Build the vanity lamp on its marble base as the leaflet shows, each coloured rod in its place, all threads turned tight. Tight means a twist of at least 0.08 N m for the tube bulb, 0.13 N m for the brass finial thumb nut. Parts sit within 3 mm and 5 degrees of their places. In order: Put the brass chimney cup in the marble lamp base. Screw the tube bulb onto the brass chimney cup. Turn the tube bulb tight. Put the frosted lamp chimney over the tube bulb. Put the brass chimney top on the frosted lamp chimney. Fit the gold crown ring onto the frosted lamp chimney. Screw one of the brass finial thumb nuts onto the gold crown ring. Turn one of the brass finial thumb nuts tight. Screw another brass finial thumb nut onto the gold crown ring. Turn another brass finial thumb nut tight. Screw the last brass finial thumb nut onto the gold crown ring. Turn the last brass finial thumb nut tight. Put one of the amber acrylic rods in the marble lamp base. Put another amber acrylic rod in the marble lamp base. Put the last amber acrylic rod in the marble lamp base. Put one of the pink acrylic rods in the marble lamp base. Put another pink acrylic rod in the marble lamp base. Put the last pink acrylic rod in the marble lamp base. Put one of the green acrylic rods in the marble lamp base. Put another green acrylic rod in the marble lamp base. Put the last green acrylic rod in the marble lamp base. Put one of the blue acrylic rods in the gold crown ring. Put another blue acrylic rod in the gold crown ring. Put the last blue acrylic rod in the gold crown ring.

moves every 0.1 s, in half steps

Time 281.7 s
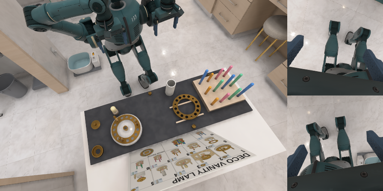C564 R455631378501600501410501457110e382593385 L522642414499600500410499457110e566601474

hold
R500496500 L500496500
R500488500e500488500 L500488500e500488500
R500478500e500476500 L500476500e500476500
R500466500e500464500 L500466500e500464500
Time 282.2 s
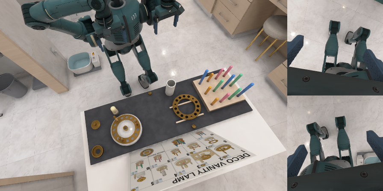C564 R455628378501600501410501457110e382590385 L522639414499600500410499457110e566599474

R500456500e500458500 L500458500e500458500
R500446500e502454500 L500448500e498454500
R500448500e502454500 L500448500e498454500
R500452500e502456500 L500450500e498456500
R500458500e500458500 L500458500e500458500
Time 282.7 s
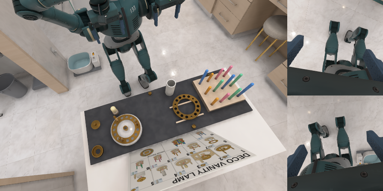C564 R455615378501600501410501457110e382579385 L522626414499600500410499457110e566587474

R500458500e500458500 L500458500e500458500
R500458500e500458500 L500458500e500458500
R500460500e500458500 L500460500e500458500
R500458500e500458500 L500460500e500458500
R500460500e500458500 L500460500e502458500
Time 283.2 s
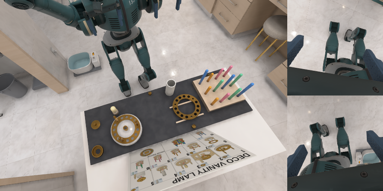C564 R455604378501600501410501457110e382568385 L522615414499600500410499457110e565576474

R500458500e500458500 L500458500e502458500
R500460500e500458500 L500458500e500458500
R500458500e500458500 L500458500e500458500
R500458500e500458500 L500458500e500458500
R500458500e500458500 L500458500e500458500
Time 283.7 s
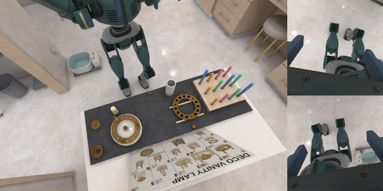C564 R455593378501600501410501457110e382557385 L522604414499600500410499457110e566565474

R500458500e500458500 L500458500e500458500
R500458500e500458500 L500458500e500458500
R500462500e498458500 L500462500e502460500
R500470500e498460498 L500470500e504460500
R500480500e496470498 L500480500e502472500
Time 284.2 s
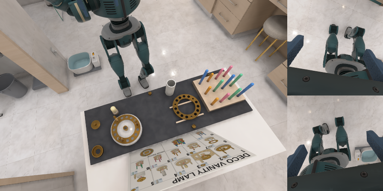C564 R455583378501600501410501457110e382546385 L522595414499600500410499457110e566554474

hold
hold
hold
hold
hold
B501499500
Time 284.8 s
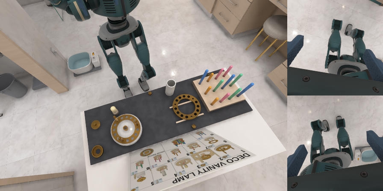C564 R455583378501600501410501457110e382544385 L522594414499600500410499457110e566553474

B508495497
B520487492
B533478486
B541471483
B545469482
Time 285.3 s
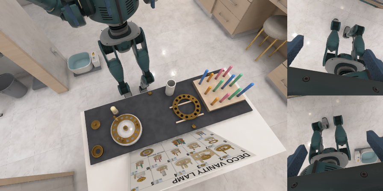C564 R449583361501600501408501461110e377544373 L517594394499600500408499461110e564553456

B543471483
B536476486
B524483490
B511492495
hold
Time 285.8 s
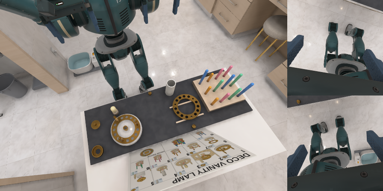C564 R442583344501600501406502465110e370544357 L511594375499600501406500465110e560553431

B499500500
B501499500
B503498499
B504498498
B505497498
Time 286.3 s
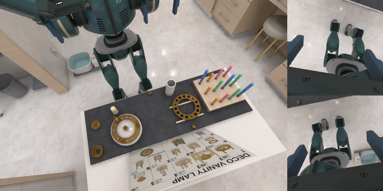C564 R441583344501600501406501465110e369544357 L511594374499600500406499465110e560553430

B506496498
B507495497
B507495497
B507495497
B508495497
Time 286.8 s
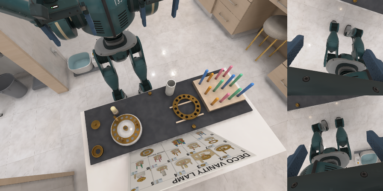C564 R440583340501600501406501466110e367544353 L509594370499600500406499466110e559553425

B509495497
B509494496
B509494496
B509494496
B509494497
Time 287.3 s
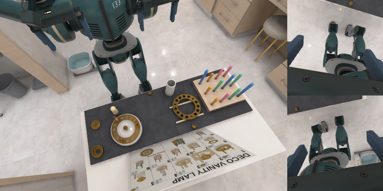C564 R437583334501600501406501467110e365544349 L507594363499600500406499467110e557553418

B509494496
B509494496
B509494496
B509494497
B509494497
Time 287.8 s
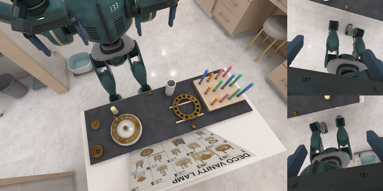C564 R434583329501600501405501468110e363544344 L505594357499600500405499468110e556553411

B508494497
B507495497
B507495497
B506496497
B506496498
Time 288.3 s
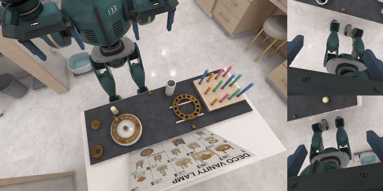C564 R432583324501600501405501469110e361544341 L503594352499600501405499469110e554553406

B505497498
B504497498
B503498499
B502499499
hold
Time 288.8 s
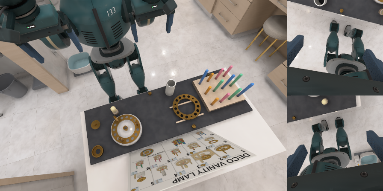C564 R431583323501600501405501470110e360544339 L502594349499600501405499470110e554553403

hold
B501499500
B502499500
B503498499
B503498499
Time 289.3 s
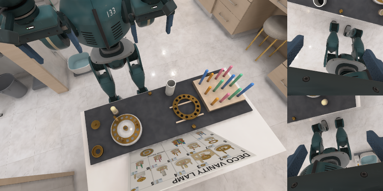C564 R431583322501600501405501470110e359544338 L502594348499600500405499470110e554553402

B503497499
B504497498
B504497498
B504498498
B504498499
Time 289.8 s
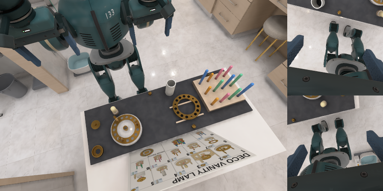C564 R430583319501600501404501471110e358544337 L501594346499600501404499471110e553553399

B504498498
B503497499
B503498499
hold
hold
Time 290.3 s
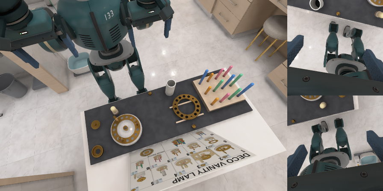C564 R429583318501600501404501471110e358544335 L500594344499600501404499471110e552553397

hold
hold
hold
hold
hold
hold
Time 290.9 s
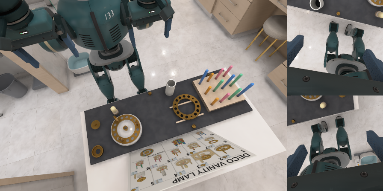C564 R429583318501600501404501471110e358544335 L500594344499600500404499471110e552553397

R500490496
R501486488500500500496
R501510478500498500500
R500546468500498500497
R500572456500498500500e495524474
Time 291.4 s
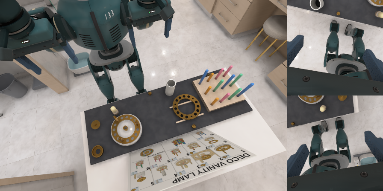C564 R429587313501600501405501470103e358546332 L500594344499600500404499471110e552553397

R501586448500498500496e498526470
R501592446500496500500e500530466
R501592448500496500496e502534464
R501592448e504534464
R501592446498498500497e508534464
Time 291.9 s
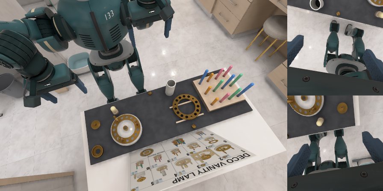C564 R429611299501600501405501468092e358554324 L500594344499600500404499471110e552553397

R501592446498496500500e510536466
R501592446500496500496e512538467
R503590446500496500500e516538465
R503592446498496500496e518538467
R501592448e520542467
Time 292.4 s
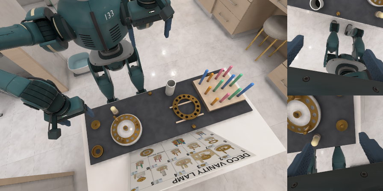C564 R429636284500600500406500465084e362564314 L500594344499600500404499471110e552553397

R501592448500498500497e522544469
R503590446500498500500e524550467
R503592446498496500496e518566465
R503590446
R501592446500498500496
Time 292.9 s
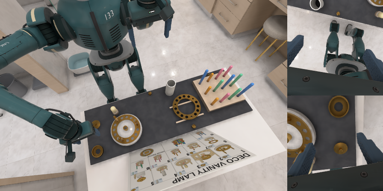C564 R430660270500600500407500463073e367579306 L500594344499600500404499471110e552553397

R503590448500498500500
R502586452498496500500
R502576464
R501566476
R503554490500500498500e508546492
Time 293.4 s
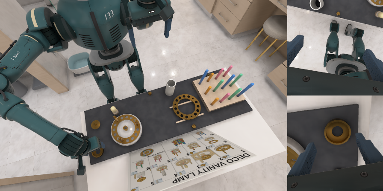C564 R430680261499600500408500461073e375593301 L500594344499600500404499471110e552553397

R500544496e500538496
R500526500
R500508500
hold
hold
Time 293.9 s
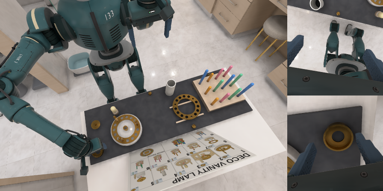C564 R430685261500600500408500461073e375598300 L500594344499600500404499471110e552553397

R494510498498500500500
R488520495
R490528497
R496526498
R500518500
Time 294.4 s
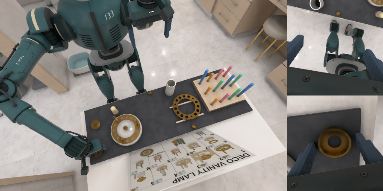C564 R428690260500600500408500461073e375600300 L500594344499600500404499471110e552553397

hold
hold
R500500500500500500473
hold
hold
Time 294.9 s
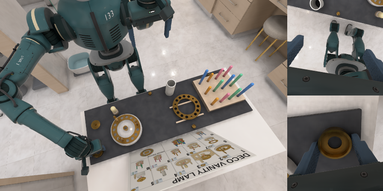C564 R428690260500600500408500461058e375601300 L500594344499600500404499471110e552553397

hold
hold
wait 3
R500478502
R502454502
R510426507
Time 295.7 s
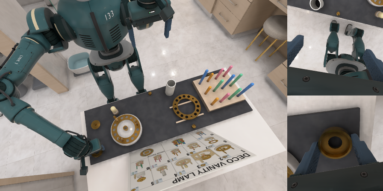C564 R428686260500600499408500461057e374598300 L500594344499600501404499471110e552553397

R519414515500502500500
R535412526500512500500
R548422537500526500500
R562436547500534500500e534454504
R569450554502538500500e544458504
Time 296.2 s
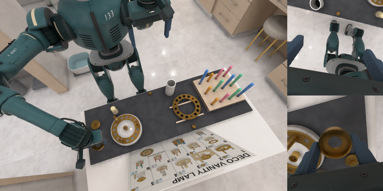C564 R438666268500600499403500476057e376587302 L500594344499600501404499471110e552553397

R575462558502540500500
R577470558500542500500
R577484558500544500500
R575500558500546500500
R562524545500534498500
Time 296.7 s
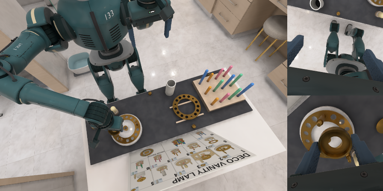C564 R458660283499600500401499514057e391581303 L500594344499600501404499471110e552553397

R542542532500518498500
R525556519e532526498
R515562511500502500500e528528497
R506554504e518526497
R502542502
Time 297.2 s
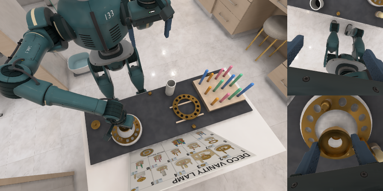C564 R465673288500600500403500523057e399587302 L500594344499600500404499471110e552553397

R500522500
hold
hold
hold
R498502500
R496504498
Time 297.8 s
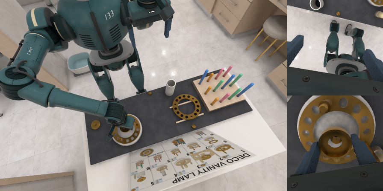C564 R465676287500600500403500522057e400588302 L500594344499600500404499471110e552553397

R494508498
R494508498
R496508500
R500508500
R500508500
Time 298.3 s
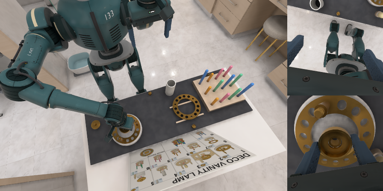C564 R464679287500600500403500522057e399590302 L500594344499600500404499471110e552553397

R500506500
R500506500
R500508500
R500510500
R502510500
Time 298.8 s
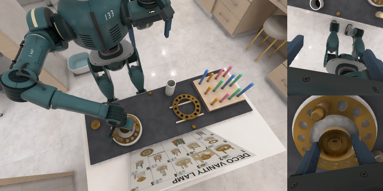C564 R464681287500600500403500522057e400591302 L500594344499600500404499471110e552553397

R502512500
R500512500
R500510500
R500508500
R500510502
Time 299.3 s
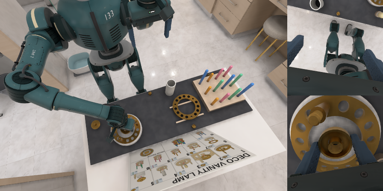C564 R464684287500600500403500522057e400593302 L500594344499600500404499471110e552553397

hold
R500500500
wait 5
R500500500500500500510
R500500502500500500508
hold
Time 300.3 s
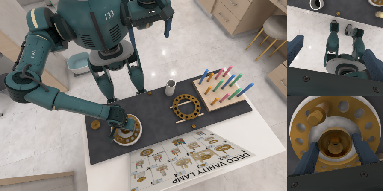C564 R464684287500600500403500522065e401593302 L500594344499600500404499471110e552553397

R500500500
R500498498
R500480500
R500456500
R500430500
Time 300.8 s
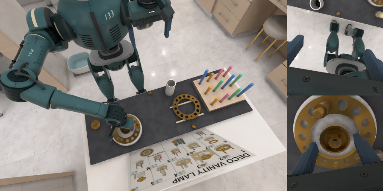C564 R464678287500600500403500522065e399591302 L500594344499600501404499471110e552553397

R500412500
R496406504
R491412510502498500496
R487438519502478500500
R481466527500454500490e474476505
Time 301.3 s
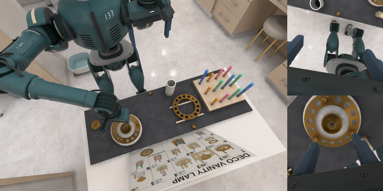C564 R462658290500600500401500512057e393580304 L500594344499600500404499471110e552553397

R470492540500432500500e468484502
R463504552500420500494
R459510560502414502500
R459514562502412502494
R459516560502412500500
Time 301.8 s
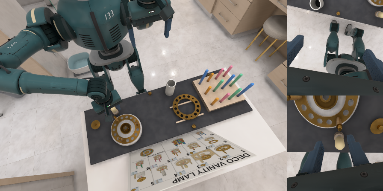C564 R453659304500600500419500442043e384578304 L500594344499600501404499471110e552553397

R461518556500416500500e470504500
R470526542500436500500
R480534529500462500500
R489542513502482500500
R496542504
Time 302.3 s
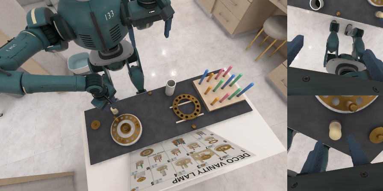C564 R447667313500600500449500414043e379582303 L500594344499600500404499471110e552553397

R500528500
hold
hold
hold
R500512500498500500500
R498526500
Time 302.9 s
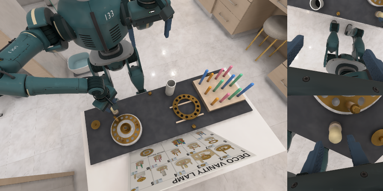C564 R447671313500600500449500414043e380584302 L500594344499600500404499471110e552553397

R498538500
R500542500500500498500
R500540500
R500532500
R502518498
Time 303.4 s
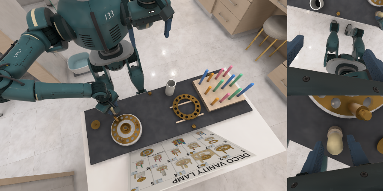C564 R447680313501600499449500414043e382590301 L500594344499600500404499471110e552553397

R500508500
hold
hold
hold
R500498500500500500473
hold
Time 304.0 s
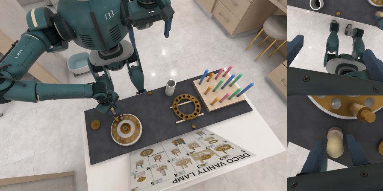C564 R447681313501600499449500414039e382590301 L500594344499600500404499471110e552553397

hold
hold
hold
hold
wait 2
R500480500 L504492500
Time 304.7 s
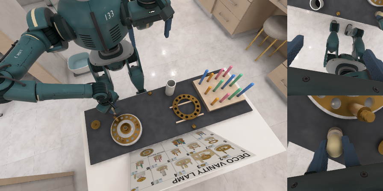C564 R447681313501600499449500414025e382590301 L500594344499600501404499471110e552553397

R500454500e496468508 L508488500500500500493
R500428500 L516512499
R502412498 L522546499500500500489
R506404492 L532576498e530534508
R513406481500500502500 L536590498500500500492e534540510
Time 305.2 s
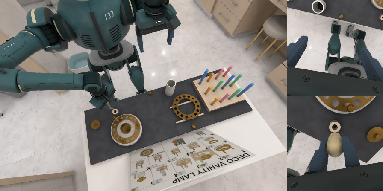C564 R448660311501600499449500414025e378580303 L506604344499600501404499471092e556557398

R528424459500496502500 L538596498e534546510
R543448440500492502500 L538598496500500500493e532550508
R554476425500490502500 L540600494e530550510
R556500421500490502500 L540598496498500500493e527550511
R550524432500490500500 L538598498e524548509
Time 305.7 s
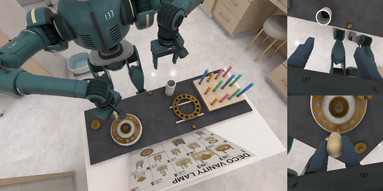C564 R459651295500600500455500411025e386578304 L516630343499600500404499471074e564570400

R539542446500492500500 L538598498500500498492e524550507
R526558463 L538598496500500498500e524562503
R517564477 L538596496e522570503
R509556488 L530588498e516556503
R502544496 L518578499e512548501
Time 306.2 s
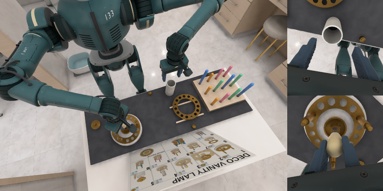C564 R465665287499600500458500409025e395588302 L525655342500600501404500471066e570585401

R498524500 L508562498
R498510500 L502548498498500500497
R500500500 L502526500
hold
hold
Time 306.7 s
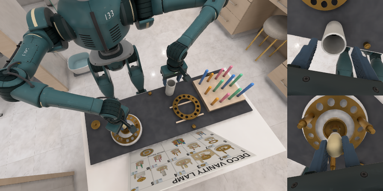C564 R464668287500600500458500409025e395589301 L526663342500600500404500471063e571590400

hold
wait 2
R500502500
R500508500500500498500
R500510500
R498510500
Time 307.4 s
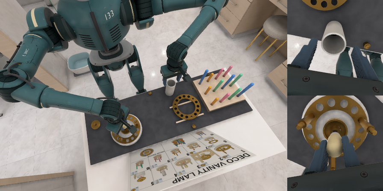C564 R464669287500600500458500409025e395590301 L526663342500600500404500471063e571590400

R498508500
R500508500
R500508500
R500508500
R500508500
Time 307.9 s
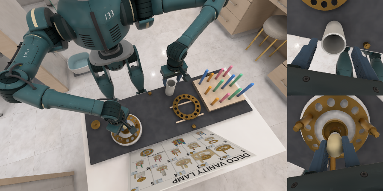C564 R464671287500600500458500409025e395591301 L526663342500600500404500471063e571590400

R500508500
R500508500502500500500
R500500500500500500500
hold
hold
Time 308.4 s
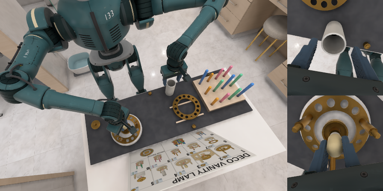C564 R464672287501600500458500409025e395592301 L526663342500600500404500471063e571590400

hold
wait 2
R500500500502544500500
R502500500502590500500
R502500500502614502500
R502500500502614500500e512482505
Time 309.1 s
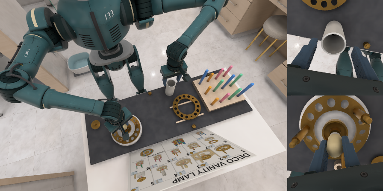C564 R464672287500600500419500442025e395591301 L526663342500600500404500471063e571590400

R502500500502614500500
R502500500502616500500
R502500498502614500500
R502500498502614500500
R500500498502614500500
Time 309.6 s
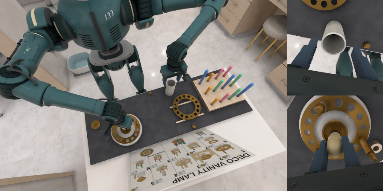C564 R464672287500600500408500540025e398587302 L526663343500600500404500471063e571590400

R500500498502614500500e512480507
R500500498502614500500
R500500498500614500500
R500500496500616500500
R500500496500616500500
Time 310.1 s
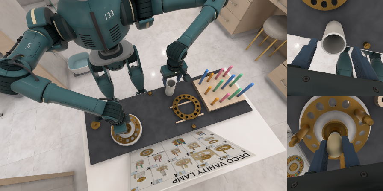C564 R465672287500600501487499599025e401582304 L526663342500600500404500471063e571590400

R498500496500614500500e502496502
R498500496500614500500
R498500498500614500500e496504498
R498502498500614500500
R498500498500614500500e494508496
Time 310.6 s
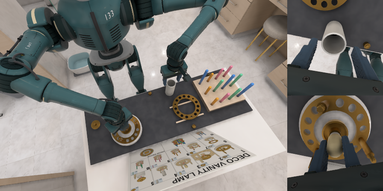C564 R465672287501600501578499563025e401581304 L526663342500600500404500471063e571590400

R498502498500614500500
R498502498500614500500e496504498
R496502498500616502500
R496502498500614500500e498500500
R498502500500614500500e498500500
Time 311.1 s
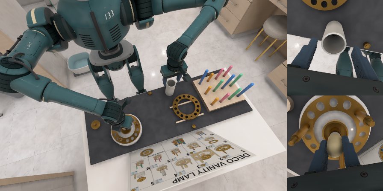C564 R464672287501600501594499466025e401581304 L526663343500600500404500471063e571591400

R498502500502614502500
R498502500502616502500e498500500
R498502500500616500500
R498502500500608500510
R498502500500568500509
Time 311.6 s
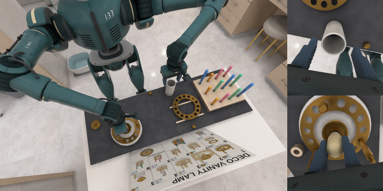C564 R464672287501600500520500402030e402580305 L526663342500600500404500471063e571590400

R500500500500526500500
hold
R500498500500492500500
R500500500500454500500
R500500500500412500500
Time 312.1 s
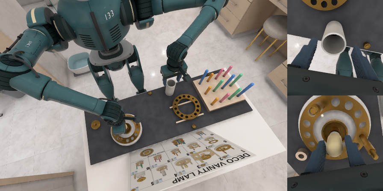C564 R464672287501600500521500402034e402580305 L526663342500600500404500471063e571590400

R500502500500390500500
R502500502500386500500
R502500502500386500500
R502500500500386500500
R500502498500386500500
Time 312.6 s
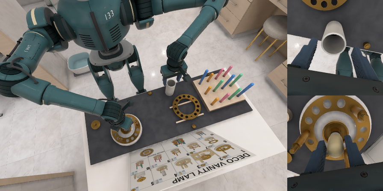C564 R464672287501600501594500466034e398585303 L526663342500600500404500471063e571590400

R500500500500386500500
R500500500500386500500
R500500500500386500500
R500500500500386500500
R500500500500386500500
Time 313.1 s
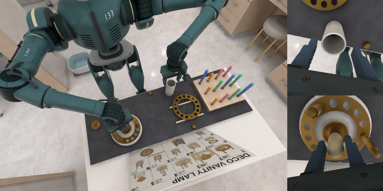C564 R464672287500600501578499563034e396590301 L526663342500600500404500471063e571590400

R500500500500384498500e496508498
R502500502500386498500
R502500500500386500500
R500502500500386500500
R500500500500386500500
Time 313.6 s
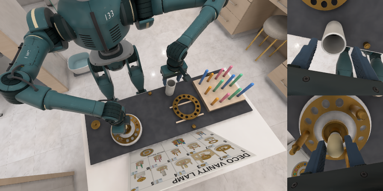C564 R464672287501600501487499599034e395593301 L526663342500600500404500471063e571591400

R500500502500386500500
R500500500500386500500
R500500498500386500500e496504500
R500500498500386500500
R500500500500386500500
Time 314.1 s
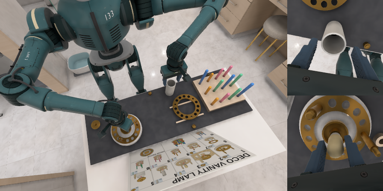C564 R464672287500600501408500539034e394595300 L526663342500600500404500471063e571591400

R500500502500386500500
R500500500500386500500
R500500500500384500500
R500500500500386500500e496502500
R500500502500386500500
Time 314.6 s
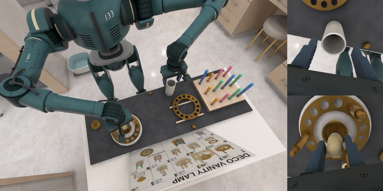C564 R464673287500600501419501442034e393598300 L526663342500600500404500471063e571590400

R502500500500394500500
R500502500500430500500
hold
R500500500
R500500500500500500486
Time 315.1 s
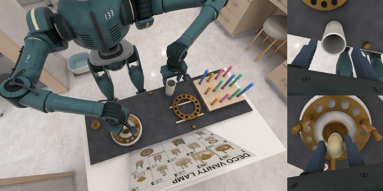C564 R464673287500600500458501409034e393599300 L526663342500600500404500471063e571590400

hold
R500500500
hold
hold
R500500500500500500494
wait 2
R500500500500546500500
R500500500500592500500
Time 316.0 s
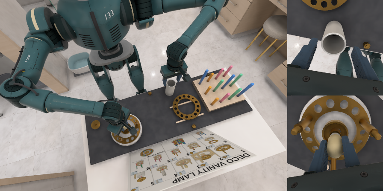C564 R464673287500600500448501415026e393599300 L526663342500600500404500471063e571590400

R500500500500612500500e502492500
R500500500500614500500
R500500500500614500500
R500500502500614500500e502488502
R500500502500614500500
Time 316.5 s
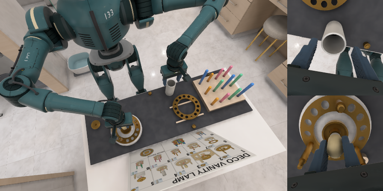C564 R464673287500600500400500499026e394597300 L526663342500600500404500471063e571590400

R500500502502616500500
R500500502502614500500
R502500500500614500500
R502500500500614500500e506486502
R500500500500616500500
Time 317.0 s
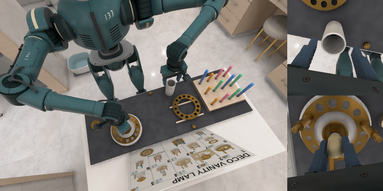C564 R464673287500600500448500585026e394594300 L526663342500600500404500471063e571590400

R500500500500614500500
R500500500500614500500
R502500500500614500500
R502500500500614500500e508488502
R500502500500614500500
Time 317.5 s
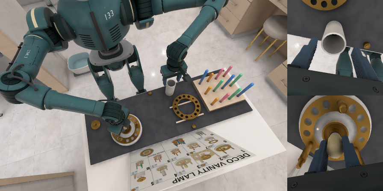C564 R464673287500600500546499589026e395592301 L526663342500600500404500471063e571590400

R500502500500614500500
R500502500500616500500e508484504
R500502500500614500500
R500502498500614500500
R500502498500614500500
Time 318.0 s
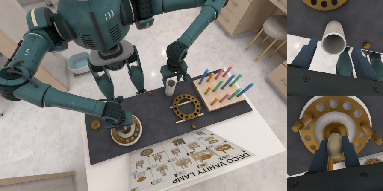C564 R464673287500600501600500507026e397588302 L526663343500600500404500471063e571590400

R500502498500614500500
R500502498500616500500e512480507
R498502498500614500500
R498502498500614500500
R498502498500614500500
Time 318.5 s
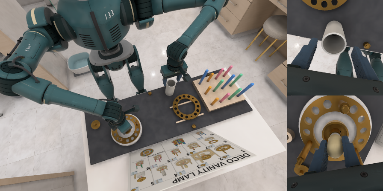C564 R465673287501600501557500418026e400583303 L526663343500600500404500471063e571590400

R498502498500608500510
R498502498500568500508
R498500500500528500500
hold
R502500502500492500500
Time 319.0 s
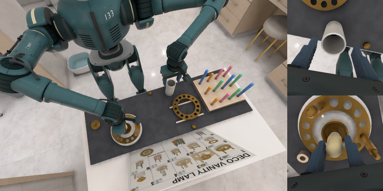C564 R464673287500600500509500400034e401581304 L526663342500600500404500471063e571590400

R502500500500452500500
R500500500500412500500
R498500500500390500500
R500500500500386500500
R502500500500386500500
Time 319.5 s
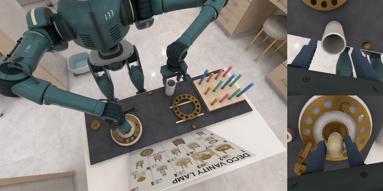C564 R464673287500600500573500431034e399585303 L526663342500600500404500471063e571590400

R502500500500386500500e494514496
R500500500500386500500
R500500502500386500500
R500500500500386500500
R500500500500386500500
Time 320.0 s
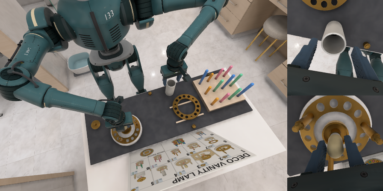C564 R464673287500600501596500527034e397589302 L526663342500600500404500471063e571590400

R500502500500384500500
R500500500500386498500
R500500500500386498500e496508498
R500500500500386500500
R502500500500386500500
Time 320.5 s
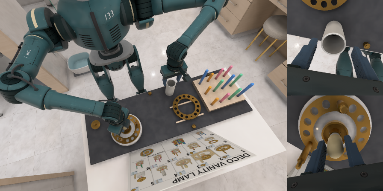C564 R464673287501600501526499596034e395592301 L526663342500600500404500471063e571591400

R500500500500386500500
R500500500500386500500
R500500500500384500500
R500500500500386500500
R500500500500386500500e496502500
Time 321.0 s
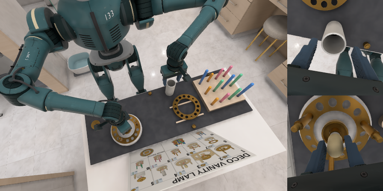C564 R464673287500600501431500572034e394596300 L526663342500600500404500471063e571590400

R500500500500386500500
R500500500500386500500
R500502500500386500500
R500500500500386500500
R500500500500386500500
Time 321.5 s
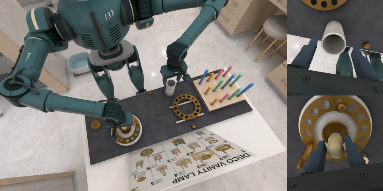C564 R464673287500600500402500478034e393598300 L526663342500600500404500471063e571590400

R500500502500386500500
R500500500500384500500
R502500500500392500500e502502500
R500500500500432500500
R500500500500474500500
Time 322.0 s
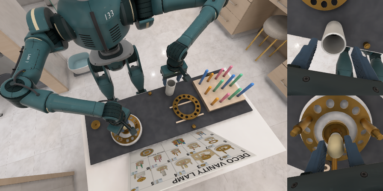C564 R464673287500600501457501410034e393599300 L526663342500600500404500471063e571590400

hold
R500500500500500500488
hold
hold
hold
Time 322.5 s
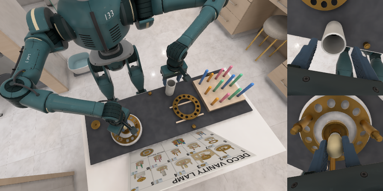C564 R464673287500600500458500409026e393599300 L526663342500600500404500471063e571590400

hold
R502500502500500500495
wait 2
R500500502500546500500
R500500502500592500500
R500500502500612500500
R500500502500614500500e506492500
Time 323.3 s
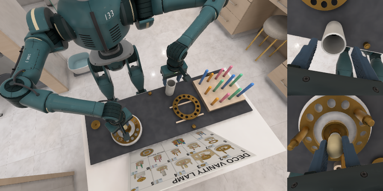C564 R464673287500600500419500441026e393599300 L526663342500600500404500471063e571590400

R502500502500616500500
R502500502500616500500
R500500502500616500500e502488502
R500500502500616500500
R500500502500614500500
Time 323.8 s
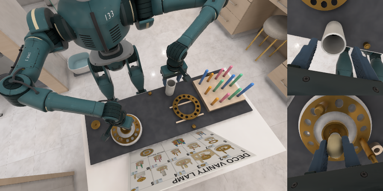C564 R464673287500600500408500539026e394596300 L526663342500600500404500471063e571591400

R500500502500614500500
R500500502500614500500
R500500502500616500500e502486502
R500500502500616500500
R500500500502614500500
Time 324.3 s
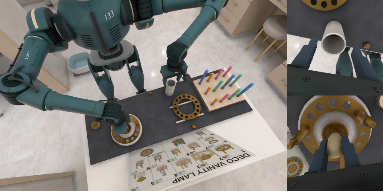C564 R464673287500600500486500599026e395594301 L526663342500600500404500471063e571590400

R500500500502614500500
R500502500500614500500
R500502500500614500500e510486503
R500502500500616500500
R500502500500614500500
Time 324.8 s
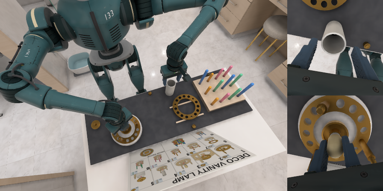C564 R464674287500600500577499563026e396591301 L526663342500600500404500471063e571590400

R500502500500614500500
R500502500500614500500
R500502500500616500500e512484505
R500502500500616500500
R500502500500614500500
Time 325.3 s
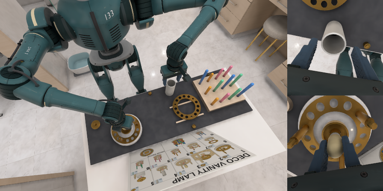C564 R464674287501600500594500466026e398587302 L526663343500600500404500471063e571590400

R500502500502612500500
R498502500502614500500e514480507
R498502500500614500500
R498502500500608502510
R498502500500570502508
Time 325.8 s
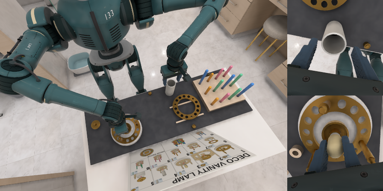C564 R465674287501600500522500402026e401582304 L526663343500600500404500471063e571590400

hold
hold
R502498500500492498500
R502498500500458498500
R500500500500420500500
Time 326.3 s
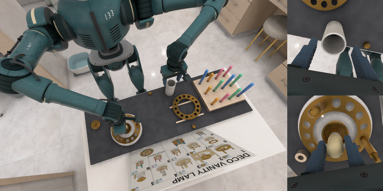C564 R464674287501600500521500402034e401582304 L526663342500600500404500471063e571590400

R500502500500398500500
R500500498500396500500
R500500500500394500500
R500500500500394500500
R500500500500394500500
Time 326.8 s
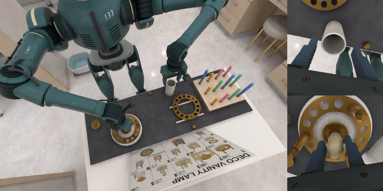C564 R464674287500600501591500459034e398587302 L526663342500600500404500471063e571590400

R500500500500396500500
R500500500500394500500
R500500500500396500500
R500500500500396498500
R500500500500394498500e496508498
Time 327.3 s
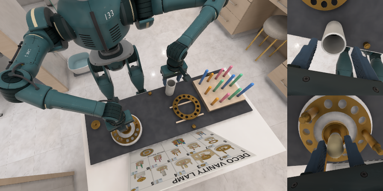C564 R464674287500600501587499550034e396591301 L526663342500600500404500471063e571590400

R500500502500394500500
R502498500500394500500
R500500500500396500500
R498502500500402500500
R500502502500436500500
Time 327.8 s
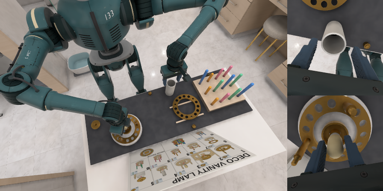C564 R464674287500600501512499599034e395594301 L526663342500600500404500471063e571590400

hold
hold
R500500500500500500488
hold
hold
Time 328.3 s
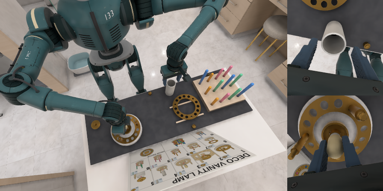C564 R464674287500600501501499600026e395594301 L526663342500600500404500471063e571590400

hold
hold
R500498500500500500495
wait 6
R500498500500546500500
R500498500500590500500e504488502
R500498500500610500500
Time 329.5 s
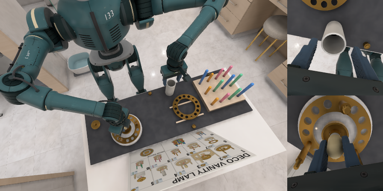C564 R464674287500600501540499592026e395593301 L526663342500600500404500471063e571590400

R500498500500610500500
R500498500500610500500
R500498500500606500500e506482504
R500498500500590500500
R500498500500570500500
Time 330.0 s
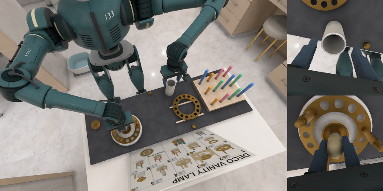C564 R464674287500600501597499526026e397590301 L526663342500600500404500471063e571591400

R500498500500560500500
R498498500500556500500
R498498500500556500500
R498498500500556500500
R498498500500558500500
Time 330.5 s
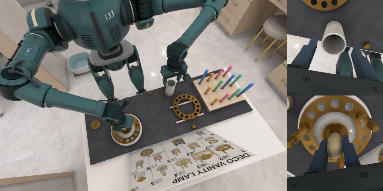C564 R464674287501600501597499475026e397588302 L526663342500600500404500471063e571591400

R498498500500556500500
R498498500500542500500
R498498500500528500500
R500500500500494500500
hold
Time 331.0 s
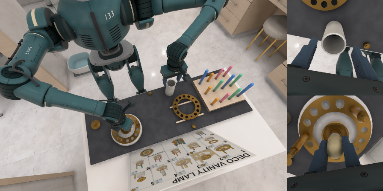C564 R464674287501600501590500456026e398587302 L526663342500600500404500471063e571591400

hold
hold
hold
R498500500500512500500
R498500500500526500500
R500500500500534500500
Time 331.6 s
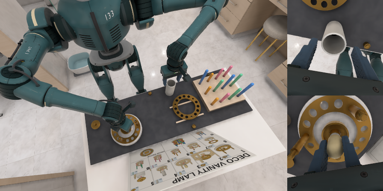C564 R464674287501600500585500447026e398587302 L526663342500600500404500471063e571591400

R500500500500534500500
R500500500500522500500
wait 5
R500502500
hold
R500502500500502500500
hold
hold
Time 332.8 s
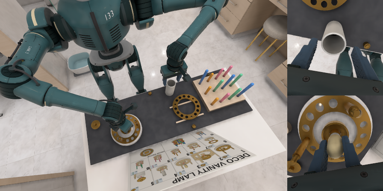C564 R464674287501600500578500437026e399587302 L526663342500600500404500471063e571591400

R500502500500502500510 L502518502
R500502500500502500508 L504534506
L504544504
L502542502e502524494
L500526500e500520494
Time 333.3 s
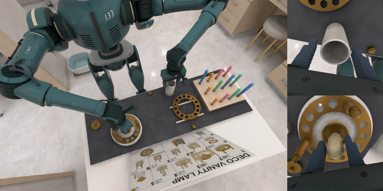C564 R464674287501600500577500436034e399587302 L526672343500600500404500471063e571594399

hold
L500500500500500500500
hold
hold
L500500500500500500475
hold
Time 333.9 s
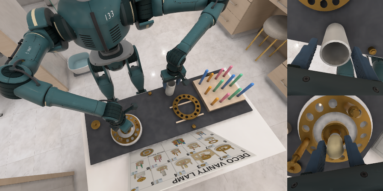C564 R464674287501600500577500436034e399587302 L526672343500600500404500471060e571595399

hold
hold
hold
hold
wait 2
R500476502 L498476498
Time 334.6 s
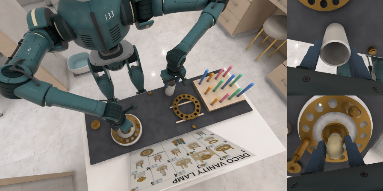C564 R464674287500600500577500436034e399587302 L526672343500600500404500471047e571595399

R498452502 L490454491
R494434500500498500500 L471446474
R484434499500492500500 L452452455
R458452500500470500500 L437456441
R430476498500446500500 L427458436
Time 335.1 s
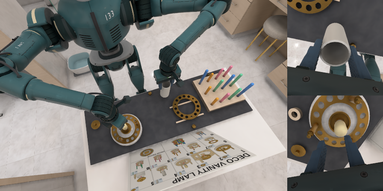C564 R458660288501600500586500448034e392579304 L516659333500600500404500471047e568589388

R406490501502428500500 L423460432e455462406
R396494501500422500497 L423460432e447464409
R392496500500420502500 L425460432e442468417
R392496500500418502500 L425458432e438472423
R392496500500418502500 L425458432e436476429
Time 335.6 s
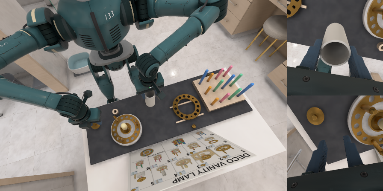C564 R431658288501600500599499517031e365579306 L496649316500600500404500471047e554580365

R392496500500420502500 L425458432e431480432
R392496502502420502500 L425460432e427482438
R396498501502422500497 L425460432
R414504500500432500500 L425460432
R434508501500444502500e446512533 L425460434
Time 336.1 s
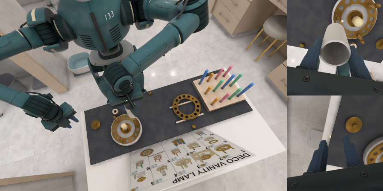C564 R406659289501600500567500574028e340585317 L476638298500600501404500471047e534576349

R462520500500466502500 L435472441
R482526501 L445486447
R494522502 L460510460
R498508500 L475530475
L489540487
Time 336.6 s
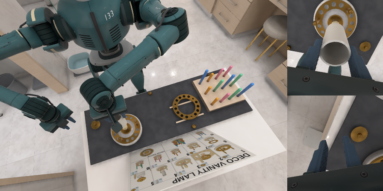C564 R402663289500600500559500580028e337587319 L464639288500600500404500471047e518578341

L496540496
L500526498
hold
hold
hold
L502518502
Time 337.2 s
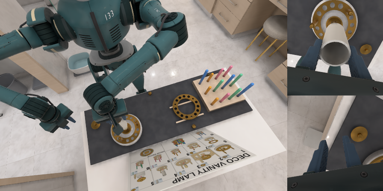C564 R402663289500600500560500580028e337587319 L464644287500600500404500471047e518581340

L504536504
L504554504
L502558500e500522494
L500556500
L500544500
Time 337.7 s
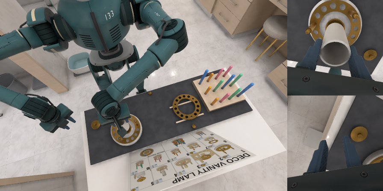C564 R402663289500600500560500580028e337587319 L465656288500600500404500471047e518586338

L500526500
hold
hold
hold
L500502500
L500506500
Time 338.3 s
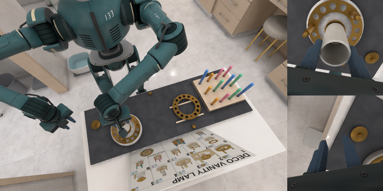C564 R402663289500600500560500580028e337587319 L465660288500600500404500471047e518588338

L500510502
L500510502
L500508500
L500508498
L500506500
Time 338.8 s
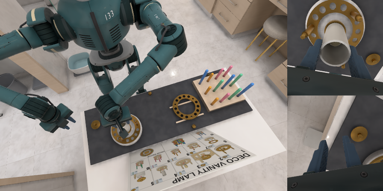C564 R402663289500600500560500580028e337587319 L465662288500600500404500471047e518589338

L500506500
L500506500
L500508500
L500510500
L500510500
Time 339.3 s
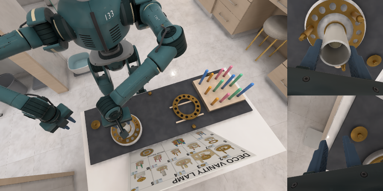C564 R402663289500600500560500580028e337587319 L465665288500600500404500471047e518590337

L500510500
L500508500
L500500500
hold
hold
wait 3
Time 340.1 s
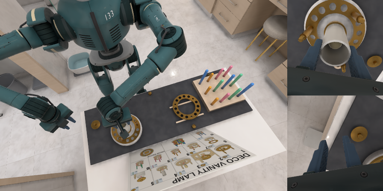C564 R402663289500600500560500580028e337587319 L465665288500600500404500471047e518591337

L500500500500500500510
hold
hold
hold
hold
R504492502
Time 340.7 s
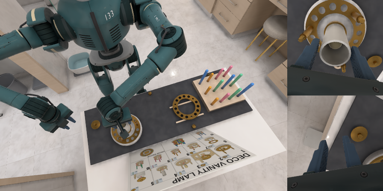C564 R402663289500600500560500580028e337587319 L465665288500600500404500471057e518591337

R510480503
R526492507
R543518514
R559544519 L500482500
R571560524 L500458500
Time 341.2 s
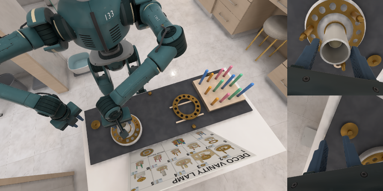C564 R412666292499600500560500580028e343586314 L465663288500600500404500471057e518590337

R565566521 L508444502500496500500
R547568516e556520467 L522448505500488500497
R526560509e535518480 L546470510500474500500
R510552503 L571496514500460500500
R502534500 L593516517500448500500
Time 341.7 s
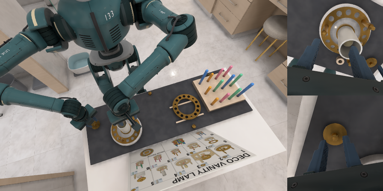C564 R421682295499600500560500580028e356591306 L476655290500600500413500450054e526584342

L603520517500440500497
L607520520500438500500e570494546
L607520520500438500500
R500500500 L607520520500438502500
L607522520500440502497
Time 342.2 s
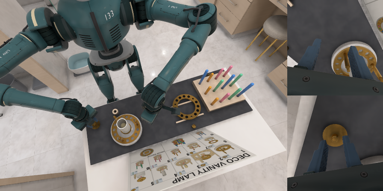C564 R421683295500600500560500580028e356592306 L504660295499600499453499412048e544584353

L607520520500440500500
L607520520502440500500
L605520519500440500500e542506548
L607522520500438500497e538506548
L607520520500438500500e532508542
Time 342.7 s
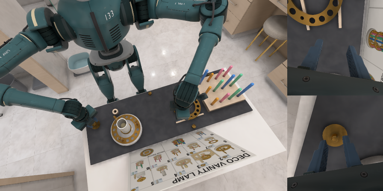C564 R421683295500600500560500580028e356592306 L532666300500600500507500400045e557587366

L607520520500440500500
L597526517500442500500
L581534514500446500500
L558546511500462500500
L538556506500484500497
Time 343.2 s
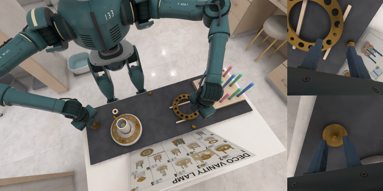C564 R421683295500600500560500580028e356592306 L553675304499600500549500413045e562592373

L518558503500496498497
L506550500
L500532498
L500514498
L500502500
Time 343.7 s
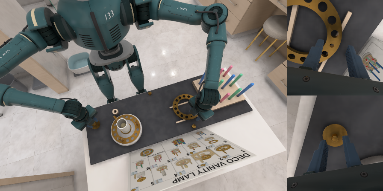C564 R421683295500600500560500580028e356592306 L555684304500600500549500413042e562597372

hold
hold
R500508500
R498518502
R498524502
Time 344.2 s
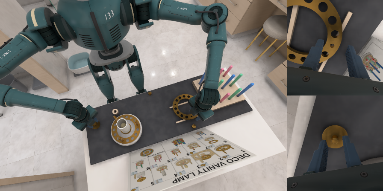C564 R421685295500600500560500580028e356593306 L555684304500600500549500413042e562597372

R498526502e498522498
R500520500
hold
hold
R500498500500500498478
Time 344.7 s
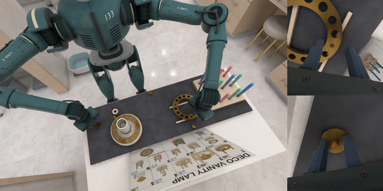C564 R420688295500600500560500580027e357596305 L555684304500600500549500413042e562597372

hold
R500500500
hold
hold
hold
R500476500
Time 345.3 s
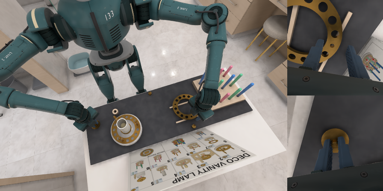C564 R420688295500600500560500580012e356596306 L555684304500600500549500413042e562597372

R502450500
R512422497
R524410495
R544406492500494502500
R561414491500486502500
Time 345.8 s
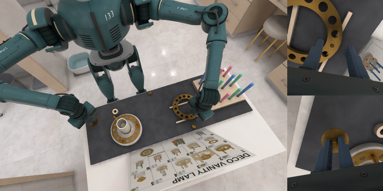C564 R425669294500600500559500581012e356588307 L555684304500600500549500413042e562597372

R577426488500480500500e565462487
R587440486500480500500
R593448485500480500500
R595452485500480500500
R593454485500480498500
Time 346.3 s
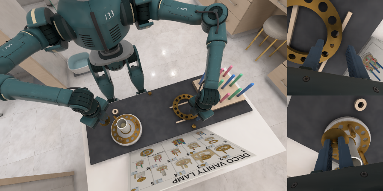C564 R448653290500600500543500590012e376581303 L555684304500600500549500413042e562597372

R589460487500482498500
R571476490500486500500
R550496493498490500500
R526518493498494498500
R512530497
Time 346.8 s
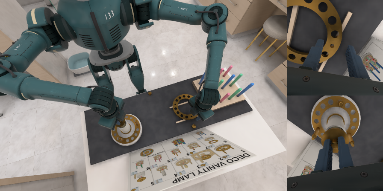C564 R464649287500600500532500595012e391582303 L555684304500600500549500413042e562597372

R502524500500500500500
R500510500
hold
hold
hold
R500504500
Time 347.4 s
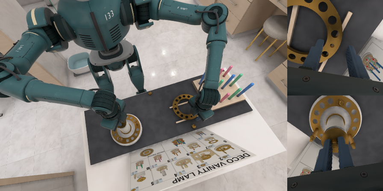C564 R464652287500600500532500595012e392583302 L555684304500600500549500413042e562597372

R500508500500500498500
R500510500
R500508500
R500508500
R500506500
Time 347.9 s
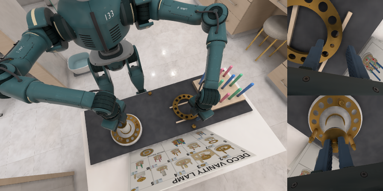C564 R464654287501600500532500595012e392585302 L555684304500600500549500413042e562597372

R500506500
R500508500
R500510502
R500510502
hold
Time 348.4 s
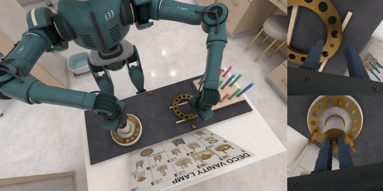C564 R464656287501600500532500595012e392586302 L555684304500600500549500413042e562597372

R500500500
hold
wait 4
R500500500500500500510 L502512504
R500500500500500500509 L504524508502500500500
L504532508
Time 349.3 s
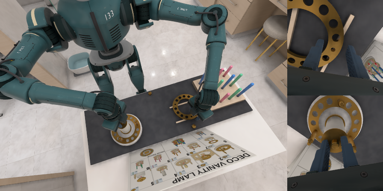C564 R464656287501600500532500595021e392586302 L555687305500600501549501413042e562598372

L502530502
L500520500
hold
L500500500
L500500500500500500475
hold
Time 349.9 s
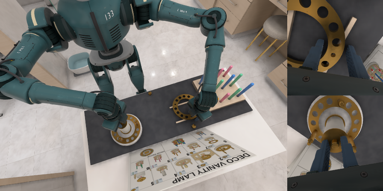C564 R464656287501600500532500595021e392586302 L555691305500600501549501413042e562600371

hold
hold
hold
hold
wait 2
R498474500 L498474500
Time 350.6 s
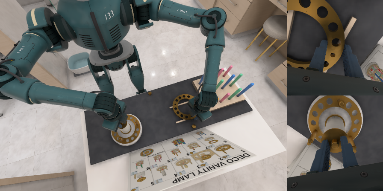C564 R464656287501600500532500595021e392586302 L555691305500600501549501413029e562600371

R494452500500496500500 L496448500
R482448499500474500500 L484424499500498500500
R466462500500450500503 L470418498500492500500
R450474499500428500500 L460430496500480500500
R438482499500412502500 L454448496502468500500
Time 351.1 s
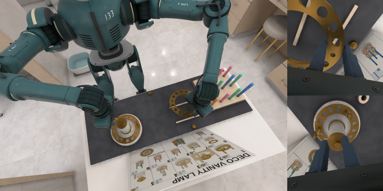C564 R456645287501600500493500600024e384582302 L549673305501600500557500418029e563592374

R434486499500406502500 L448464495502462500500e487472485
R434486499500404502500 L442468493500462500500e483472479
R432486498500404500500 L438472493500462500500e483476481
R432486498500404502503 L436472493502462502500e481478479
R434486499500406502500 L436474491502462502500
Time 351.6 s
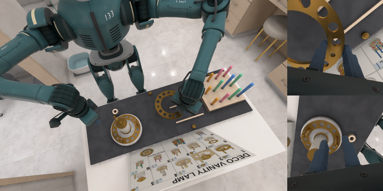C564 R439642287501600500419501559027e367584304 L533665303500600501582500443029e559586369

R434486499500404502503 L436474491500462502500
R434486499502404502500e441504519 L434474493500464500500
R436486499502406502500 L434472493500462500500
R446492499500416500500 L434474493500462502500
R458504500500430500500 L436476493500462502500
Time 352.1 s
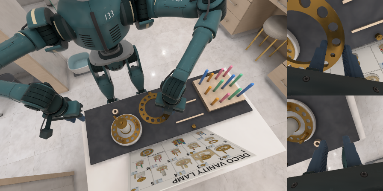C564 R423639287501600500401501483029e352586309 L516659301500600501597500474029e552580363

R474516499500458502500 L434474491500462502500
R484524499500484502500 L436472491500462500500
R492520500 L436474491500462500500
L436474491500462502500
L434474493500462502500
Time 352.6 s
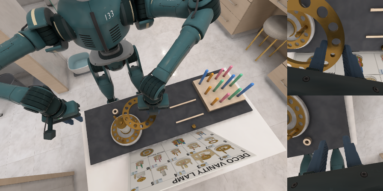C564 R420643287500600500404500471029e349589310 L499652298500600501600500509029e543575357

L434474493500462502500e455472478
L434474493500462500500e453472478
L436474491500462500500
L444484493500464502500
L454496494498468502500
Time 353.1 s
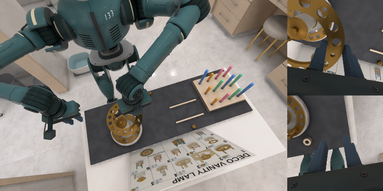C564 R420643287500600500404500471029e349589310 L483647296500600501591500541029e532569351

L464512494498476500500
L472528495500486500500
L482548497500494502500
L492562498
L498562500
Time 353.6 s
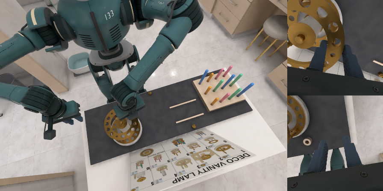C564 R420643287500600500404500471029e349589310 L478658295500600501587500550029e527573346

L500548500
L500526500
hold
hold
hold
L500500500
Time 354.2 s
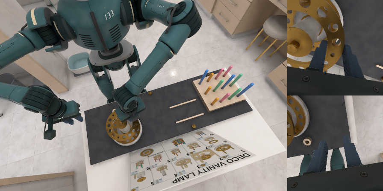C564 R420643287500600500404500471029e349589310 L478663295499600500587500549029e527576345

L500506500
L498510502
L498510500
L498506500
L500506500
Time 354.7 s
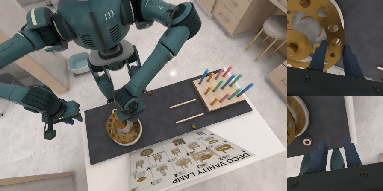C564 R420643287500600500404500471029e349589310 L478665296499600500587500549029e526577344

L500506500
L500506500
L500506500
L500508500
L500510500
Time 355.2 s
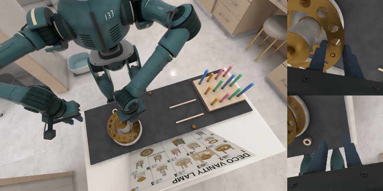C564 R420643287500600500404500471029e349589310 L478667296499600500587500549029e526578344

L500510500
L500510500
L498508500
L500508500
hold
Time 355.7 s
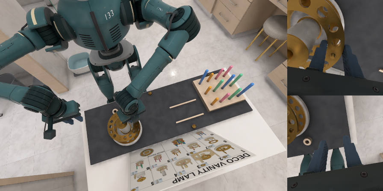C564 R420643287500600500404500471029e349589310 L478669296499600500587501549029e526579343

L500500500
hold
hold
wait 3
R490482499 L500500500500500500510
R482466499 L500496500500500500505
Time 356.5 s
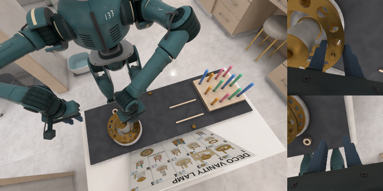C564 R419642287500600500404500471029e348588311 L478669296499600500587500549034e526579343

R486472499 L500474500
R488490499 L500450502
R462498500 L500428502
R426498498 L502418500502502500500
R402498499 L510434499502512500500
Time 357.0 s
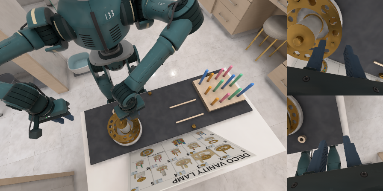C564 R410638287500600500404500471029e341589315 L478655296499600501587500549034e527573346

R396500499 L524466499500528500500
R412504497 L548498498500554500500
R432510498 L568516496500576500500
R460522498 L578526494500588500500
R478530499 L582528494500592498500e547530520
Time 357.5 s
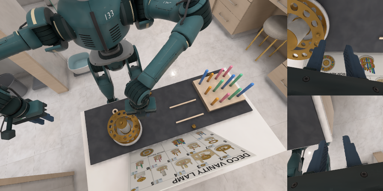C564 R389640287500600500404500471029e327594327 L491654295499600501600501500034e537577351

R492522500 L584528494500594498500e543528522
Re498496502 L584528494500594498500e541530522
L584528494500596500500e541532524
L582530494500596500500
L582530494500596500500
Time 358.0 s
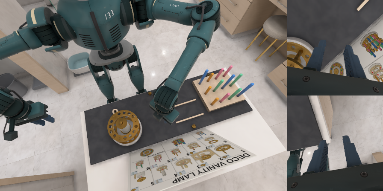C564 R388643287500600500404500471029e326594328 L513661293500600500566500425034e548585357

L583528492500594498500
L584528494500594498500
L582528494500596500500
L584528494500596500500e517524515
L582528494500596500500
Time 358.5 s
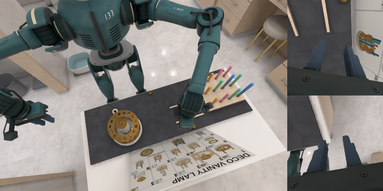C564 R388643287500600500404500471029e326594328 L535669292500600500487500401034e554593361

L582528494500596500500
L578530494500590498500
L560536495500570498500
L538542496500546500500
L518546499500524500500
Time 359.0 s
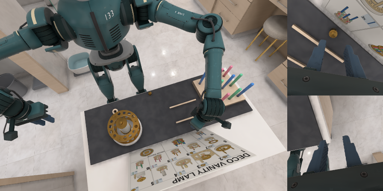C564 R388643287500600500404500471029e326594328 L553678291500600500427500431034e556601362

L506544498
L500528498
hold
hold
hold
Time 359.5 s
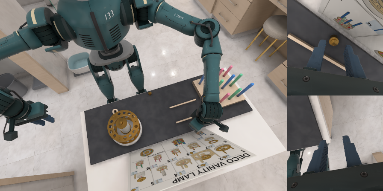C564 R388643287500600500404500471029e326594328 L553684290500600500425500434034e555604361

L502514502
L504530504
L502540504500500498500
L500538502
L500522500
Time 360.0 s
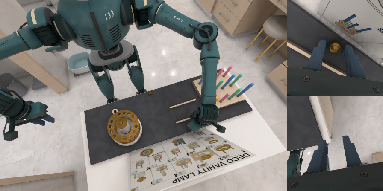C564 R388643287500600500404500471029e326594328 L554691291501600500425501434034e555607361

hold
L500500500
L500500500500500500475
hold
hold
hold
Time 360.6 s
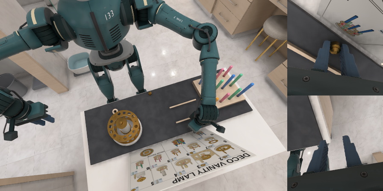C564 R388643287500600500404500471029e326594328 L554692291501600500425501434019e554608360

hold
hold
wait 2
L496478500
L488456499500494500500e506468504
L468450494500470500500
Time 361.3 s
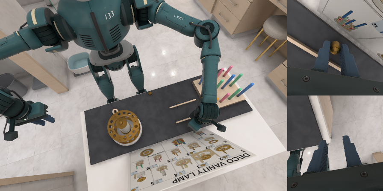C564 R388643287500600500404500471029e326595328 L552686291501600500427501431020e555605361

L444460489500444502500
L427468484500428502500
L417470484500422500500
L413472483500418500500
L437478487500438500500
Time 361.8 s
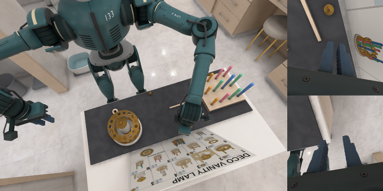C564 R388643287500600500404500471029e326595328 L532678287501600500484500401008e550598356

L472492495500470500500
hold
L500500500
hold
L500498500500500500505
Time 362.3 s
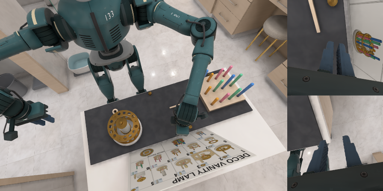C564 R388643287500600500404500471029e326595328 L531677286501600500491501400009e549598355

L506488502500504500500
L514476503500512500506
L530480506500534500500
L546494510500558500511
L559508513500576502500
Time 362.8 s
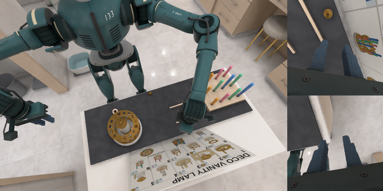C564 R388643287500600500404500471029e326595328 L538674288501600500462500408030e552597358

L567514512500584502507
L558522511500570500500
L540532508500550500500
L520540503500526500500
L506542500500510500500
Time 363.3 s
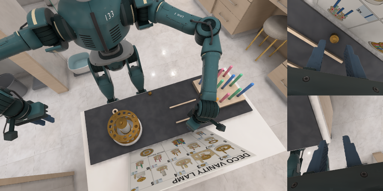C564 R388643287500600500404500471029e326595328 L549682290500600500425499434035e555602362

L500528500
L500512500
hold
hold
L500514502500500498500
L500530504
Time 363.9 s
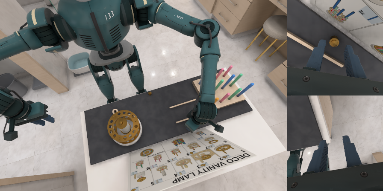C564 R388643287500600500404500471029e326595328 L549685290500600500424500434035e555605361

L500538504
L500536502502498500500
L500522500
L498508500500500500500
hold
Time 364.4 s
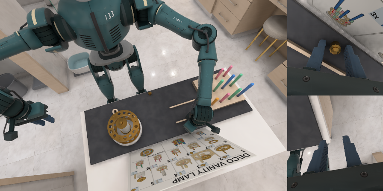C564 R388643287500600500404500471029e326595328 L549692291501600501425501434035e554608360

hold
hold
L500500500500500500474
hold
hold
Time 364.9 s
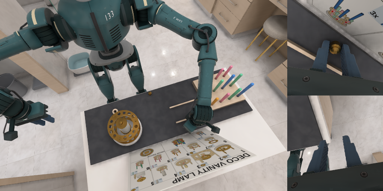C564 R388643287500600500404500471029e326595328 L549692291501600500425501434020e554608360

hold
hold
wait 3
L498474500e502478500
L492448498500496500500
L474434495500478500500
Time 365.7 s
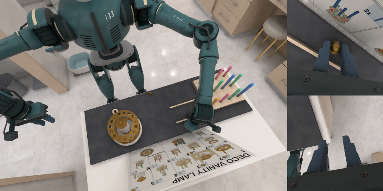C564 R388643287500600500404500471029e326595328 L548687290501600500425501433019e554604360

L452438492500456500500
L433448487500436500500
L419462482500422500500
L411472481500414500500
L407474481500414500500
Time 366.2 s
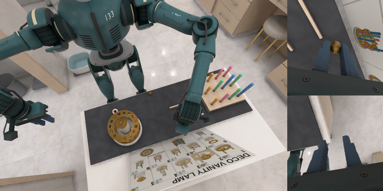C564 R388643287500600500404500471029e326595328 L530675287501600501474501403019e550597356

L407474481500414502500
L409474481500414502500e454474464
L409474481500414500500e450472465
L409472479500414500500
L407474481498412500500
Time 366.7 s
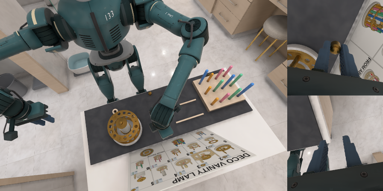C564 R388643287500600500404500471029e326595328 L506668282500600501549501413019e537591346

L409474479498412500500
L409474481500414500500
L409472479500414502500
L407474481500414500500
L409474481500414500500
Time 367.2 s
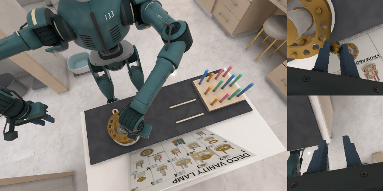C564 R388643287500600500404500471029e326595328 L482661277500600501596501472019e520588339

L409474481498414500500
L413476481498416500500
L431488484500432500500
L452504490500452500500
L476524495500476502500
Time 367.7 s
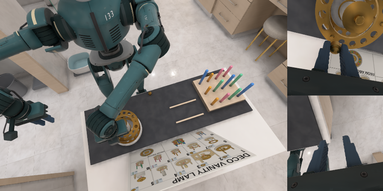C564 R388643287500600500404500471029e326595328 L462657273500600501593500536019e502588335

L490534497498492502500
L498526498
hold
L500500500
hold
hold
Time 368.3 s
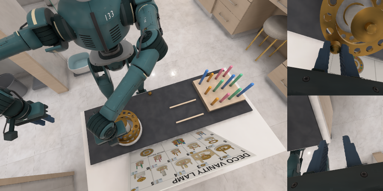C564 R388643287500600500404500471029e326595328 L461662273499600500592501539019e502590334

L502504500502500500500
L502510500
L502512500
L502510500
L500508500
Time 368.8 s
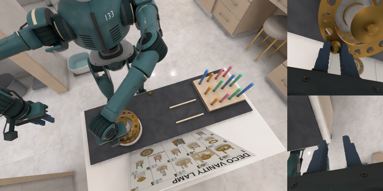C564 R388643287500600500404500471029e326595328 L462664273499600501592500539019e502592334

L500506500
L500506500
L500508500
L500500500
hold
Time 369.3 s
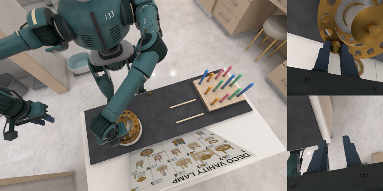C564 R388643287500600500404500471029e326595328 L462665273499600501592500539019e501592334

hold
hold
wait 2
L500500500500506500500
L500500500500544500500
L500500500500584500500
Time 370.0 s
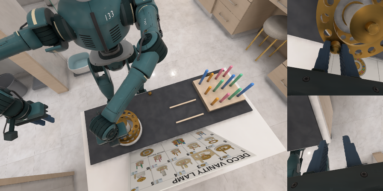C564 R388643287500600500404500471029e326595328 L461665273499600501596501528019e502593334

L500500500500606502500
L500500500500608502500
L500500500500610502500
L500500500498610502500
L500500500498610502500
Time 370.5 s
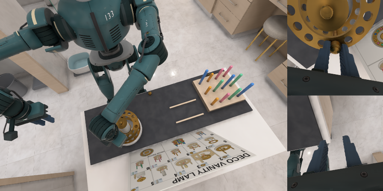C564 R388643287500600500404500471029e326595328 L461665273499600501577501437019e503595333

L500500500500610502500
L500500500500610502500
L500500500500610502500
L500500498500610502500
L500500498500610502500
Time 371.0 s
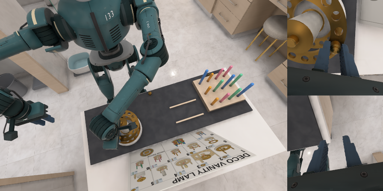C564 R388643287500600500404500471029e326595328 L461665273499600502490501401019e504598333

L500500498498610502500e500502498
L500500498498610502500
L500500498498612500500
L500500498498610502500
L500500498498610502500
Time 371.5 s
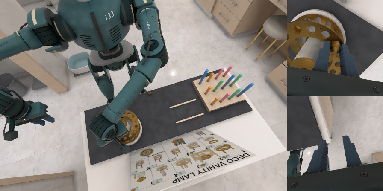C564 R388643287500600500404500471029e326595328 L461665273499600502411500454019e504599333

L500500498498610502500
L500500498498610502500
L500500498498604502510
L500500498498568500508
hold
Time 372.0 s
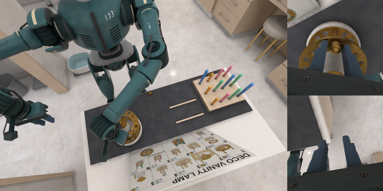C564 R388643287500600500404500471029e326595328 L462665273499600501408499539028e505600333

L498500500500504500500
L498500500500492500500
L500500500500454500500
L500500500500412500500
L500500500500390500500e498488500
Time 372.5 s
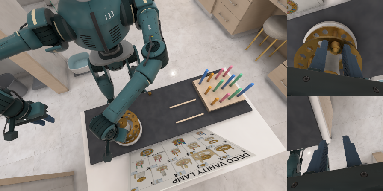C564 R388643287500600500404500471029e326595328 L461665273499600501401499510027e504600333

L500500500502386500500
L500500500502386500500
L500502500500386500500
L500502500500386498500
L500500500500386498500
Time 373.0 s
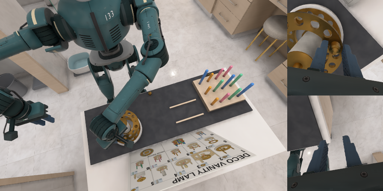C564 R388643287500600500404500471029e326595328 L461665273499600501440501420027e504598333

L500500500500386500500
L500500500500386500500
L500500500502384500500
L498500500502386500500
L500500500500386498500
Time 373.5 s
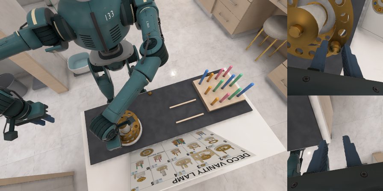C564 R388643287500600500404500471029e326595328 L461665273499600502537502407027e503597333

L500500500500386498500e496486502
L500500500500386498500
L500500500500384500500
L500500500500386500500
L502500500502386500500
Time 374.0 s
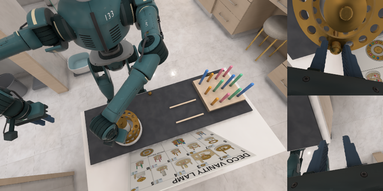C564 R388643287500600500404500471029e326595328 L461665273499600501599501484027e503594334

L500500500502386498500
L500500500500386498500
L500498500500386498500
L500500500500386500500e494486502
L500500500500386500500
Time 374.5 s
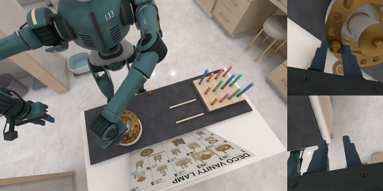C564 R388643287500600500404500471029e326595328 L461665273499600501565500576027e501592334

L500500500502386498500
L500500500502386498500
L500500500500386500500
L500500500500386500500
L502500500500392500500
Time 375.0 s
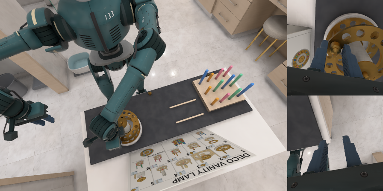C564 R388643287500600500404500471029e326595328 L461665273499600501468498595027e499589334

L500500500500430500500
hold
hold
L500500500502500500483
hold
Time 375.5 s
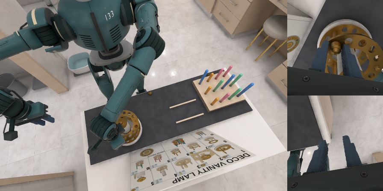C564 R388643287500600500404500471029e326595328 L461665273499600501441498581021e499588334

hold
hold
hold
hold
L500500498498546500500
L500500498498592500500
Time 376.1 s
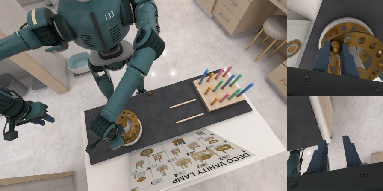C564 R388643287500600500404500471029e326595328 L461665273499600502459498591019e499589334

L500500498498612500500
L500500498498612502500
L500500498500614502500
L500500498500614502500e504504502
L500500498498614502500
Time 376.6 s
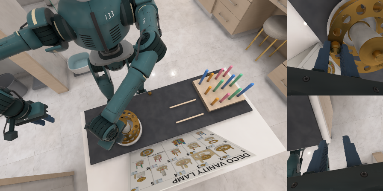C564 R388643287500600500404500471029e326595328 L461665273499600502556499583019e500592334

L500500498498614502500
L500500498498614502500
L500500498498612502500
L500500498498612502500
L500500498498614502500
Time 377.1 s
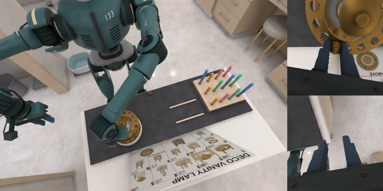C564 R388643287500600500404500471029e326595328 L461665273499600502600501496019e502594334

L500500498500614502500
L500500498500614502500
L500500498500614502500
L500500498498614502500
L500500498500614502500
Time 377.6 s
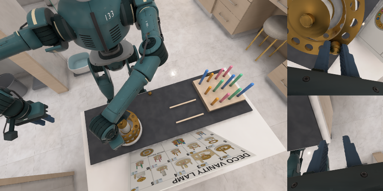C564 R388643287500600500404500471029e326595328 L461665273500600501548501412019e503596333

L500500498500614502500
L500500498500614502500
L500500498500614502500
L500500498500614502500e502500502
L500500498500614502500
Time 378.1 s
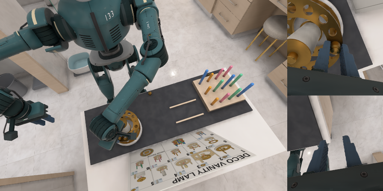C564 R388643287500600500404500471029e326595328 L461665273499600502450501413019e503598333

L500500498498612502500
L500500498498614502500
L498500498500614502500
L498500498500614502500
L498500498498614502500
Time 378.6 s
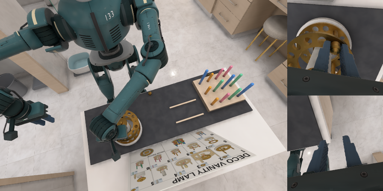C564 R388643287500600500404500471029e326595328 L461665273499600502400499497019e504600333

L498500498498606502510
L498500498498568502508
L500502500500528500500
hold
L500500502500492500500
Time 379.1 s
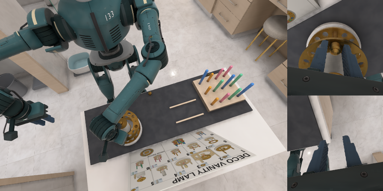C564 R388643287500600500404500471029e326595328 L461666273499600501407499537027e504600333

L500500500500454500500
L500500500500412500500
L498500500502390500500
L500500500502386500500e498488502
L500500500500386498500
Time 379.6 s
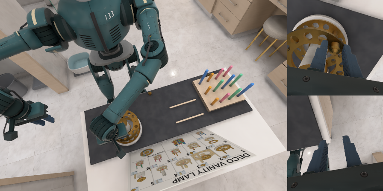C564 R388643287500600500404500471029e326595328 L462665273499600502410500457027e504599333

L500500502500386498500
L498500502500386500500
L500498500500386500500
L500500500500386500500
L500500500500384500500
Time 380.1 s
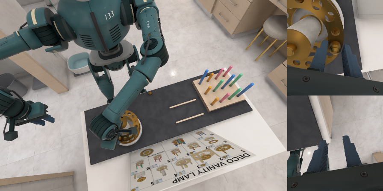C564 R388643287500600500404500471029e326595328 L461665273499600501490501400027e504597333

L500500500502386500500
L500500500502386498500
L500500500500386498500
L500500500500384498500
L500500500500384500500
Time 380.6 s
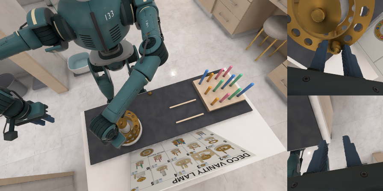C564 R388643287500600500404500471029e326595328 L461665273499600502581502441027e503596333

L500500500500386500500e496484502
L500500500500386500500
L500500500502386498500
L500500500502386498500
L500500500500386498500
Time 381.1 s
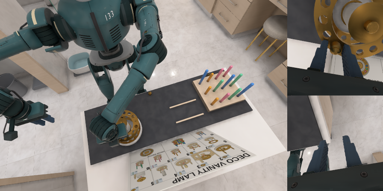C564 R388643287500600500404500471029e326595328 L461665273499600502592500538027e501593334

L500500500500386500500
L500500500500386500500
L500500500500384498500
L500500500502384498500
L500500500502386500500
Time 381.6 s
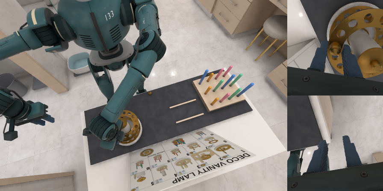C564 R388643287500600500404500471029e326595328 L461665273499600502515498599027e500591334

L500500500500386500500
L500500500500386498500
L500500500500394498500
L500500500500432500500
L500500500500472500500
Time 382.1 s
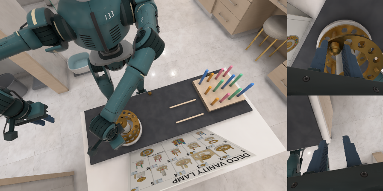C564 R388643287500600500404500471029e326595328 L461665273499600501438498579027e499589334

hold
L500500500500502500483
hold
hold
hold
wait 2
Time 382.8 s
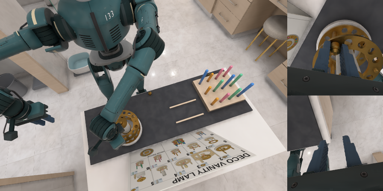C564 R388643287500600500404500471029e326595328 L461665273499600501438499579019e499589334

L500500500500544500500
L500500500500590500500
L500500500500614502500e504506498
L500500500500616502500
L500500500500614502500
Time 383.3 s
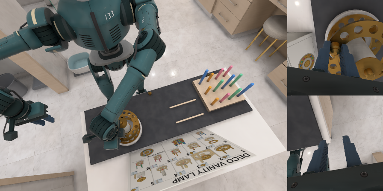C564 R388643287500600500404500471029e326595328 L461666273499600501505499600019e500590334

L500500500500614500500
L500500500498614502500
L500500498498614502500
L500500498500614502500
L500500498500616502500
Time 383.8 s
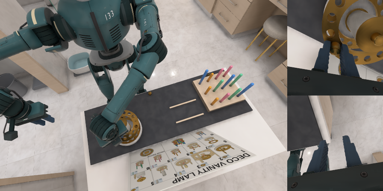C564 R388643287500600500404500471029e326595328 L461666273499600502588500547019e501593334

L500500498498616502500
L500500498498614502500
L498500498498614502500
L498500498498614502500
L498500498498616502500
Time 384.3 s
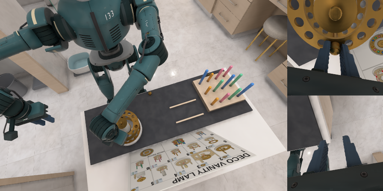C564 R388643287500600500404500471029e326595328 L462666273500600502586501449019e503596333

L498500498500616502500
L498500498500614502500
L498500498500614502500
L498500500500614504500
L498500500500614504500e500498498
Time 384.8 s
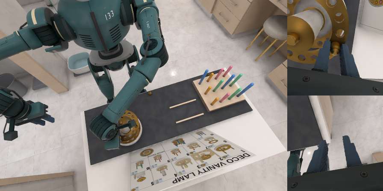C564 R388643287500600500404500471029e326595328 L462666273499600501501501400019e504598333

L498500500500616502500
L498500500500616500500
L498500500500616502500
L498500500500614502500
L498500500500614502500
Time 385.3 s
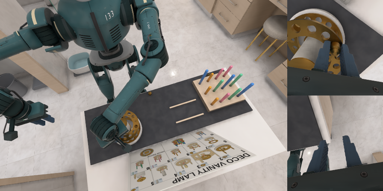C564 R388643287500600500404500471029e326595328 L462666273499600502415500448019e504599333

L498500500498616502500
L498500500498616502500
L498500500500606502510
L498500500500568502508
L500500500500528500500
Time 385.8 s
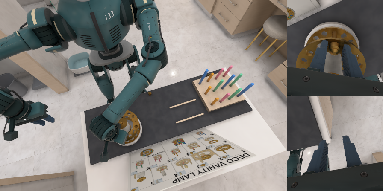C564 R388643287500600500404500471029e326595328 L461666273499600502406498535027e504600333

hold
L502500500500492500500
L500500500500452500500
L500500500500412500500
L500500500500390498500
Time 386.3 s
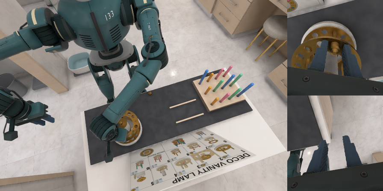C564 R388643287500600500404500471029e326595328 L461666273499600501400499507027e504600333

L502500500500386498500
L500500500500386500500
L500500500500386500500
L500500500502386500500e494488500
L498500500502386500500
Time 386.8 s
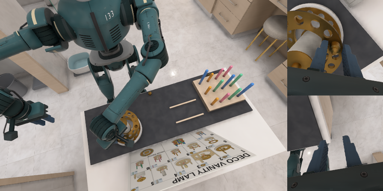C564 R388643287500600500404500471029e326595328 L461666273499600502442501418027e504599333

L500500500500386500500
L500500502500386498500
L500500500500386498500
L500500500500384500500
L500500500500384500500
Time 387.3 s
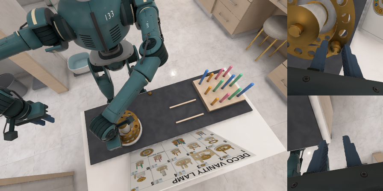C564 R388643287500600500404500471029e326595328 L461666273499600501540501408027e503597333

L500500500502386500500
L500500500502386498500
L500500500500386498500
L500498500500386498500
L500500500500386500500
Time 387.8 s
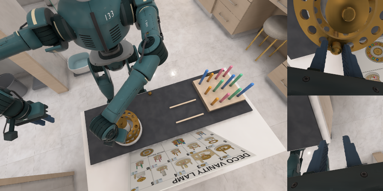C564 R388643287500600500404500471029e326595328 L461666273499600501599501487027e502595333

L500500500500384500500
L502500500500384498500e494486502
L500500500502386498500
L500500500502386500500
L500500500500386500500
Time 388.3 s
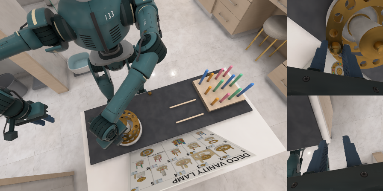C564 R388643287500600500404500471029e326595328 L461666273499600502562499578027e501593334

L502500500500386498500
L498500500500386498500
L498500500502386500500
L500500500502386500500
L502500500500392498500e488484501
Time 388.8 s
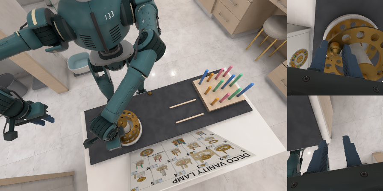C564 R388643287500600500404500471029e326595328 L461666273499600502465498594027e500590334

L500500500500430498500
hold
hold
L502500500500500500483
hold
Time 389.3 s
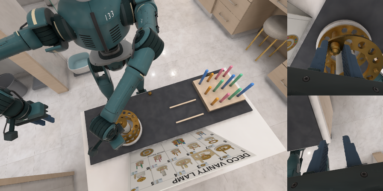C564 R388643287500600500404500471029e326595328 L461666273499600502438498579023e498589334

hold
hold
hold
hold
L500500500500546500500
L500500500500592502500
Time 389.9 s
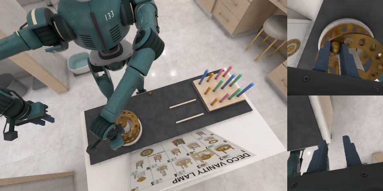C564 R388643287500600500404500471029e326595328 L461666273499600502456498590019e499589334

L500500500500612502500
L500500500500614502500
L500500500500614502500
L500500500500616502500
L500500500498614502500
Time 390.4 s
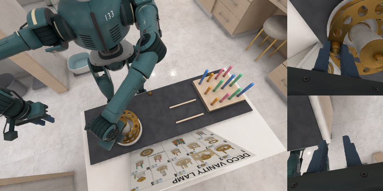C564 R388643287500600500404500471029e326595328 L461666273499600502554499584019e501592334

L500500500498614502500
L500500500498614502500
L498500500500616502500
L498500500500616502500
L498500500500614502500
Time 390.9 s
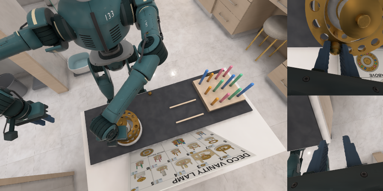C564 R388643287500600500404500471029e326595328 L461666273500600502600500497019e502595333

L498500500498614502500
L498500500498616502500e506504500
L498500500500614502500
L498500500500614502500
L498500500500614502500
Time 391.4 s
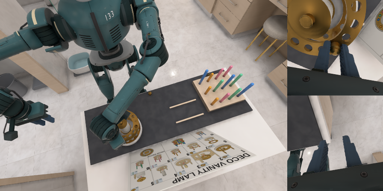C564 R388643287500600500404500471029e326595328 L462666273500600501550501413019e503597333

L498500500500616502500
L498500500500616502500
L498498500500616502500
L498498500500614502500
L498498500500614502500e500500500
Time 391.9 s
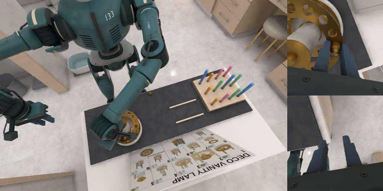C564 R388643287500600500404500471029e326595328 L462666273499600501451501413019e504599333

L498498500500614502500
L498498500500614502500
L498498500500614502500
L498498500500616502500
L498498500498616502500
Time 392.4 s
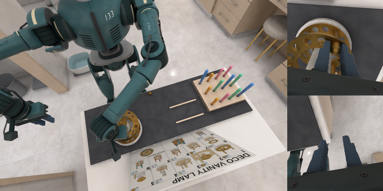C564 R388643287500600500404500471029e326595328 L461666273499600502400499497019e504600333

L498498500498608502510
L498498500500568502508
L500500500500526500500
hold
L502502500500492500500
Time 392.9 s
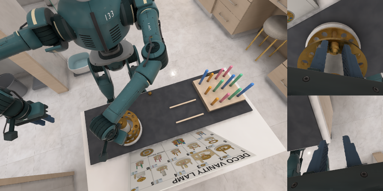C564 R388643287500600500404500471029e326595328 L461666273499600501407499537027e504601333

L502500500500454500500
L500500500500412500500
L500500500502390500500
L500500500502386500500
L500500500500386498500e496488500
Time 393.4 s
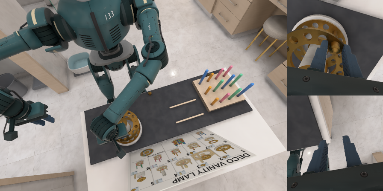C564 R388643287500600500404500471029e326595328 L461666273499600502410499457027e504600333

L500500500500386498500
L500500500500386500500
L500500500502384500500
L500500500502384500500
L500500500500386498500
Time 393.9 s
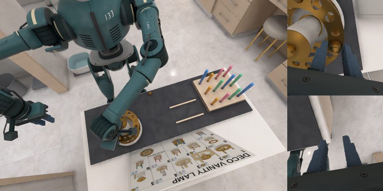C564 R388643287500600500404500471029e326595328 L461666273499600502490502400027e503598333

L500500500500386498500
L500500500500386500500
L500500500500386500500
L500500500500386498500e494486502
L500500500502386498500
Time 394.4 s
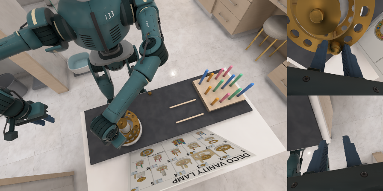C564 R388643287500600500404500471029e326595328 L461666273499600501580501440027e503596333

L500498500502384500500
L500500500500384500500
L500500500500384498500
L500500500500386498500
L500500500500386498500
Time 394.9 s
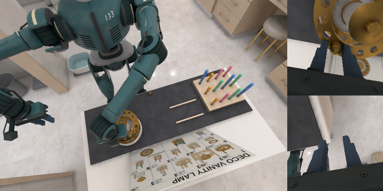C564 R388643287500600500404500471029e326595328 L461666273499600501593500538027e502594333

L500500500500386500500
L500500500500386500500
L500500500502386500500
L500500502502386500500
L500500500502386498500e490486503
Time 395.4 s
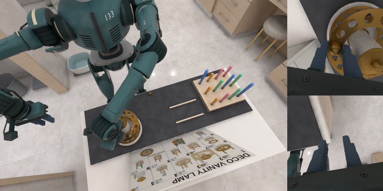C564 R388643287500600500404500471029e326595328 L461666273499600502516499599027e501592334

L500500500500386498500
L500500500500384498500
L500500500500392500500
L500500500500432500500
L500500500502474500500
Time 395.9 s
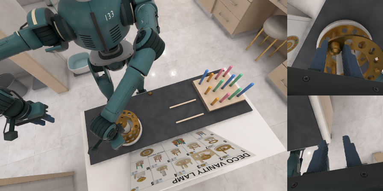C564 R388643287500600500404500471029e326595328 L461666273499600501439499579027e499589334

hold
L500500500500500500484
hold
hold
hold
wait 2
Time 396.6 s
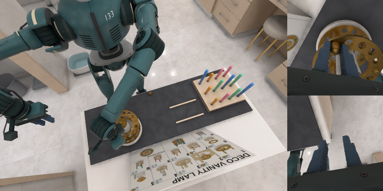C564 R388643287500600500404500471029e326595328 L461666273499600501438498579019e499589334

L500500500500544500500
L500500500500586500500
L500500500500606502500
L500500500500608502500
L500500500500608502500
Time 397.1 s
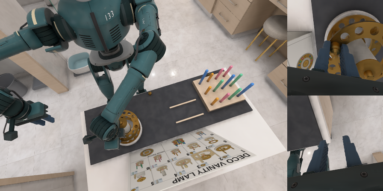C564 R388643287500600500404500471029e326595328 L461666273499600502502498600019e500591334

L500500500498608502500
L500500500498608502500
L500500500500610502500
L500500500500610500500
L500500498498608502500
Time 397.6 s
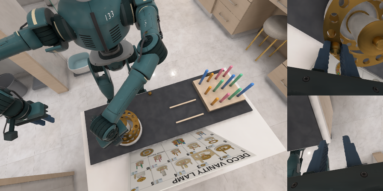C564 R388643287500600500404500471029e326595328 L461666273499600502584500554019e502594333

L500500498498608502500e504502500
L500500498498608502500
L498500498498608502500
L498500498500608502500
L498500498500608502500
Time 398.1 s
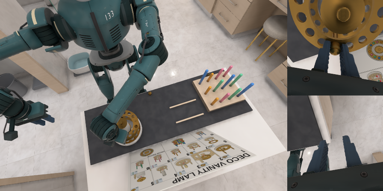C564 R388643287500600500404500471029e326595328 L462666273499600502592501461019e502596333

L498500498498608502500
L498500498498608502500
L498500500500610502500
L498500500500610502500
L498500500500608502500
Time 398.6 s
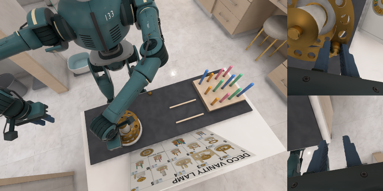C564 R388643287500600500404500471029e326595328 L462666273500600501519501402019e504598333

L498500500500608502500
L498500500500606502500
L498500500500586502500
L498500500500566502500
L498500500500554502500
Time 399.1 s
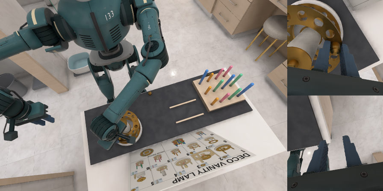C564 R388643287500600500404500471029e326595328 L462666273499600501442501419019e504600333

L498500500500550502500
L498500500500550500500
L498500500500550500500
L498500500500550502500
L498500500500552502500
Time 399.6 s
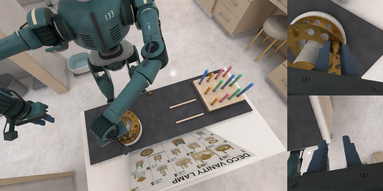C564 R388643287500600500404500471029e326595328 L462666273499600502412500453019e504600333

L498500500500552500500
L498500500500550500500e496496500
L498500500500538500500
L498500500498526500500
L498500500498520500500
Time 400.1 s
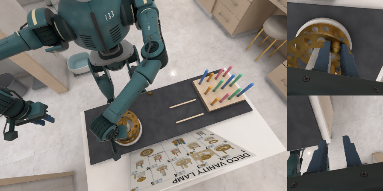C564 R388643287500600500404500471029e326595328 L461666273500600502401500488019e504600333

L498500498500518502500
L498500498500516502500
L498500500500516500500
L498500500500518500500
L500500500500500500500
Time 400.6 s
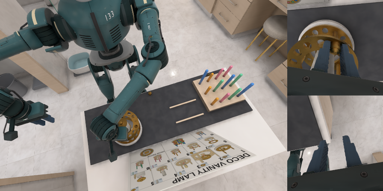C564 R388643287500600500404500471029e326595328 L461666273499600502400499503019e504600333

hold
hold
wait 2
L500500500500502500500
L500500500500512500500
L500500500500526500500
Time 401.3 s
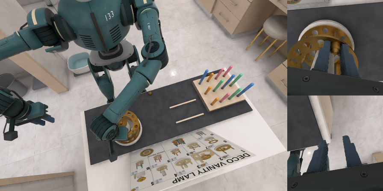C564 R388643287500600500404500471029e326595328 L461666273499600502400499503019e504600333

L500500500500534500500
L500500500500534500500
L500500500500522500500
hold
hold
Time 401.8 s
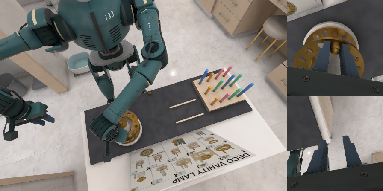C564 R388643287500600500404500471029e326595328 L461666273499600502403499524019e504601333

L500500500500508500500
L500500500500518500500
L500500500500522500500
L500500500500520500500
L500500500500514500500
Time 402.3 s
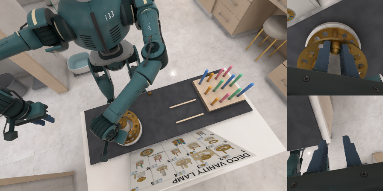C564 R388643287500600500404500471029e326595328 L461666273500600501407499536019e504601333

hold
hold
L500500500500500500510
L500500500500500500508
hold
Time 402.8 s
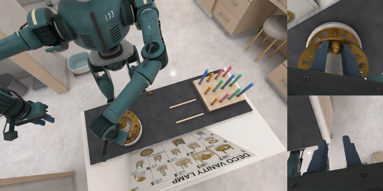C564 R388643287500600500404500471029e326595328 L461666273500600501408499538027e504601333

hold
L500496500
L500476500
L500452502
L505428512
L511420523500494500500
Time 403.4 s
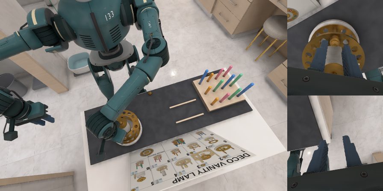C564 R388643287500600500404500471029e326595328 L462658274500600501408499538027e506596334

L518438533500468500500
L522466543500438500500
L525492551500418500500
L531504560500410502503e567476525
L535514566500408502500
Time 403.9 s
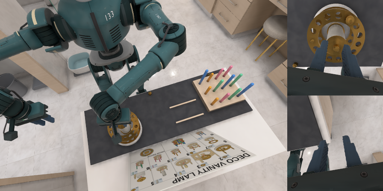C564 R388643287500600500404500471029e326595328 L468649285499600500401499486030e520588339

L536518570500406500500
L536522572502406500500
L536522572502406500500
L536520570500406500500e552482539
L536520570500406500503e548480541
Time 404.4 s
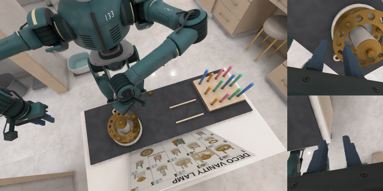C564 R388643287500600500404500471029e326595328 L477654304500600500445499417030e537584348

L534520570500406502500e546484540
L536520570500408502500e542488540
L536520572502408500500
L536520572502406500500
L536522570500406500500
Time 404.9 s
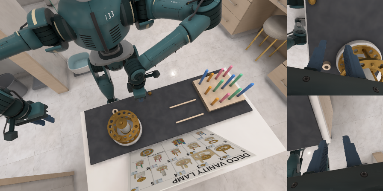C564 R388643287500600500404500471029e326595328 L487659322500600500525500403033e548580359

L535522568500406500500
L531528564502408500500e530500538
L529534556502410500500e526504533
L524544547500428500500
L518552537500452500500
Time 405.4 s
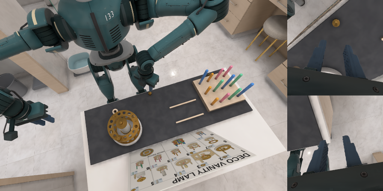C564 R388643287500600500404500471029e326595328 L495668338500600500586500449033e556582368

L513562527500476500500
L509566514
L504558508
L500546502500500500500e503544490
L500526500e506534498
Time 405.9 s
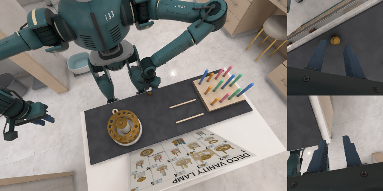C564 R388643287500600500404500471029e326595328 L497683342500600500591500458033e558592367

hold
L500500498
hold
hold
hold
L500514498502500500500
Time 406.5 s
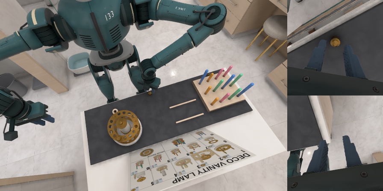C564 R388643287500600500404500471029e326595328 L497684342500600500591500458033e559593367

L498528498
L498536498502500500500
L500534500
L500520500
hold
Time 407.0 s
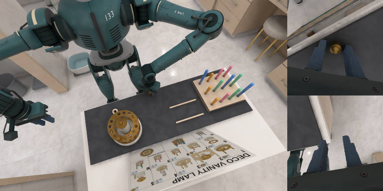C564 R388643287500600500404500471029e326595328 L497691341500600501591501458033e557598364

L500500500
L500500500500500502476
hold
L500500500500500500500
hold
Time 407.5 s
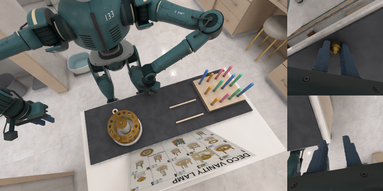C564 R388643287500600500404500471029e326595328 L496691341499600501591501458019e558598365

hold
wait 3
L500476498
L496450496500498500500
L485434485500482500500
L471434472502462500500e481464483
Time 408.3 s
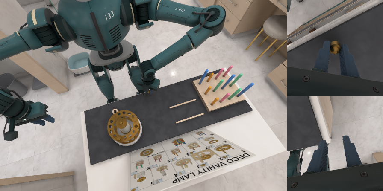C564 R388643287500600500404500471029e326595328 L495683340499600501593501463019e558594366

L458444458502440500500e466468464
L449456447500426500500e456474454
L445464443500418498500
L441466441500416498500
L439466441500416500500
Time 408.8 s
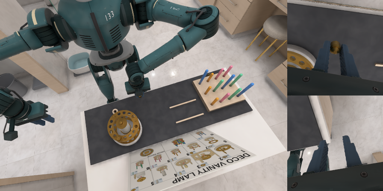C564 R388643287500600500404500471029e326595328 L482671327500600502596500527019e546588354

L441466441498418500500
L443466441498418500500
L441464441500418500500
L441466441500418500500
L441466441498416500500e431478470
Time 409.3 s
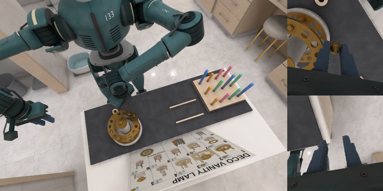C564 R388643287500600500404500471029e326595328 L467662311499600502553499585019e530584344

L443466441498416500500
L445468445500422500500
L456484456500438500500
L471502470498456500500
L487524485498478500500
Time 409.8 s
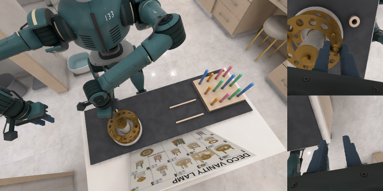C564 R388643287500600500404500471029e326595328 L454657299499600501494499600019e515581339

L494532494
L498526498500500500500
hold
hold
hold
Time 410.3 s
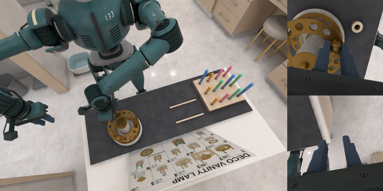C564 R388643287500600500404500471029e326595328 L453661298499600501491499600019e514584338

L500502500
L500506500498500502500
L500510500
L500510500
L498508500
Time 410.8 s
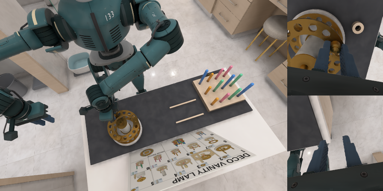C564 R388643287500600500404500471029e326595328 L453663298498600500491500600019e514585338

L500506500
L500506500
L500508500
L500508500
hold
L500500500
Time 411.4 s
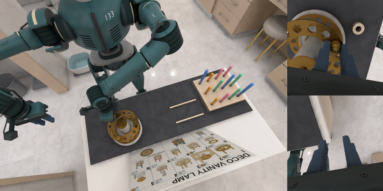C564 R388643287500600500404500471029e326595328 L453664298498600500491500600019e514585337

hold
hold
hold
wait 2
L500500500500544500500
L500500500500590500500
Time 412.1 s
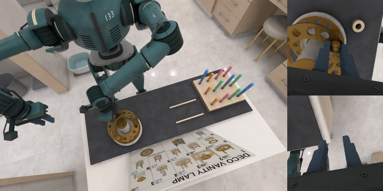C564 R388643287500600500404500471029e326595328 L453664298498600500511500599019e514586337

L500500500498610500500
L500500500498612498500
L500500500498612498500
L500500500498612500500
L500500500500612500500
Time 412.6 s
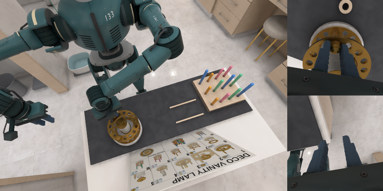C564 R388643287500600500404500471029e326595328 L453664298499600500590501544019e516590337

L500500500500612500500
L500500500498612500500
L500500500498614500500
L502500500498614500500
L502500500500612498500
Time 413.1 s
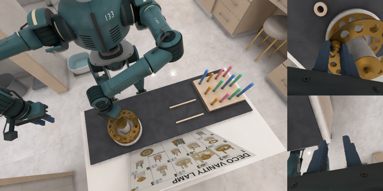C564 R388643287500600500404500471029e326595328 L453664298498600500584501446019e517594336

L502500500500612498500e500502500
L502500500498612498500
L502500500498612500500
L502500498498612500500
L502500498498612498500
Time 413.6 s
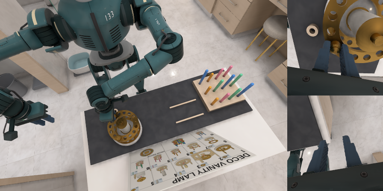C564 R388643287500600500404500471029e326595328 L453664298498600500500500400019e517596336

L502500498498612498500
L502500498498612498500
L502500498498612500500
L500500498498612500500
L500500498498612500500
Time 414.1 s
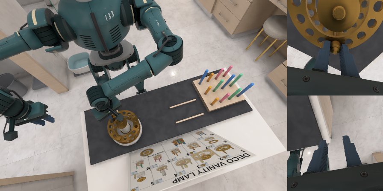C564 R388643287500600500404500471029e326595328 L453665298499600501416499446019e518598336

L500500498498612500500
L500500498498614500500e500498500
L500500498498612500500
L500500498498612500500
L500500498498612500500
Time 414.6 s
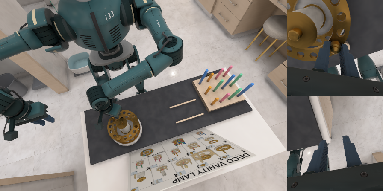C564 R388643287500600500404500471029e326595328 L453665298499600501410498543019e518599336

L500500498498606500510
L500500498498568500508
hold
L500500502500504500500
L500500502500492500500
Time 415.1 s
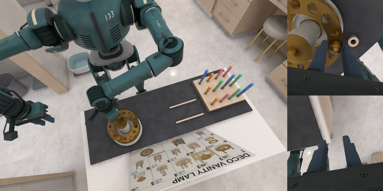C564 R388643287500600500404500471029e326595328 L453665298499600500434499575027e518600336

L500500500500454500500
L500502498500412500500
L500502500500390500500
L500500500502386500500
L500500500502386502500
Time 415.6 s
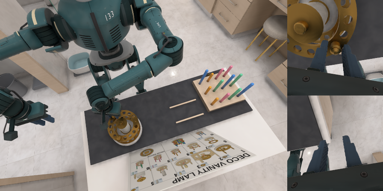C564 R388643287500600500404500471029e326595328 L453665298499600500400499502027e518599336

L500500500500386502500e498488500
L500500500500386500500
L498500500500386500500
L500500500502384502500
L500500500500386502500
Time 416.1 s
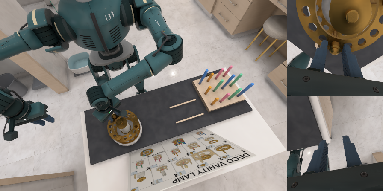C564 R388643287500600500404500471029e326595328 L453665298498600500447499415027e517597336

L500500500500386500500
L498500500500386500500
L500500500502386502500
L502500500502386502500
L502500500500386500500
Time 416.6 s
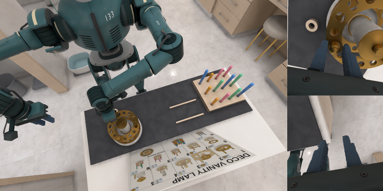C564 R388643287500600500404500471029e326595328 L453665298498600500544501410027e517596336

L500500500500384500500e494484500
L498500500500386500500
L500500500502386500500
L500500500502386502500
L500500500500386502500
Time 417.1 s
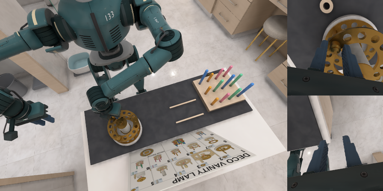C564 R388643287500600500404500471029e326595328 L453665298498600500600502492027e516593336

L500500500500386500500
L500500500502386500500
L500500500502384500500
L502500500500384500500
L500500500500386500500
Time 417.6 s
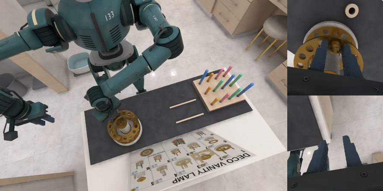C564 R388643287500600500404500471029e326595328 L453665298499600500558501581027e516590337

L500500500500386500500
L500500500502386500500e490480501
L500500500502394502500
L500500500500430500500
L500500500500472500500
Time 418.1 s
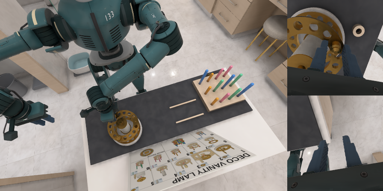C564 R388643287500600500404500471029e326595328 L453665298499600500481500598027e514586337

hold
L500500500500500500484
hold
hold
hold
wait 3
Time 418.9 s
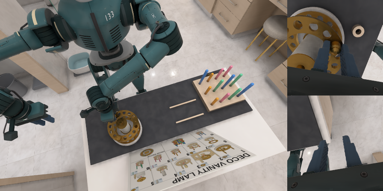C564 R388643287500600500404500471029e326595328 L453665298499600500480500598019e514586337

hold
hold
hold
L500500498500546500500
L500500498500592500500
L500500498498612500500
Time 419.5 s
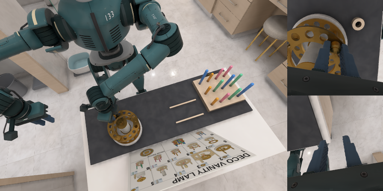C564 R388643287500600500404500471029e326595328 L453665298499600500522500598019e514587337

L500500500498614500500
L500500500498614500500
L500500500498614500500
L500500500498614500500
L500500500500616500500
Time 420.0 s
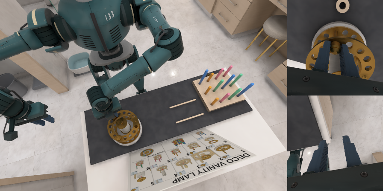C564 R388643287500600500404500471029e326595328 L453665298499600500595501532019e516592337

L500500500500616500500
L500500500498614500500
L500500500498614500500
L500500500498614500500e502504500
L502500500500616498500
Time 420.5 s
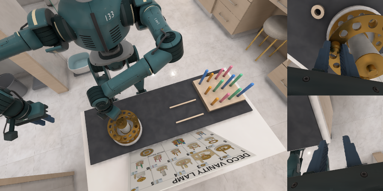C564 R388643287500600500404500471029e326595328 L453665298498600500576501435019e517595336

L502500500498614498500
L502500500498614500500
L502500500498614500500
L502500498498614498500
L502500498498614498500
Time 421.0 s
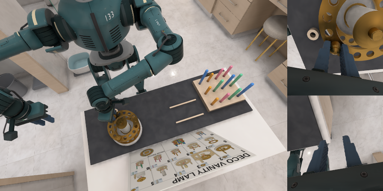C564 R388643287500600500404500471029e326595328 L453665298498600500484500401019e518597336

L502500498498616498500
L502500498498616498500
L502500498498614498500
L502500498498614500500
L500500498500614500500e500500500
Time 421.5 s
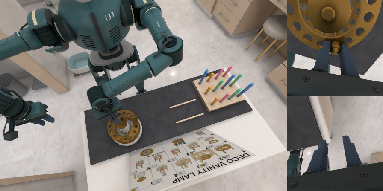C564 R388643287500600500404500471029e326595328 L453665298498600500407499463019e518599336

L500500498498614498500
L500500498498614500500
L500500498498616500500
L500500498498614500500
L500500498498608500510
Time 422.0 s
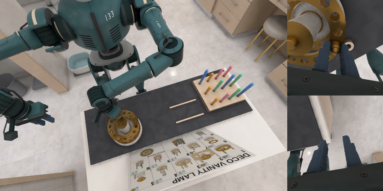C564 R388643287500600500404500471029e326595328 L453665298498600500420498560019e518600336

L500500498498570498508
hold
L500500500500504500500
L500500500500492500500
L500500500500454500500
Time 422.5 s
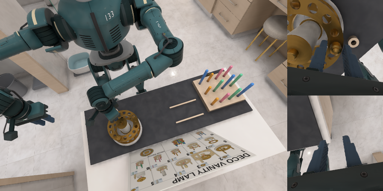C564 R388643287500600500404500471029e326595328 L453665298499600500431499572028e518600336

L500500502502412500500
L500500502502390502500
L500500500500386502500e498488500
L500500500500386500500
L498500500502386500500
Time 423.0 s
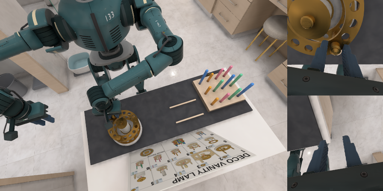C564 R388643287500600500404500471029e326595328 L453665298499600500402499483027e518599336

L500500500502386502500
L500500500500386502500
L502500500500386500500
L500500500502386500500
L498500500502386500500
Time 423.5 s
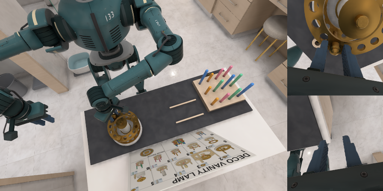C564 R388643287500600500404500471029e326595328 L453665298499600501464500407027e517597336

L500500500500386500500
L500500500500386500500
L500500500500386502500
L500500500500386502500
L502500500500386500500
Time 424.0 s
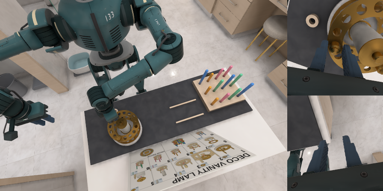C564 R388643287500600500404500471029e326595328 L453665298499600500561501421027e517596336

L500500500502386500500e494484500
L498500500502386500500
L500500500500386500500
L502500500500386500500
L500500500500386502500
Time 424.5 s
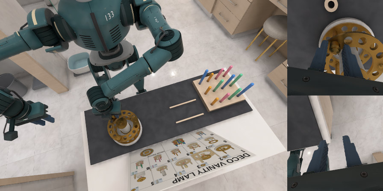C564 R388643287500600500404500471029e326595328 L453665298499600500599501511027e516593336

L500500500500386502500
L500500500502384500500
L500500500502386500500
L500500500500386500500
L500500500500386500500
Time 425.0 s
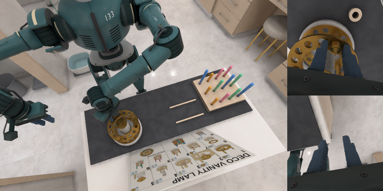C564 R388643287500600500404500471029e326595328 L453665298499600500541501591027e515590337

L500500500502386500500
L500500500502392502500
L500500500500430502500
hold
hold
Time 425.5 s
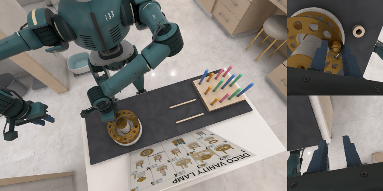C564 R388643287500600500404500471029e326595328 L453665298498600500481500598027e515587337

L500498500500500500483
hold
hold
hold
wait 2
L500500498500546498500
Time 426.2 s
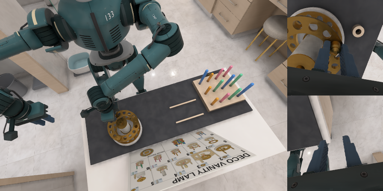C564 R388643287500600500404500471029e326595328 L453665298498600500481500598019e515587337

L500500498500592498500
L500500498498614500500
L500500500498614500500e506508500
L500500500498614500500
L500500500498614500500
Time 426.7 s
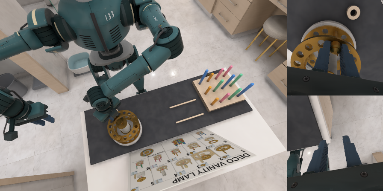C564 R388643287500600500404500471029e326595328 L453665298499600500567501574019e516590337

L500500500498614500500
L500500500498616500500
L500500500498614500500
L500500500500614500500
L500500500500614498500
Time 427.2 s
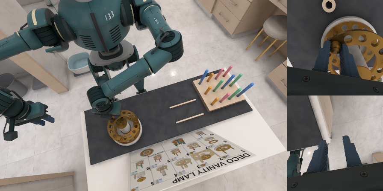C564 R388643287500600500404500471029e326595328 L453665298498600500598502481019e517594336

L502500500498614498500
L502500500498614500500
L502500500500616500500
L502500500500616498500e500502500
L502500500498614498500
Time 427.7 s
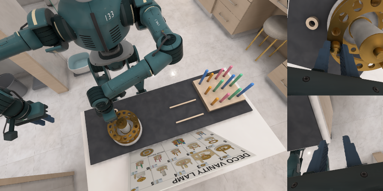C564 R388643287500600500404500471029e326595328 L453665298498600500533501406019e517597336

L502500500498614498500
L502500498498614500500
L502500498498614500500
L502500498498614500500
L502500498498616498500
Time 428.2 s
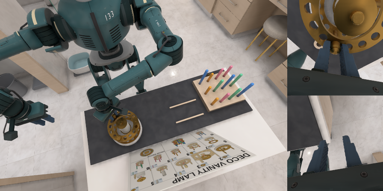C564 R388643287500600500404500471029e326595328 L453665298498600501437499423019e518599336

L502500498498614498500
L502500498498614500500
L502500498498614500500
L500500498498616500500
L500500498498616500500e500500500
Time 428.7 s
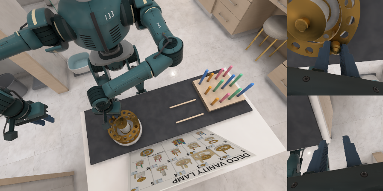C564 R388643287500600500404500471029e326595328 L453665299499600500401499515019e518600336

L500500498498614500500
L500500498498606500510
L500500498498568500508
L500500498498528500500
hold
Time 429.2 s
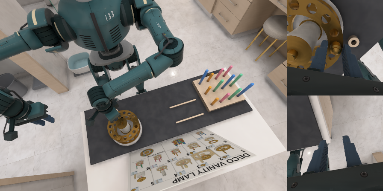C564 R388643287500600500404500471029e326595328 L453665298498600500435499576027e518601336

L500500500500492498500
L500500500502454500500
L500500500502412500500
L500500500500390500500
L500500500500386500500
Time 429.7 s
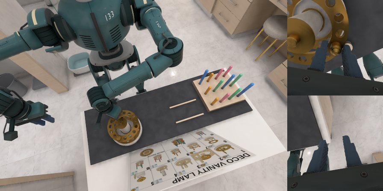C564 R388643287500600500404500471029e326595328 L453665298499600500406499534027e518600336

L498500500500386502500e498488500
L500500500500384502500
L500500500502384500500
L500500502502386500500
L500500500500386502500
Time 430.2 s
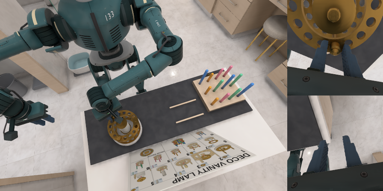C564 R388643287500600500404500471029e326595328 L453666298499600500422500437027e517598336

L500500500500386502500
L500500500500386500500
L498500500502386500500
L500500500500386502500
L500500500500386502500
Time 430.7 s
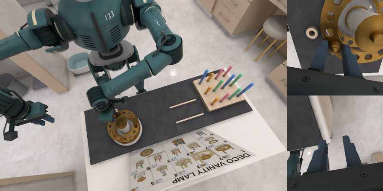C564 R388643287500600500404500471029e326595328 L453665298499600500514500401027e517597336

L502500500500386500500
L500500500502386500500e494486500
L500500500502386500500
L500500500500386500500
L500500500500386502500
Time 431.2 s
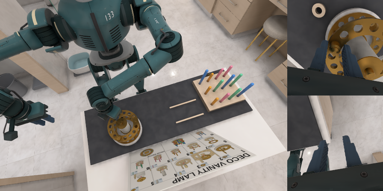C564 R388643287500600500404500471029e326595328 L453666298499600500592501461027e517594336

L500500500500386502500
L500500500502384500500
L500500500502386500500
L500500500500386500500
L500500500500386500500
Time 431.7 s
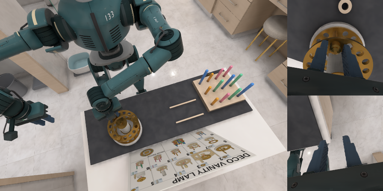C564 R388643287500600500404500471029e326595328 L453666298499600500581501558027e516592337

L500500500500386500500
L500500500500386502500
L500500502502384502500e494480502
L500500500502392500500
L500500498500432500500
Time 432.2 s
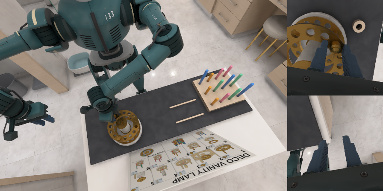C564 R388643287500600500404500471029e326595328 L453665298499600500493500600027e514588337

L500500500500474500500
hold
L500500500500500500483
hold
hold
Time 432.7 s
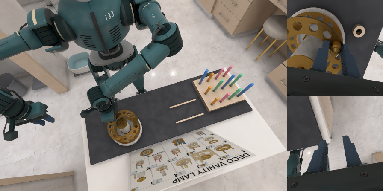C564 R388643287500600500404500471029e326595328 L453666298499600500482500598020e514587337

hold
hold
hold
L500500498500546500500
L500500498500592500500
L500500498500612500500
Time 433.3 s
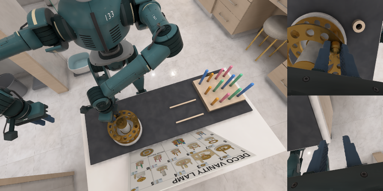C564 R388643287500600500404500471029e326595328 L453666298499600500513500599019e515589337

L500500500498612500500
L500500500498614500500
L500500500498616500500
L500500500498616500500
L500500500498614500500
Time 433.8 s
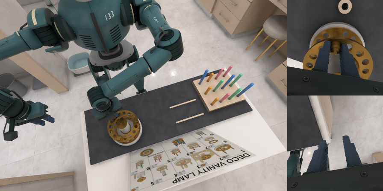C564 R388643287500600500404500471029e326595328 L453666298499600500591501541019e516593336

L500500500498614500500
L500500500498614500500
L500500500498616498500
L500500500500614498500
L502500500500614498500
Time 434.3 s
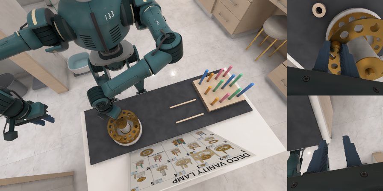C564 R388643287500600500404500471029e326595328 L453666298499600500582501443019e517596336

L502500500500614500500
L502500500498614500500
L502500500498616500500e500498500
L502500500498616498500
L502500498498614498500
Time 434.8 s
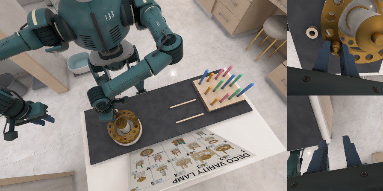C564 R388643287500600500404500471029e326595328 L453666298498600500493500400019e517597336

L502500498498614498500
L502500498498614500500
L502500498498614500500
L502500498498614500500
L502500498498614500500
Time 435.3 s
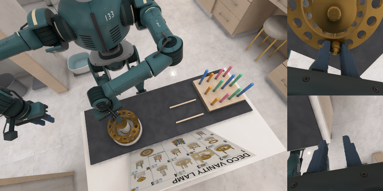C564 R388643287500600500404500471029e326595328 L453666298498600501411499454019e518599336

L500500498498614500500
L500500498498614500500
L500500498498614500500
L500500498498616500500
L500500498498608500510
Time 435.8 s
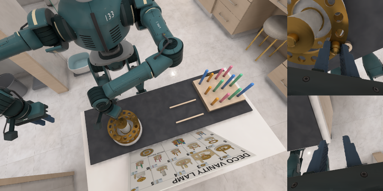C564 R388643287500600500404500471029e326595328 L453666298498600501415498552019e518601336

L500500498498570500508
hold
hold
L500500500500492500500
L500500500500456500500e498488500
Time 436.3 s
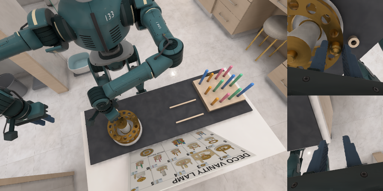C564 R388643287500600500404500471029e326595328 L453666298498600500433499575027e518601336

L500500500500414500500
L498500500500394500500
L500500500502390500500
L500500500502388500500
L500500500500388502500
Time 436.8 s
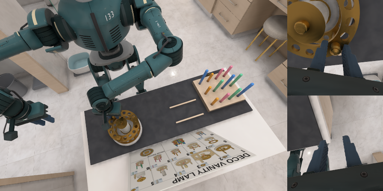C564 R388643287500600500404500471029e326595328 L453666298499600500400499496027e517599336

L500500500500388502500
L502500500502388500500
L500500500502388500500
L498500500500388500500
L500500500500388502500
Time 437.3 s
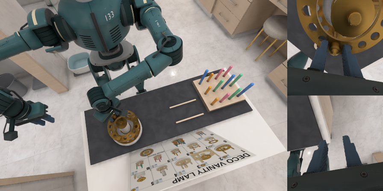C564 R388643287500600500404500471029e326595328 L453666298499600500450500413027e517598336

L500500500500388502500
L500500500500390500500
L498500500500388500500
L500500500502388500500e496488500
L502500500502388502500
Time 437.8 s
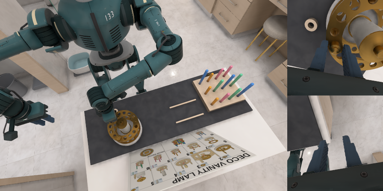C564 R388643287500600500404500471029e326595328 L453666298499600500546501411027e517597336

L500500500500388502500
L500500500500390500500
L500500500500390500500
L500500500500388500500
L500500502502388500500
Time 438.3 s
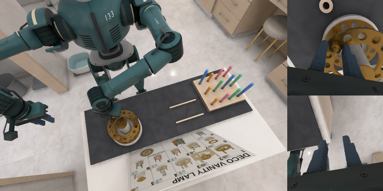C564 R388643287500600500404500471029e326595328 L453666298499600500600501492027e517594336

L500500500502396502500
L500500500500434500500
L502500500500474500500
hold
L500500500500500500483
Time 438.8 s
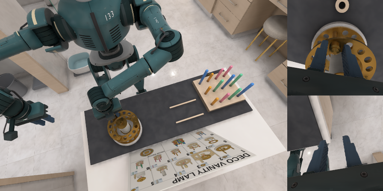C564 R388643287500600500404500471029e326595328 L453666298499600500592501540027e517593336

hold
hold
hold
hold
hold
L500500500500540500500
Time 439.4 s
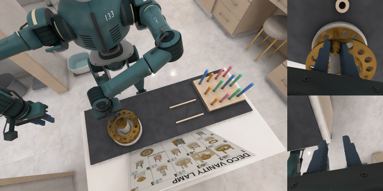C564 R388643287500600500404500471029e326595328 L453666298499600500593501538019e516593336

L500500500500582500500
L500500500500602500500e500502500
L500500500498602500500
L500500500498602500500
L500500500498602498500
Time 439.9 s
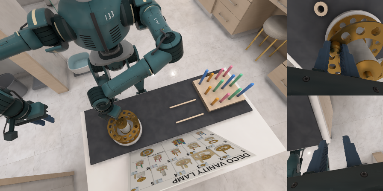C564 R388643287500600500404500471029e326595328 L453666298498600500587502451019e517595336

L500500500500602498500
L502500500500602498500
L502500500498602500500
L502500500498602500500
L502500500498602500500
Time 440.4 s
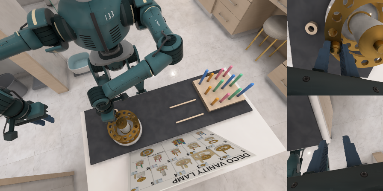C564 R388643287500600500404500471029e326595328 L453666298498600500514500401019e517597336

L502500498498602498500
L502500498498604498500
L502500498498600498500
L502500498498584500500
L502500498498568500500
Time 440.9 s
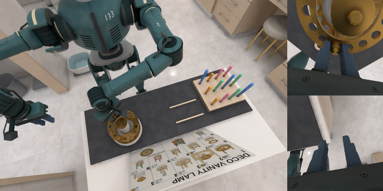C564 R388643287500600500404500471029e326595328 L453666298498600500436499423019e518599336

L502500498498560500500
L502500498498556500500
L500500498498556500500
L500500498498558500500
L500500498498558500500
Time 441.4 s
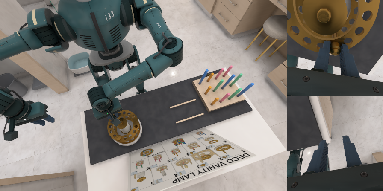C564 R388643287500600500404500471029e326595328 L453666298498600500406498465019e518600336

L500500500500556500500
L500500500500542498500
L500500500500528500500
L500500500500522500500
L500500500500520500500
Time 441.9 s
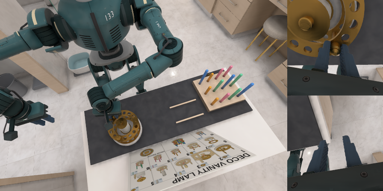C564 R388643287500600500404500471029e326595328 L453666298499600500400499495019e518601336

L500500500500498500500
hold
hold
hold
hold
L500500500500512500500
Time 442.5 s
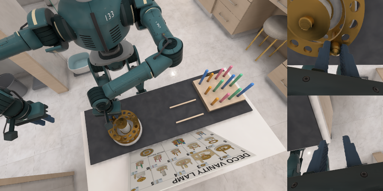C564 R388643287500600500404500471029e326595328 L453666298499600500400499493019e518601336

L500500500500526500500
L500500500500534500500
L500500500500534500500
L500500500500522500500
hold
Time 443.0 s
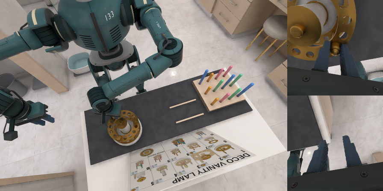C564 R388643287500600500404500471029e326595328 L453666298499600500401499516019e518601336

hold
L500500500500500500510
L500500500500500500508
hold
hold
L500496500
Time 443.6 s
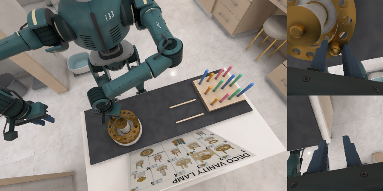C564 R388643287500600500404500471029e326595328 L453666298499600500401499516027e518601336

L500474500
L504452502500498500500
L517446511500488502500
L535454522502474502500
L560472535504454504500
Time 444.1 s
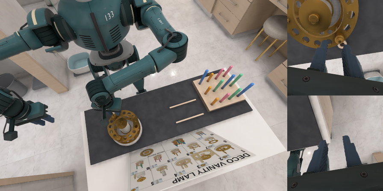C564 R388643287500600500404500471029e326595328 L457656300498600500400498507027e522596338

L580486546506438504500
L593494555508428506500
L595496557508424506503
L595496557508424506500e594494577
L595496557508424504500
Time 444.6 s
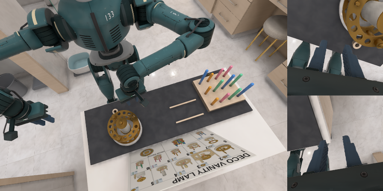C564 R388643287500600500404500471029e326595328 L480654313492600503415494447030e547594353

L597496555508424506500
L597496555508424506500
L597496555508424506500
L595496555508426504500
L595496555508426504500
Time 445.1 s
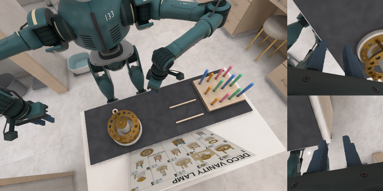C564 R388643287500600500404500471029e326595328 L505652328485599501468496405030e566596381

L595496555506426504500
L595496553502426506500
L597494551500424506503
L598494549496424506500
L598494549494424506500
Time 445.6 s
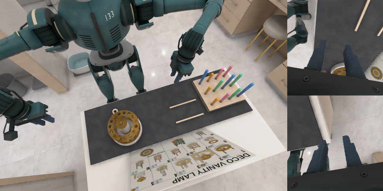C564 R388643287500600500404500471029e326595328 L531651341482598490536497407033e572601414

L600496549494426506500
L599496551494426506500
Re500498500 L599496551494426506500e467526596
L601494551494426504500e464530584
L602494549494426504500
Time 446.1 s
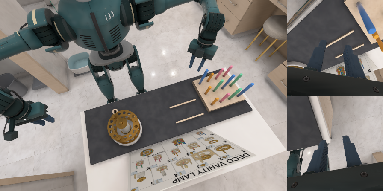C564 R388643287500600500404500471029e326595328 L557649354490596474587496450033e565608443

L601498551494424506500
L599508551494420506500
L598516549494416506500
L584534542496428504500e476510533
L564548531496448504500e483512521
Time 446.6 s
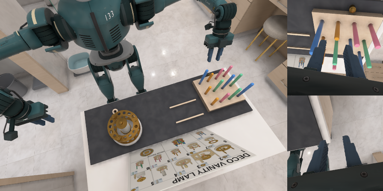C564 R388643287500600500404500471029e326595328 L582653367507594468598499518033e557611456

L543560520498474502500
L529566514
L516572509
L508574504500500498500e500502500
L500574500e502502498
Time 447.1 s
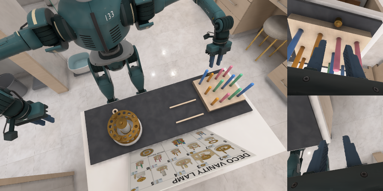C564 R388643287500600500404500471029e326595328 L589670371510594468595500530033e556611458

L500572498e506500492
L500560500e506500492
L500544500
L500524500
hold
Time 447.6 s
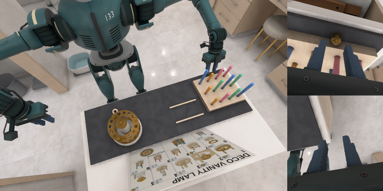C564 R388643287500600500404500471029e326595328 L589684371510594468595500530033e558611456

hold
hold
L500512500
L502526500
L502532500
L500530500
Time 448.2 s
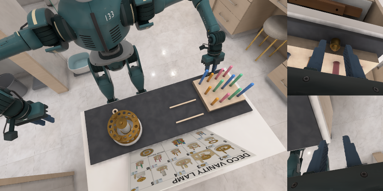C564 R388643287500600500404500471029e326595328 L590688371510594468595500530033e559611454

L500520500
hold
L500500500502500500500
L500500500502500500476
L500500500
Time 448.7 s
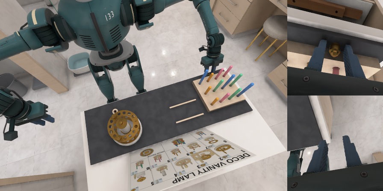C564 R388643287500600500404500471029e326595328 L590691371510594468596500530028e559610453

hold
hold
hold
hold
L500476500
L500450500
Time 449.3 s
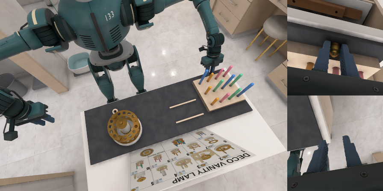C564 R388643287500600500404500471029e326595328 L590689371510594468595500530019e559610454

L500422502e483506523
L500404502e483512521
L500392500
L496390498
L486392491
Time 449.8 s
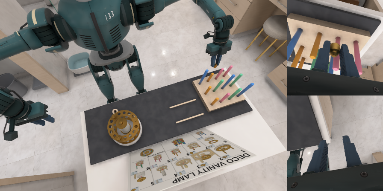C564 R388643287500600500404500471029e326595328 L589665371510594468595500530019e556611458

L471398480e511500487
L450418465
L430440450
L419468442
L413490437
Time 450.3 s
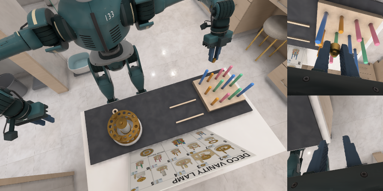C564 R388643287500600500404500471029e326595328 L575646361510594468595499530019e561609451

L411504435
L409508435
L409508435
L409508435
L411506435
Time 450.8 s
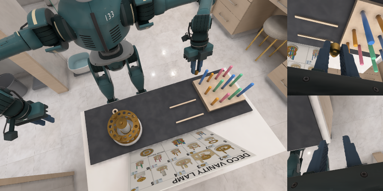C564 R388643287500600500404500471029e326595328 L552647344510594468595500530019e569604433

L409508435
L409508435e514476385
L409508435e506472380
L411506435498500502500e496474382
L411508437e484482379
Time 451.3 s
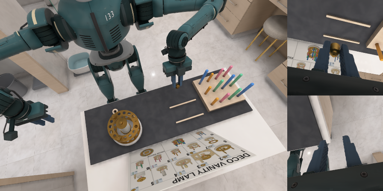C564 R388643287500600500404500471029e326594328 L528650327510594468595500530019e572598402

L411508435e472484376
L411508435
L411508435
L411506435
L409506435
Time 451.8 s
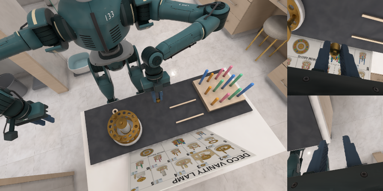C564 R388643287500600500404500471029e326595328 L504652311509594468595501530019e561596371

L409506435e433494406
L411508437e428492416
L417508442
L434514453
L456522468
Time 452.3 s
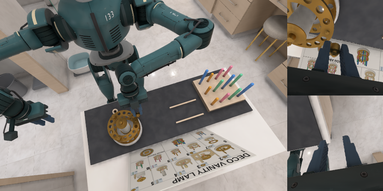C564 R388643287500600500404500471029e326595328 L482654296509594468595501530019e543595350

L479534483
L492536492
L498526498
hold
hold
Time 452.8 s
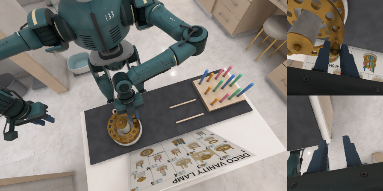C564 R388643287500600500404500471029e326595328 L479661293509594468595501530019e539599347

hold
L502502500
L502506500
L502510502
L500510502
L500508500
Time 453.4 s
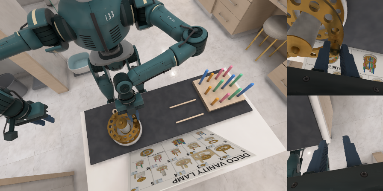C564 R388643287500600500404500471029e326595328 L479663294509594468595501530019e540600347

L500508500
L500508500
L500508500
L500508500
L500500500
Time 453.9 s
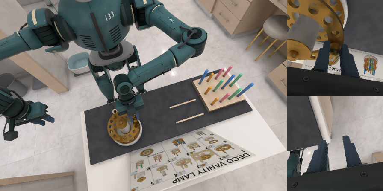C564 R388643287500600500404500471029e326595328 L479664293509594467595501530019e540601347

hold
hold
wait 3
L500500500500500500510
L500500500500500500508
hold
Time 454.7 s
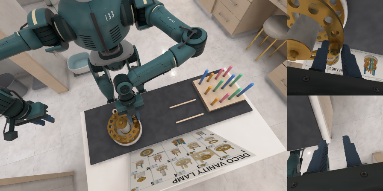C564 R388643287500600500404500471029e326595328 L479664293509594467595501530027e540601347

hold
L500500500502500500500
L500500500508500502500
L500500498516500505500
L502502496524500507500
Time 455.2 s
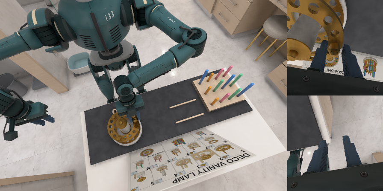C564 R388643287500600500404500471029e326595328 L479664293507596473595501530027e539601346

L502502496528500509500
L500500496530500510500
L500498496530502510500
L500500498524502507500
L500500498516494505500
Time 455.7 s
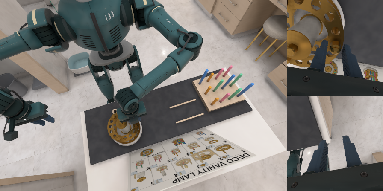C564 R388643287500600500404500471029e326595328 L480665292500600497596501529027e535603344

L500500498508460502500
L500500500502424500500
L502500500500404500500
L502500500500400500500
L500500500500400500500
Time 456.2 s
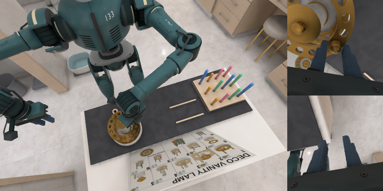C564 R388643287500600500404500471029e326595328 L480664292499600501560500580027e535603344

L500500500502402500500
L500500500502402500500
L500500500500408500500
L500500500500440500500
L500500500500476500500
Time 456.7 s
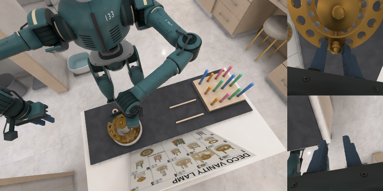C564 R388643287500600500404500471029e326595328 L480665292499600501486499599027e535603344

hold
L500500500500500500484
L500500500
hold
hold
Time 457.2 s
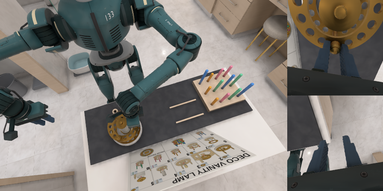C564 R388643287500600500404500471029e326595328 L480665293499600501484499599019e535604344

hold
hold
L500500498500544500500
L500500498498588500500e500496500
L500500498498610500500
L500500498498612500500
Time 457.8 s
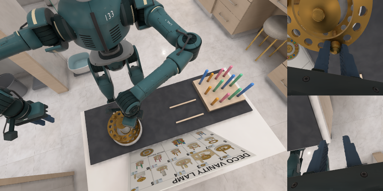C564 R388643287500600500404500471029e326594328 L480665293499600501533499594019e534603343

L500500498498610500500
L500500498498610500500
L500500498498610500500
L500500498498612500500
L500500498498610502500
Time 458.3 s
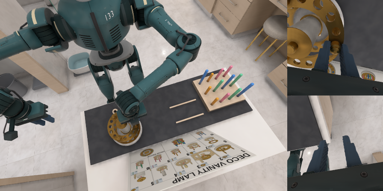C564 R388643287500600500404500471029e326594328 L480665293499600501597500524019e534604343

L500500498500610502500
L500500498500610500500
L500500498498610500500
L502500498498610502500
L502500498498610502500
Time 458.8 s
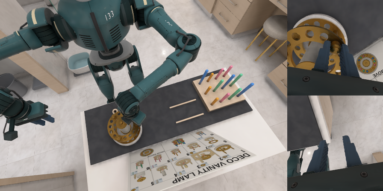C564 R388643287500600500404500471029e326594328 L480665293499600501574501432019e534604343

L502500498498610500500
L502500498498610500500
L502500498500610500500
L502500498500610500500
L502500498498610500500
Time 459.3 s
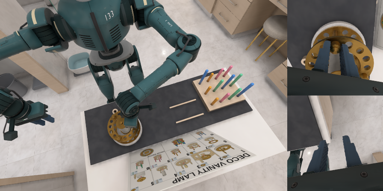C564 R388643287500600500404500471029e326594328 L480665293499600501483501401019e534605343

L502500498498610500500e502494500
L502500498498610500500
L502500498498610500500
L502500498498610500500
L502500498498610500500
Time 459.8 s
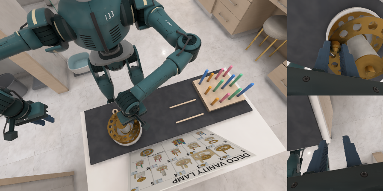C564 R388643287500600500404500471029e326595328 L480665293499600501408500460019e535604343

L500500498498610500500
L500500498500610500500
L500500498500610500500
L500500498498602502510
L500500498498566502508
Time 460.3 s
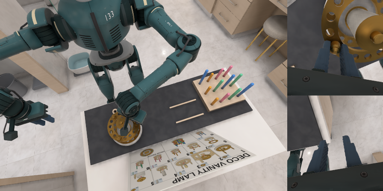C564 R388643287500600500404500471029e326595328 L480665292499600501415499553022e535605343

L500502498500526500500
L500500500
L500500502500492500500
L500500500500454500500
L500500500500412500500
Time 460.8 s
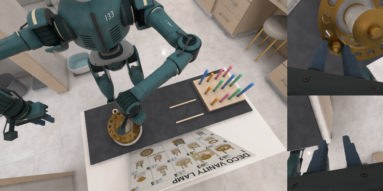C564 R388643287500600500404500471029e326595328 L480665292499600501415499552027e535605344

L500500500502390500500
L500500500502386500500e502494500
L500500500500386500500
L500500500500386500500
L500500502500386500500
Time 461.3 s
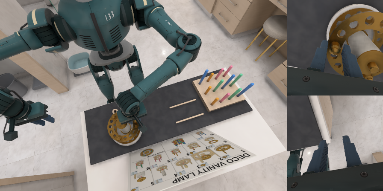C564 R388643287500600500404500471029e326595328 L480665292499600501410499456027e535604343

L500500502502386500500
L500500500502386500500
L500500500500386500500
L500500500500386500500
L500500500500386500500
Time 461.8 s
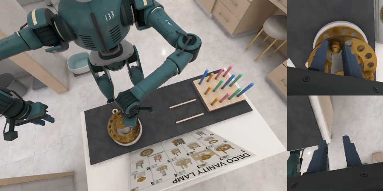C564 R388643287500600500404500471029e326595328 L480665292499600501491500400027e535604344

L500500500502384500500
L500500500502386500500
L500500500500386500500
L500500500500386500500e502494500
L500500500500386500500
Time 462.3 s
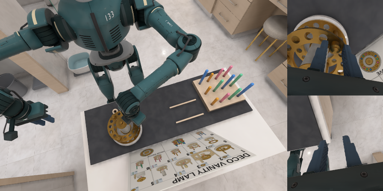C564 R388643287500600500404500471029e326595328 L480665293499600501581501442027e535604344

L500500500500386500500
L500502500502386500500
L500500500502386500500
L500500500502386500500
L500500500500384498500
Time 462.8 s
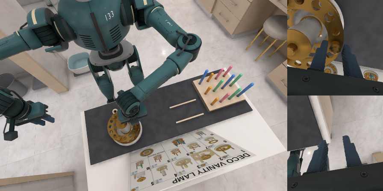C564 R388643287500600500404500471029e326594328 L480665292499600501592501539027e535604344

L500500500500386498500
Re500502500 L500500500500386500500e500492500
L500500500500386500500
L500500500502386500500
L500498500502386500500
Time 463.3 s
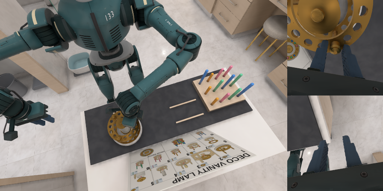C564 R388643287500600500404500471029e326595328 L480665292499600501514499599027e534603343

L500500500500394500500
L500500500500432500500
L500500500500472500500
hold
L500500500500500500483
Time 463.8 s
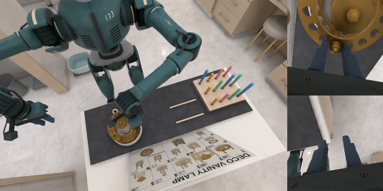C564 R388643287500600500404500471029e326595328 L480665292499600501463499593027e534603343

hold
hold
hold
hold
hold
L500500498500546500500
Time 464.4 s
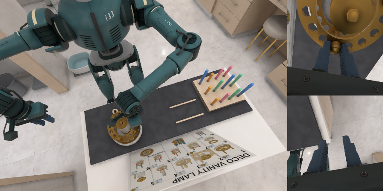C564 R388643287500600500404500471029e326595328 L480665293499600501466499594019e534603343

L500500498500592500500
L500500498498614500500
L500500498498614502500
L500500500500614502500
L500500500498614500500
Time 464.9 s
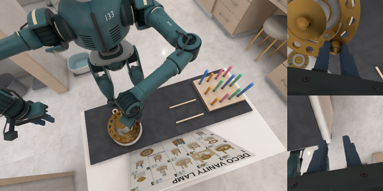C564 R388643287500600500404500471029e326595328 L480665293499600501561500579019e534604343

L500500500498616500500
L500500500498614500500
L500500500498614500500
L500500500500614502500
L500500500500614500500
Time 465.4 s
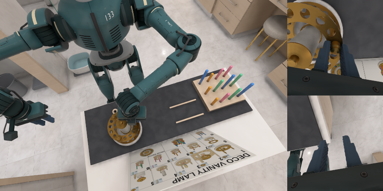C564 R388643287500600500404500471029e326595328 L480665293499600501599501489019e535604343

L500500500500616500500
L500500500500616502500
L502500500498614502500e504496500
L502500500498614500500
L502500500500616500500
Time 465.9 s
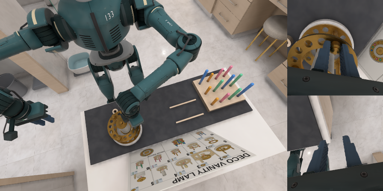C564 R388643287500600500404500471029e326595328 L480665293499600501541501409019e535604344

L502500500500614500500
L502500500498614500500
L502500498498614500500
L502500498498614500500
L502500498498614500500
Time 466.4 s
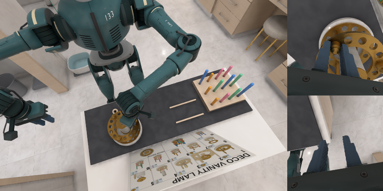C564 R388643287500600500404500471029e326595328 L480665293499600501443500418019e535605344

L502500498498614500500
L502500498498614500500
L502500498498614500500
L500500498498614500500
L500500498498614500500
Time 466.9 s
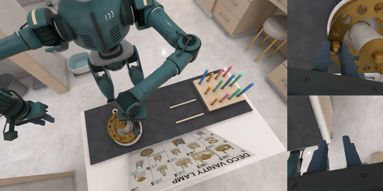C564 R388643287500600500404500471029e326595328 L480665293499600501400499505019e535605344

L500500498498614500500
L500500498498608500510
L500500498500570500508
L500500500500528500500
hold
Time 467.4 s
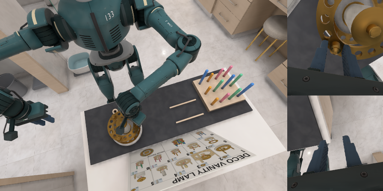C564 R388643287500600500404500471029e326595328 L480665292499600501422499563027e534605343

L500500500500492500500
L500500500500454500500e500492498
L500500500500412500500
L500500500500390500500
L500502500500386500500
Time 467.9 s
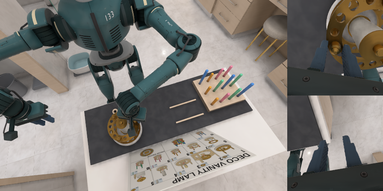C564 R388643287500600500404500471029e326595328 L480665292499600501400499505027e535604343

L500502500502386500500
L500500500502386500500
L500500500500386500500
L500500500500384500500
L500500502500386500500
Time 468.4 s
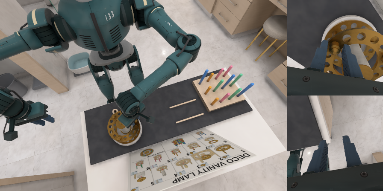C564 R388643287500600500404500471029e326595328 L480665292499600501444500417027e535605343

L500500500500386500500
L500500500500386500500
L500500500502386500500
L500500500502384500500
L500500500500384500500e502494500
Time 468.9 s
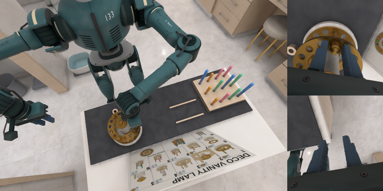C564 R388643287500600500404500471029e326595328 L480665292499600501542502409027e534605343

L500498500500386500500
L500498500500386500500
L500500500500386500500
L500502500500386500500
L500500500502386500500
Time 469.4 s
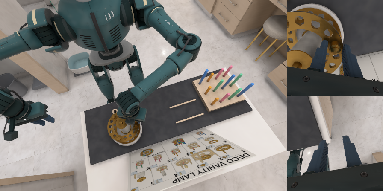C564 R388643287500600500404500471029e326595328 L480665292499600501599501489027e535604344

L500500500502386500500
L500500500500386500500
L500500500500386500500
L500500500502386500500e498494498
L500500500502386500500
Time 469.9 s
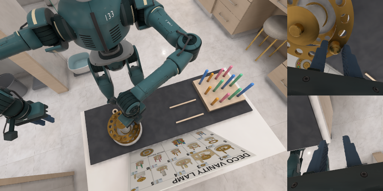C564 R388643287500600500404500471029e326594328 L480665292499600501561500580027e535604344

L500500500500386500500
L500500500500386500500
L500500500502386500500
L500500500502392500500
L500500500500430500500
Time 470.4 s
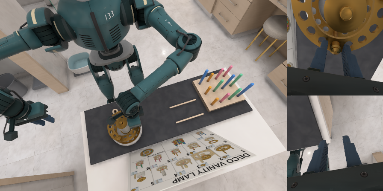C564 R388643287500600500404500471029e326594328 L480665292499600501468499595027e535604344

L500500500
L500500500500496500500
L500500500502500500483
hold
hold
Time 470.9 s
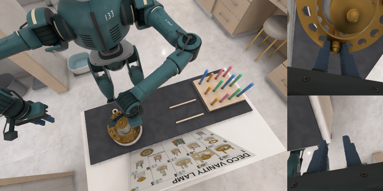C564 R388643287500600500404500471029e326594328 L480665293499600501463498593019e535604343

hold
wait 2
L500500500498546500500
L500500500498592500500
L500500500498614500500
L500500500498614500500
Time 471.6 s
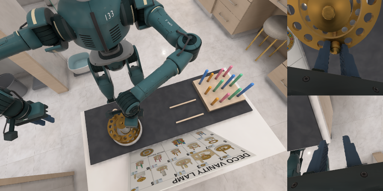C564 R388643287500600500404500471029e326594328 L480665293499600501514499599019e535604344

L500500500498614500500
L500500500498614500500
L500500500498614500500
L500500500500614500500
L500500500500614500500
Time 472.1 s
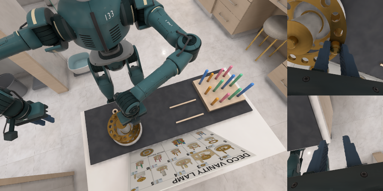C564 R388643287500600500404500471029e326594328 L480665293499600501592500539019e534604343

L500500500498614500500
L500500500498614502500
L500500500500614500500
L500500500500614500500
L500500500500614500500
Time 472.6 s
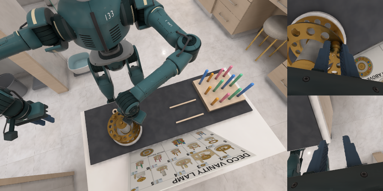C564 R388643287500600500404500471029e326594328 L480665293499600501581501441019e534605343

L500500500500614500500
L500500500500614500500
L502500500500614502500e502494500
L502500500500616502500
L502500500498616500500
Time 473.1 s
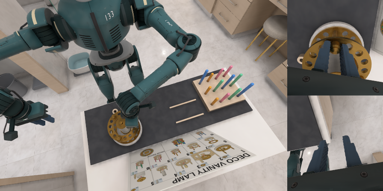C564 R388643287500600500404500471029e326595328 L479665293499600501492501400019e535604343

L502500500498614500500
L500500500498614500500
L500500500498614500500
L500500498498614500500
L500500498500614500500
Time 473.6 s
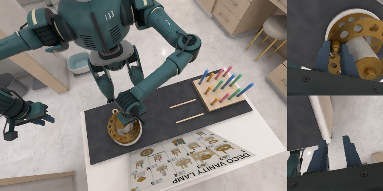C564 R388643287500600500404500471029e326595328 L480665293499600501410499455019e535605344

L500500498500614500500
L500500498498614500500
L500502498498614500500
L500502498500606500510
L500500498500568500508
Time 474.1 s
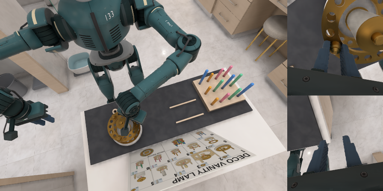C564 R388643287500600500404500471029e326595328 L480666292499600501415499552024e534605343

L500500500500528500500
hold
L500500500500492500500
L500500500500454500500
L500500500500412500500
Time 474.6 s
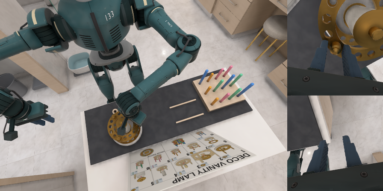C564 R388643287500600500404500471029e326595328 L480666292499600501414499552027e534605343

L500500500500390500500
L500500500500386500500e502492500
L500500500500386500500
L500500500500386500500
L500502502502386500500
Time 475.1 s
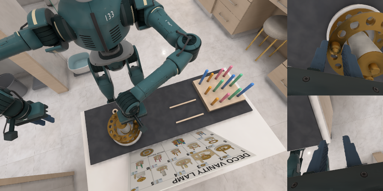C564 R388643287500600500404500471029e326595328 L480665292499600501411500455027e535604343

L500500502502386500500
L500500500500386500500
L500500500500386500500
L500500500500384500500
L500500500500384500500
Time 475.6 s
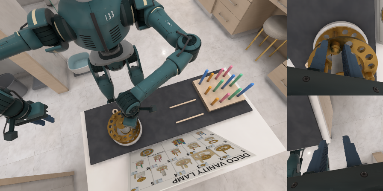C564 R388643287500600500404500471029e326595328 L480666293499600501492501400027e535605343

L500500500500386500500
L500500500500386500500
L500500500500386500500
L500500500502386500500
L500500500502386500500
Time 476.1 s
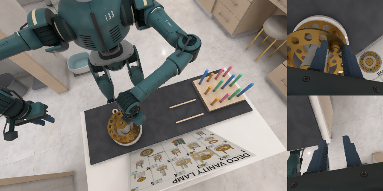C564 R388643287500600500404500471029e326595328 L480666293499600501581501442027e535605344

L500500500500384500500e502494500
L500500500500386500500
L500500500500386500500
L500500500502386500500
L500500500502386500500
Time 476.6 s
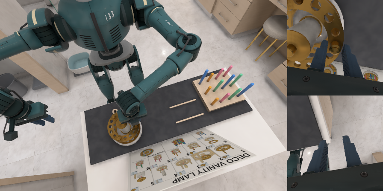C564 R388643287500600500404500471029e326595328 L480666293499600501592501539027e535604344

L500500500500386500500
L500500500500384500500
L500500500502384500500
L500500500502386500500
L498500500502386498500
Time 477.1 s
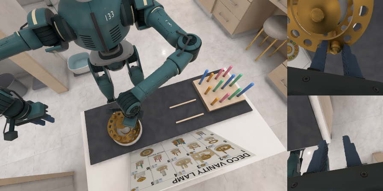C564 R388643287500600500404500471029e326595328 L480666293498600501513499599027e535604344

L500500500500394498500e498494498
L500500500500432500500
hold
L500500500500496500500
L500500500500500500483
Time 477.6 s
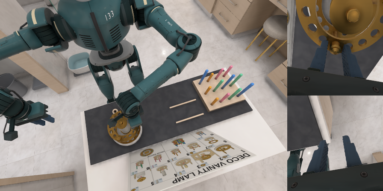C564 R388643287500600500404500471029e326594328 L480666293499600501463499593027e535604343

hold
hold
hold
hold
hold
L500500500500546500500
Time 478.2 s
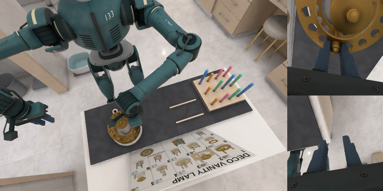C564 R388643287500600500404500471029e326594328 L480666293499600501466499594019e535604343

L500500500500590500500
L500500500500612500500
L500500500500614500500
L500500500498616500500
L500500500498614500500
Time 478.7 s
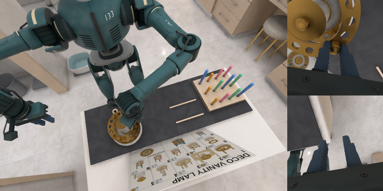C564 R388643287500600500404500471029e326594328 L480666293499600501561500579019e534604343

L500500500500614502500
L500500500500614502500
L500500500498614500500
L500500500498614500500
L500500500498614500500
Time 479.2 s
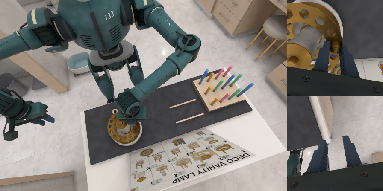C564 R388643287500600500404500471029e326594328 L480666292499600501599501489019e534605343

L500500500500614500500
L500500500500616500500
L500500500500616500500
L500500500500614500500
L500500500500614502500
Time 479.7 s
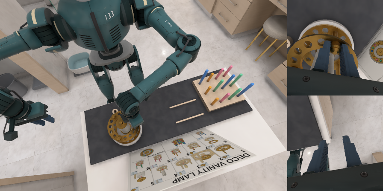C564 R388643287500600500404500471029e326594328 L480666293499600501542501409019e534605343

L500500500500614502500e502494500
L502500500498614500500
L502500500498614500500
L502500500498614500500
L500500500500614500500
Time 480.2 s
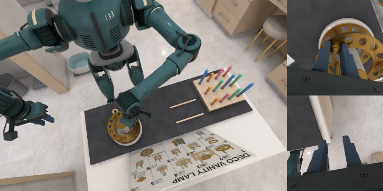C564 R388643287500600500404500471029e326595328 L480666293499600501444500417019e535605344

L500500500500614500500
L500500500498616500500
L500502500498616500500
L500502500500614500500
L500502500500614500500
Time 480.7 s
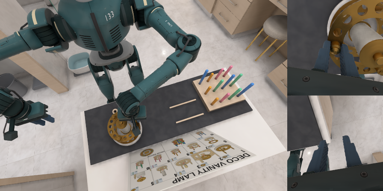C564 R388643287500600500404500471029e326595328 L480666293499600501400499505019e535605344

L500502498500616500500
L500502500500608500510
L500500500500568500508
L500500498500526500500
hold
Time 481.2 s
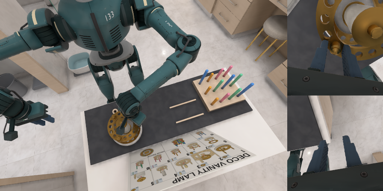C564 R388643287500600500404500471029e326595328 L480666292499600501422499562027e534605343

L500500500500492500500
L500500500500454500500
L500500500500412500500
L500500500500390500500e502492500
L500500500500386500500
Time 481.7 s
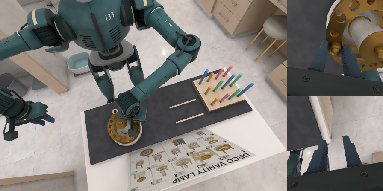C564 R388643287500600500404500471029e326595328 L480666292499600501400499505027e534605343

L500500500500386500500
L500500500500386500500
L500500500500386500500
L500500500502386500500
L500500502502384500500
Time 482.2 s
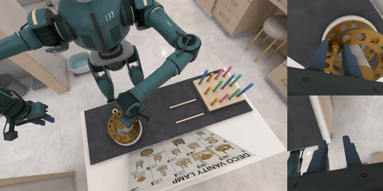C564 R388643287500600500404500471029e326595328 L480666292499600501444500417027e534605343

L500500500500384500500
L500500500500386500500
L500500500500386500500
L500500500500386500500
L500500500500386500500
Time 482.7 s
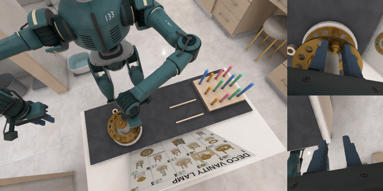C564 R388643287500600500404500471029e326595328 L480666292499600501543501410027e535605343

L500500500500386500500
L500500500502386500500
L500500500502384500500
L500500500500386500500
L500500500500386500500e500492498
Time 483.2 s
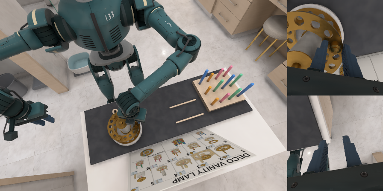C564 R388643287500600500404500471029e326595328 L480666292499600501599501489027e535605343

L500500500500386500500
L500500500500384500500
L500502500500394500500
L500500500502432500500
L500500500502472500500
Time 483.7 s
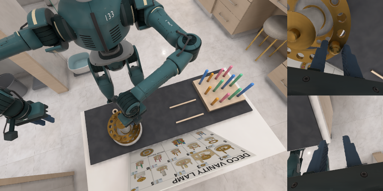C564 R388643287500600500404500471029e326595328 L480666293499600501576500565027e535604344

hold
L500500500500500500483
hold
hold
hold
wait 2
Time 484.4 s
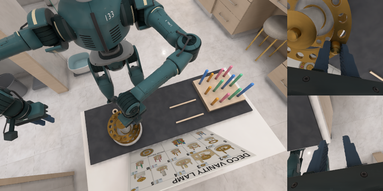C564 R388643287500600500404500471029e326595328 L480666293499600501575500566019e535604343

L500500500498544500500
L500500500498586500500
L500500500500606500500
L500500500500606500500
L500500500500608500500
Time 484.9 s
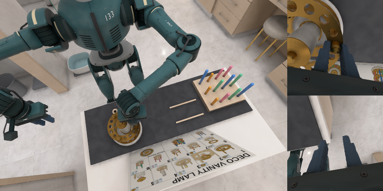C564 R388643287500600500404500471029e326595328 L480666292499600501600501505019e534605343

L500500500498608500500
L500500500498608500500
L500500500500606500500
L500500500500606500500
L500500500500608500500
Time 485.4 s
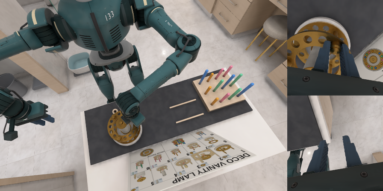C564 R388643287500600500404500471029e326595328 L480666293499600501561501421019e534605343

L502500500500608500500
L502500500500608502500
L502500500500606502500
L500500500498604500500
L500500500498588500500
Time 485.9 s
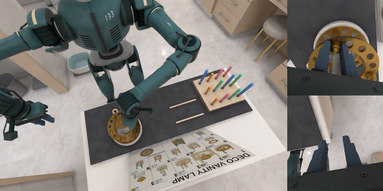C564 R388643287500600500404500471029e326595328 L479666293499600501470501405019e535605344

L500500500500568500500
L502500500500558500500
L502500500500556500500
L500500500500556500500e498492498
L500500500498556500500
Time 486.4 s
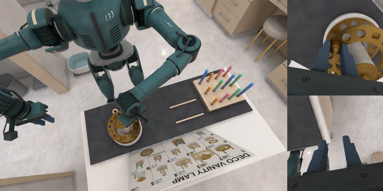C564 R388643287500600500404500471029e326595328 L480666293499600501424500435019e535605343

L500500500498558500500
L500500500500556500500
L500500500500542500500
L500500500500528500500
L500500500500492500500
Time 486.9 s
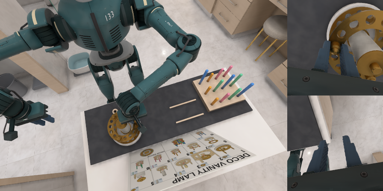C564 R388643287500600500404500471029e326595328 L480666293499600501405499470019e535605343

hold
hold
hold
hold
L500500500500512500500
L500500500500526500500
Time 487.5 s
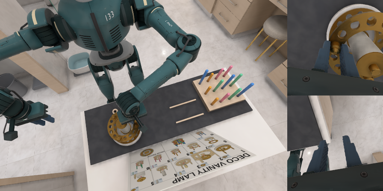C564 R388643287500600500404500471029e326595328 L480666293499600501406499466019e535605343

L500500500500534500500
L500500500500534500500
L500500500500522500500
hold
hold
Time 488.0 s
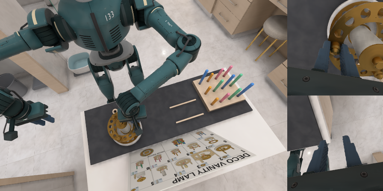C564 R388643287500600500404500471029e326595328 L480666292499600501401499486019e534605343

L500500500500502500510
L500500500500502500508
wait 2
L500500500500500500500
hold
L500496500
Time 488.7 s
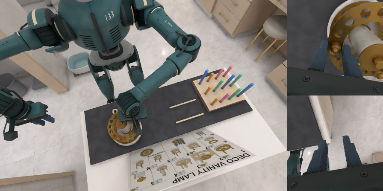C564 R388643287500600500404500471029e326595328 L480666292499600501401499486027e534605343

L500476502
L502454502
L516448505
L534454510500498500500
L561474517500494500500
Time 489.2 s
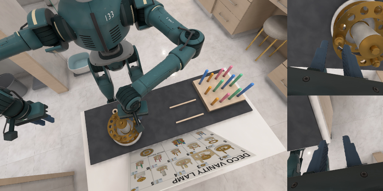C564 R388643287500600500404500471029e326595328 L483657294499600501401499486027e537600345

L583490522500492500500
L597500527500492500500
L603502529500492500500
L605502529500492500500
L605502529500492500500
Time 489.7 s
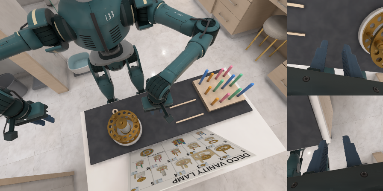C564 R388643287500600500404500471029e326595328 L507655300499600500402499479027e554600360

L603502529500492500500
L603502527502492500500e541498562
L603500527502492498500e537496564
L603500527500492498500e533498564
L603502529500492500500
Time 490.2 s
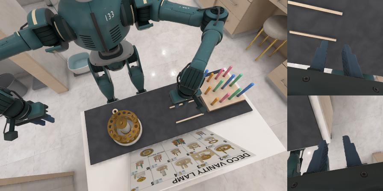C564 R388643287500600500404500471029e326595328 L535656308499600500404499472027e565601376

L605502529500492500500
L605502529500492500500
L603502529500492498503
L603502527500492498500
L601500527500492500500
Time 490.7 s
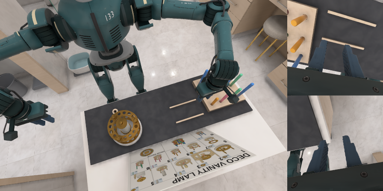C564 R388643287500600500404500471029e326595328 L562656315499600500406500465030e570602390

L595502527500492500500
L585506524500492498500
L561518517
L538530510
L516538503500498500500
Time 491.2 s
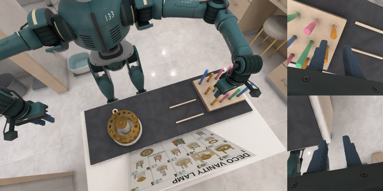C564 R388643287500600500404500471029e326595328 L581660320500600500408500461030e571604395

L506538500e502506500
L498526498e500500498
L498510498
hold
hold
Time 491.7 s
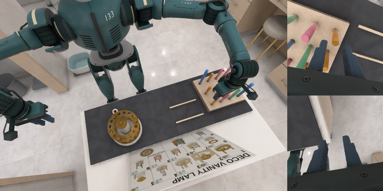C564 R388643287500600500404500471029e326595328 L581665320500600500408500460030e571604394

L502514500500502500500
L502528498500502498500
L500536498
L500534498
L500522500
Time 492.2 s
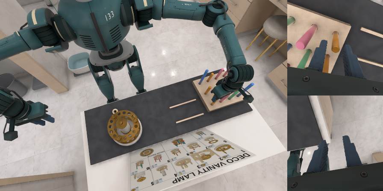C564 R388643287500600500404500471029e326595328 L582672320501600500408501461030e571606393

hold
hold
L500500500500500500477
hold
hold
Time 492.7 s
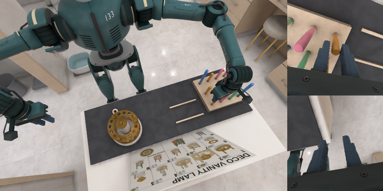C564 R388643287500600500404500471029e326595328 L582673320501600500408501461016e571607393

hold
hold
hold
L500496500
L500474500
L498450500
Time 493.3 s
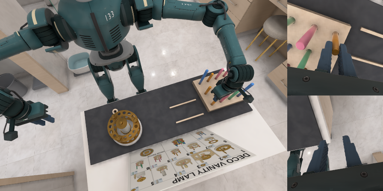C564 R388643287500600500404500471029e326595328 L582669320501600500408501461013e571606394

L488436497500496500500
L472436491500492500500
L445450477502484500500
L420470466502478500500
L404480459502474500500
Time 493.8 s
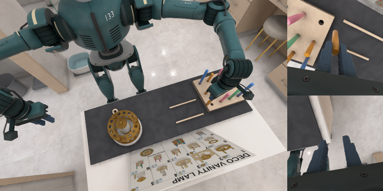C564 R388643287500600500404500471029e326595328 L568657315501600501414501449013e570602390

L400480457500472502500e485484451
L398478457500470502500
L398478457500470500500
L398480459500470500500
L400480459500470502500
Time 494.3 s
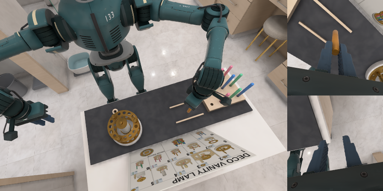C564 R388643287500600500404500471029e326595328 L542652304500600501431501428013e564599376

L400478457500470502500
L398478457500470500500
L398480457500470500500
L398480457498470500500
L400478457498470500500
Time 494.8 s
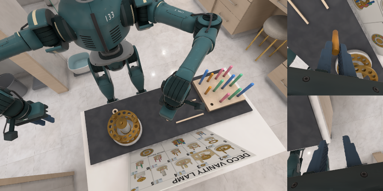C564 R388643287500600500404500471029e326595328 L515646292500600501452501412013e553596359

L400478457500470500500
L398480457500470502500
L398480457500470502500e423480444
L398478457498470500500
L400478457498472500500
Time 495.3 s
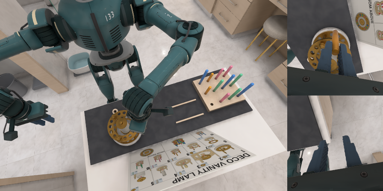C564 R388643287500600500404500471029e326595328 L488640281500600501478501402013e533592344

L400480459500472500500
L406482459500472500500
L424494468498478500500
L445508477498484502500
L471524486
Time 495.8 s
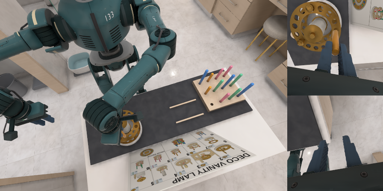C564 R388643287500600500404500471029e326595328 L469639273499600501498501400013e511590335

L488534493500496500500
L498526498
hold
hold
hold
L500508500
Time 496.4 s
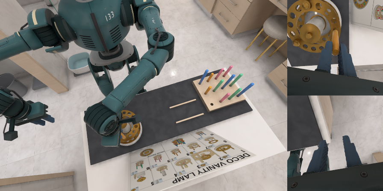C564 R388643287500600500404500471029e326595328 L468643273499600501499501400013e509593335

L500514500
L500518500
L500518500
L500522500
L500526500
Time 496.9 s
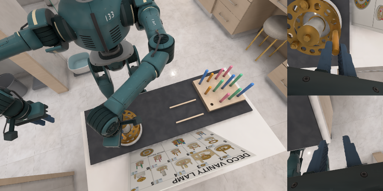C564 R388643287500600500404500471029e326595328 L468648273499600501499501400013e510595335

L500536500
L500548500
L500556500
L500556500
L500546500
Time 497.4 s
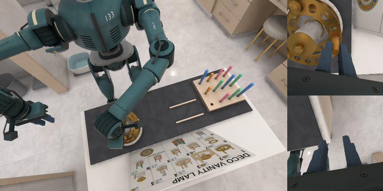C564 R388643287500600500404500471029e326595328 L468660273499600502499502400013e510601334

L500534500
L500526500
L500522500
L500514500
hold
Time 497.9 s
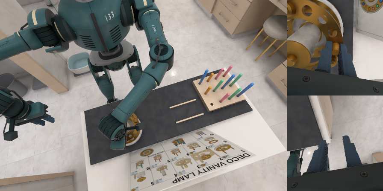C564 R388643287500600500404500471029e326595328 L468667273499600501499501400013e510605334

hold
L500502500500500500510
L500502500500500500509
hold
hold
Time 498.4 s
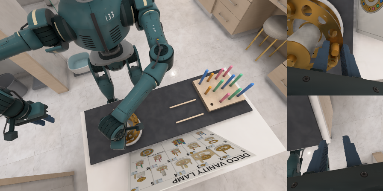C564 R388643287500600500404500471029e326595328 L468667273500600501499501400022e510605334

L500484500
L500460500
L508438506500502500500
L523426519500506500500
L546436534500512500500
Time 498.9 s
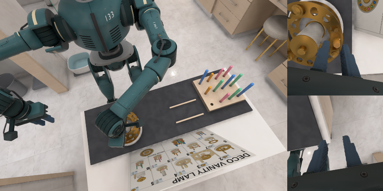C564 R388643287500600500404500471029e326595328 L470656274500600501497501400022e514599335

L569462552500518500500
L585484562500522500500
L593494567500524500500
L595498569500524500503
L593498569502524500500
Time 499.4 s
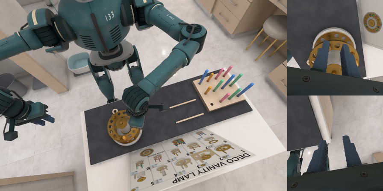C564 R388643287500600500404500471029e326595328 L491650290500600500478500402025e540596347

L593498569502526498500
L593496569502526498500
L593498569502524500500e572498584
L593498569502524500500
L593498567500524500500
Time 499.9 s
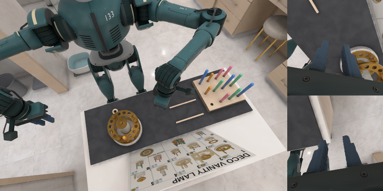C564 R388643287500600500404500471029e326595328 L515649307500600500457500410025e559596368

L593498567500524500500
L593496567502524500500
L593496569502524500500
L591496567502524500503
L591498567500524500500
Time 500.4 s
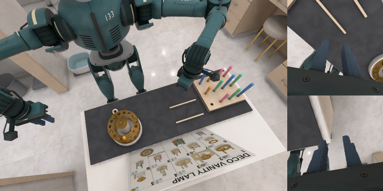C564 R388643287500600500404500471029e326595328 L540648325499600500438500421025e570599393

L591498567500524498500
L593496569500524498500
L593496567500524500500
L593496567500524500500
L591500567502524500500
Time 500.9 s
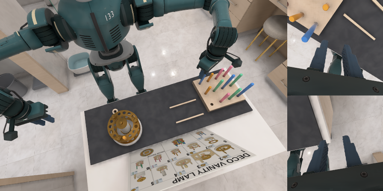C564 R388643287500600500404500471029e326595328 L564647342499600499423499437028e572602417

L589504565500526498500
L579516556500524498500
L562530543500518498500
L541548528500510500500
L525562517500504500500
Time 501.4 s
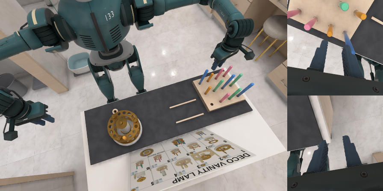C564 R388643287500600500404500471029e326595328 L582653355500600499413499451028e570604429

L514564509
L506558504
L502538500
L500518500
hold
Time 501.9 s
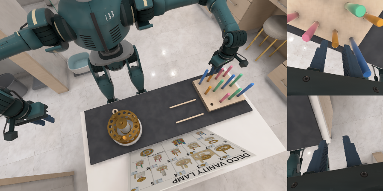C564 R388643287500600500404500471029e326595328 L584665357500600500413500451028e570604430

hold
hold
L500514500
L500528500502500498500
L500536500
L500534500
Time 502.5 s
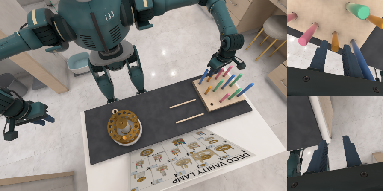C564 R388643287500600500404500471029e326595328 L584670357501600501413501452028e570605430

L500520500
L500508502
hold
hold
hold
L500498500500500500479
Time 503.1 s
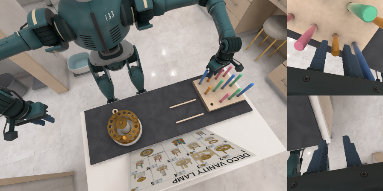C564 R388643287500600500404500471029e326595328 L584672357501600501413501451028e570605429

hold
hold
hold
hold
hold
L500488500
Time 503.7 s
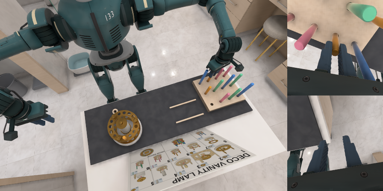C564 R388643287500600500404500471029e326595328 L584672357501600501413501451013e570605429

L500466500
L500438500
L500412500
L500396500
L498392500
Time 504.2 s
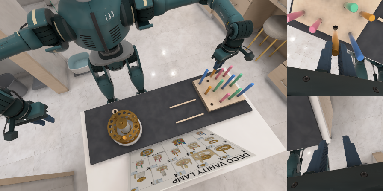C564 R388643287500600500404500471029e326595328 L584652357501600500413501451013e570604430

L490392497
L476394491
L455408480500506500500
Re500500502 L432430466502518500500e508482454
L414456458502524500500e507480450
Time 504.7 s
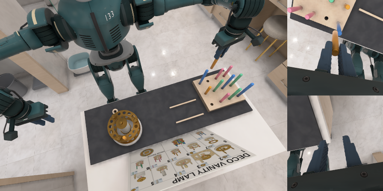C564 R388643287500600500404500471029e326595328 L573628352501600500409501458013e572601423

L404480453500526500500e505478448
L402500453500524502500
L400506451500524502500
L398508451500522502500
L400508451500522500500
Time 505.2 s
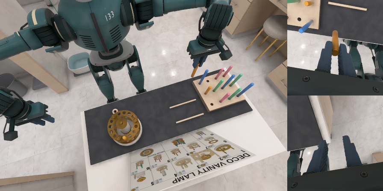C564 R388643287500600500404500471029e326595328 L547628339500600501402500479013e572596407

L400508451500522500500
L400508451500524502500
L400508451500524502500e480482417
L400508451500522500500e474480415
L400508451500522500500e467484410
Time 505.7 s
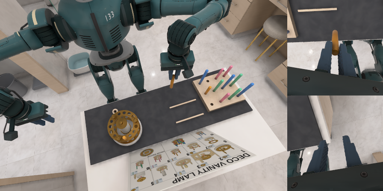C564 R388643287500600500404500471029e326595328 L520630326501600501400501499013e567592385

L400508451500522502500e459486410
L400508451500522502500
L400508451498522500500
L400508453498522500500
L400508451498524502500
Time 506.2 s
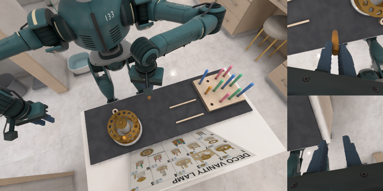C564 R388643287500600500404500471029e326595328 L494633314500600501402500519013e554589362

L400508451500524502500
L400508451500522500500e420492430
L400508451500522500500e415490438
L400506451498522500500
L400506451498522502500
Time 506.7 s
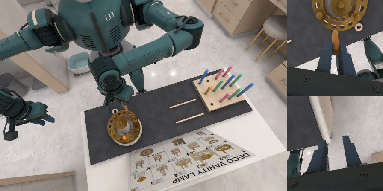C564 R388643287500600500404500471029e326595328 L468635301500600501408500539013e532588344

L402506451498522502500
L416512458500520500500
L438520469498516500500
L463528480498510500500
L485536489
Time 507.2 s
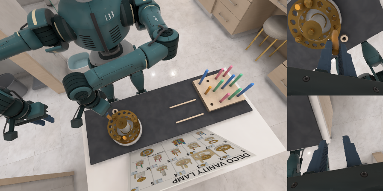C564 R388643287500600500404500471029e326595328 L450640293500600501414500552013e512590336

L496532496
L500518498
hold
hold
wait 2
L500506500500500502500
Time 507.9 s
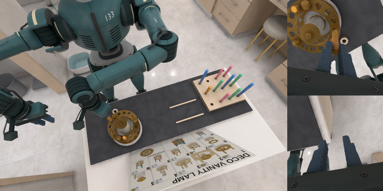C564 R388643287500600500404500471029e326595328 L450643293500600501414499551013e512593335

L500512500
L500518500
L500518500
L498524500
L498530500
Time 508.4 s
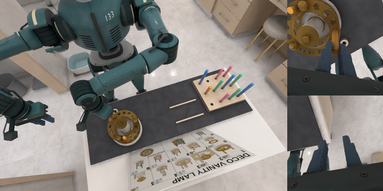C564 R388643287500600500404500471029e326595328 L450648293499600501414499551013e513595335

L500540500
L500548500
L500554500
L500550500
L500540500
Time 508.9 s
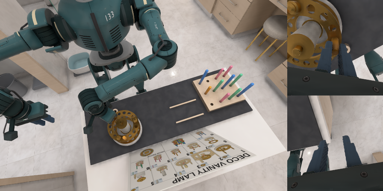C564 R388643287500600500404500471029e326595328 L450661293499600500414499551013e513601335

L500528500
L498522500
L500518500
L500512500
hold
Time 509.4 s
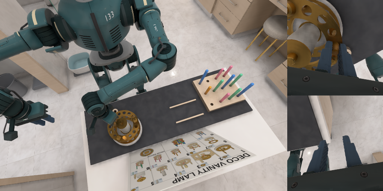C564 R388643287500600500404500471029e326595328 L450666293499600501414499552013e513604335

hold
hold
L500500500500500500510
L500500500500500500509
hold
hold
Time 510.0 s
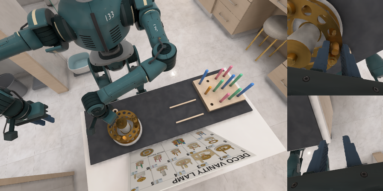C564 R388643287500600500404500471029e326595328 L450666293499600500414499552022e512604335

L500486500
L500462500
L510440503
L526430509500496500500
L549442519500492500500
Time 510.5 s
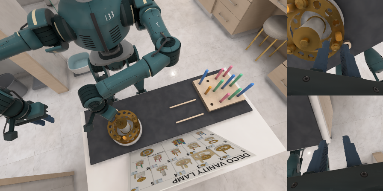C564 R388643287500600500404500471029e326595328 L453653294499600500413499550022e515599335

L575468528500486500500
L596490533500480500500
L604502535502478500500
L604506537502480500503
L604508537502480500500
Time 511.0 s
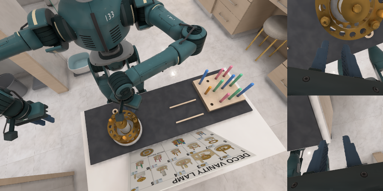C564 R388643287500600500404500471029e326595328 L478651303499600500406499535025e537597346

L606506538500480500500e583498566
L606506538500480500500
L604504537500480498500
L604506537502480498500
L604506535502480500500
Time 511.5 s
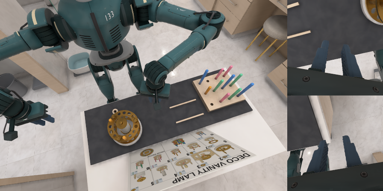C564 R388643287500600500404500471029e326595328 L506653312499600500401499517025e557598364

L604506535502480500500
L604506537500480500500
L604506537500480500500
L604504537500480500503e530500582
L604504535500480498500
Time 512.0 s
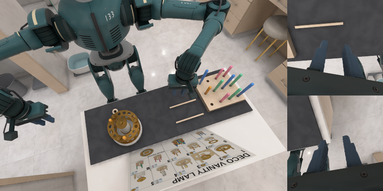C564 R388643287500600500404500471029e326595328 L534654322499600500400499499028e569600386

L604504535500480498500
L604506535502480500500
L606506538502480500500
L604506537500480498500
L602506535500480498500
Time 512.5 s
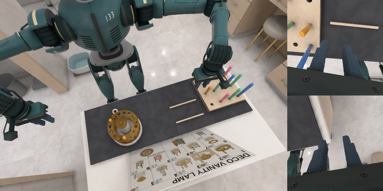C564 R388643287500600500404500471029e326595328 L561656331500600500402500481028e572602404

L596506533500480500500
L579514526500484500500
L553526519500490498500
L530536510
L512542503500498500500
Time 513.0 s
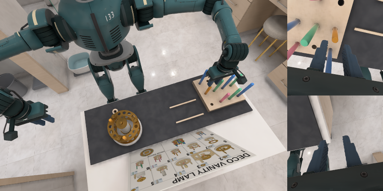C564 R388643287500600500404500471029e326595328 L577662336500600500404500471028e573604411

L502536500
hold
hold
hold
hold
L500514500500500498500e502496498
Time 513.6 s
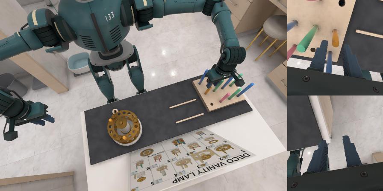C564 R388643287500600500404500471029e326595328 L577665336500600500404500471028e573605411

L500528498e502498494
L498534498
L500532500
L500520500
hold
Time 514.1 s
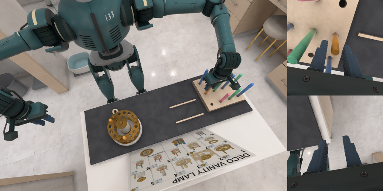C564 R388643287500600500404500471029e326595328 L576672336500600500404500471028e573605410

hold
L500500500500500500479
hold
hold
hold
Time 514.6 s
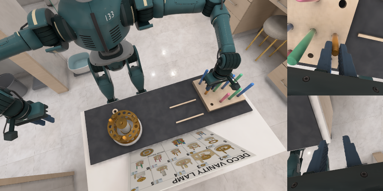C564 R388643287500600500404500471029e326595328 L576672336500600500404500471013e573605410

hold
hold
L500496502
L500476502
L498454500
L486440495
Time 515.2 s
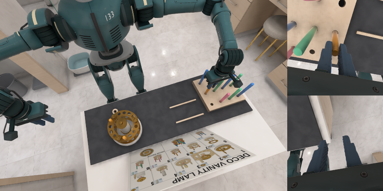C564 R388643287500600500404500471029e326595328 L576666336500600500404500471012e573605411

L469440488
L443454477
L420470468
L406476463
L402476463e495486446
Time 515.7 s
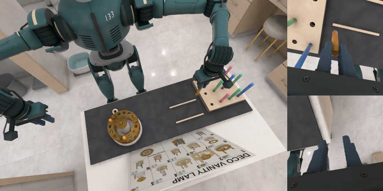C564 R388643287500600500404500471029e326595328 L558656329501600500404501471012e572603404

L402476463e491482437
L402476461
L402476461502500502500
L404476461
L402476463
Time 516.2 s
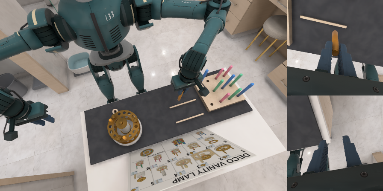C564 R388643287500600500404500471029e326595328 L532650319500600501404500471012e569599386

L402476463
L402476463e464480424
L402476461e458474426
L402476461
L402476461
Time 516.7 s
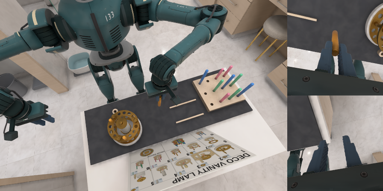C564 R388643287500600500404500471029e326595328 L506643309500600501404500471012e558594366

L402476461498500502500
L404476463
L406478463
L410480465
L429492472
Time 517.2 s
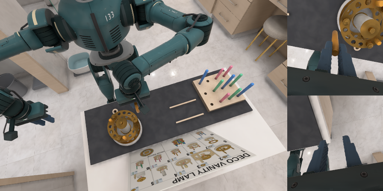C564 R388643287500600500404500471029e326595328 L481638300499600501404499471012e541590349

L451508481
L475526489
L488534495
L498524498
hold
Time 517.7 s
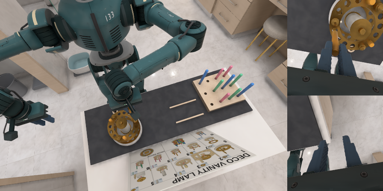C564 R388643287500600500404500471029e326595328 L477643298499600500404499471012e535592345

hold
hold
L500508500
L500514500
L500518498
L500518498
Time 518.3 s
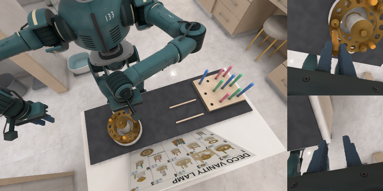C564 R388643287500600500404500471029e326595328 L477646298499600500404499471012e535593345

L500520500
L500526500
L500538500
L500550500e500514498
L500554500e500516498
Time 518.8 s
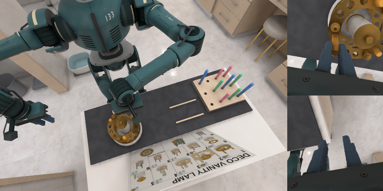C564 R388643287500600500404500471029e326595328 L477656298499600500404499471012e536597345

L498554500e500522498
L498544500e500526498
L500532500e498516498
L500524500e498512498
L500520500
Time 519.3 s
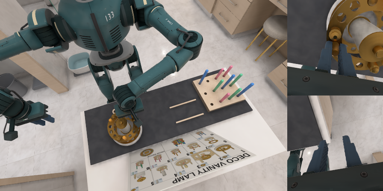C564 R388643287500600500404500471029e326595328 L476665298499600500404499471012e536602344

L500512498
hold
hold
L500502500
L500500500
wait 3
L500500498500500500510
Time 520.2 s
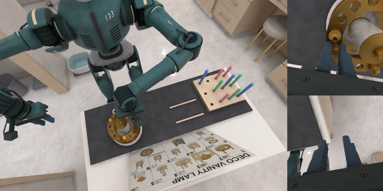C564 R388643287500600500404500471029e326595328 L476666298499600500404499471012e535603344

L500500498500500500509
L500500500
hold
hold
L500482500
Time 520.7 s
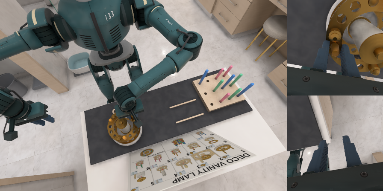C564 R388643287500600500404500471029e326595328 L476666298499600500404499471021e535603344

L502460500
L514448507498498500500
L529452518500496500500
L555466529500494500500
L578484540500492500500
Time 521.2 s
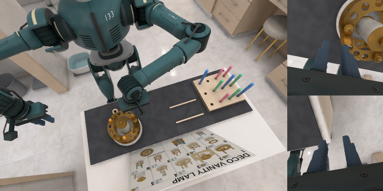C564 R388643287500600500404500471029e326595328 L484655302499600499405499468021e541597348

L592492547500490500500
L596494549502488500503
L596494549502488500500
L596494549502490498500
L596494549500490498500e554494587
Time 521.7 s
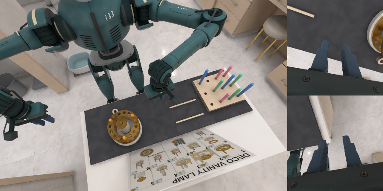C564 R388643287500600500404500471029e326595328 L510654314499600500409499459024e560598368

L596494549500488500500
L595492551500488500500
L596492549502490500500
L596494549502490500500
L594494549502488500500
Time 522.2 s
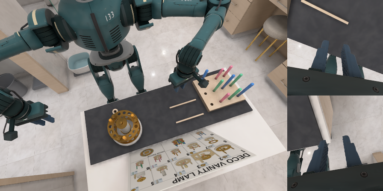C564 R388643287500600500404500471029e326595328 L535652327499600500414499450024e570599391

L596494549500488498500
L596494549500490498500
L596494549500490500500
L596494549500488500503e500504572
L596494549500488500500e497502564
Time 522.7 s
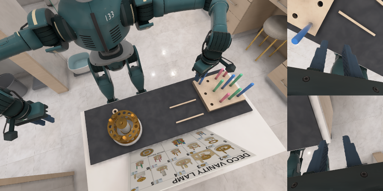C564 R388643287500600500404500471029e326595328 L560650340499600499419499441027e572601413

L596494547500490498500
L596494549502490498500
L596492549502488500500
L596492549500488500500
L596494549500490498500
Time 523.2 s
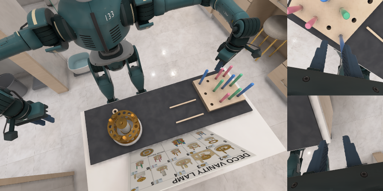C564 R388643287500600500404500471029e326595328 L585648353499600500425499433027e571603425

L596494549500490498500
L594496547500488500500
L582504540500488500500
L564516531500492498500
L543532520500496498500
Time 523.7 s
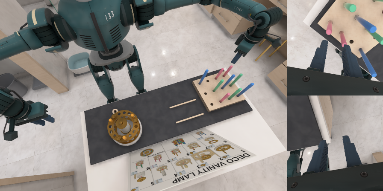C564 R388643287500600500404500471029e326595328 L606650363500600500431499427027e570603429

L527548513
L514552507
L504548502
L500530498
hold
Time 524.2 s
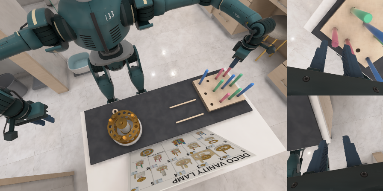C564 R388643287500600500404500471029e326595328 L609660365500600500432500427027e570604429

L500502500
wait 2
L500510500
L498524502502498498500
L500534502
L500534500
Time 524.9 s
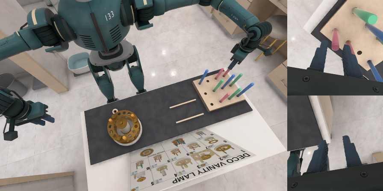C564 R388643287500600500404500471029e326595328 L609664365501600501432501427027e570604429

L500524500
L500510500
hold
L500500500500500500479
hold
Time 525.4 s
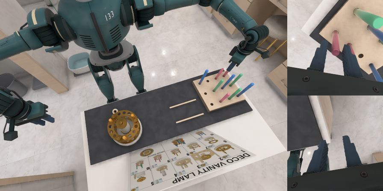C564 R388643287500600500404500471029e326595328 L609668365501600501432501427024e570604429

hold
hold
L500498500
L500482500
L500458500
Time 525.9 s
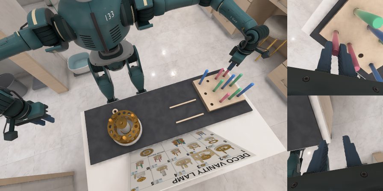C564 R388643287500600500404500471029e326595328 L609666365501600501432501427013e570604429

L500428500
L500406502
L494396500
L486396495
L469402484500504500500
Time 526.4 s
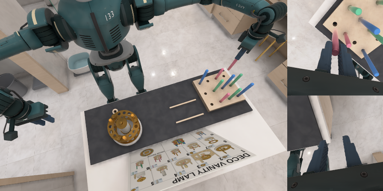C564 R388643287500600500404500471029e326595328 L607643365501600500432501426012e570603428

L449412473500506500500
L430434464502510500500
L414456458502514502500
Re500500502 L406476453500514502500e503486478
L402490451500514502500
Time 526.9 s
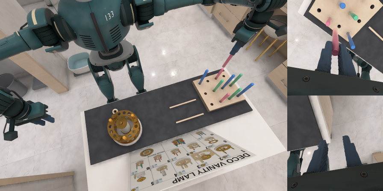C564 R388643287500600500404500471029e326595328 L589628355501600501426501433012e572601422

L402494451500514500500
L402498451500514500500
L400496451500512502500
L400496451500512502500e501480450
L402496451500514502500
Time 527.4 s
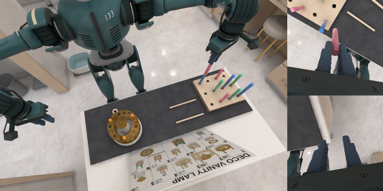C564 R388643287500600500404500471029e326595328 L563626342501600501418501442012e572597412

L402496451500514502500
L402496451500512502500
L402496451500512500500
L402496451498514500500
L402496451498514500500
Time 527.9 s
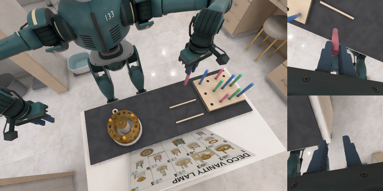C564 R388643287500600500404500471029e326595328 L537625330501600501412501453012e570592393

L402496451500512502500e472474420
L402496451500512502500
L404494451500514500500
L404494451500514500500
L403496449500512502500
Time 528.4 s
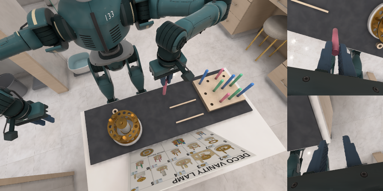C564 R388643287500600500404500471029e326595328 L511624317500600501407501464012e560586371

L402496451498512502500
L402496451498514500500e436482429
L402496451498514500500e429482432
L402496451500514500500e421484434
L402496451500512502500e417490438
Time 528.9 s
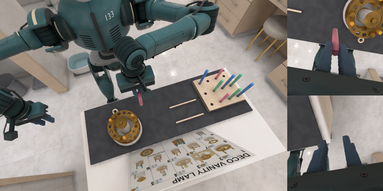C564 R388643287500600500404500471029e326595328 L486623304500600501403500475012e541582352

L403494449498512502500e413490443
L403496449498514500500
L402500451498514500500
L404504453498514500500
L422516460498512502500
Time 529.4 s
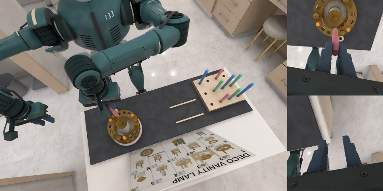C564 R388643287500600500404500471029e326595328 L460623291500600501401500487012e516581339

L442530469500510502500
L463546478
L475558485
L486558491
L494548496
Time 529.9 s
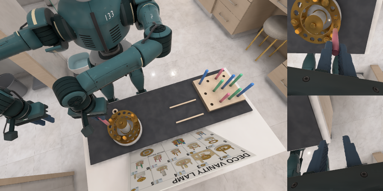C564 R388643287500600500404500471029e326595328 L450635286499600501400499491012e506587335

L500530500
L502512500
hold
hold
L498506500
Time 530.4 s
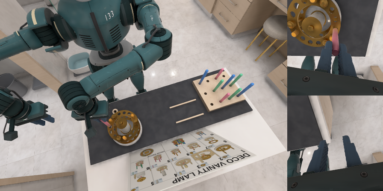C564 R388643287500600500404500471029e326595328 L450639286499600501400499491012e507589335

L498514500
L500518500
L500518500
L500520500
L500526500
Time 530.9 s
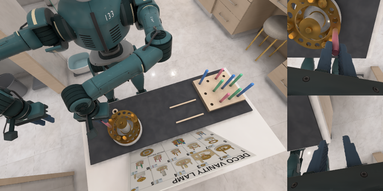C564 R388643287500600500404500471029e326595328 L449643286499600501400499491012e507591335

L500538500
L500548500
L500554500
L500554498498500500500
L500546498
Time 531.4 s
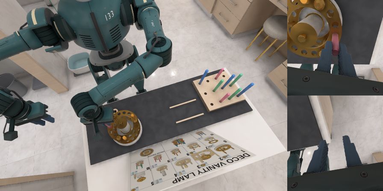C564 R388643287500600500404500471029e326595328 L449655286499600500400499491012e508598334

L500534500
L500526500
L500522500
L500512500
hold
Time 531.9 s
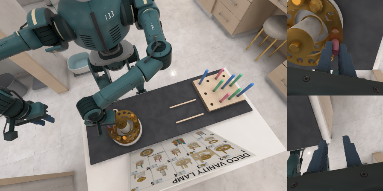C564 R388643287500600500404500471029e326595328 L449662286499600500400499491012e508601334

hold
L500502500500500500510
L500502500500500500509
hold
hold
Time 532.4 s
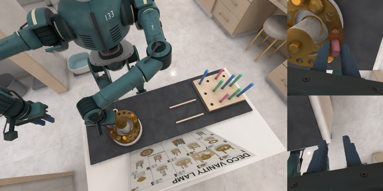C564 R388643287500600500404500471029e326595328 L450662286499600500400499491021e508601334

L498486500
L500462500
L510448507
L527450515500498500500
L551464527502494500500
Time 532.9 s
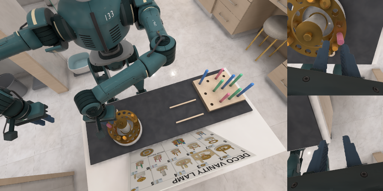C564 R388643287500600500404500471029e326595328 L453652288499600500401499490021e511597335

L576480538502492500500
L592494547500490500500
L597498551500490498500e598488545
L599498551500490498500
L599498551502490500500
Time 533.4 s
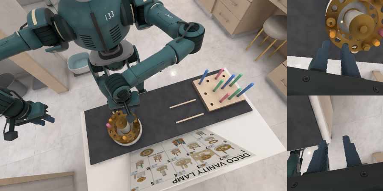C564 R388643287500600500404500471029e326595328 L477650300500600499402499481021e535594344

L599498551502490500503
L599498551502490500500
L597496551500490500500
L599496551500490500500
L599498551502490498500
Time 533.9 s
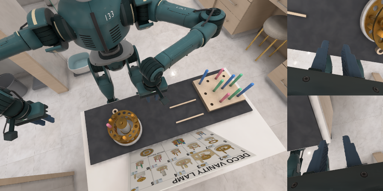C564 R388643287500600500404500471029e326595328 L503650314499600499404499473024e556595363

L599498551502490498500e555498589
L597496551502490500500
L597496551500490500500
L597498551500490500500
L598498549500490500500
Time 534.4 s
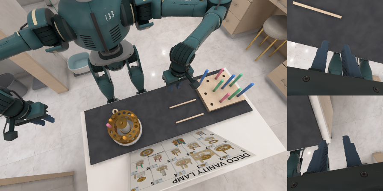C564 R388643287500600500404500471029e326595328 L529649327499600499407499464024e569596388

L599498551502488500503
L599496551502488498500
L597496551500490498500
L598496549500490500500
L598498549500490500500
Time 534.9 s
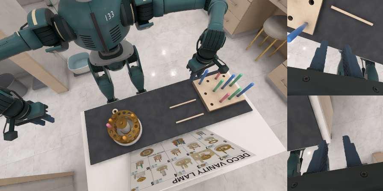C564 R388643287500600500404500471029e326595328 L555648340499600500411499455027e572600411

L599498551502490498500
L597498551502490498500
L598498549500490500500
L598498549500490500500
L599498551500490500500
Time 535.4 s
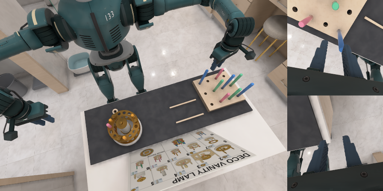C564 R388643287500600500404500471029e326595328 L581647353499600500415499447027e571603425

L590502547500490498500
L572512538500490498500
L553530527
L535546516
L518552507
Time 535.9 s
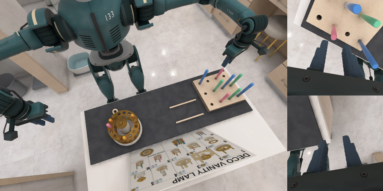C564 R388643287500600500404500471029e326595328 L596654361500600500418500443027e570604431

L506550502
L500538500
L500518500
hold
hold
hold
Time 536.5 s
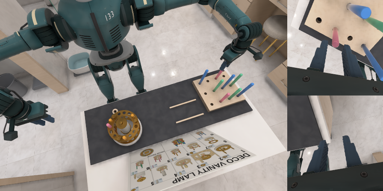C564 R388643287500600500404500471029e326595328 L596660361500600500418500443027e570604431

L500514498500498500500
L500528498
L500536500
L500532500
L500520500
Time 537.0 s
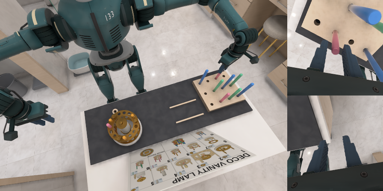C564 R388643287500600500404500471029e326595328 L596667361500600500418500442027e570604431

hold
hold
L498500500500500500479
hold
L500500500
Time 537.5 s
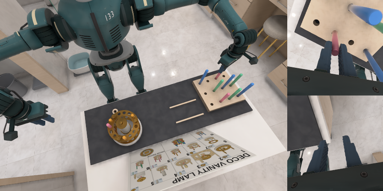C564 R388643287500600500404500471029e326595328 L596668361500600500418500442013e570605431

hold
L500496500
L500476500
L500452500
L500422500
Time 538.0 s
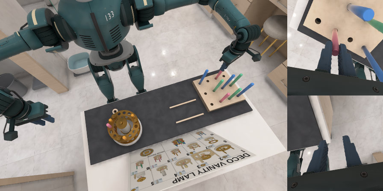C564 R388643287500600500404500471029e326595328 L596661361500600500418500442012e570604431

L500402502
L500390502
L496388500
L482392491
L467400484
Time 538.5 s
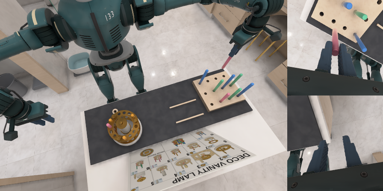C564 R388643287500600500404500471029e326595328 L594633360500600500418500442012e571603428

L447424475
L434448469502500500500
Re500500502 L422472464e504482470
L410488457
L402500453
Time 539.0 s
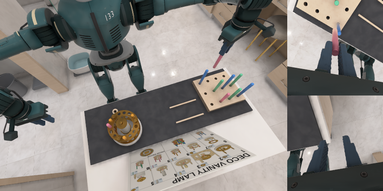C564 R388643287500600500404500471029e326595328 L574623351501600501418501442012e572599419

L398508451
L398508451
L398508451
L398510451e497480440
L398510451e493478434
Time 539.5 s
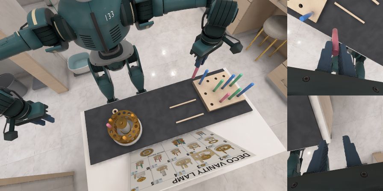C564 R388643287500600500404500471029e326595328 L548625338500600501418501442012e572595406

L400508451e490478429
L398508451
L398508451
L398510451
L400510451
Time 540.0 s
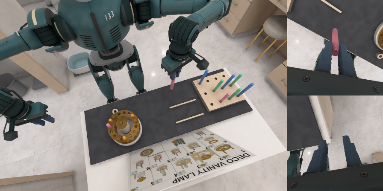C564 R388643287500600500404500471029e326595328 L521627325500600501418501442012e567590384

L400508451e458482414
L399508449e450478415
L398508451
L400508451
L400508451
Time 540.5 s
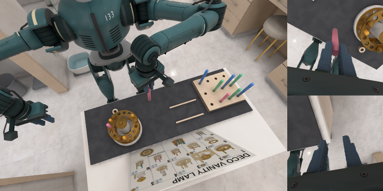C564 R388643287500600500404500471029e326595328 L494630312500600501418500442012e553586362

L400508451
L400510453
L414514460
L436520469
L463528480
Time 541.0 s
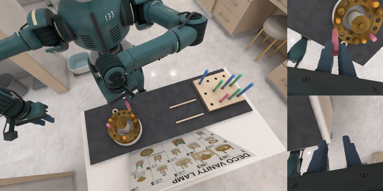C564 R388643287500600500404500471029e326595328 L473633302500600501418500442012e535586346

L483536489
L494532496
L500518500
hold
hold
hold
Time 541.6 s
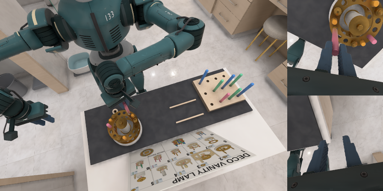C564 R388643287500600500404500471029e326595328 L472639302499600500418500442012e533589344

L500506500
L500514500
L500518500
L500518500498500502500e504500502
L500520498e504500502
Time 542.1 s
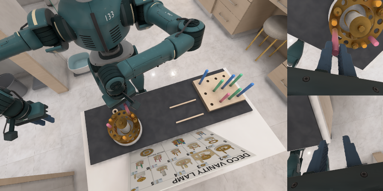C564 R388643287500600500404500471029e326595328 L471643302499600500418499442012e534590344

L500524498e500508498
L500538500
L498550500
L500556500
L500554500
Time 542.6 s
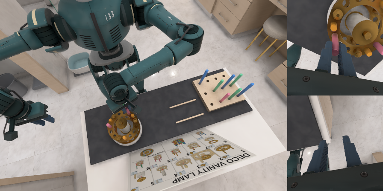C564 R388643287500600500404500471029e326595328 L471654302499600500418499442012e534595344

L500544498
L500532500
L500524500
L500520500
L500514498
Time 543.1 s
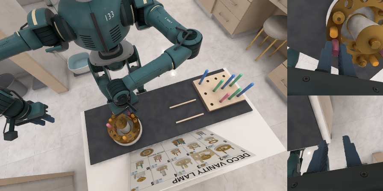C564 R388643287500600500404500471029e326595328 L471662302499600500418499442012e534599343

hold
hold
L500502500
L500502500500500500510
L500502500500500500509
hold
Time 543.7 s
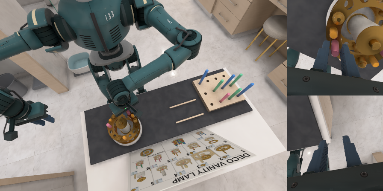C564 R388643287500600500404500471029e326595328 L471662302499600500418499442021e534600343

hold
L500496500
L500474500
L504452500
L520448505
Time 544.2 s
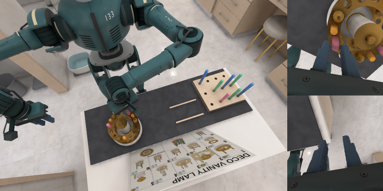C564 R388643287500600500404500471029e326595328 L472655302499600500418499442021e534597344

L542458508
L571476514
L593490517
L607500520
L611502520500500500503
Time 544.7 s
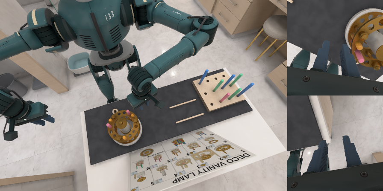C564 R388643287500600500404500471029e326595328 L494651305499600500418499442021e548596354

L609502522
L609500522e553502567
L611500520e547496568
L611500520e542500570
L609502522
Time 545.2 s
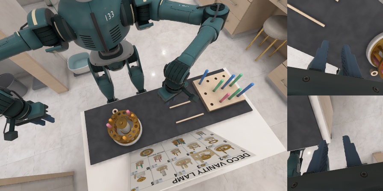C564 R388643287500600500404500471029e326595328 L523651311499600499418498442024e562597373

L609500520
L611502520
L611502520500500498503
L611502522
L611500520
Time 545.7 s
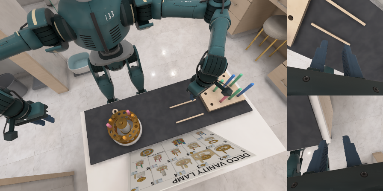C564 R388643287500600500404500471029e326595328 L552652316499600500418499442027e569599388

L609500520
L609500520
L611500520e505498526
L611500520e503498516
L605500517e502500506
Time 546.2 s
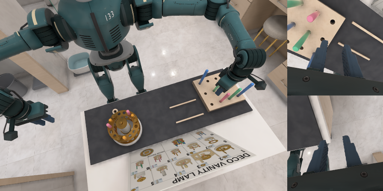C564 R388643287500600500404500471029e326595328 L581652321499600500418499442027e571600395

L595504517
L571516514
L544530508
L518540503
L506540498
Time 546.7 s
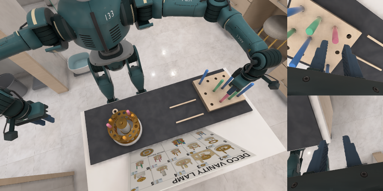C564 R388643287500600500404500471029e326595328 L594658324499600500418500442027e571602395

L500528500
hold
hold
hold
L500514498
L500528500502500498500
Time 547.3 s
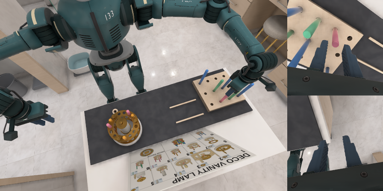C564 R388643287500600500404500471029e326595328 L594662324500600500418500442027e571603395

L500536500
L500532500
L500520500
hold
hold
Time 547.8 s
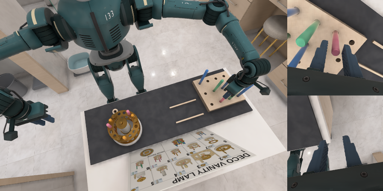C564 R388643287500600500404500471029e326595328 L594668324501600501418501442027e571605394

L500500500500500500479
hold
L500500500
hold
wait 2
L500496500
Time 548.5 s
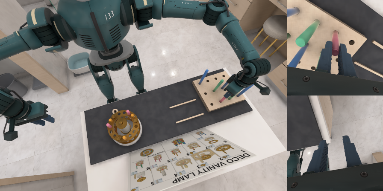C564 R388643287500600500404500471029e326595328 L594668324501600501418501442012e571605394

L500476500
L498452500
L486440495500496500500
L469442488500492500500
L443456477500486500500e496478492
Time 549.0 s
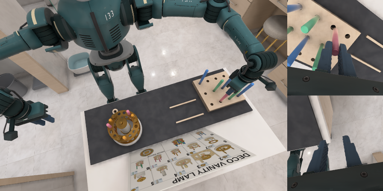C564 R388643287500600500404500471029e326595328 L591657323501600501420501440012e571602395

L420472468500480502500
L406480461500478502500
L404480459500476500500
L402480461500476500500
L402480461500476502500
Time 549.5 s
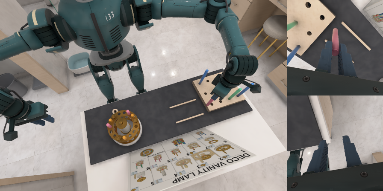C564 R388643287500600500404500471029e326595328 L568651313501600500433501426012e569598388

L402480461500476502500
L402480459500474502500
L402480459500474500500
L402480459500476500500
L402480461500476500500e467480442
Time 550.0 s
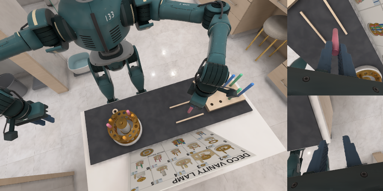C564 R388643287500600500404500471029e326595328 L542646303500600501451501413012e563596374

L402480461500474502500e463480442
L402480459500474502500e457482440
L402480459500476502500
L404478459500476500500
L404480461498476500500
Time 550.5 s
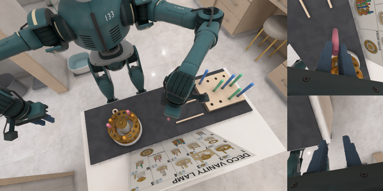C564 R388643287500600500404500471029e326595328 L516640292500600501472501404012e551591358

L402480461498476500500
L402480459500476500500
L402480459500476500500
L402480459498476500500
L406480461498476502500
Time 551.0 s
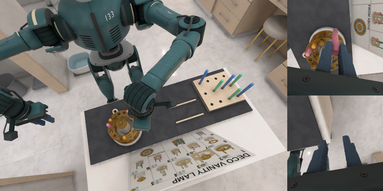C564 R388643287500600500404500471029e326595328 L491635282500600501494501400012e532588344

L410482463498476502500
L427494470498482500500
L449510479500488500500
L475526489
L490534493
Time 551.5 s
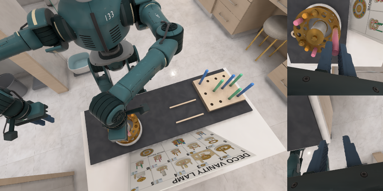C564 R388643287500600500404500471029e326595328 L474635275499600501508501400012e516588337

L498524498498498500500
L500510500
L502502500500500500500
hold
hold
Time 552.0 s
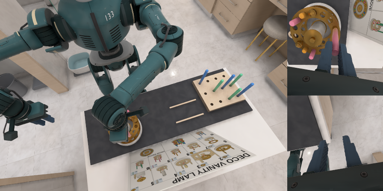C564 R388643287500600500404500471029e326595328 L474639275499600500509501400012e516589337

L500506500
L502514500
L502518500502500500500
L502518500
L500520500
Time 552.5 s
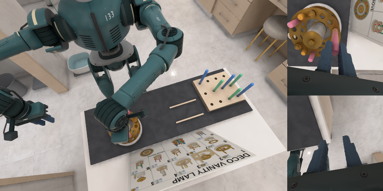C564 R388643287500600500404500471029e326595328 L474642275499600501509501400012e516591337

L500524500
L500536500
L500548500
L500556500
L500556500
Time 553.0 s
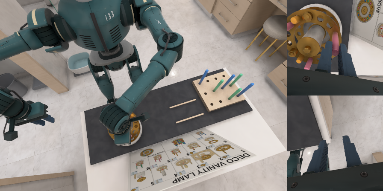C564 R388643287500600500404500471029e326595328 L474652275499600501509501400012e517596336

L500546500
L500536500
L500526500
L500522500
L500512500
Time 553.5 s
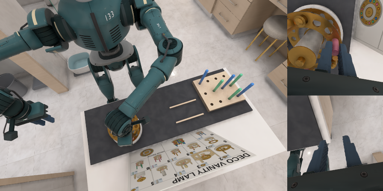C564 R388643287500600500404500471029e326595328 L474661275499600501509501400012e517601336

L500506500
hold
hold
L500502500500500500510
L500502500500500500509
hold
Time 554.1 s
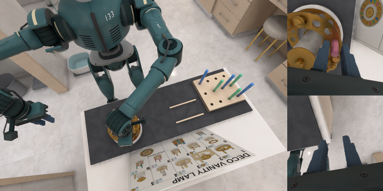C564 R388643287500600500404500471029e326595328 L474662275499600501509501400021e517601336

hold
L500486500
L500462500
L510448505500502500500
L525450515500504500500e529466514
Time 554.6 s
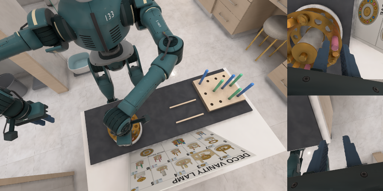C564 R388643287500600500404500471029e326595328 L475656275499600501508501400021e518598336

L551464529500508500500
L574482540500512500500
L592494547500516500500
L597498551500516500500
L597498551500516500503
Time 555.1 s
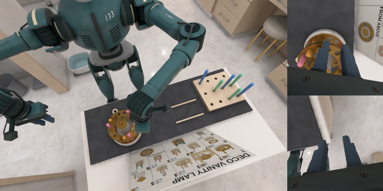C564 R388643287500600500404500471029e326595328 L494651285499600500497500400021e538594346

L597498551502518500500
L597498553502518500500
L597496553502516498500
L597496553500516498500
L597496551500516500500
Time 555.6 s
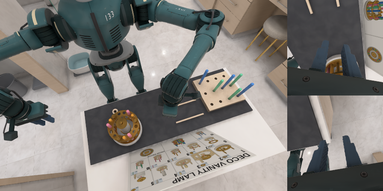C564 R388643287500600500404500471029e326595328 L520650299500600501482501402024e557595364

L597498551500518500500e548502577
L597498551502518500500e540498574
L595498551502516500500
L597498553500516500500
L597498553500516500500
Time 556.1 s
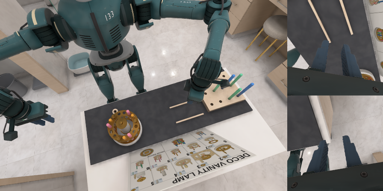C564 R388643287500600500404500471029e326595328 L545649312499600500467500406024e568596384

L597498553500516498500
L597498551500516498503
L597496551500518500500
L597496551500518500500
L599498551500518500500
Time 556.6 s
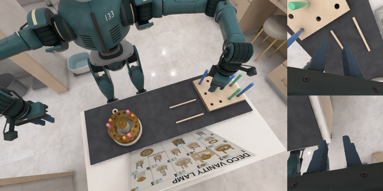C564 R388643287500600500404500471029e326595328 L571648326499600500453500412027e572599401

L599498551500516498500
L597498553500516498500
L595498551500516500500
L597498551500518500500
L596498549500518498500
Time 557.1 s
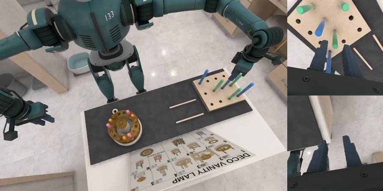C564 R388643287500600500404500471029e326595328 L597648339499600500440499420027e573601410

L592498549500516498500e500494506
L576506540500512498500
L551520527500508498500
L527534513500506498500
L512542505500502500500
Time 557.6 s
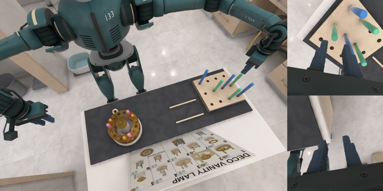C564 R388643287500600500404500471029e326595328 L613652348500600500432500427027e573601411

L502536500
hold
hold
hold
hold
L500514498
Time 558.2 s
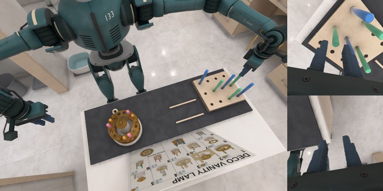C564 R388643287500600500404500471029e326595328 L614656348500600500432500426027e573602411

L500528498502500498500
L500536500
L500534500
L500522500
L500508500
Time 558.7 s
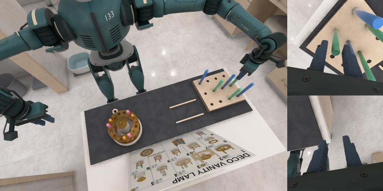C564 R388643287500600500404500471029e326595328 L614663348501600501432501426027e573603410

hold
L500500500500500500479
L500500500
hold
hold
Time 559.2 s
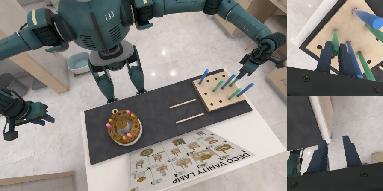C564 R388643287500600500404500471029e326595328 L614664348501600501432501427013e573603410

L500496500
L500476500
L500452500
L500424502
L500404502
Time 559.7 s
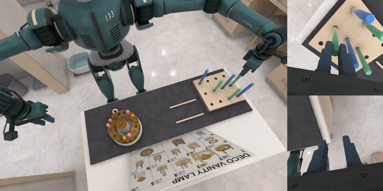C564 R388643287500600500404500471029e326595328 L614655348501600501432501426012e573602411

L498392500
L496390498
L484392495e497466480
L469398488500502500500e497464480
L445416477500504500500
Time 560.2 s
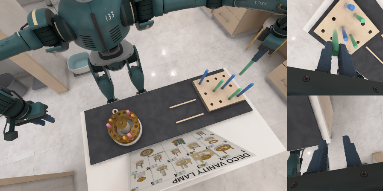C564 R388643287500600500404500471029e326595328 L611627347500600500432500427012e572594407

L426438468502508500500
L410464461502510500500
L402484459500512500500
L398498457500510502500
L398502457500510502500
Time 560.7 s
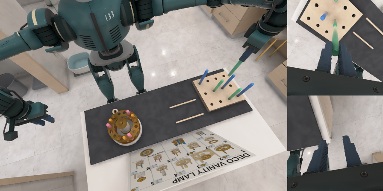C564 R388643287500600500404500471029e326595328 L588617337501600501426501433012e571592404

L396504455500510502500e495488476
L396506457500510502500
L396504457500510502500
L398504455500510502500
L400504455500508502500
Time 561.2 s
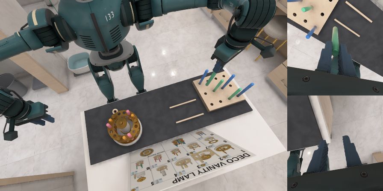C564 R388643287500600500404500471029e326595328 L561618326500600501420501440012e570589395

L398504455500508502500
L398504457500510500500
L398504457500510500500
L398504457500510502500e471478438
L398504457500510502500
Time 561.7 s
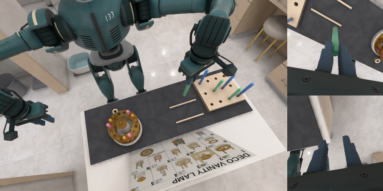C564 R388643287500600500404500471029e326595328 L534619314500600501416501446012e564586379

L398502457498510500500
L398504457498510500500
L400504455500508502500
L400504455500508502500
L398502457500510500500
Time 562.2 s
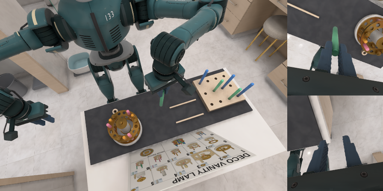C564 R388643287500600500404500471029e326595328 L507620303500600501411500454012e551582361

L398502457498510500500e433488438
L398504457498510500500e427486442
L400504457500510500500
L400504457500510500500
L398504457500510502500
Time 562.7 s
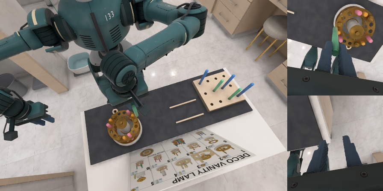C564 R388643287500600500404500471029e326595328 L481621292500600501408501462012e530580346

L398504457498510502500
L400504457498510500500
L410510459498508500500
L424520466498508500500
L449534475
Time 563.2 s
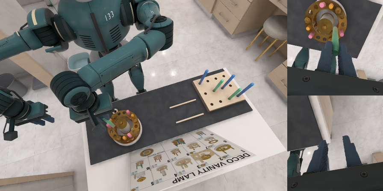C564 R388643287500600500404500471029e326595328 L456624282500600501405500469012e505581337

L469542484
L486546491
L494542498
L500528500
hold
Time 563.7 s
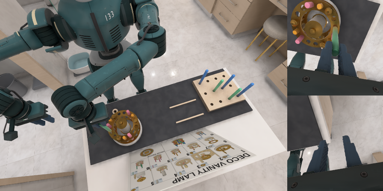C564 R388643287500600500404500471029e326595328 L452634280500600500405500470012e502586335

hold
hold
L500506500
L500514500
L500520500
L500518500
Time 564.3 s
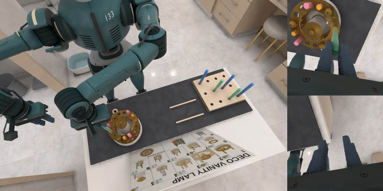C564 R388643287500600500404500471029e326595328 L452637280500600500405500470012e503588335

L498520500
L498524500
L500538500
L500550500
L500556498
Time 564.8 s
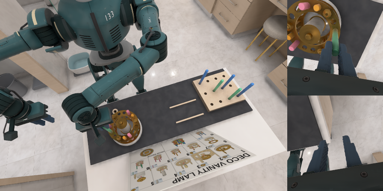C564 R388643287500600500404500471029e326595328 L452645280500600500405500470012e503592334

L500554500
L500544500
L500532500
L500524498
L500520500
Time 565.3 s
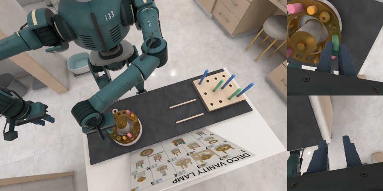C564 R388643287500600500404500471029e326595328 L451656280500600500405500470012e504597333

L500512500
L500504500
hold
hold
L500500500500500500510
L500500500500500500509
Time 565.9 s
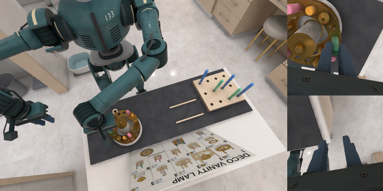C564 R388643287500600500404500471029e326595328 L451657280500600500405500470016e504598333

hold
hold
L500486500
L500462500
L512446505
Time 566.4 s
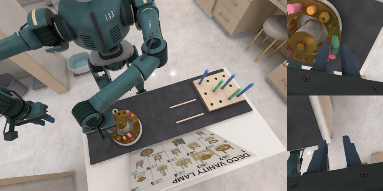C564 R388643287500600500404500471029e326595328 L451654280500600500405500470021e504597333

L529452514
L557468525500498500500
L580486536500496500500e589482525
L596496543500496500500e602486535
L602500547502496500500
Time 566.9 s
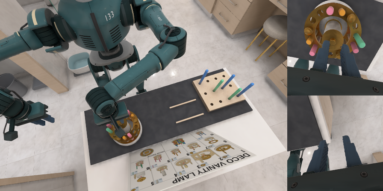C564 R388643287500600500404500471029e326595328 L467647287500600500405500468021e522591339

L604502547502496500503
L604502545500494500500
L606502546
L604500547502496500500
L602500547502496500500
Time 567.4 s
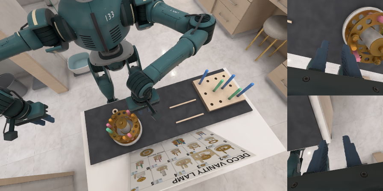C564 R388643287500600500404500471029e326595328 L494647299499600500406499465024e546592353

L604500547502494500500
L604500545e562500577
L604500545500496498500
L602500545500496498500
L604502547502494500500
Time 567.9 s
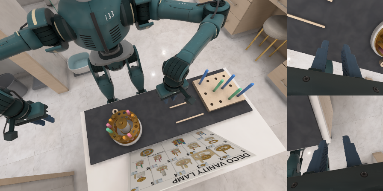C564 R388643287500600500404500471029e326595328 L522647311500600500408500461024e563593374

L604502545502494500503
L604502547
L602500547500496500500
L602500545500494500500
L604502545
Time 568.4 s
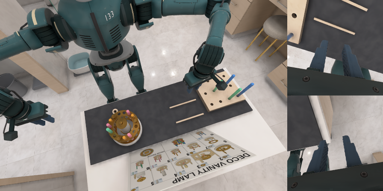C564 R388643287500600500404500471029e326595328 L549647323499600500410499457027e571597394

L604502545500496498500e509502563
L604500545500496498500
L604498545500494500500
L602500545
L598502543500496500500
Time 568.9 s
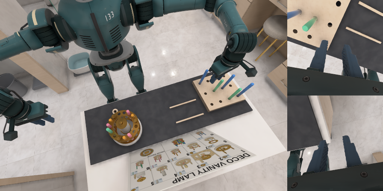C564 R388643287500600500404500471029e326595328 L576647335499600500412499453027e572599409

L580510534500496498500
L555522525
L529534514
L512542505
L504536500
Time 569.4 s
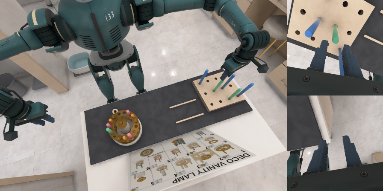C564 R388643287500600500404500471029e326595328 L589654340500600500412500452027e572601413

L500520500
hold
hold
hold
L500514498
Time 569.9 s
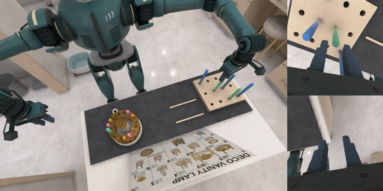C564 R388643287500600500404500471029e326595328 L589656340500600500412500452027e572602414

L500528496
L500536498502498500500
L500532498
L500520500
hold
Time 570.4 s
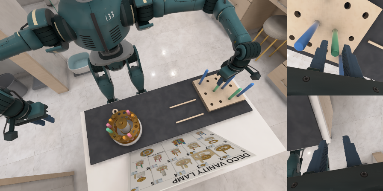C564 R388643287500600500404500471029e326595328 L589663340500600501413500451027e573603412

hold
L500500502500500500479
hold
hold
hold
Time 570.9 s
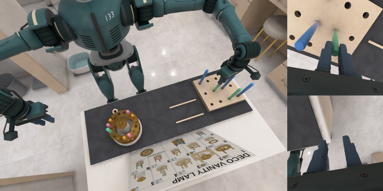C564 R388643287500600500404500471029e326595328 L589663340500600501413500451013e573603413

L500496500
L500474500
L496450498
L480438495500498500500
L460440490500496500500
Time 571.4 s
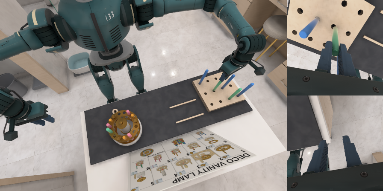C564 R388643287500600500404500471029e326595328 L586654339500600501413500450013e573602413

L435452481500490500500e499482488
L411464471500486500500
L397470469500486500500
L393472468502486502500
L395470469500484502500
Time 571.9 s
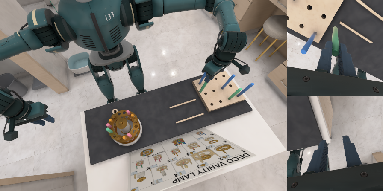C564 R388643287500600500404500471029e326595328 L562644332500600501420501440013e572598407

L395470469500484502500
L395470469500484500500
L395472469500486500500
L396472467500486502500e482470431
L395470469500484502500e478468431
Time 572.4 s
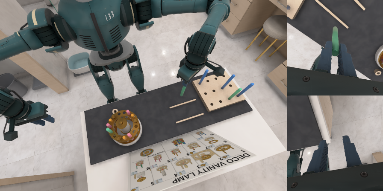C564 R388643287500600500404500471029e326595328 L535636324500600501429501430013e569593391

L395470469500484500500e474468431
L395472469500484500500e466470426
L396472467500484502500e460468426
L396470467500484502500
L397470469498486500500
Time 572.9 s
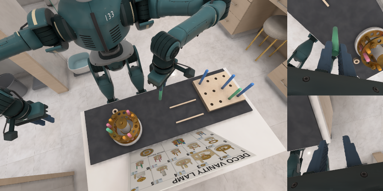C564 R388643287500600500404500471029e326595328 L507629315500600501440501420013e559584372

L397470469498486500500
L395470469500484502500
L396470467500484502500
L396474467500484500500e421468442
L397478469498486500500e419470448
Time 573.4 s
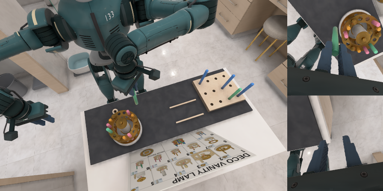C564 R388643287500600500404500471029e326595328 L480621307500600501452501412013e541576354

L413494473498486500500e430482458
L431514478498488502500
L453540484500492502500
L468554490
L484556495
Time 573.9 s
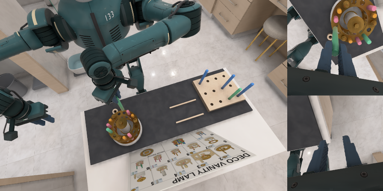C564 R388643287500600500404500471029e326595328 L466629303499600501458500409013e528577345

L496548498
L500528500
L500510500
hold
hold
L500506500
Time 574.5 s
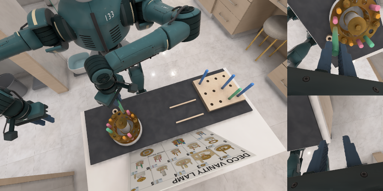C564 R388643287500600500404500471029e326595328 L465634303499600500458500409013e528580344

L500514500
L500518500
L500518500
L500520498
L500526498
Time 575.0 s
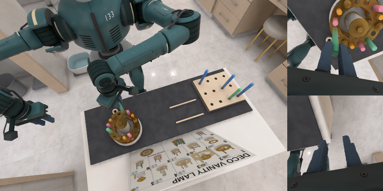C564 R388643287500600500404500471029e326595328 L465639303499600501458500409013e528582344

L500538500
L500550500500500500500
L500554500
L500554500
L500544500
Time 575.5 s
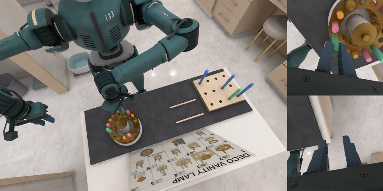C564 R388643287500600500404500471029e326595328 L465652303499600501458501409013e529588342

L500532500
L498524500e498504498
L500520500
L500512500
hold
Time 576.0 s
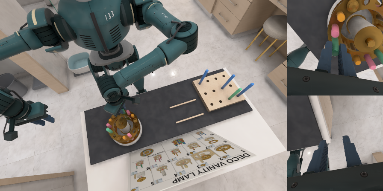C564 R388643287500600500404500471029e326595328 L465657303499600501458500409013e529590342

hold
L500500500500500500510
L500500500500500500509
hold
hold
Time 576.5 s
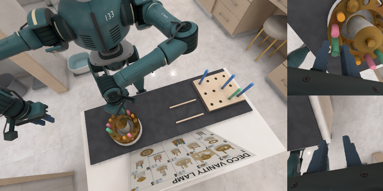C564 R388643287500600500404500471029e326595328 L465657303499600501458500409022e529590342

L500496500
L500476500
L504454500
L518448503500502500500
L540456508500504500500
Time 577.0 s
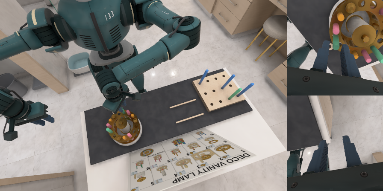C564 R388643287500600500404500471029e326595328 L468649303499600501457500410022e530587343

L567476513500506500500
L591492517500508500500
L603500519500508500500
L607502520502508500503
L607502520502510498500e565504563
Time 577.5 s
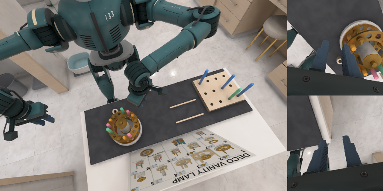C564 R388643287500600500404500471029e326595328 L492647308499600501451500413025e547587355

L607502520500510498500
L607498520500508500500
L607500520500508500500
L607500518500510500500
L607502520500510498500
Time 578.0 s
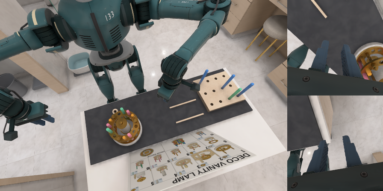C564 R388643287500600500404500471029e326595328 L520647312499600500443500418025e562590373

L609502520500508498500e531508562
L609502520500508500500e525506557
L607500520500510500500
L607500520500510498503
L607500518500508498500
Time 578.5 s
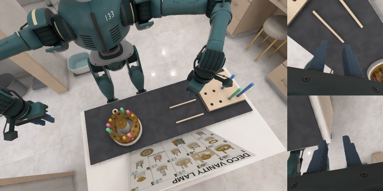C564 R388643287500600500404500471029e326595328 L549647317499600500437500422028e569593388

L609500518500508500500
L607500520500510500500
L607500520500510500500
L607500520500510498500
L607502518500508498500e501498512
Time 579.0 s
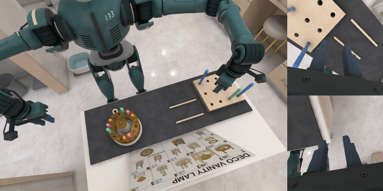C564 R388643287500600500404500471029e326595328 L577647322499600501431500428028e571596396

L607502518500508498500
L607500518498510498500
L603502517498510498500
L593504517500508500500
L565516511500506500500
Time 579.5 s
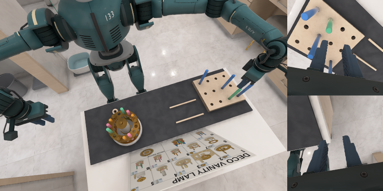C564 R388643287500600500404500471029e326595328 L603648327499600500426499433028e571596395

L540528504
L518540501
L506540498
L500528498
hold
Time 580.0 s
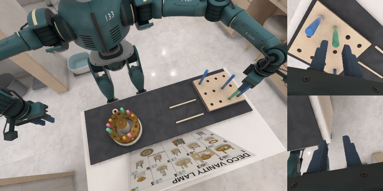C564 R388643287500600500404500471029e326595328 L607657328499600500425500434028e570599393

hold
hold
L500512500500500498500
L500526500
L500536500
L500534500
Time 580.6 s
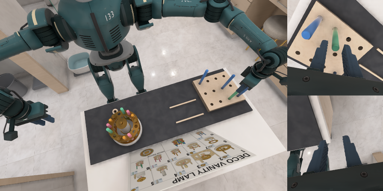C564 R388643287500600500404500471029e326595328 L607661327500600500425500434028e571601393

L500520500
hold
L500500500
L500500500502500500479
hold
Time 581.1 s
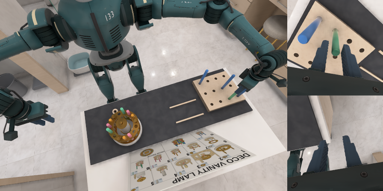C564 R388643287500600500404500471029e326595328 L607663328500600501425501434020e571602393

hold
hold
hold
hold
L498496500
L500474500
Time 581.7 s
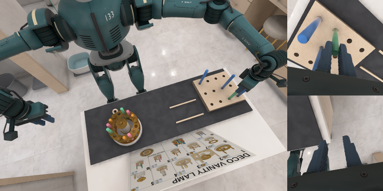C564 R388643287500600500404500471029e326595328 L606663328500600501425501434013e571602393

L498450500
L484440495500504500500
L465444486500510500500
L437458477500516500500e500480502
L414472467500520500500e498480504
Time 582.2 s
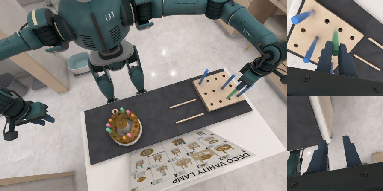C564 R388643287500600500404500471029e326595328 L597650324501600501420501441013e570597394

L400480465500522500500
L396480463500524502500
L396480461500524502500
L396480459500526502500
L396480461500524500500
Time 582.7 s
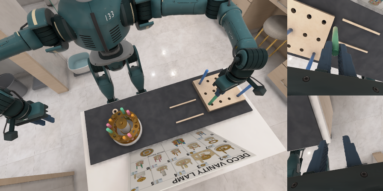C564 R388643287500600500404500471029e326595328 L570645314500600500409500460013e569594390

L396480461500524500500
L396480461500524500500
L396480461502524502500e477480449
L396482461500524502500e473478447
L398480461500526500500
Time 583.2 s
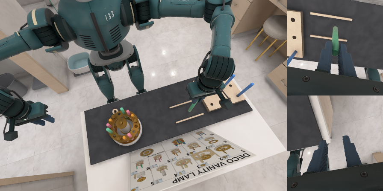C564 R388643287500600500404500471029e326595328 L543640304500600500402500480013e564590377

L398480463500526500500
L396478461500524500500
L396480461500524502500
L398480461500524502500
L398480461500524500500e443482441
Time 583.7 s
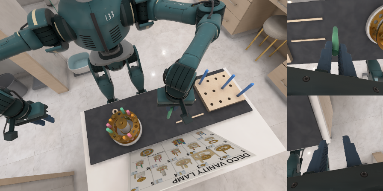C564 R388643287500600500404500471029e326595328 L516634294499600501400499502013e552586361

L396480461500524500500e435480441
L396480461498524500500
L398480461498524500500
L400480463500524500500
L404484465500524502500
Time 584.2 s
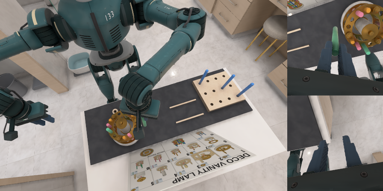C564 R388643287500600500404500471029e326595328 L489629284500600501403499524013e533583346

L419494470500520502500
L443508477498514500500
L471524486
L488534495
L498526498
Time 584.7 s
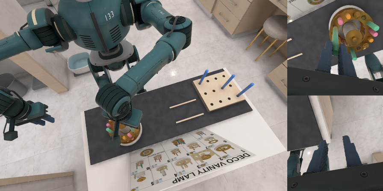C564 R388643287500600500404500471029e326595328 L478633280499600500405499532013e522584340

L500510500
hold
hold
L502506500
L502514500
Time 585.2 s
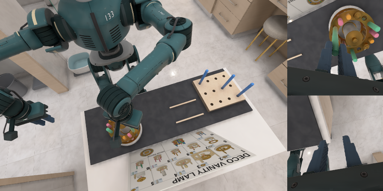C564 R388643287500600500404500471029e326595328 L478635280499600500405499532013e523585340

L502520500
L500518500
L500520500
L500524500
L500538500
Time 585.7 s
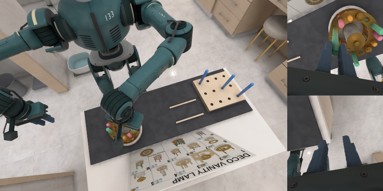C564 R388643287500600500404500471029e326595328 L478641280499600500405499532013e523588340

L500550498
L500556500
L498554500e502518498
L500544500
L500532500
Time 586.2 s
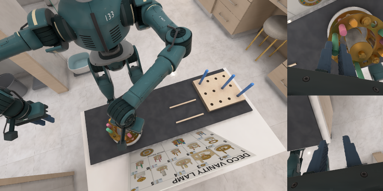C564 R388643287500600500404500471029e326595328 L478654280500600500405499532013e524593339

L500526500
L500522500
hold
L498504500
hold
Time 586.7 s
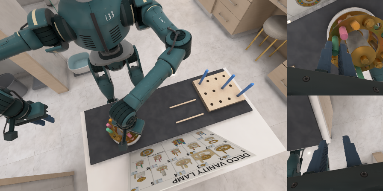C564 R388643287500600500404500471029e326595328 L478657280500600500405499532013e524596339

hold
L500500500500500500510
L500500500500500500509
hold
hold
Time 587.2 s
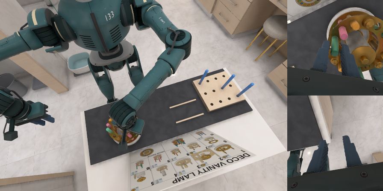C564 R388643287500600500404500471029e326595328 L478657280500600500405500532022e524596339

L500496500
L500476500
L504454502
L515448511500498500500
L531456526500494500500
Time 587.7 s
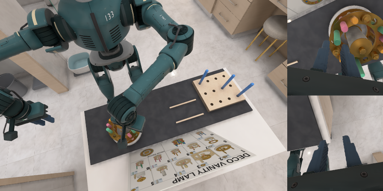C564 R388643287500600500404500471029e326595328 L480649281500600500405500531022e525592340

L554472543500490500500
L571488556500486500500
L581496564502484500500
L585498568502484500503
L585498568500484500500
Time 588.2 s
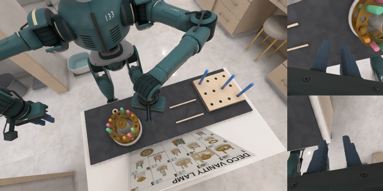C564 R388643287500600500404500471029e326595328 L499646296500600500402500519025e545590353

L585498568500484500500
L585498568502484500500e566498582
L587498569502484500500e560498585
L587496569502482500500
L585496568502482500500
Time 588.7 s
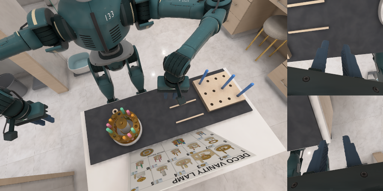C564 R388643287500600500404500471029e326595328 L522645314499600500400499503025e562590374

L585498566502484500500
L585498566500484500503
L585496566500484500500
L585496568500484500500
L585496568502484498500
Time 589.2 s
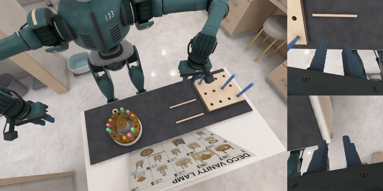C564 R388643287500600500404500471029e326595328 L544644332499600499401499489028e571595399

L585498568502484498500
L585498566500484500500
L583498566500484500500
L579498562502484500500
L571502556502486500500
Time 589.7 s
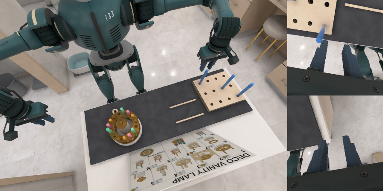C564 R388643287500600500404500471029e326595328 L566643349499600500403499475028e572601421

L552514541500490500500
L531528526500494498500
L513538511
L504540502
L500528500
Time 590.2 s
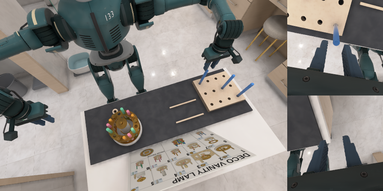C564 R388643287500600500404500471029e326595328 L572651353500600500404500471028e571603428

hold
hold
hold
L500512496
L498526496
L498534496
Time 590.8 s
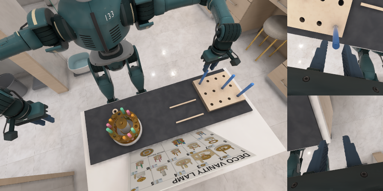C564 R388643287500600500404500471029e326595328 L571654353500600500404500471028e571604428

L500532498500498500500
L502520500
L500508500500500500500
L500500500
hold
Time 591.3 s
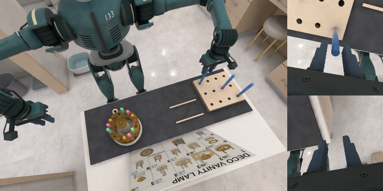C564 R388643287500600500404500471029e326595328 L571659353500600500404500471028e571604428

L500500500500500500479
hold
hold
hold
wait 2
L500496500
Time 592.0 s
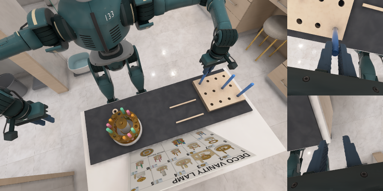C564 R388643287500600500404500471029e326595328 L571659353500600500404500471012e571604428

L500474500
L498450498
L486438491
L469442478500502500500
L446456461502506500500
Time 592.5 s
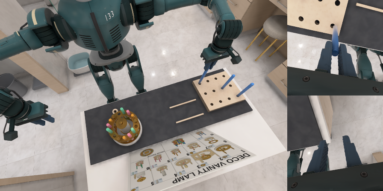C564 R388643287500600500404500471029e326595328 L568647351500600500404500471012e571602425

L427470444502508500500e507474436
L415476436500510500500e506466426
L413476433498510500500
L411476435500508500500
L411478435500508502500
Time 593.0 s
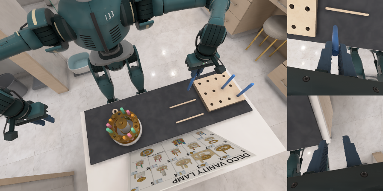C564 R388643287500600500404500471029e326595328 L547640335501600501402501479012e572595405

L411476435500508502500
L413476433500508502500e475464409
L413476435500510500500
L413476433498510500500
L411476433498508500500
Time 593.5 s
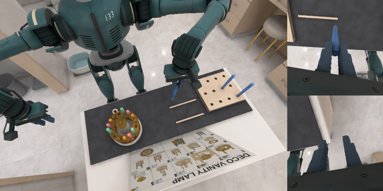C564 R388643287500600500404500471029e326595328 L524634318500600501401500487012e564587380

L413476435500508502500
L413476435500510502500
L413476435498510500500e436476423
L411476433498508500500e428474426
L413476433498508500500e422478430
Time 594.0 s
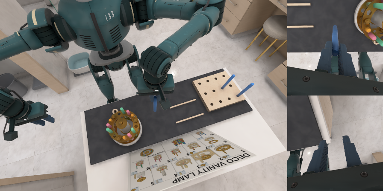C564 R388643287500600500404500471029e326595328 L501628301499600501400500495013e548581359

L413478435498508502500e417486434
L419480440498508502500e417488442
L434490451500508500500
L454504464498506500500
L475524479
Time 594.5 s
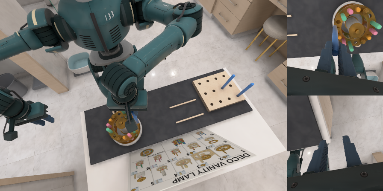C564 R388643287500600500404500471029e326595328 L482625287499600501400499501013e529578345

L490534491
L498526498
L500510500
hold
hold
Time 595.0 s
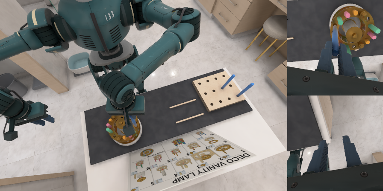C564 R388643287500600500404500471029e326595328 L481630286499600500400499501013e528581344

L500506500
L500514498
L500518498
L500518500
L500520500
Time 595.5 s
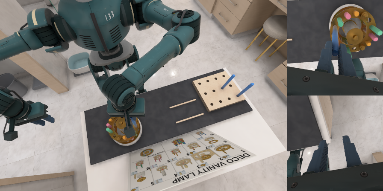C564 R388643287500600500404500471029e326595328 L481633286499600500400499502013e529582344

L500526500
L500538500
L500550500
L500556500
L500554500
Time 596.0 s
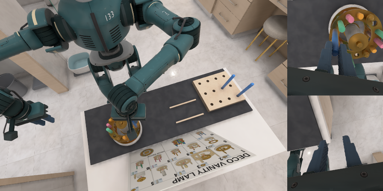C564 R388643287500600500404500471029e326595328 L481645286499600500400499501013e530588343

L500542500
L500532500
L500524498
L500520500
L500512500
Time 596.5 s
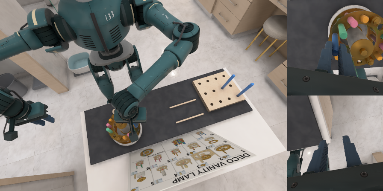C564 R388643287500600500404500471029e326595328 L480652286499600500400499502013e530592342

hold
hold
L500500500500500500510
L500500500500500500509
hold
hold
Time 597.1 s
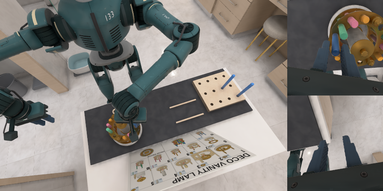C564 R388643287500600500404500471029e326595328 L481653286499600500400499501022e530592342

L500496500
L500476500
L502454500
L518446507500498500500
L539456514500494500500
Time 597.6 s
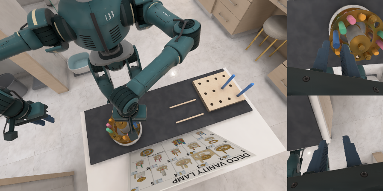C564 R388643287500600500404500471029e326595328 L482645286499600500400499501022e531589343

L569476524498488498500
L589492531498484498500e566486549
L600500533498482500500
L604500533498482500503
L606502536498482498500
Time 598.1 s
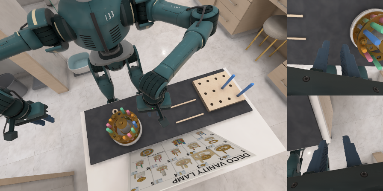C564 R388643287500600500404500471029e326595328 L504642293500600498401499487022e548586356

L606502536498482498500
L604500537498482498500
L604500535498482498500
L604500535498480498500
L604502535498482500500e535506562
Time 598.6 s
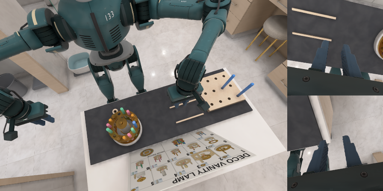C564 R388643287500600500404500471029e326595328 L532642303502600495404501471025e562589373

L604500535498482500500e531504564
L606500534498482498500
L606500536498482498500
L604500535498482498503
L604500535498480498500
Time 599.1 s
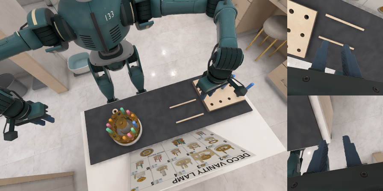C564 R388643287500600500404500471029e326595328 L560642312504600494410501456028e569592389

L604500533498482498500
L606500534498482500500
L606502536498482498500
L604502535498482498500e505504524
L604500535498482498500e503502518
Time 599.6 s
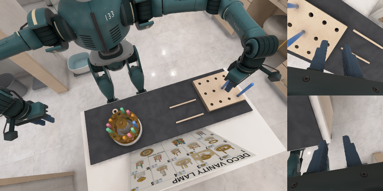C564 R388643287500600500404500471029e326595328 L587643321506600493419501442028e571595398

L604498535496480498500e503500510
L604500535496480498500e502500504
L602502533498482498500
L591504529498484498500
L565516521498488498500
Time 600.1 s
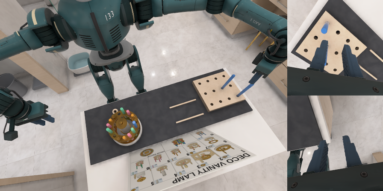C564 R388643287500600500404500471029e326595328 L614643330508599492430500429028e571595398

L541528512498494498500
L520540505
L506540500
L500528500
hold
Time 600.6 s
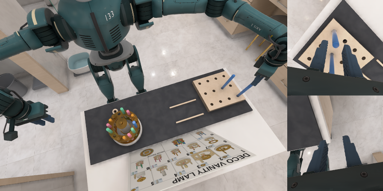C564 R388643287500600500404500471029e326595328 L619651332509599492432500427028e571598397

hold
hold
L500514498
L498528498502498500500
L498536498
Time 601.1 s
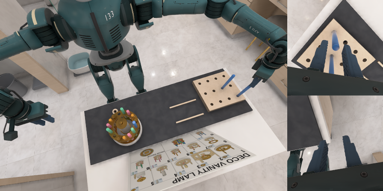C564 R388643287500600500404500471029e326595328 L619655331509599493432501426028e571598397

L500534498
L500520500
L500508500
hold
hold
L500498500500500500479
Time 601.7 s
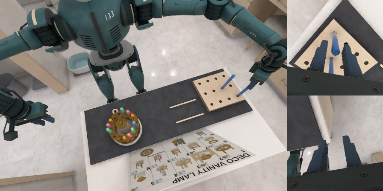C564 R388643287500600500404500471029e326595328 L619659331509599493432501426028e571600397

hold
hold
hold
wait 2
L500496500
L500478500
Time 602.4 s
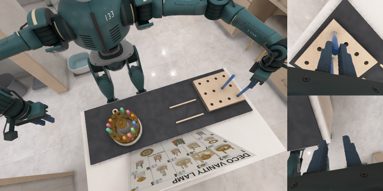C564 R388643287500600500404500471029e326595328 L619658331509599493432501426013e571600397

L500454500
L500424500
L498404500
L494394500
L486394497
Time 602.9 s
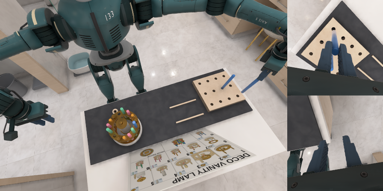C564 R388643287500600500404500471029e326595328 L619639331509599492432500426013e571594396

L468400490500502500500e490458493
L447412483500504500500
L427432476502508500500
L411452469502510500500
L402474465500510500500
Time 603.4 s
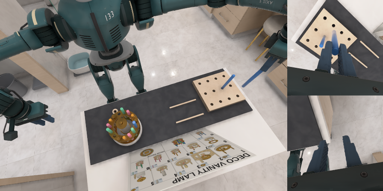C564 R388643287500600500404500471029e326595328 L604618326509599492429501430013e569586395

L398486465500510500500
L398492465500510502500
L396494463500510502500
L396494463500510502500e491486480
L396494463500510502500e489482475
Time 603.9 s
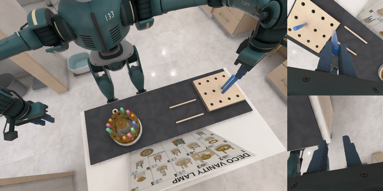C564 R388643287500600500404500471029e326595328 L577615316508599491423501437013e568584392

L396494465500510502500
L396494463500510500500
L398494463500510500500
L398492463500510502500
L396494465500510502500
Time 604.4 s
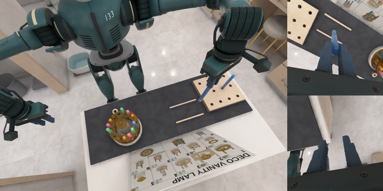C564 R388643287500600500404500471029e326595328 L550613307507599491417500444013e563580382

L396494465500510500500e467474450
L396494465500510500500
L398492463498510500500
L398492463498510502500
L398492463500510502500
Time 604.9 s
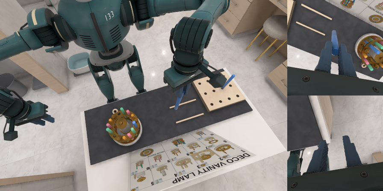C564 R388643287500600500404500471029e326595328 L523612298506599490413500451013e553575368

L396492465500510500500
L396494463500510500500
L398494463498510500500
L398494465498508502500e428484450
L398492465500508502500e422484454
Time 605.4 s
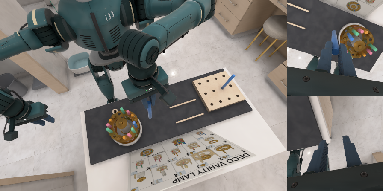C564 R388643287500600500404500471029e326595328 L495610288504599489409500459013e536571353

L398492465500510500500
L396494463498510500500
L398498463498510500500
L404508465498510500500
L411524469500512500500
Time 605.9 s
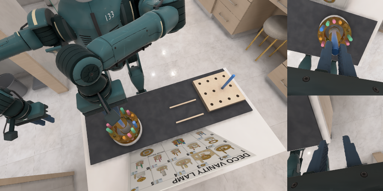C564 R388643287500600500404500471029e326595328 L469609279504599489406500467012e513570343

L433540477
L453550482498504502500
L471560488
L482566493
L492558496500500500500
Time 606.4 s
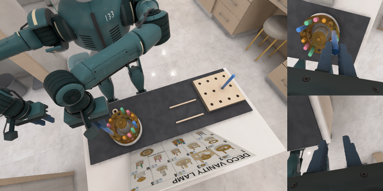C564 R388643287500600500404500471029e326595328 L457623275502599488404499471012e504577338

L498546498
L500526500
hold
hold
hold
L500506500
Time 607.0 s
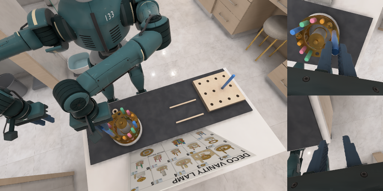C564 R388643287500600500404500471029e326595328 L456629275503599488404499471012e505580337

L498512498
L498518498502500498500
L500518500
L500522500
L500526500
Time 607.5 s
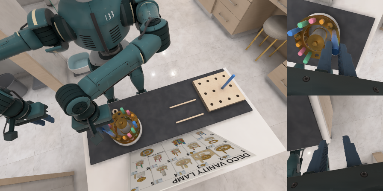C564 R388643287500600500404500471029e326595328 L456634275503599489404500471012e504582336

L500538500
L500550500
L500554500
L500552500
L500542498
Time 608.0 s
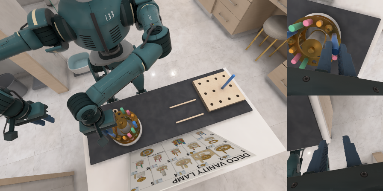C564 R388643287500600500404500471029e326595328 L456646275503599489404500471012e506588335

L500532500
L500524500
L500520500e500502500
L500512500
hold
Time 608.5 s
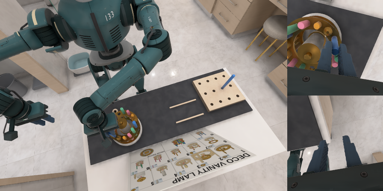C564 R388643287500600500404500471029e326595328 L456652275503599489404500471012e506590335

hold
L500500500500500500510
L500500500500500500509
hold
hold
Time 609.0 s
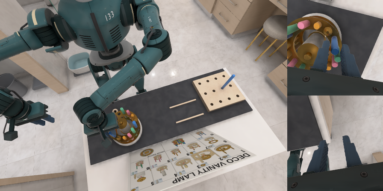C564 R388643287500600500404500471029e326595328 L456652275503599489404500471021e506590335

L500496500
L500474500
L504452502
L519448511500498500500
L541458520500494502500
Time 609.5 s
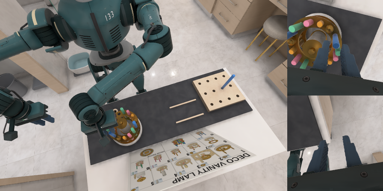C564 R388643287500600500404500471029e326595328 L457644276503599489405500470021e508586336

L568476532500490502500
L588494543502486502500
L598502549504486500500
L602502549504486500503
L604502549504484502500
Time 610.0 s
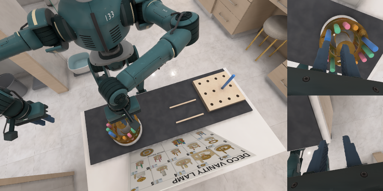C564 R388643287500600500404500471029e326595328 L479641286503599490408499460024e530583344

L603502551502484502500
L603502551502484500500e581496564
L602502549504486500500e573498568
L602502549504486502500e568502572
L602502549504486502500
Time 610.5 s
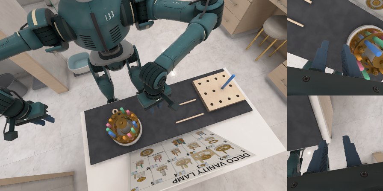C564 R388643287500600500404500471029e326595328 L506642299503600492415498448024e552583361

L602500549502484500500
L602500549502484500500
L602502549504486502500
L602502549504486502500
L602502549502486500500
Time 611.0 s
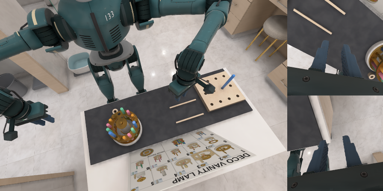C564 R388643287500600500404500471029e326595328 L533642311502600495423498437024e565588382

L602500549502484500503e526512573
L602500549502484502500
L602500547502486502500
L602502549504486500500
L602502547504484500500
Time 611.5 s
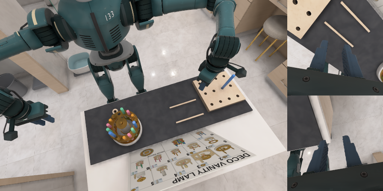C564 R388643287500600500404500471029e326595328 L560642324501600497432499427027e571592400

L600502549502484500500
L600502549502486500500
L602500549502486500500
L600500547502486502500
L598502547502486502500
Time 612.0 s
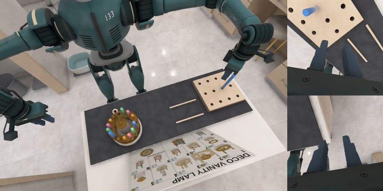C564 R388643287500600500404500471029e326595328 L586643337500600499442499419027e572597411

L590506543502486500500e499500514
L568516532502490500500
L541526518500494500500
L520540509
L506542502
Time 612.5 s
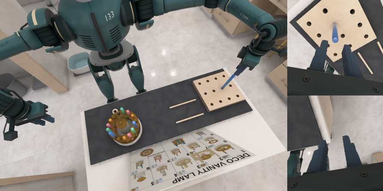C564 R388643287500600500404500471029e326595328 L602648344499600500449499414027e572598413

L500528500
hold
L500500500
hold
L500502498
L500514498502500500500
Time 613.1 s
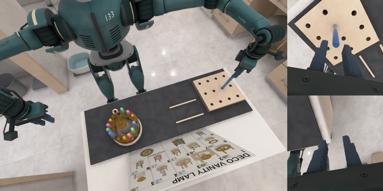C564 R388643287500600500404500471029e326595328 L602652344500600500449499414027e572599413

L498528498
L498534498502500498500
L500532500
L500520500
L500508500
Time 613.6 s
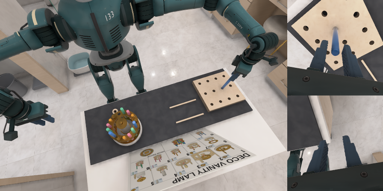C564 R388643287500600500404500471029e326595328 L602659344500600501449501414027e572600413

hold
hold
L500500500500500500479
hold
hold
hold
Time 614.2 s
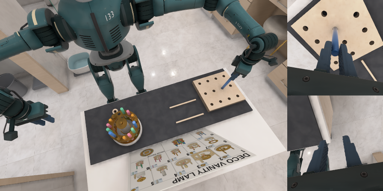C564 R388643287500600500404500471029e326595328 L601659344500600501449501414013e572600413

hold
hold
L500496500
L500474500
L498448500
L482438495500498500500
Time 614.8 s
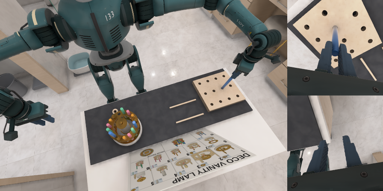C564 R388643287500600500404500471029e326595328 L601654344500600501449501414012e572599413

L460442490500496500500
L431454480500492500500
L409466473500490500500
L397472469500490502500e499484488
L394476466500490502500
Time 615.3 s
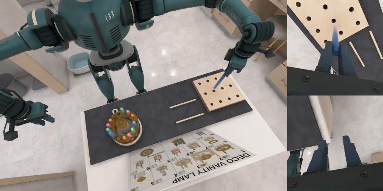C564 R388643287500600500404500471029e326595328 L583642339501600501455501411012e572597412

L394476466500488502500
L393474468500488502500
L393474468500488502500
L393474468500490500500
L393476468500490500500e489468445
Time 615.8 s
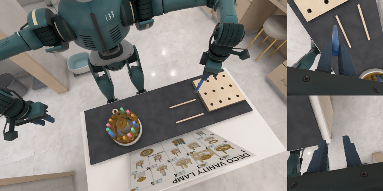C564 R388643287500600500404500471029e326595328 L555636330500600501464501407012e571592402

L393474468500488502500e485462443
L394474466500488502500e479460437
L394474466500488500500
L395474469500488500500
L395474469500490502500
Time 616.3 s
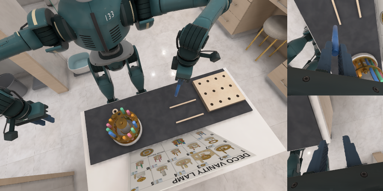C564 R388643287500600500404500471029e326595328 L527629322500600501474501403012e565582386

L395474469500490502500
L394474466500488500500e450460429
L394474466498488500500e443460431
L394474466498488500500e437462435
L395474469500490502500
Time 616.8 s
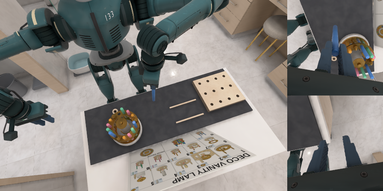C564 R388643287500600500404500471029e326595328 L499622313500600501484501401012e551572367

L395474469500490502500
L394474466500488502500
L394474466498488500500
L397478469498490500500
L403482471498490500500e416480462
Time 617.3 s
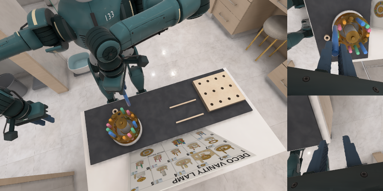C564 R388643287500600500404500471029e326595328 L472616305500600501494501400012e530566352

L425498478500492502500e433488473
L449520483500494500500e457502480
L474546491
L488562493
L496562498
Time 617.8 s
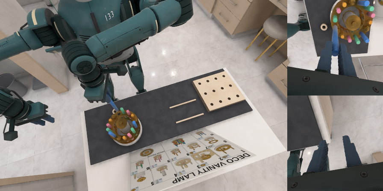C564 R388643287500600500404500471029e326595328 L459622301500600501499501400012e519568346

L500550500
L502528500
hold
L500500500
hold
L500500500
L500506500
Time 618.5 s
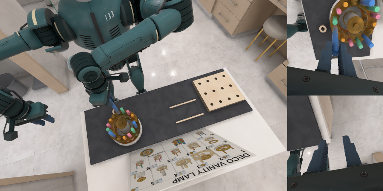C564 R388643287500600500404500471029e326595328 L459629301500600501498501400012e520571345

L500514500
L500518500
L498518500
L498520500500500502500
L500526500
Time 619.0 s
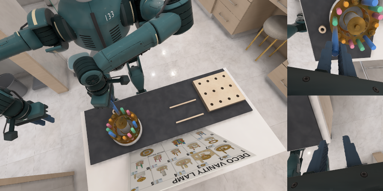C564 R388643287500600500404500471029e326595328 L459634301499600501498501400012e521573344

L502538500
L500550500
L500556500
L500554500
L500544500
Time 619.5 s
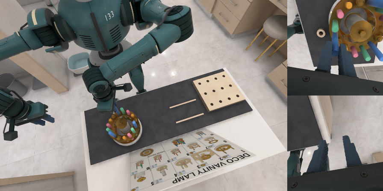C564 R388643287500600500404500471029e326595328 L459646302499600501499501400012e522578342

L500532500
L500524500e496502498
L500520500e496502498
L500512500
hold
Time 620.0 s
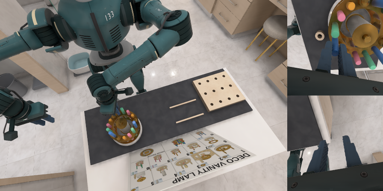C564 R388643287500600500404500471029e326595328 L459653302499600501498501400012e521580341

hold
L500500500500500500510
L500500500500500500509
hold
hold
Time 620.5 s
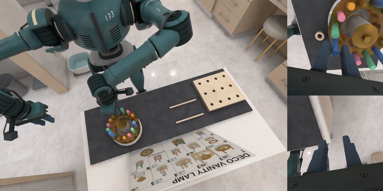C564 R388643287500600500404500471029e326595328 L459653302499600501498501400021e521581341

L500496500
L500478500
L498456500500500500505
L492442504500506500500
L482440509500514498514
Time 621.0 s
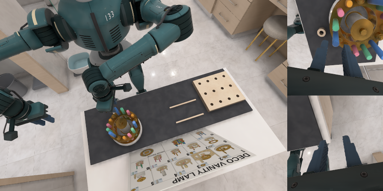C564 R388643287500600500404500471029e326595328 L458643302499600501496501400031e521577342

L471446515500524498500
L463452518500530500517
L459456520500534500500
L457458520500536500516
L457458520500536500500
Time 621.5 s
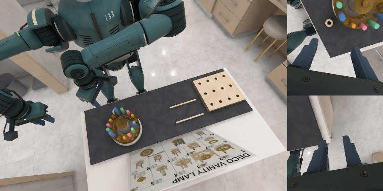C564 R388643287500600500404500471029e326595328 L448631307499600500467500405065e515572342

L457458520500536500516
L457458520500534498500
L457460522500534498516
L461466518500534500500
L467476516500532500500
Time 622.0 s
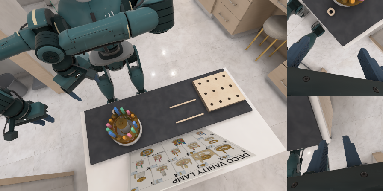C564 R388643287500600500404500471029e326595328 L437621312500600500440500420089e507569342

L477498511500522500500
L486516507
L494518502e498500500
hold
hold
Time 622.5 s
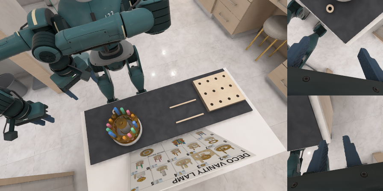C564 R388643287500600500404500471029e326595328 L435623313500600500434500424089e504569342

hold
hold
hold
hold
hold
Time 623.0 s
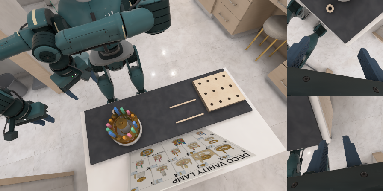C564 R388643287500600500404500471029e326595328 L435623313500600500435500424089e504569342

hold
hold
hold
hold
hold
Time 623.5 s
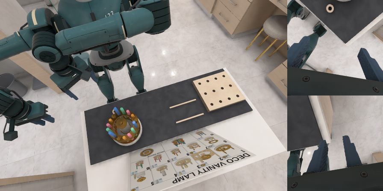C564 R388643287500600500404500471029e326595328 L435623313500600500435500424089e504569342

done
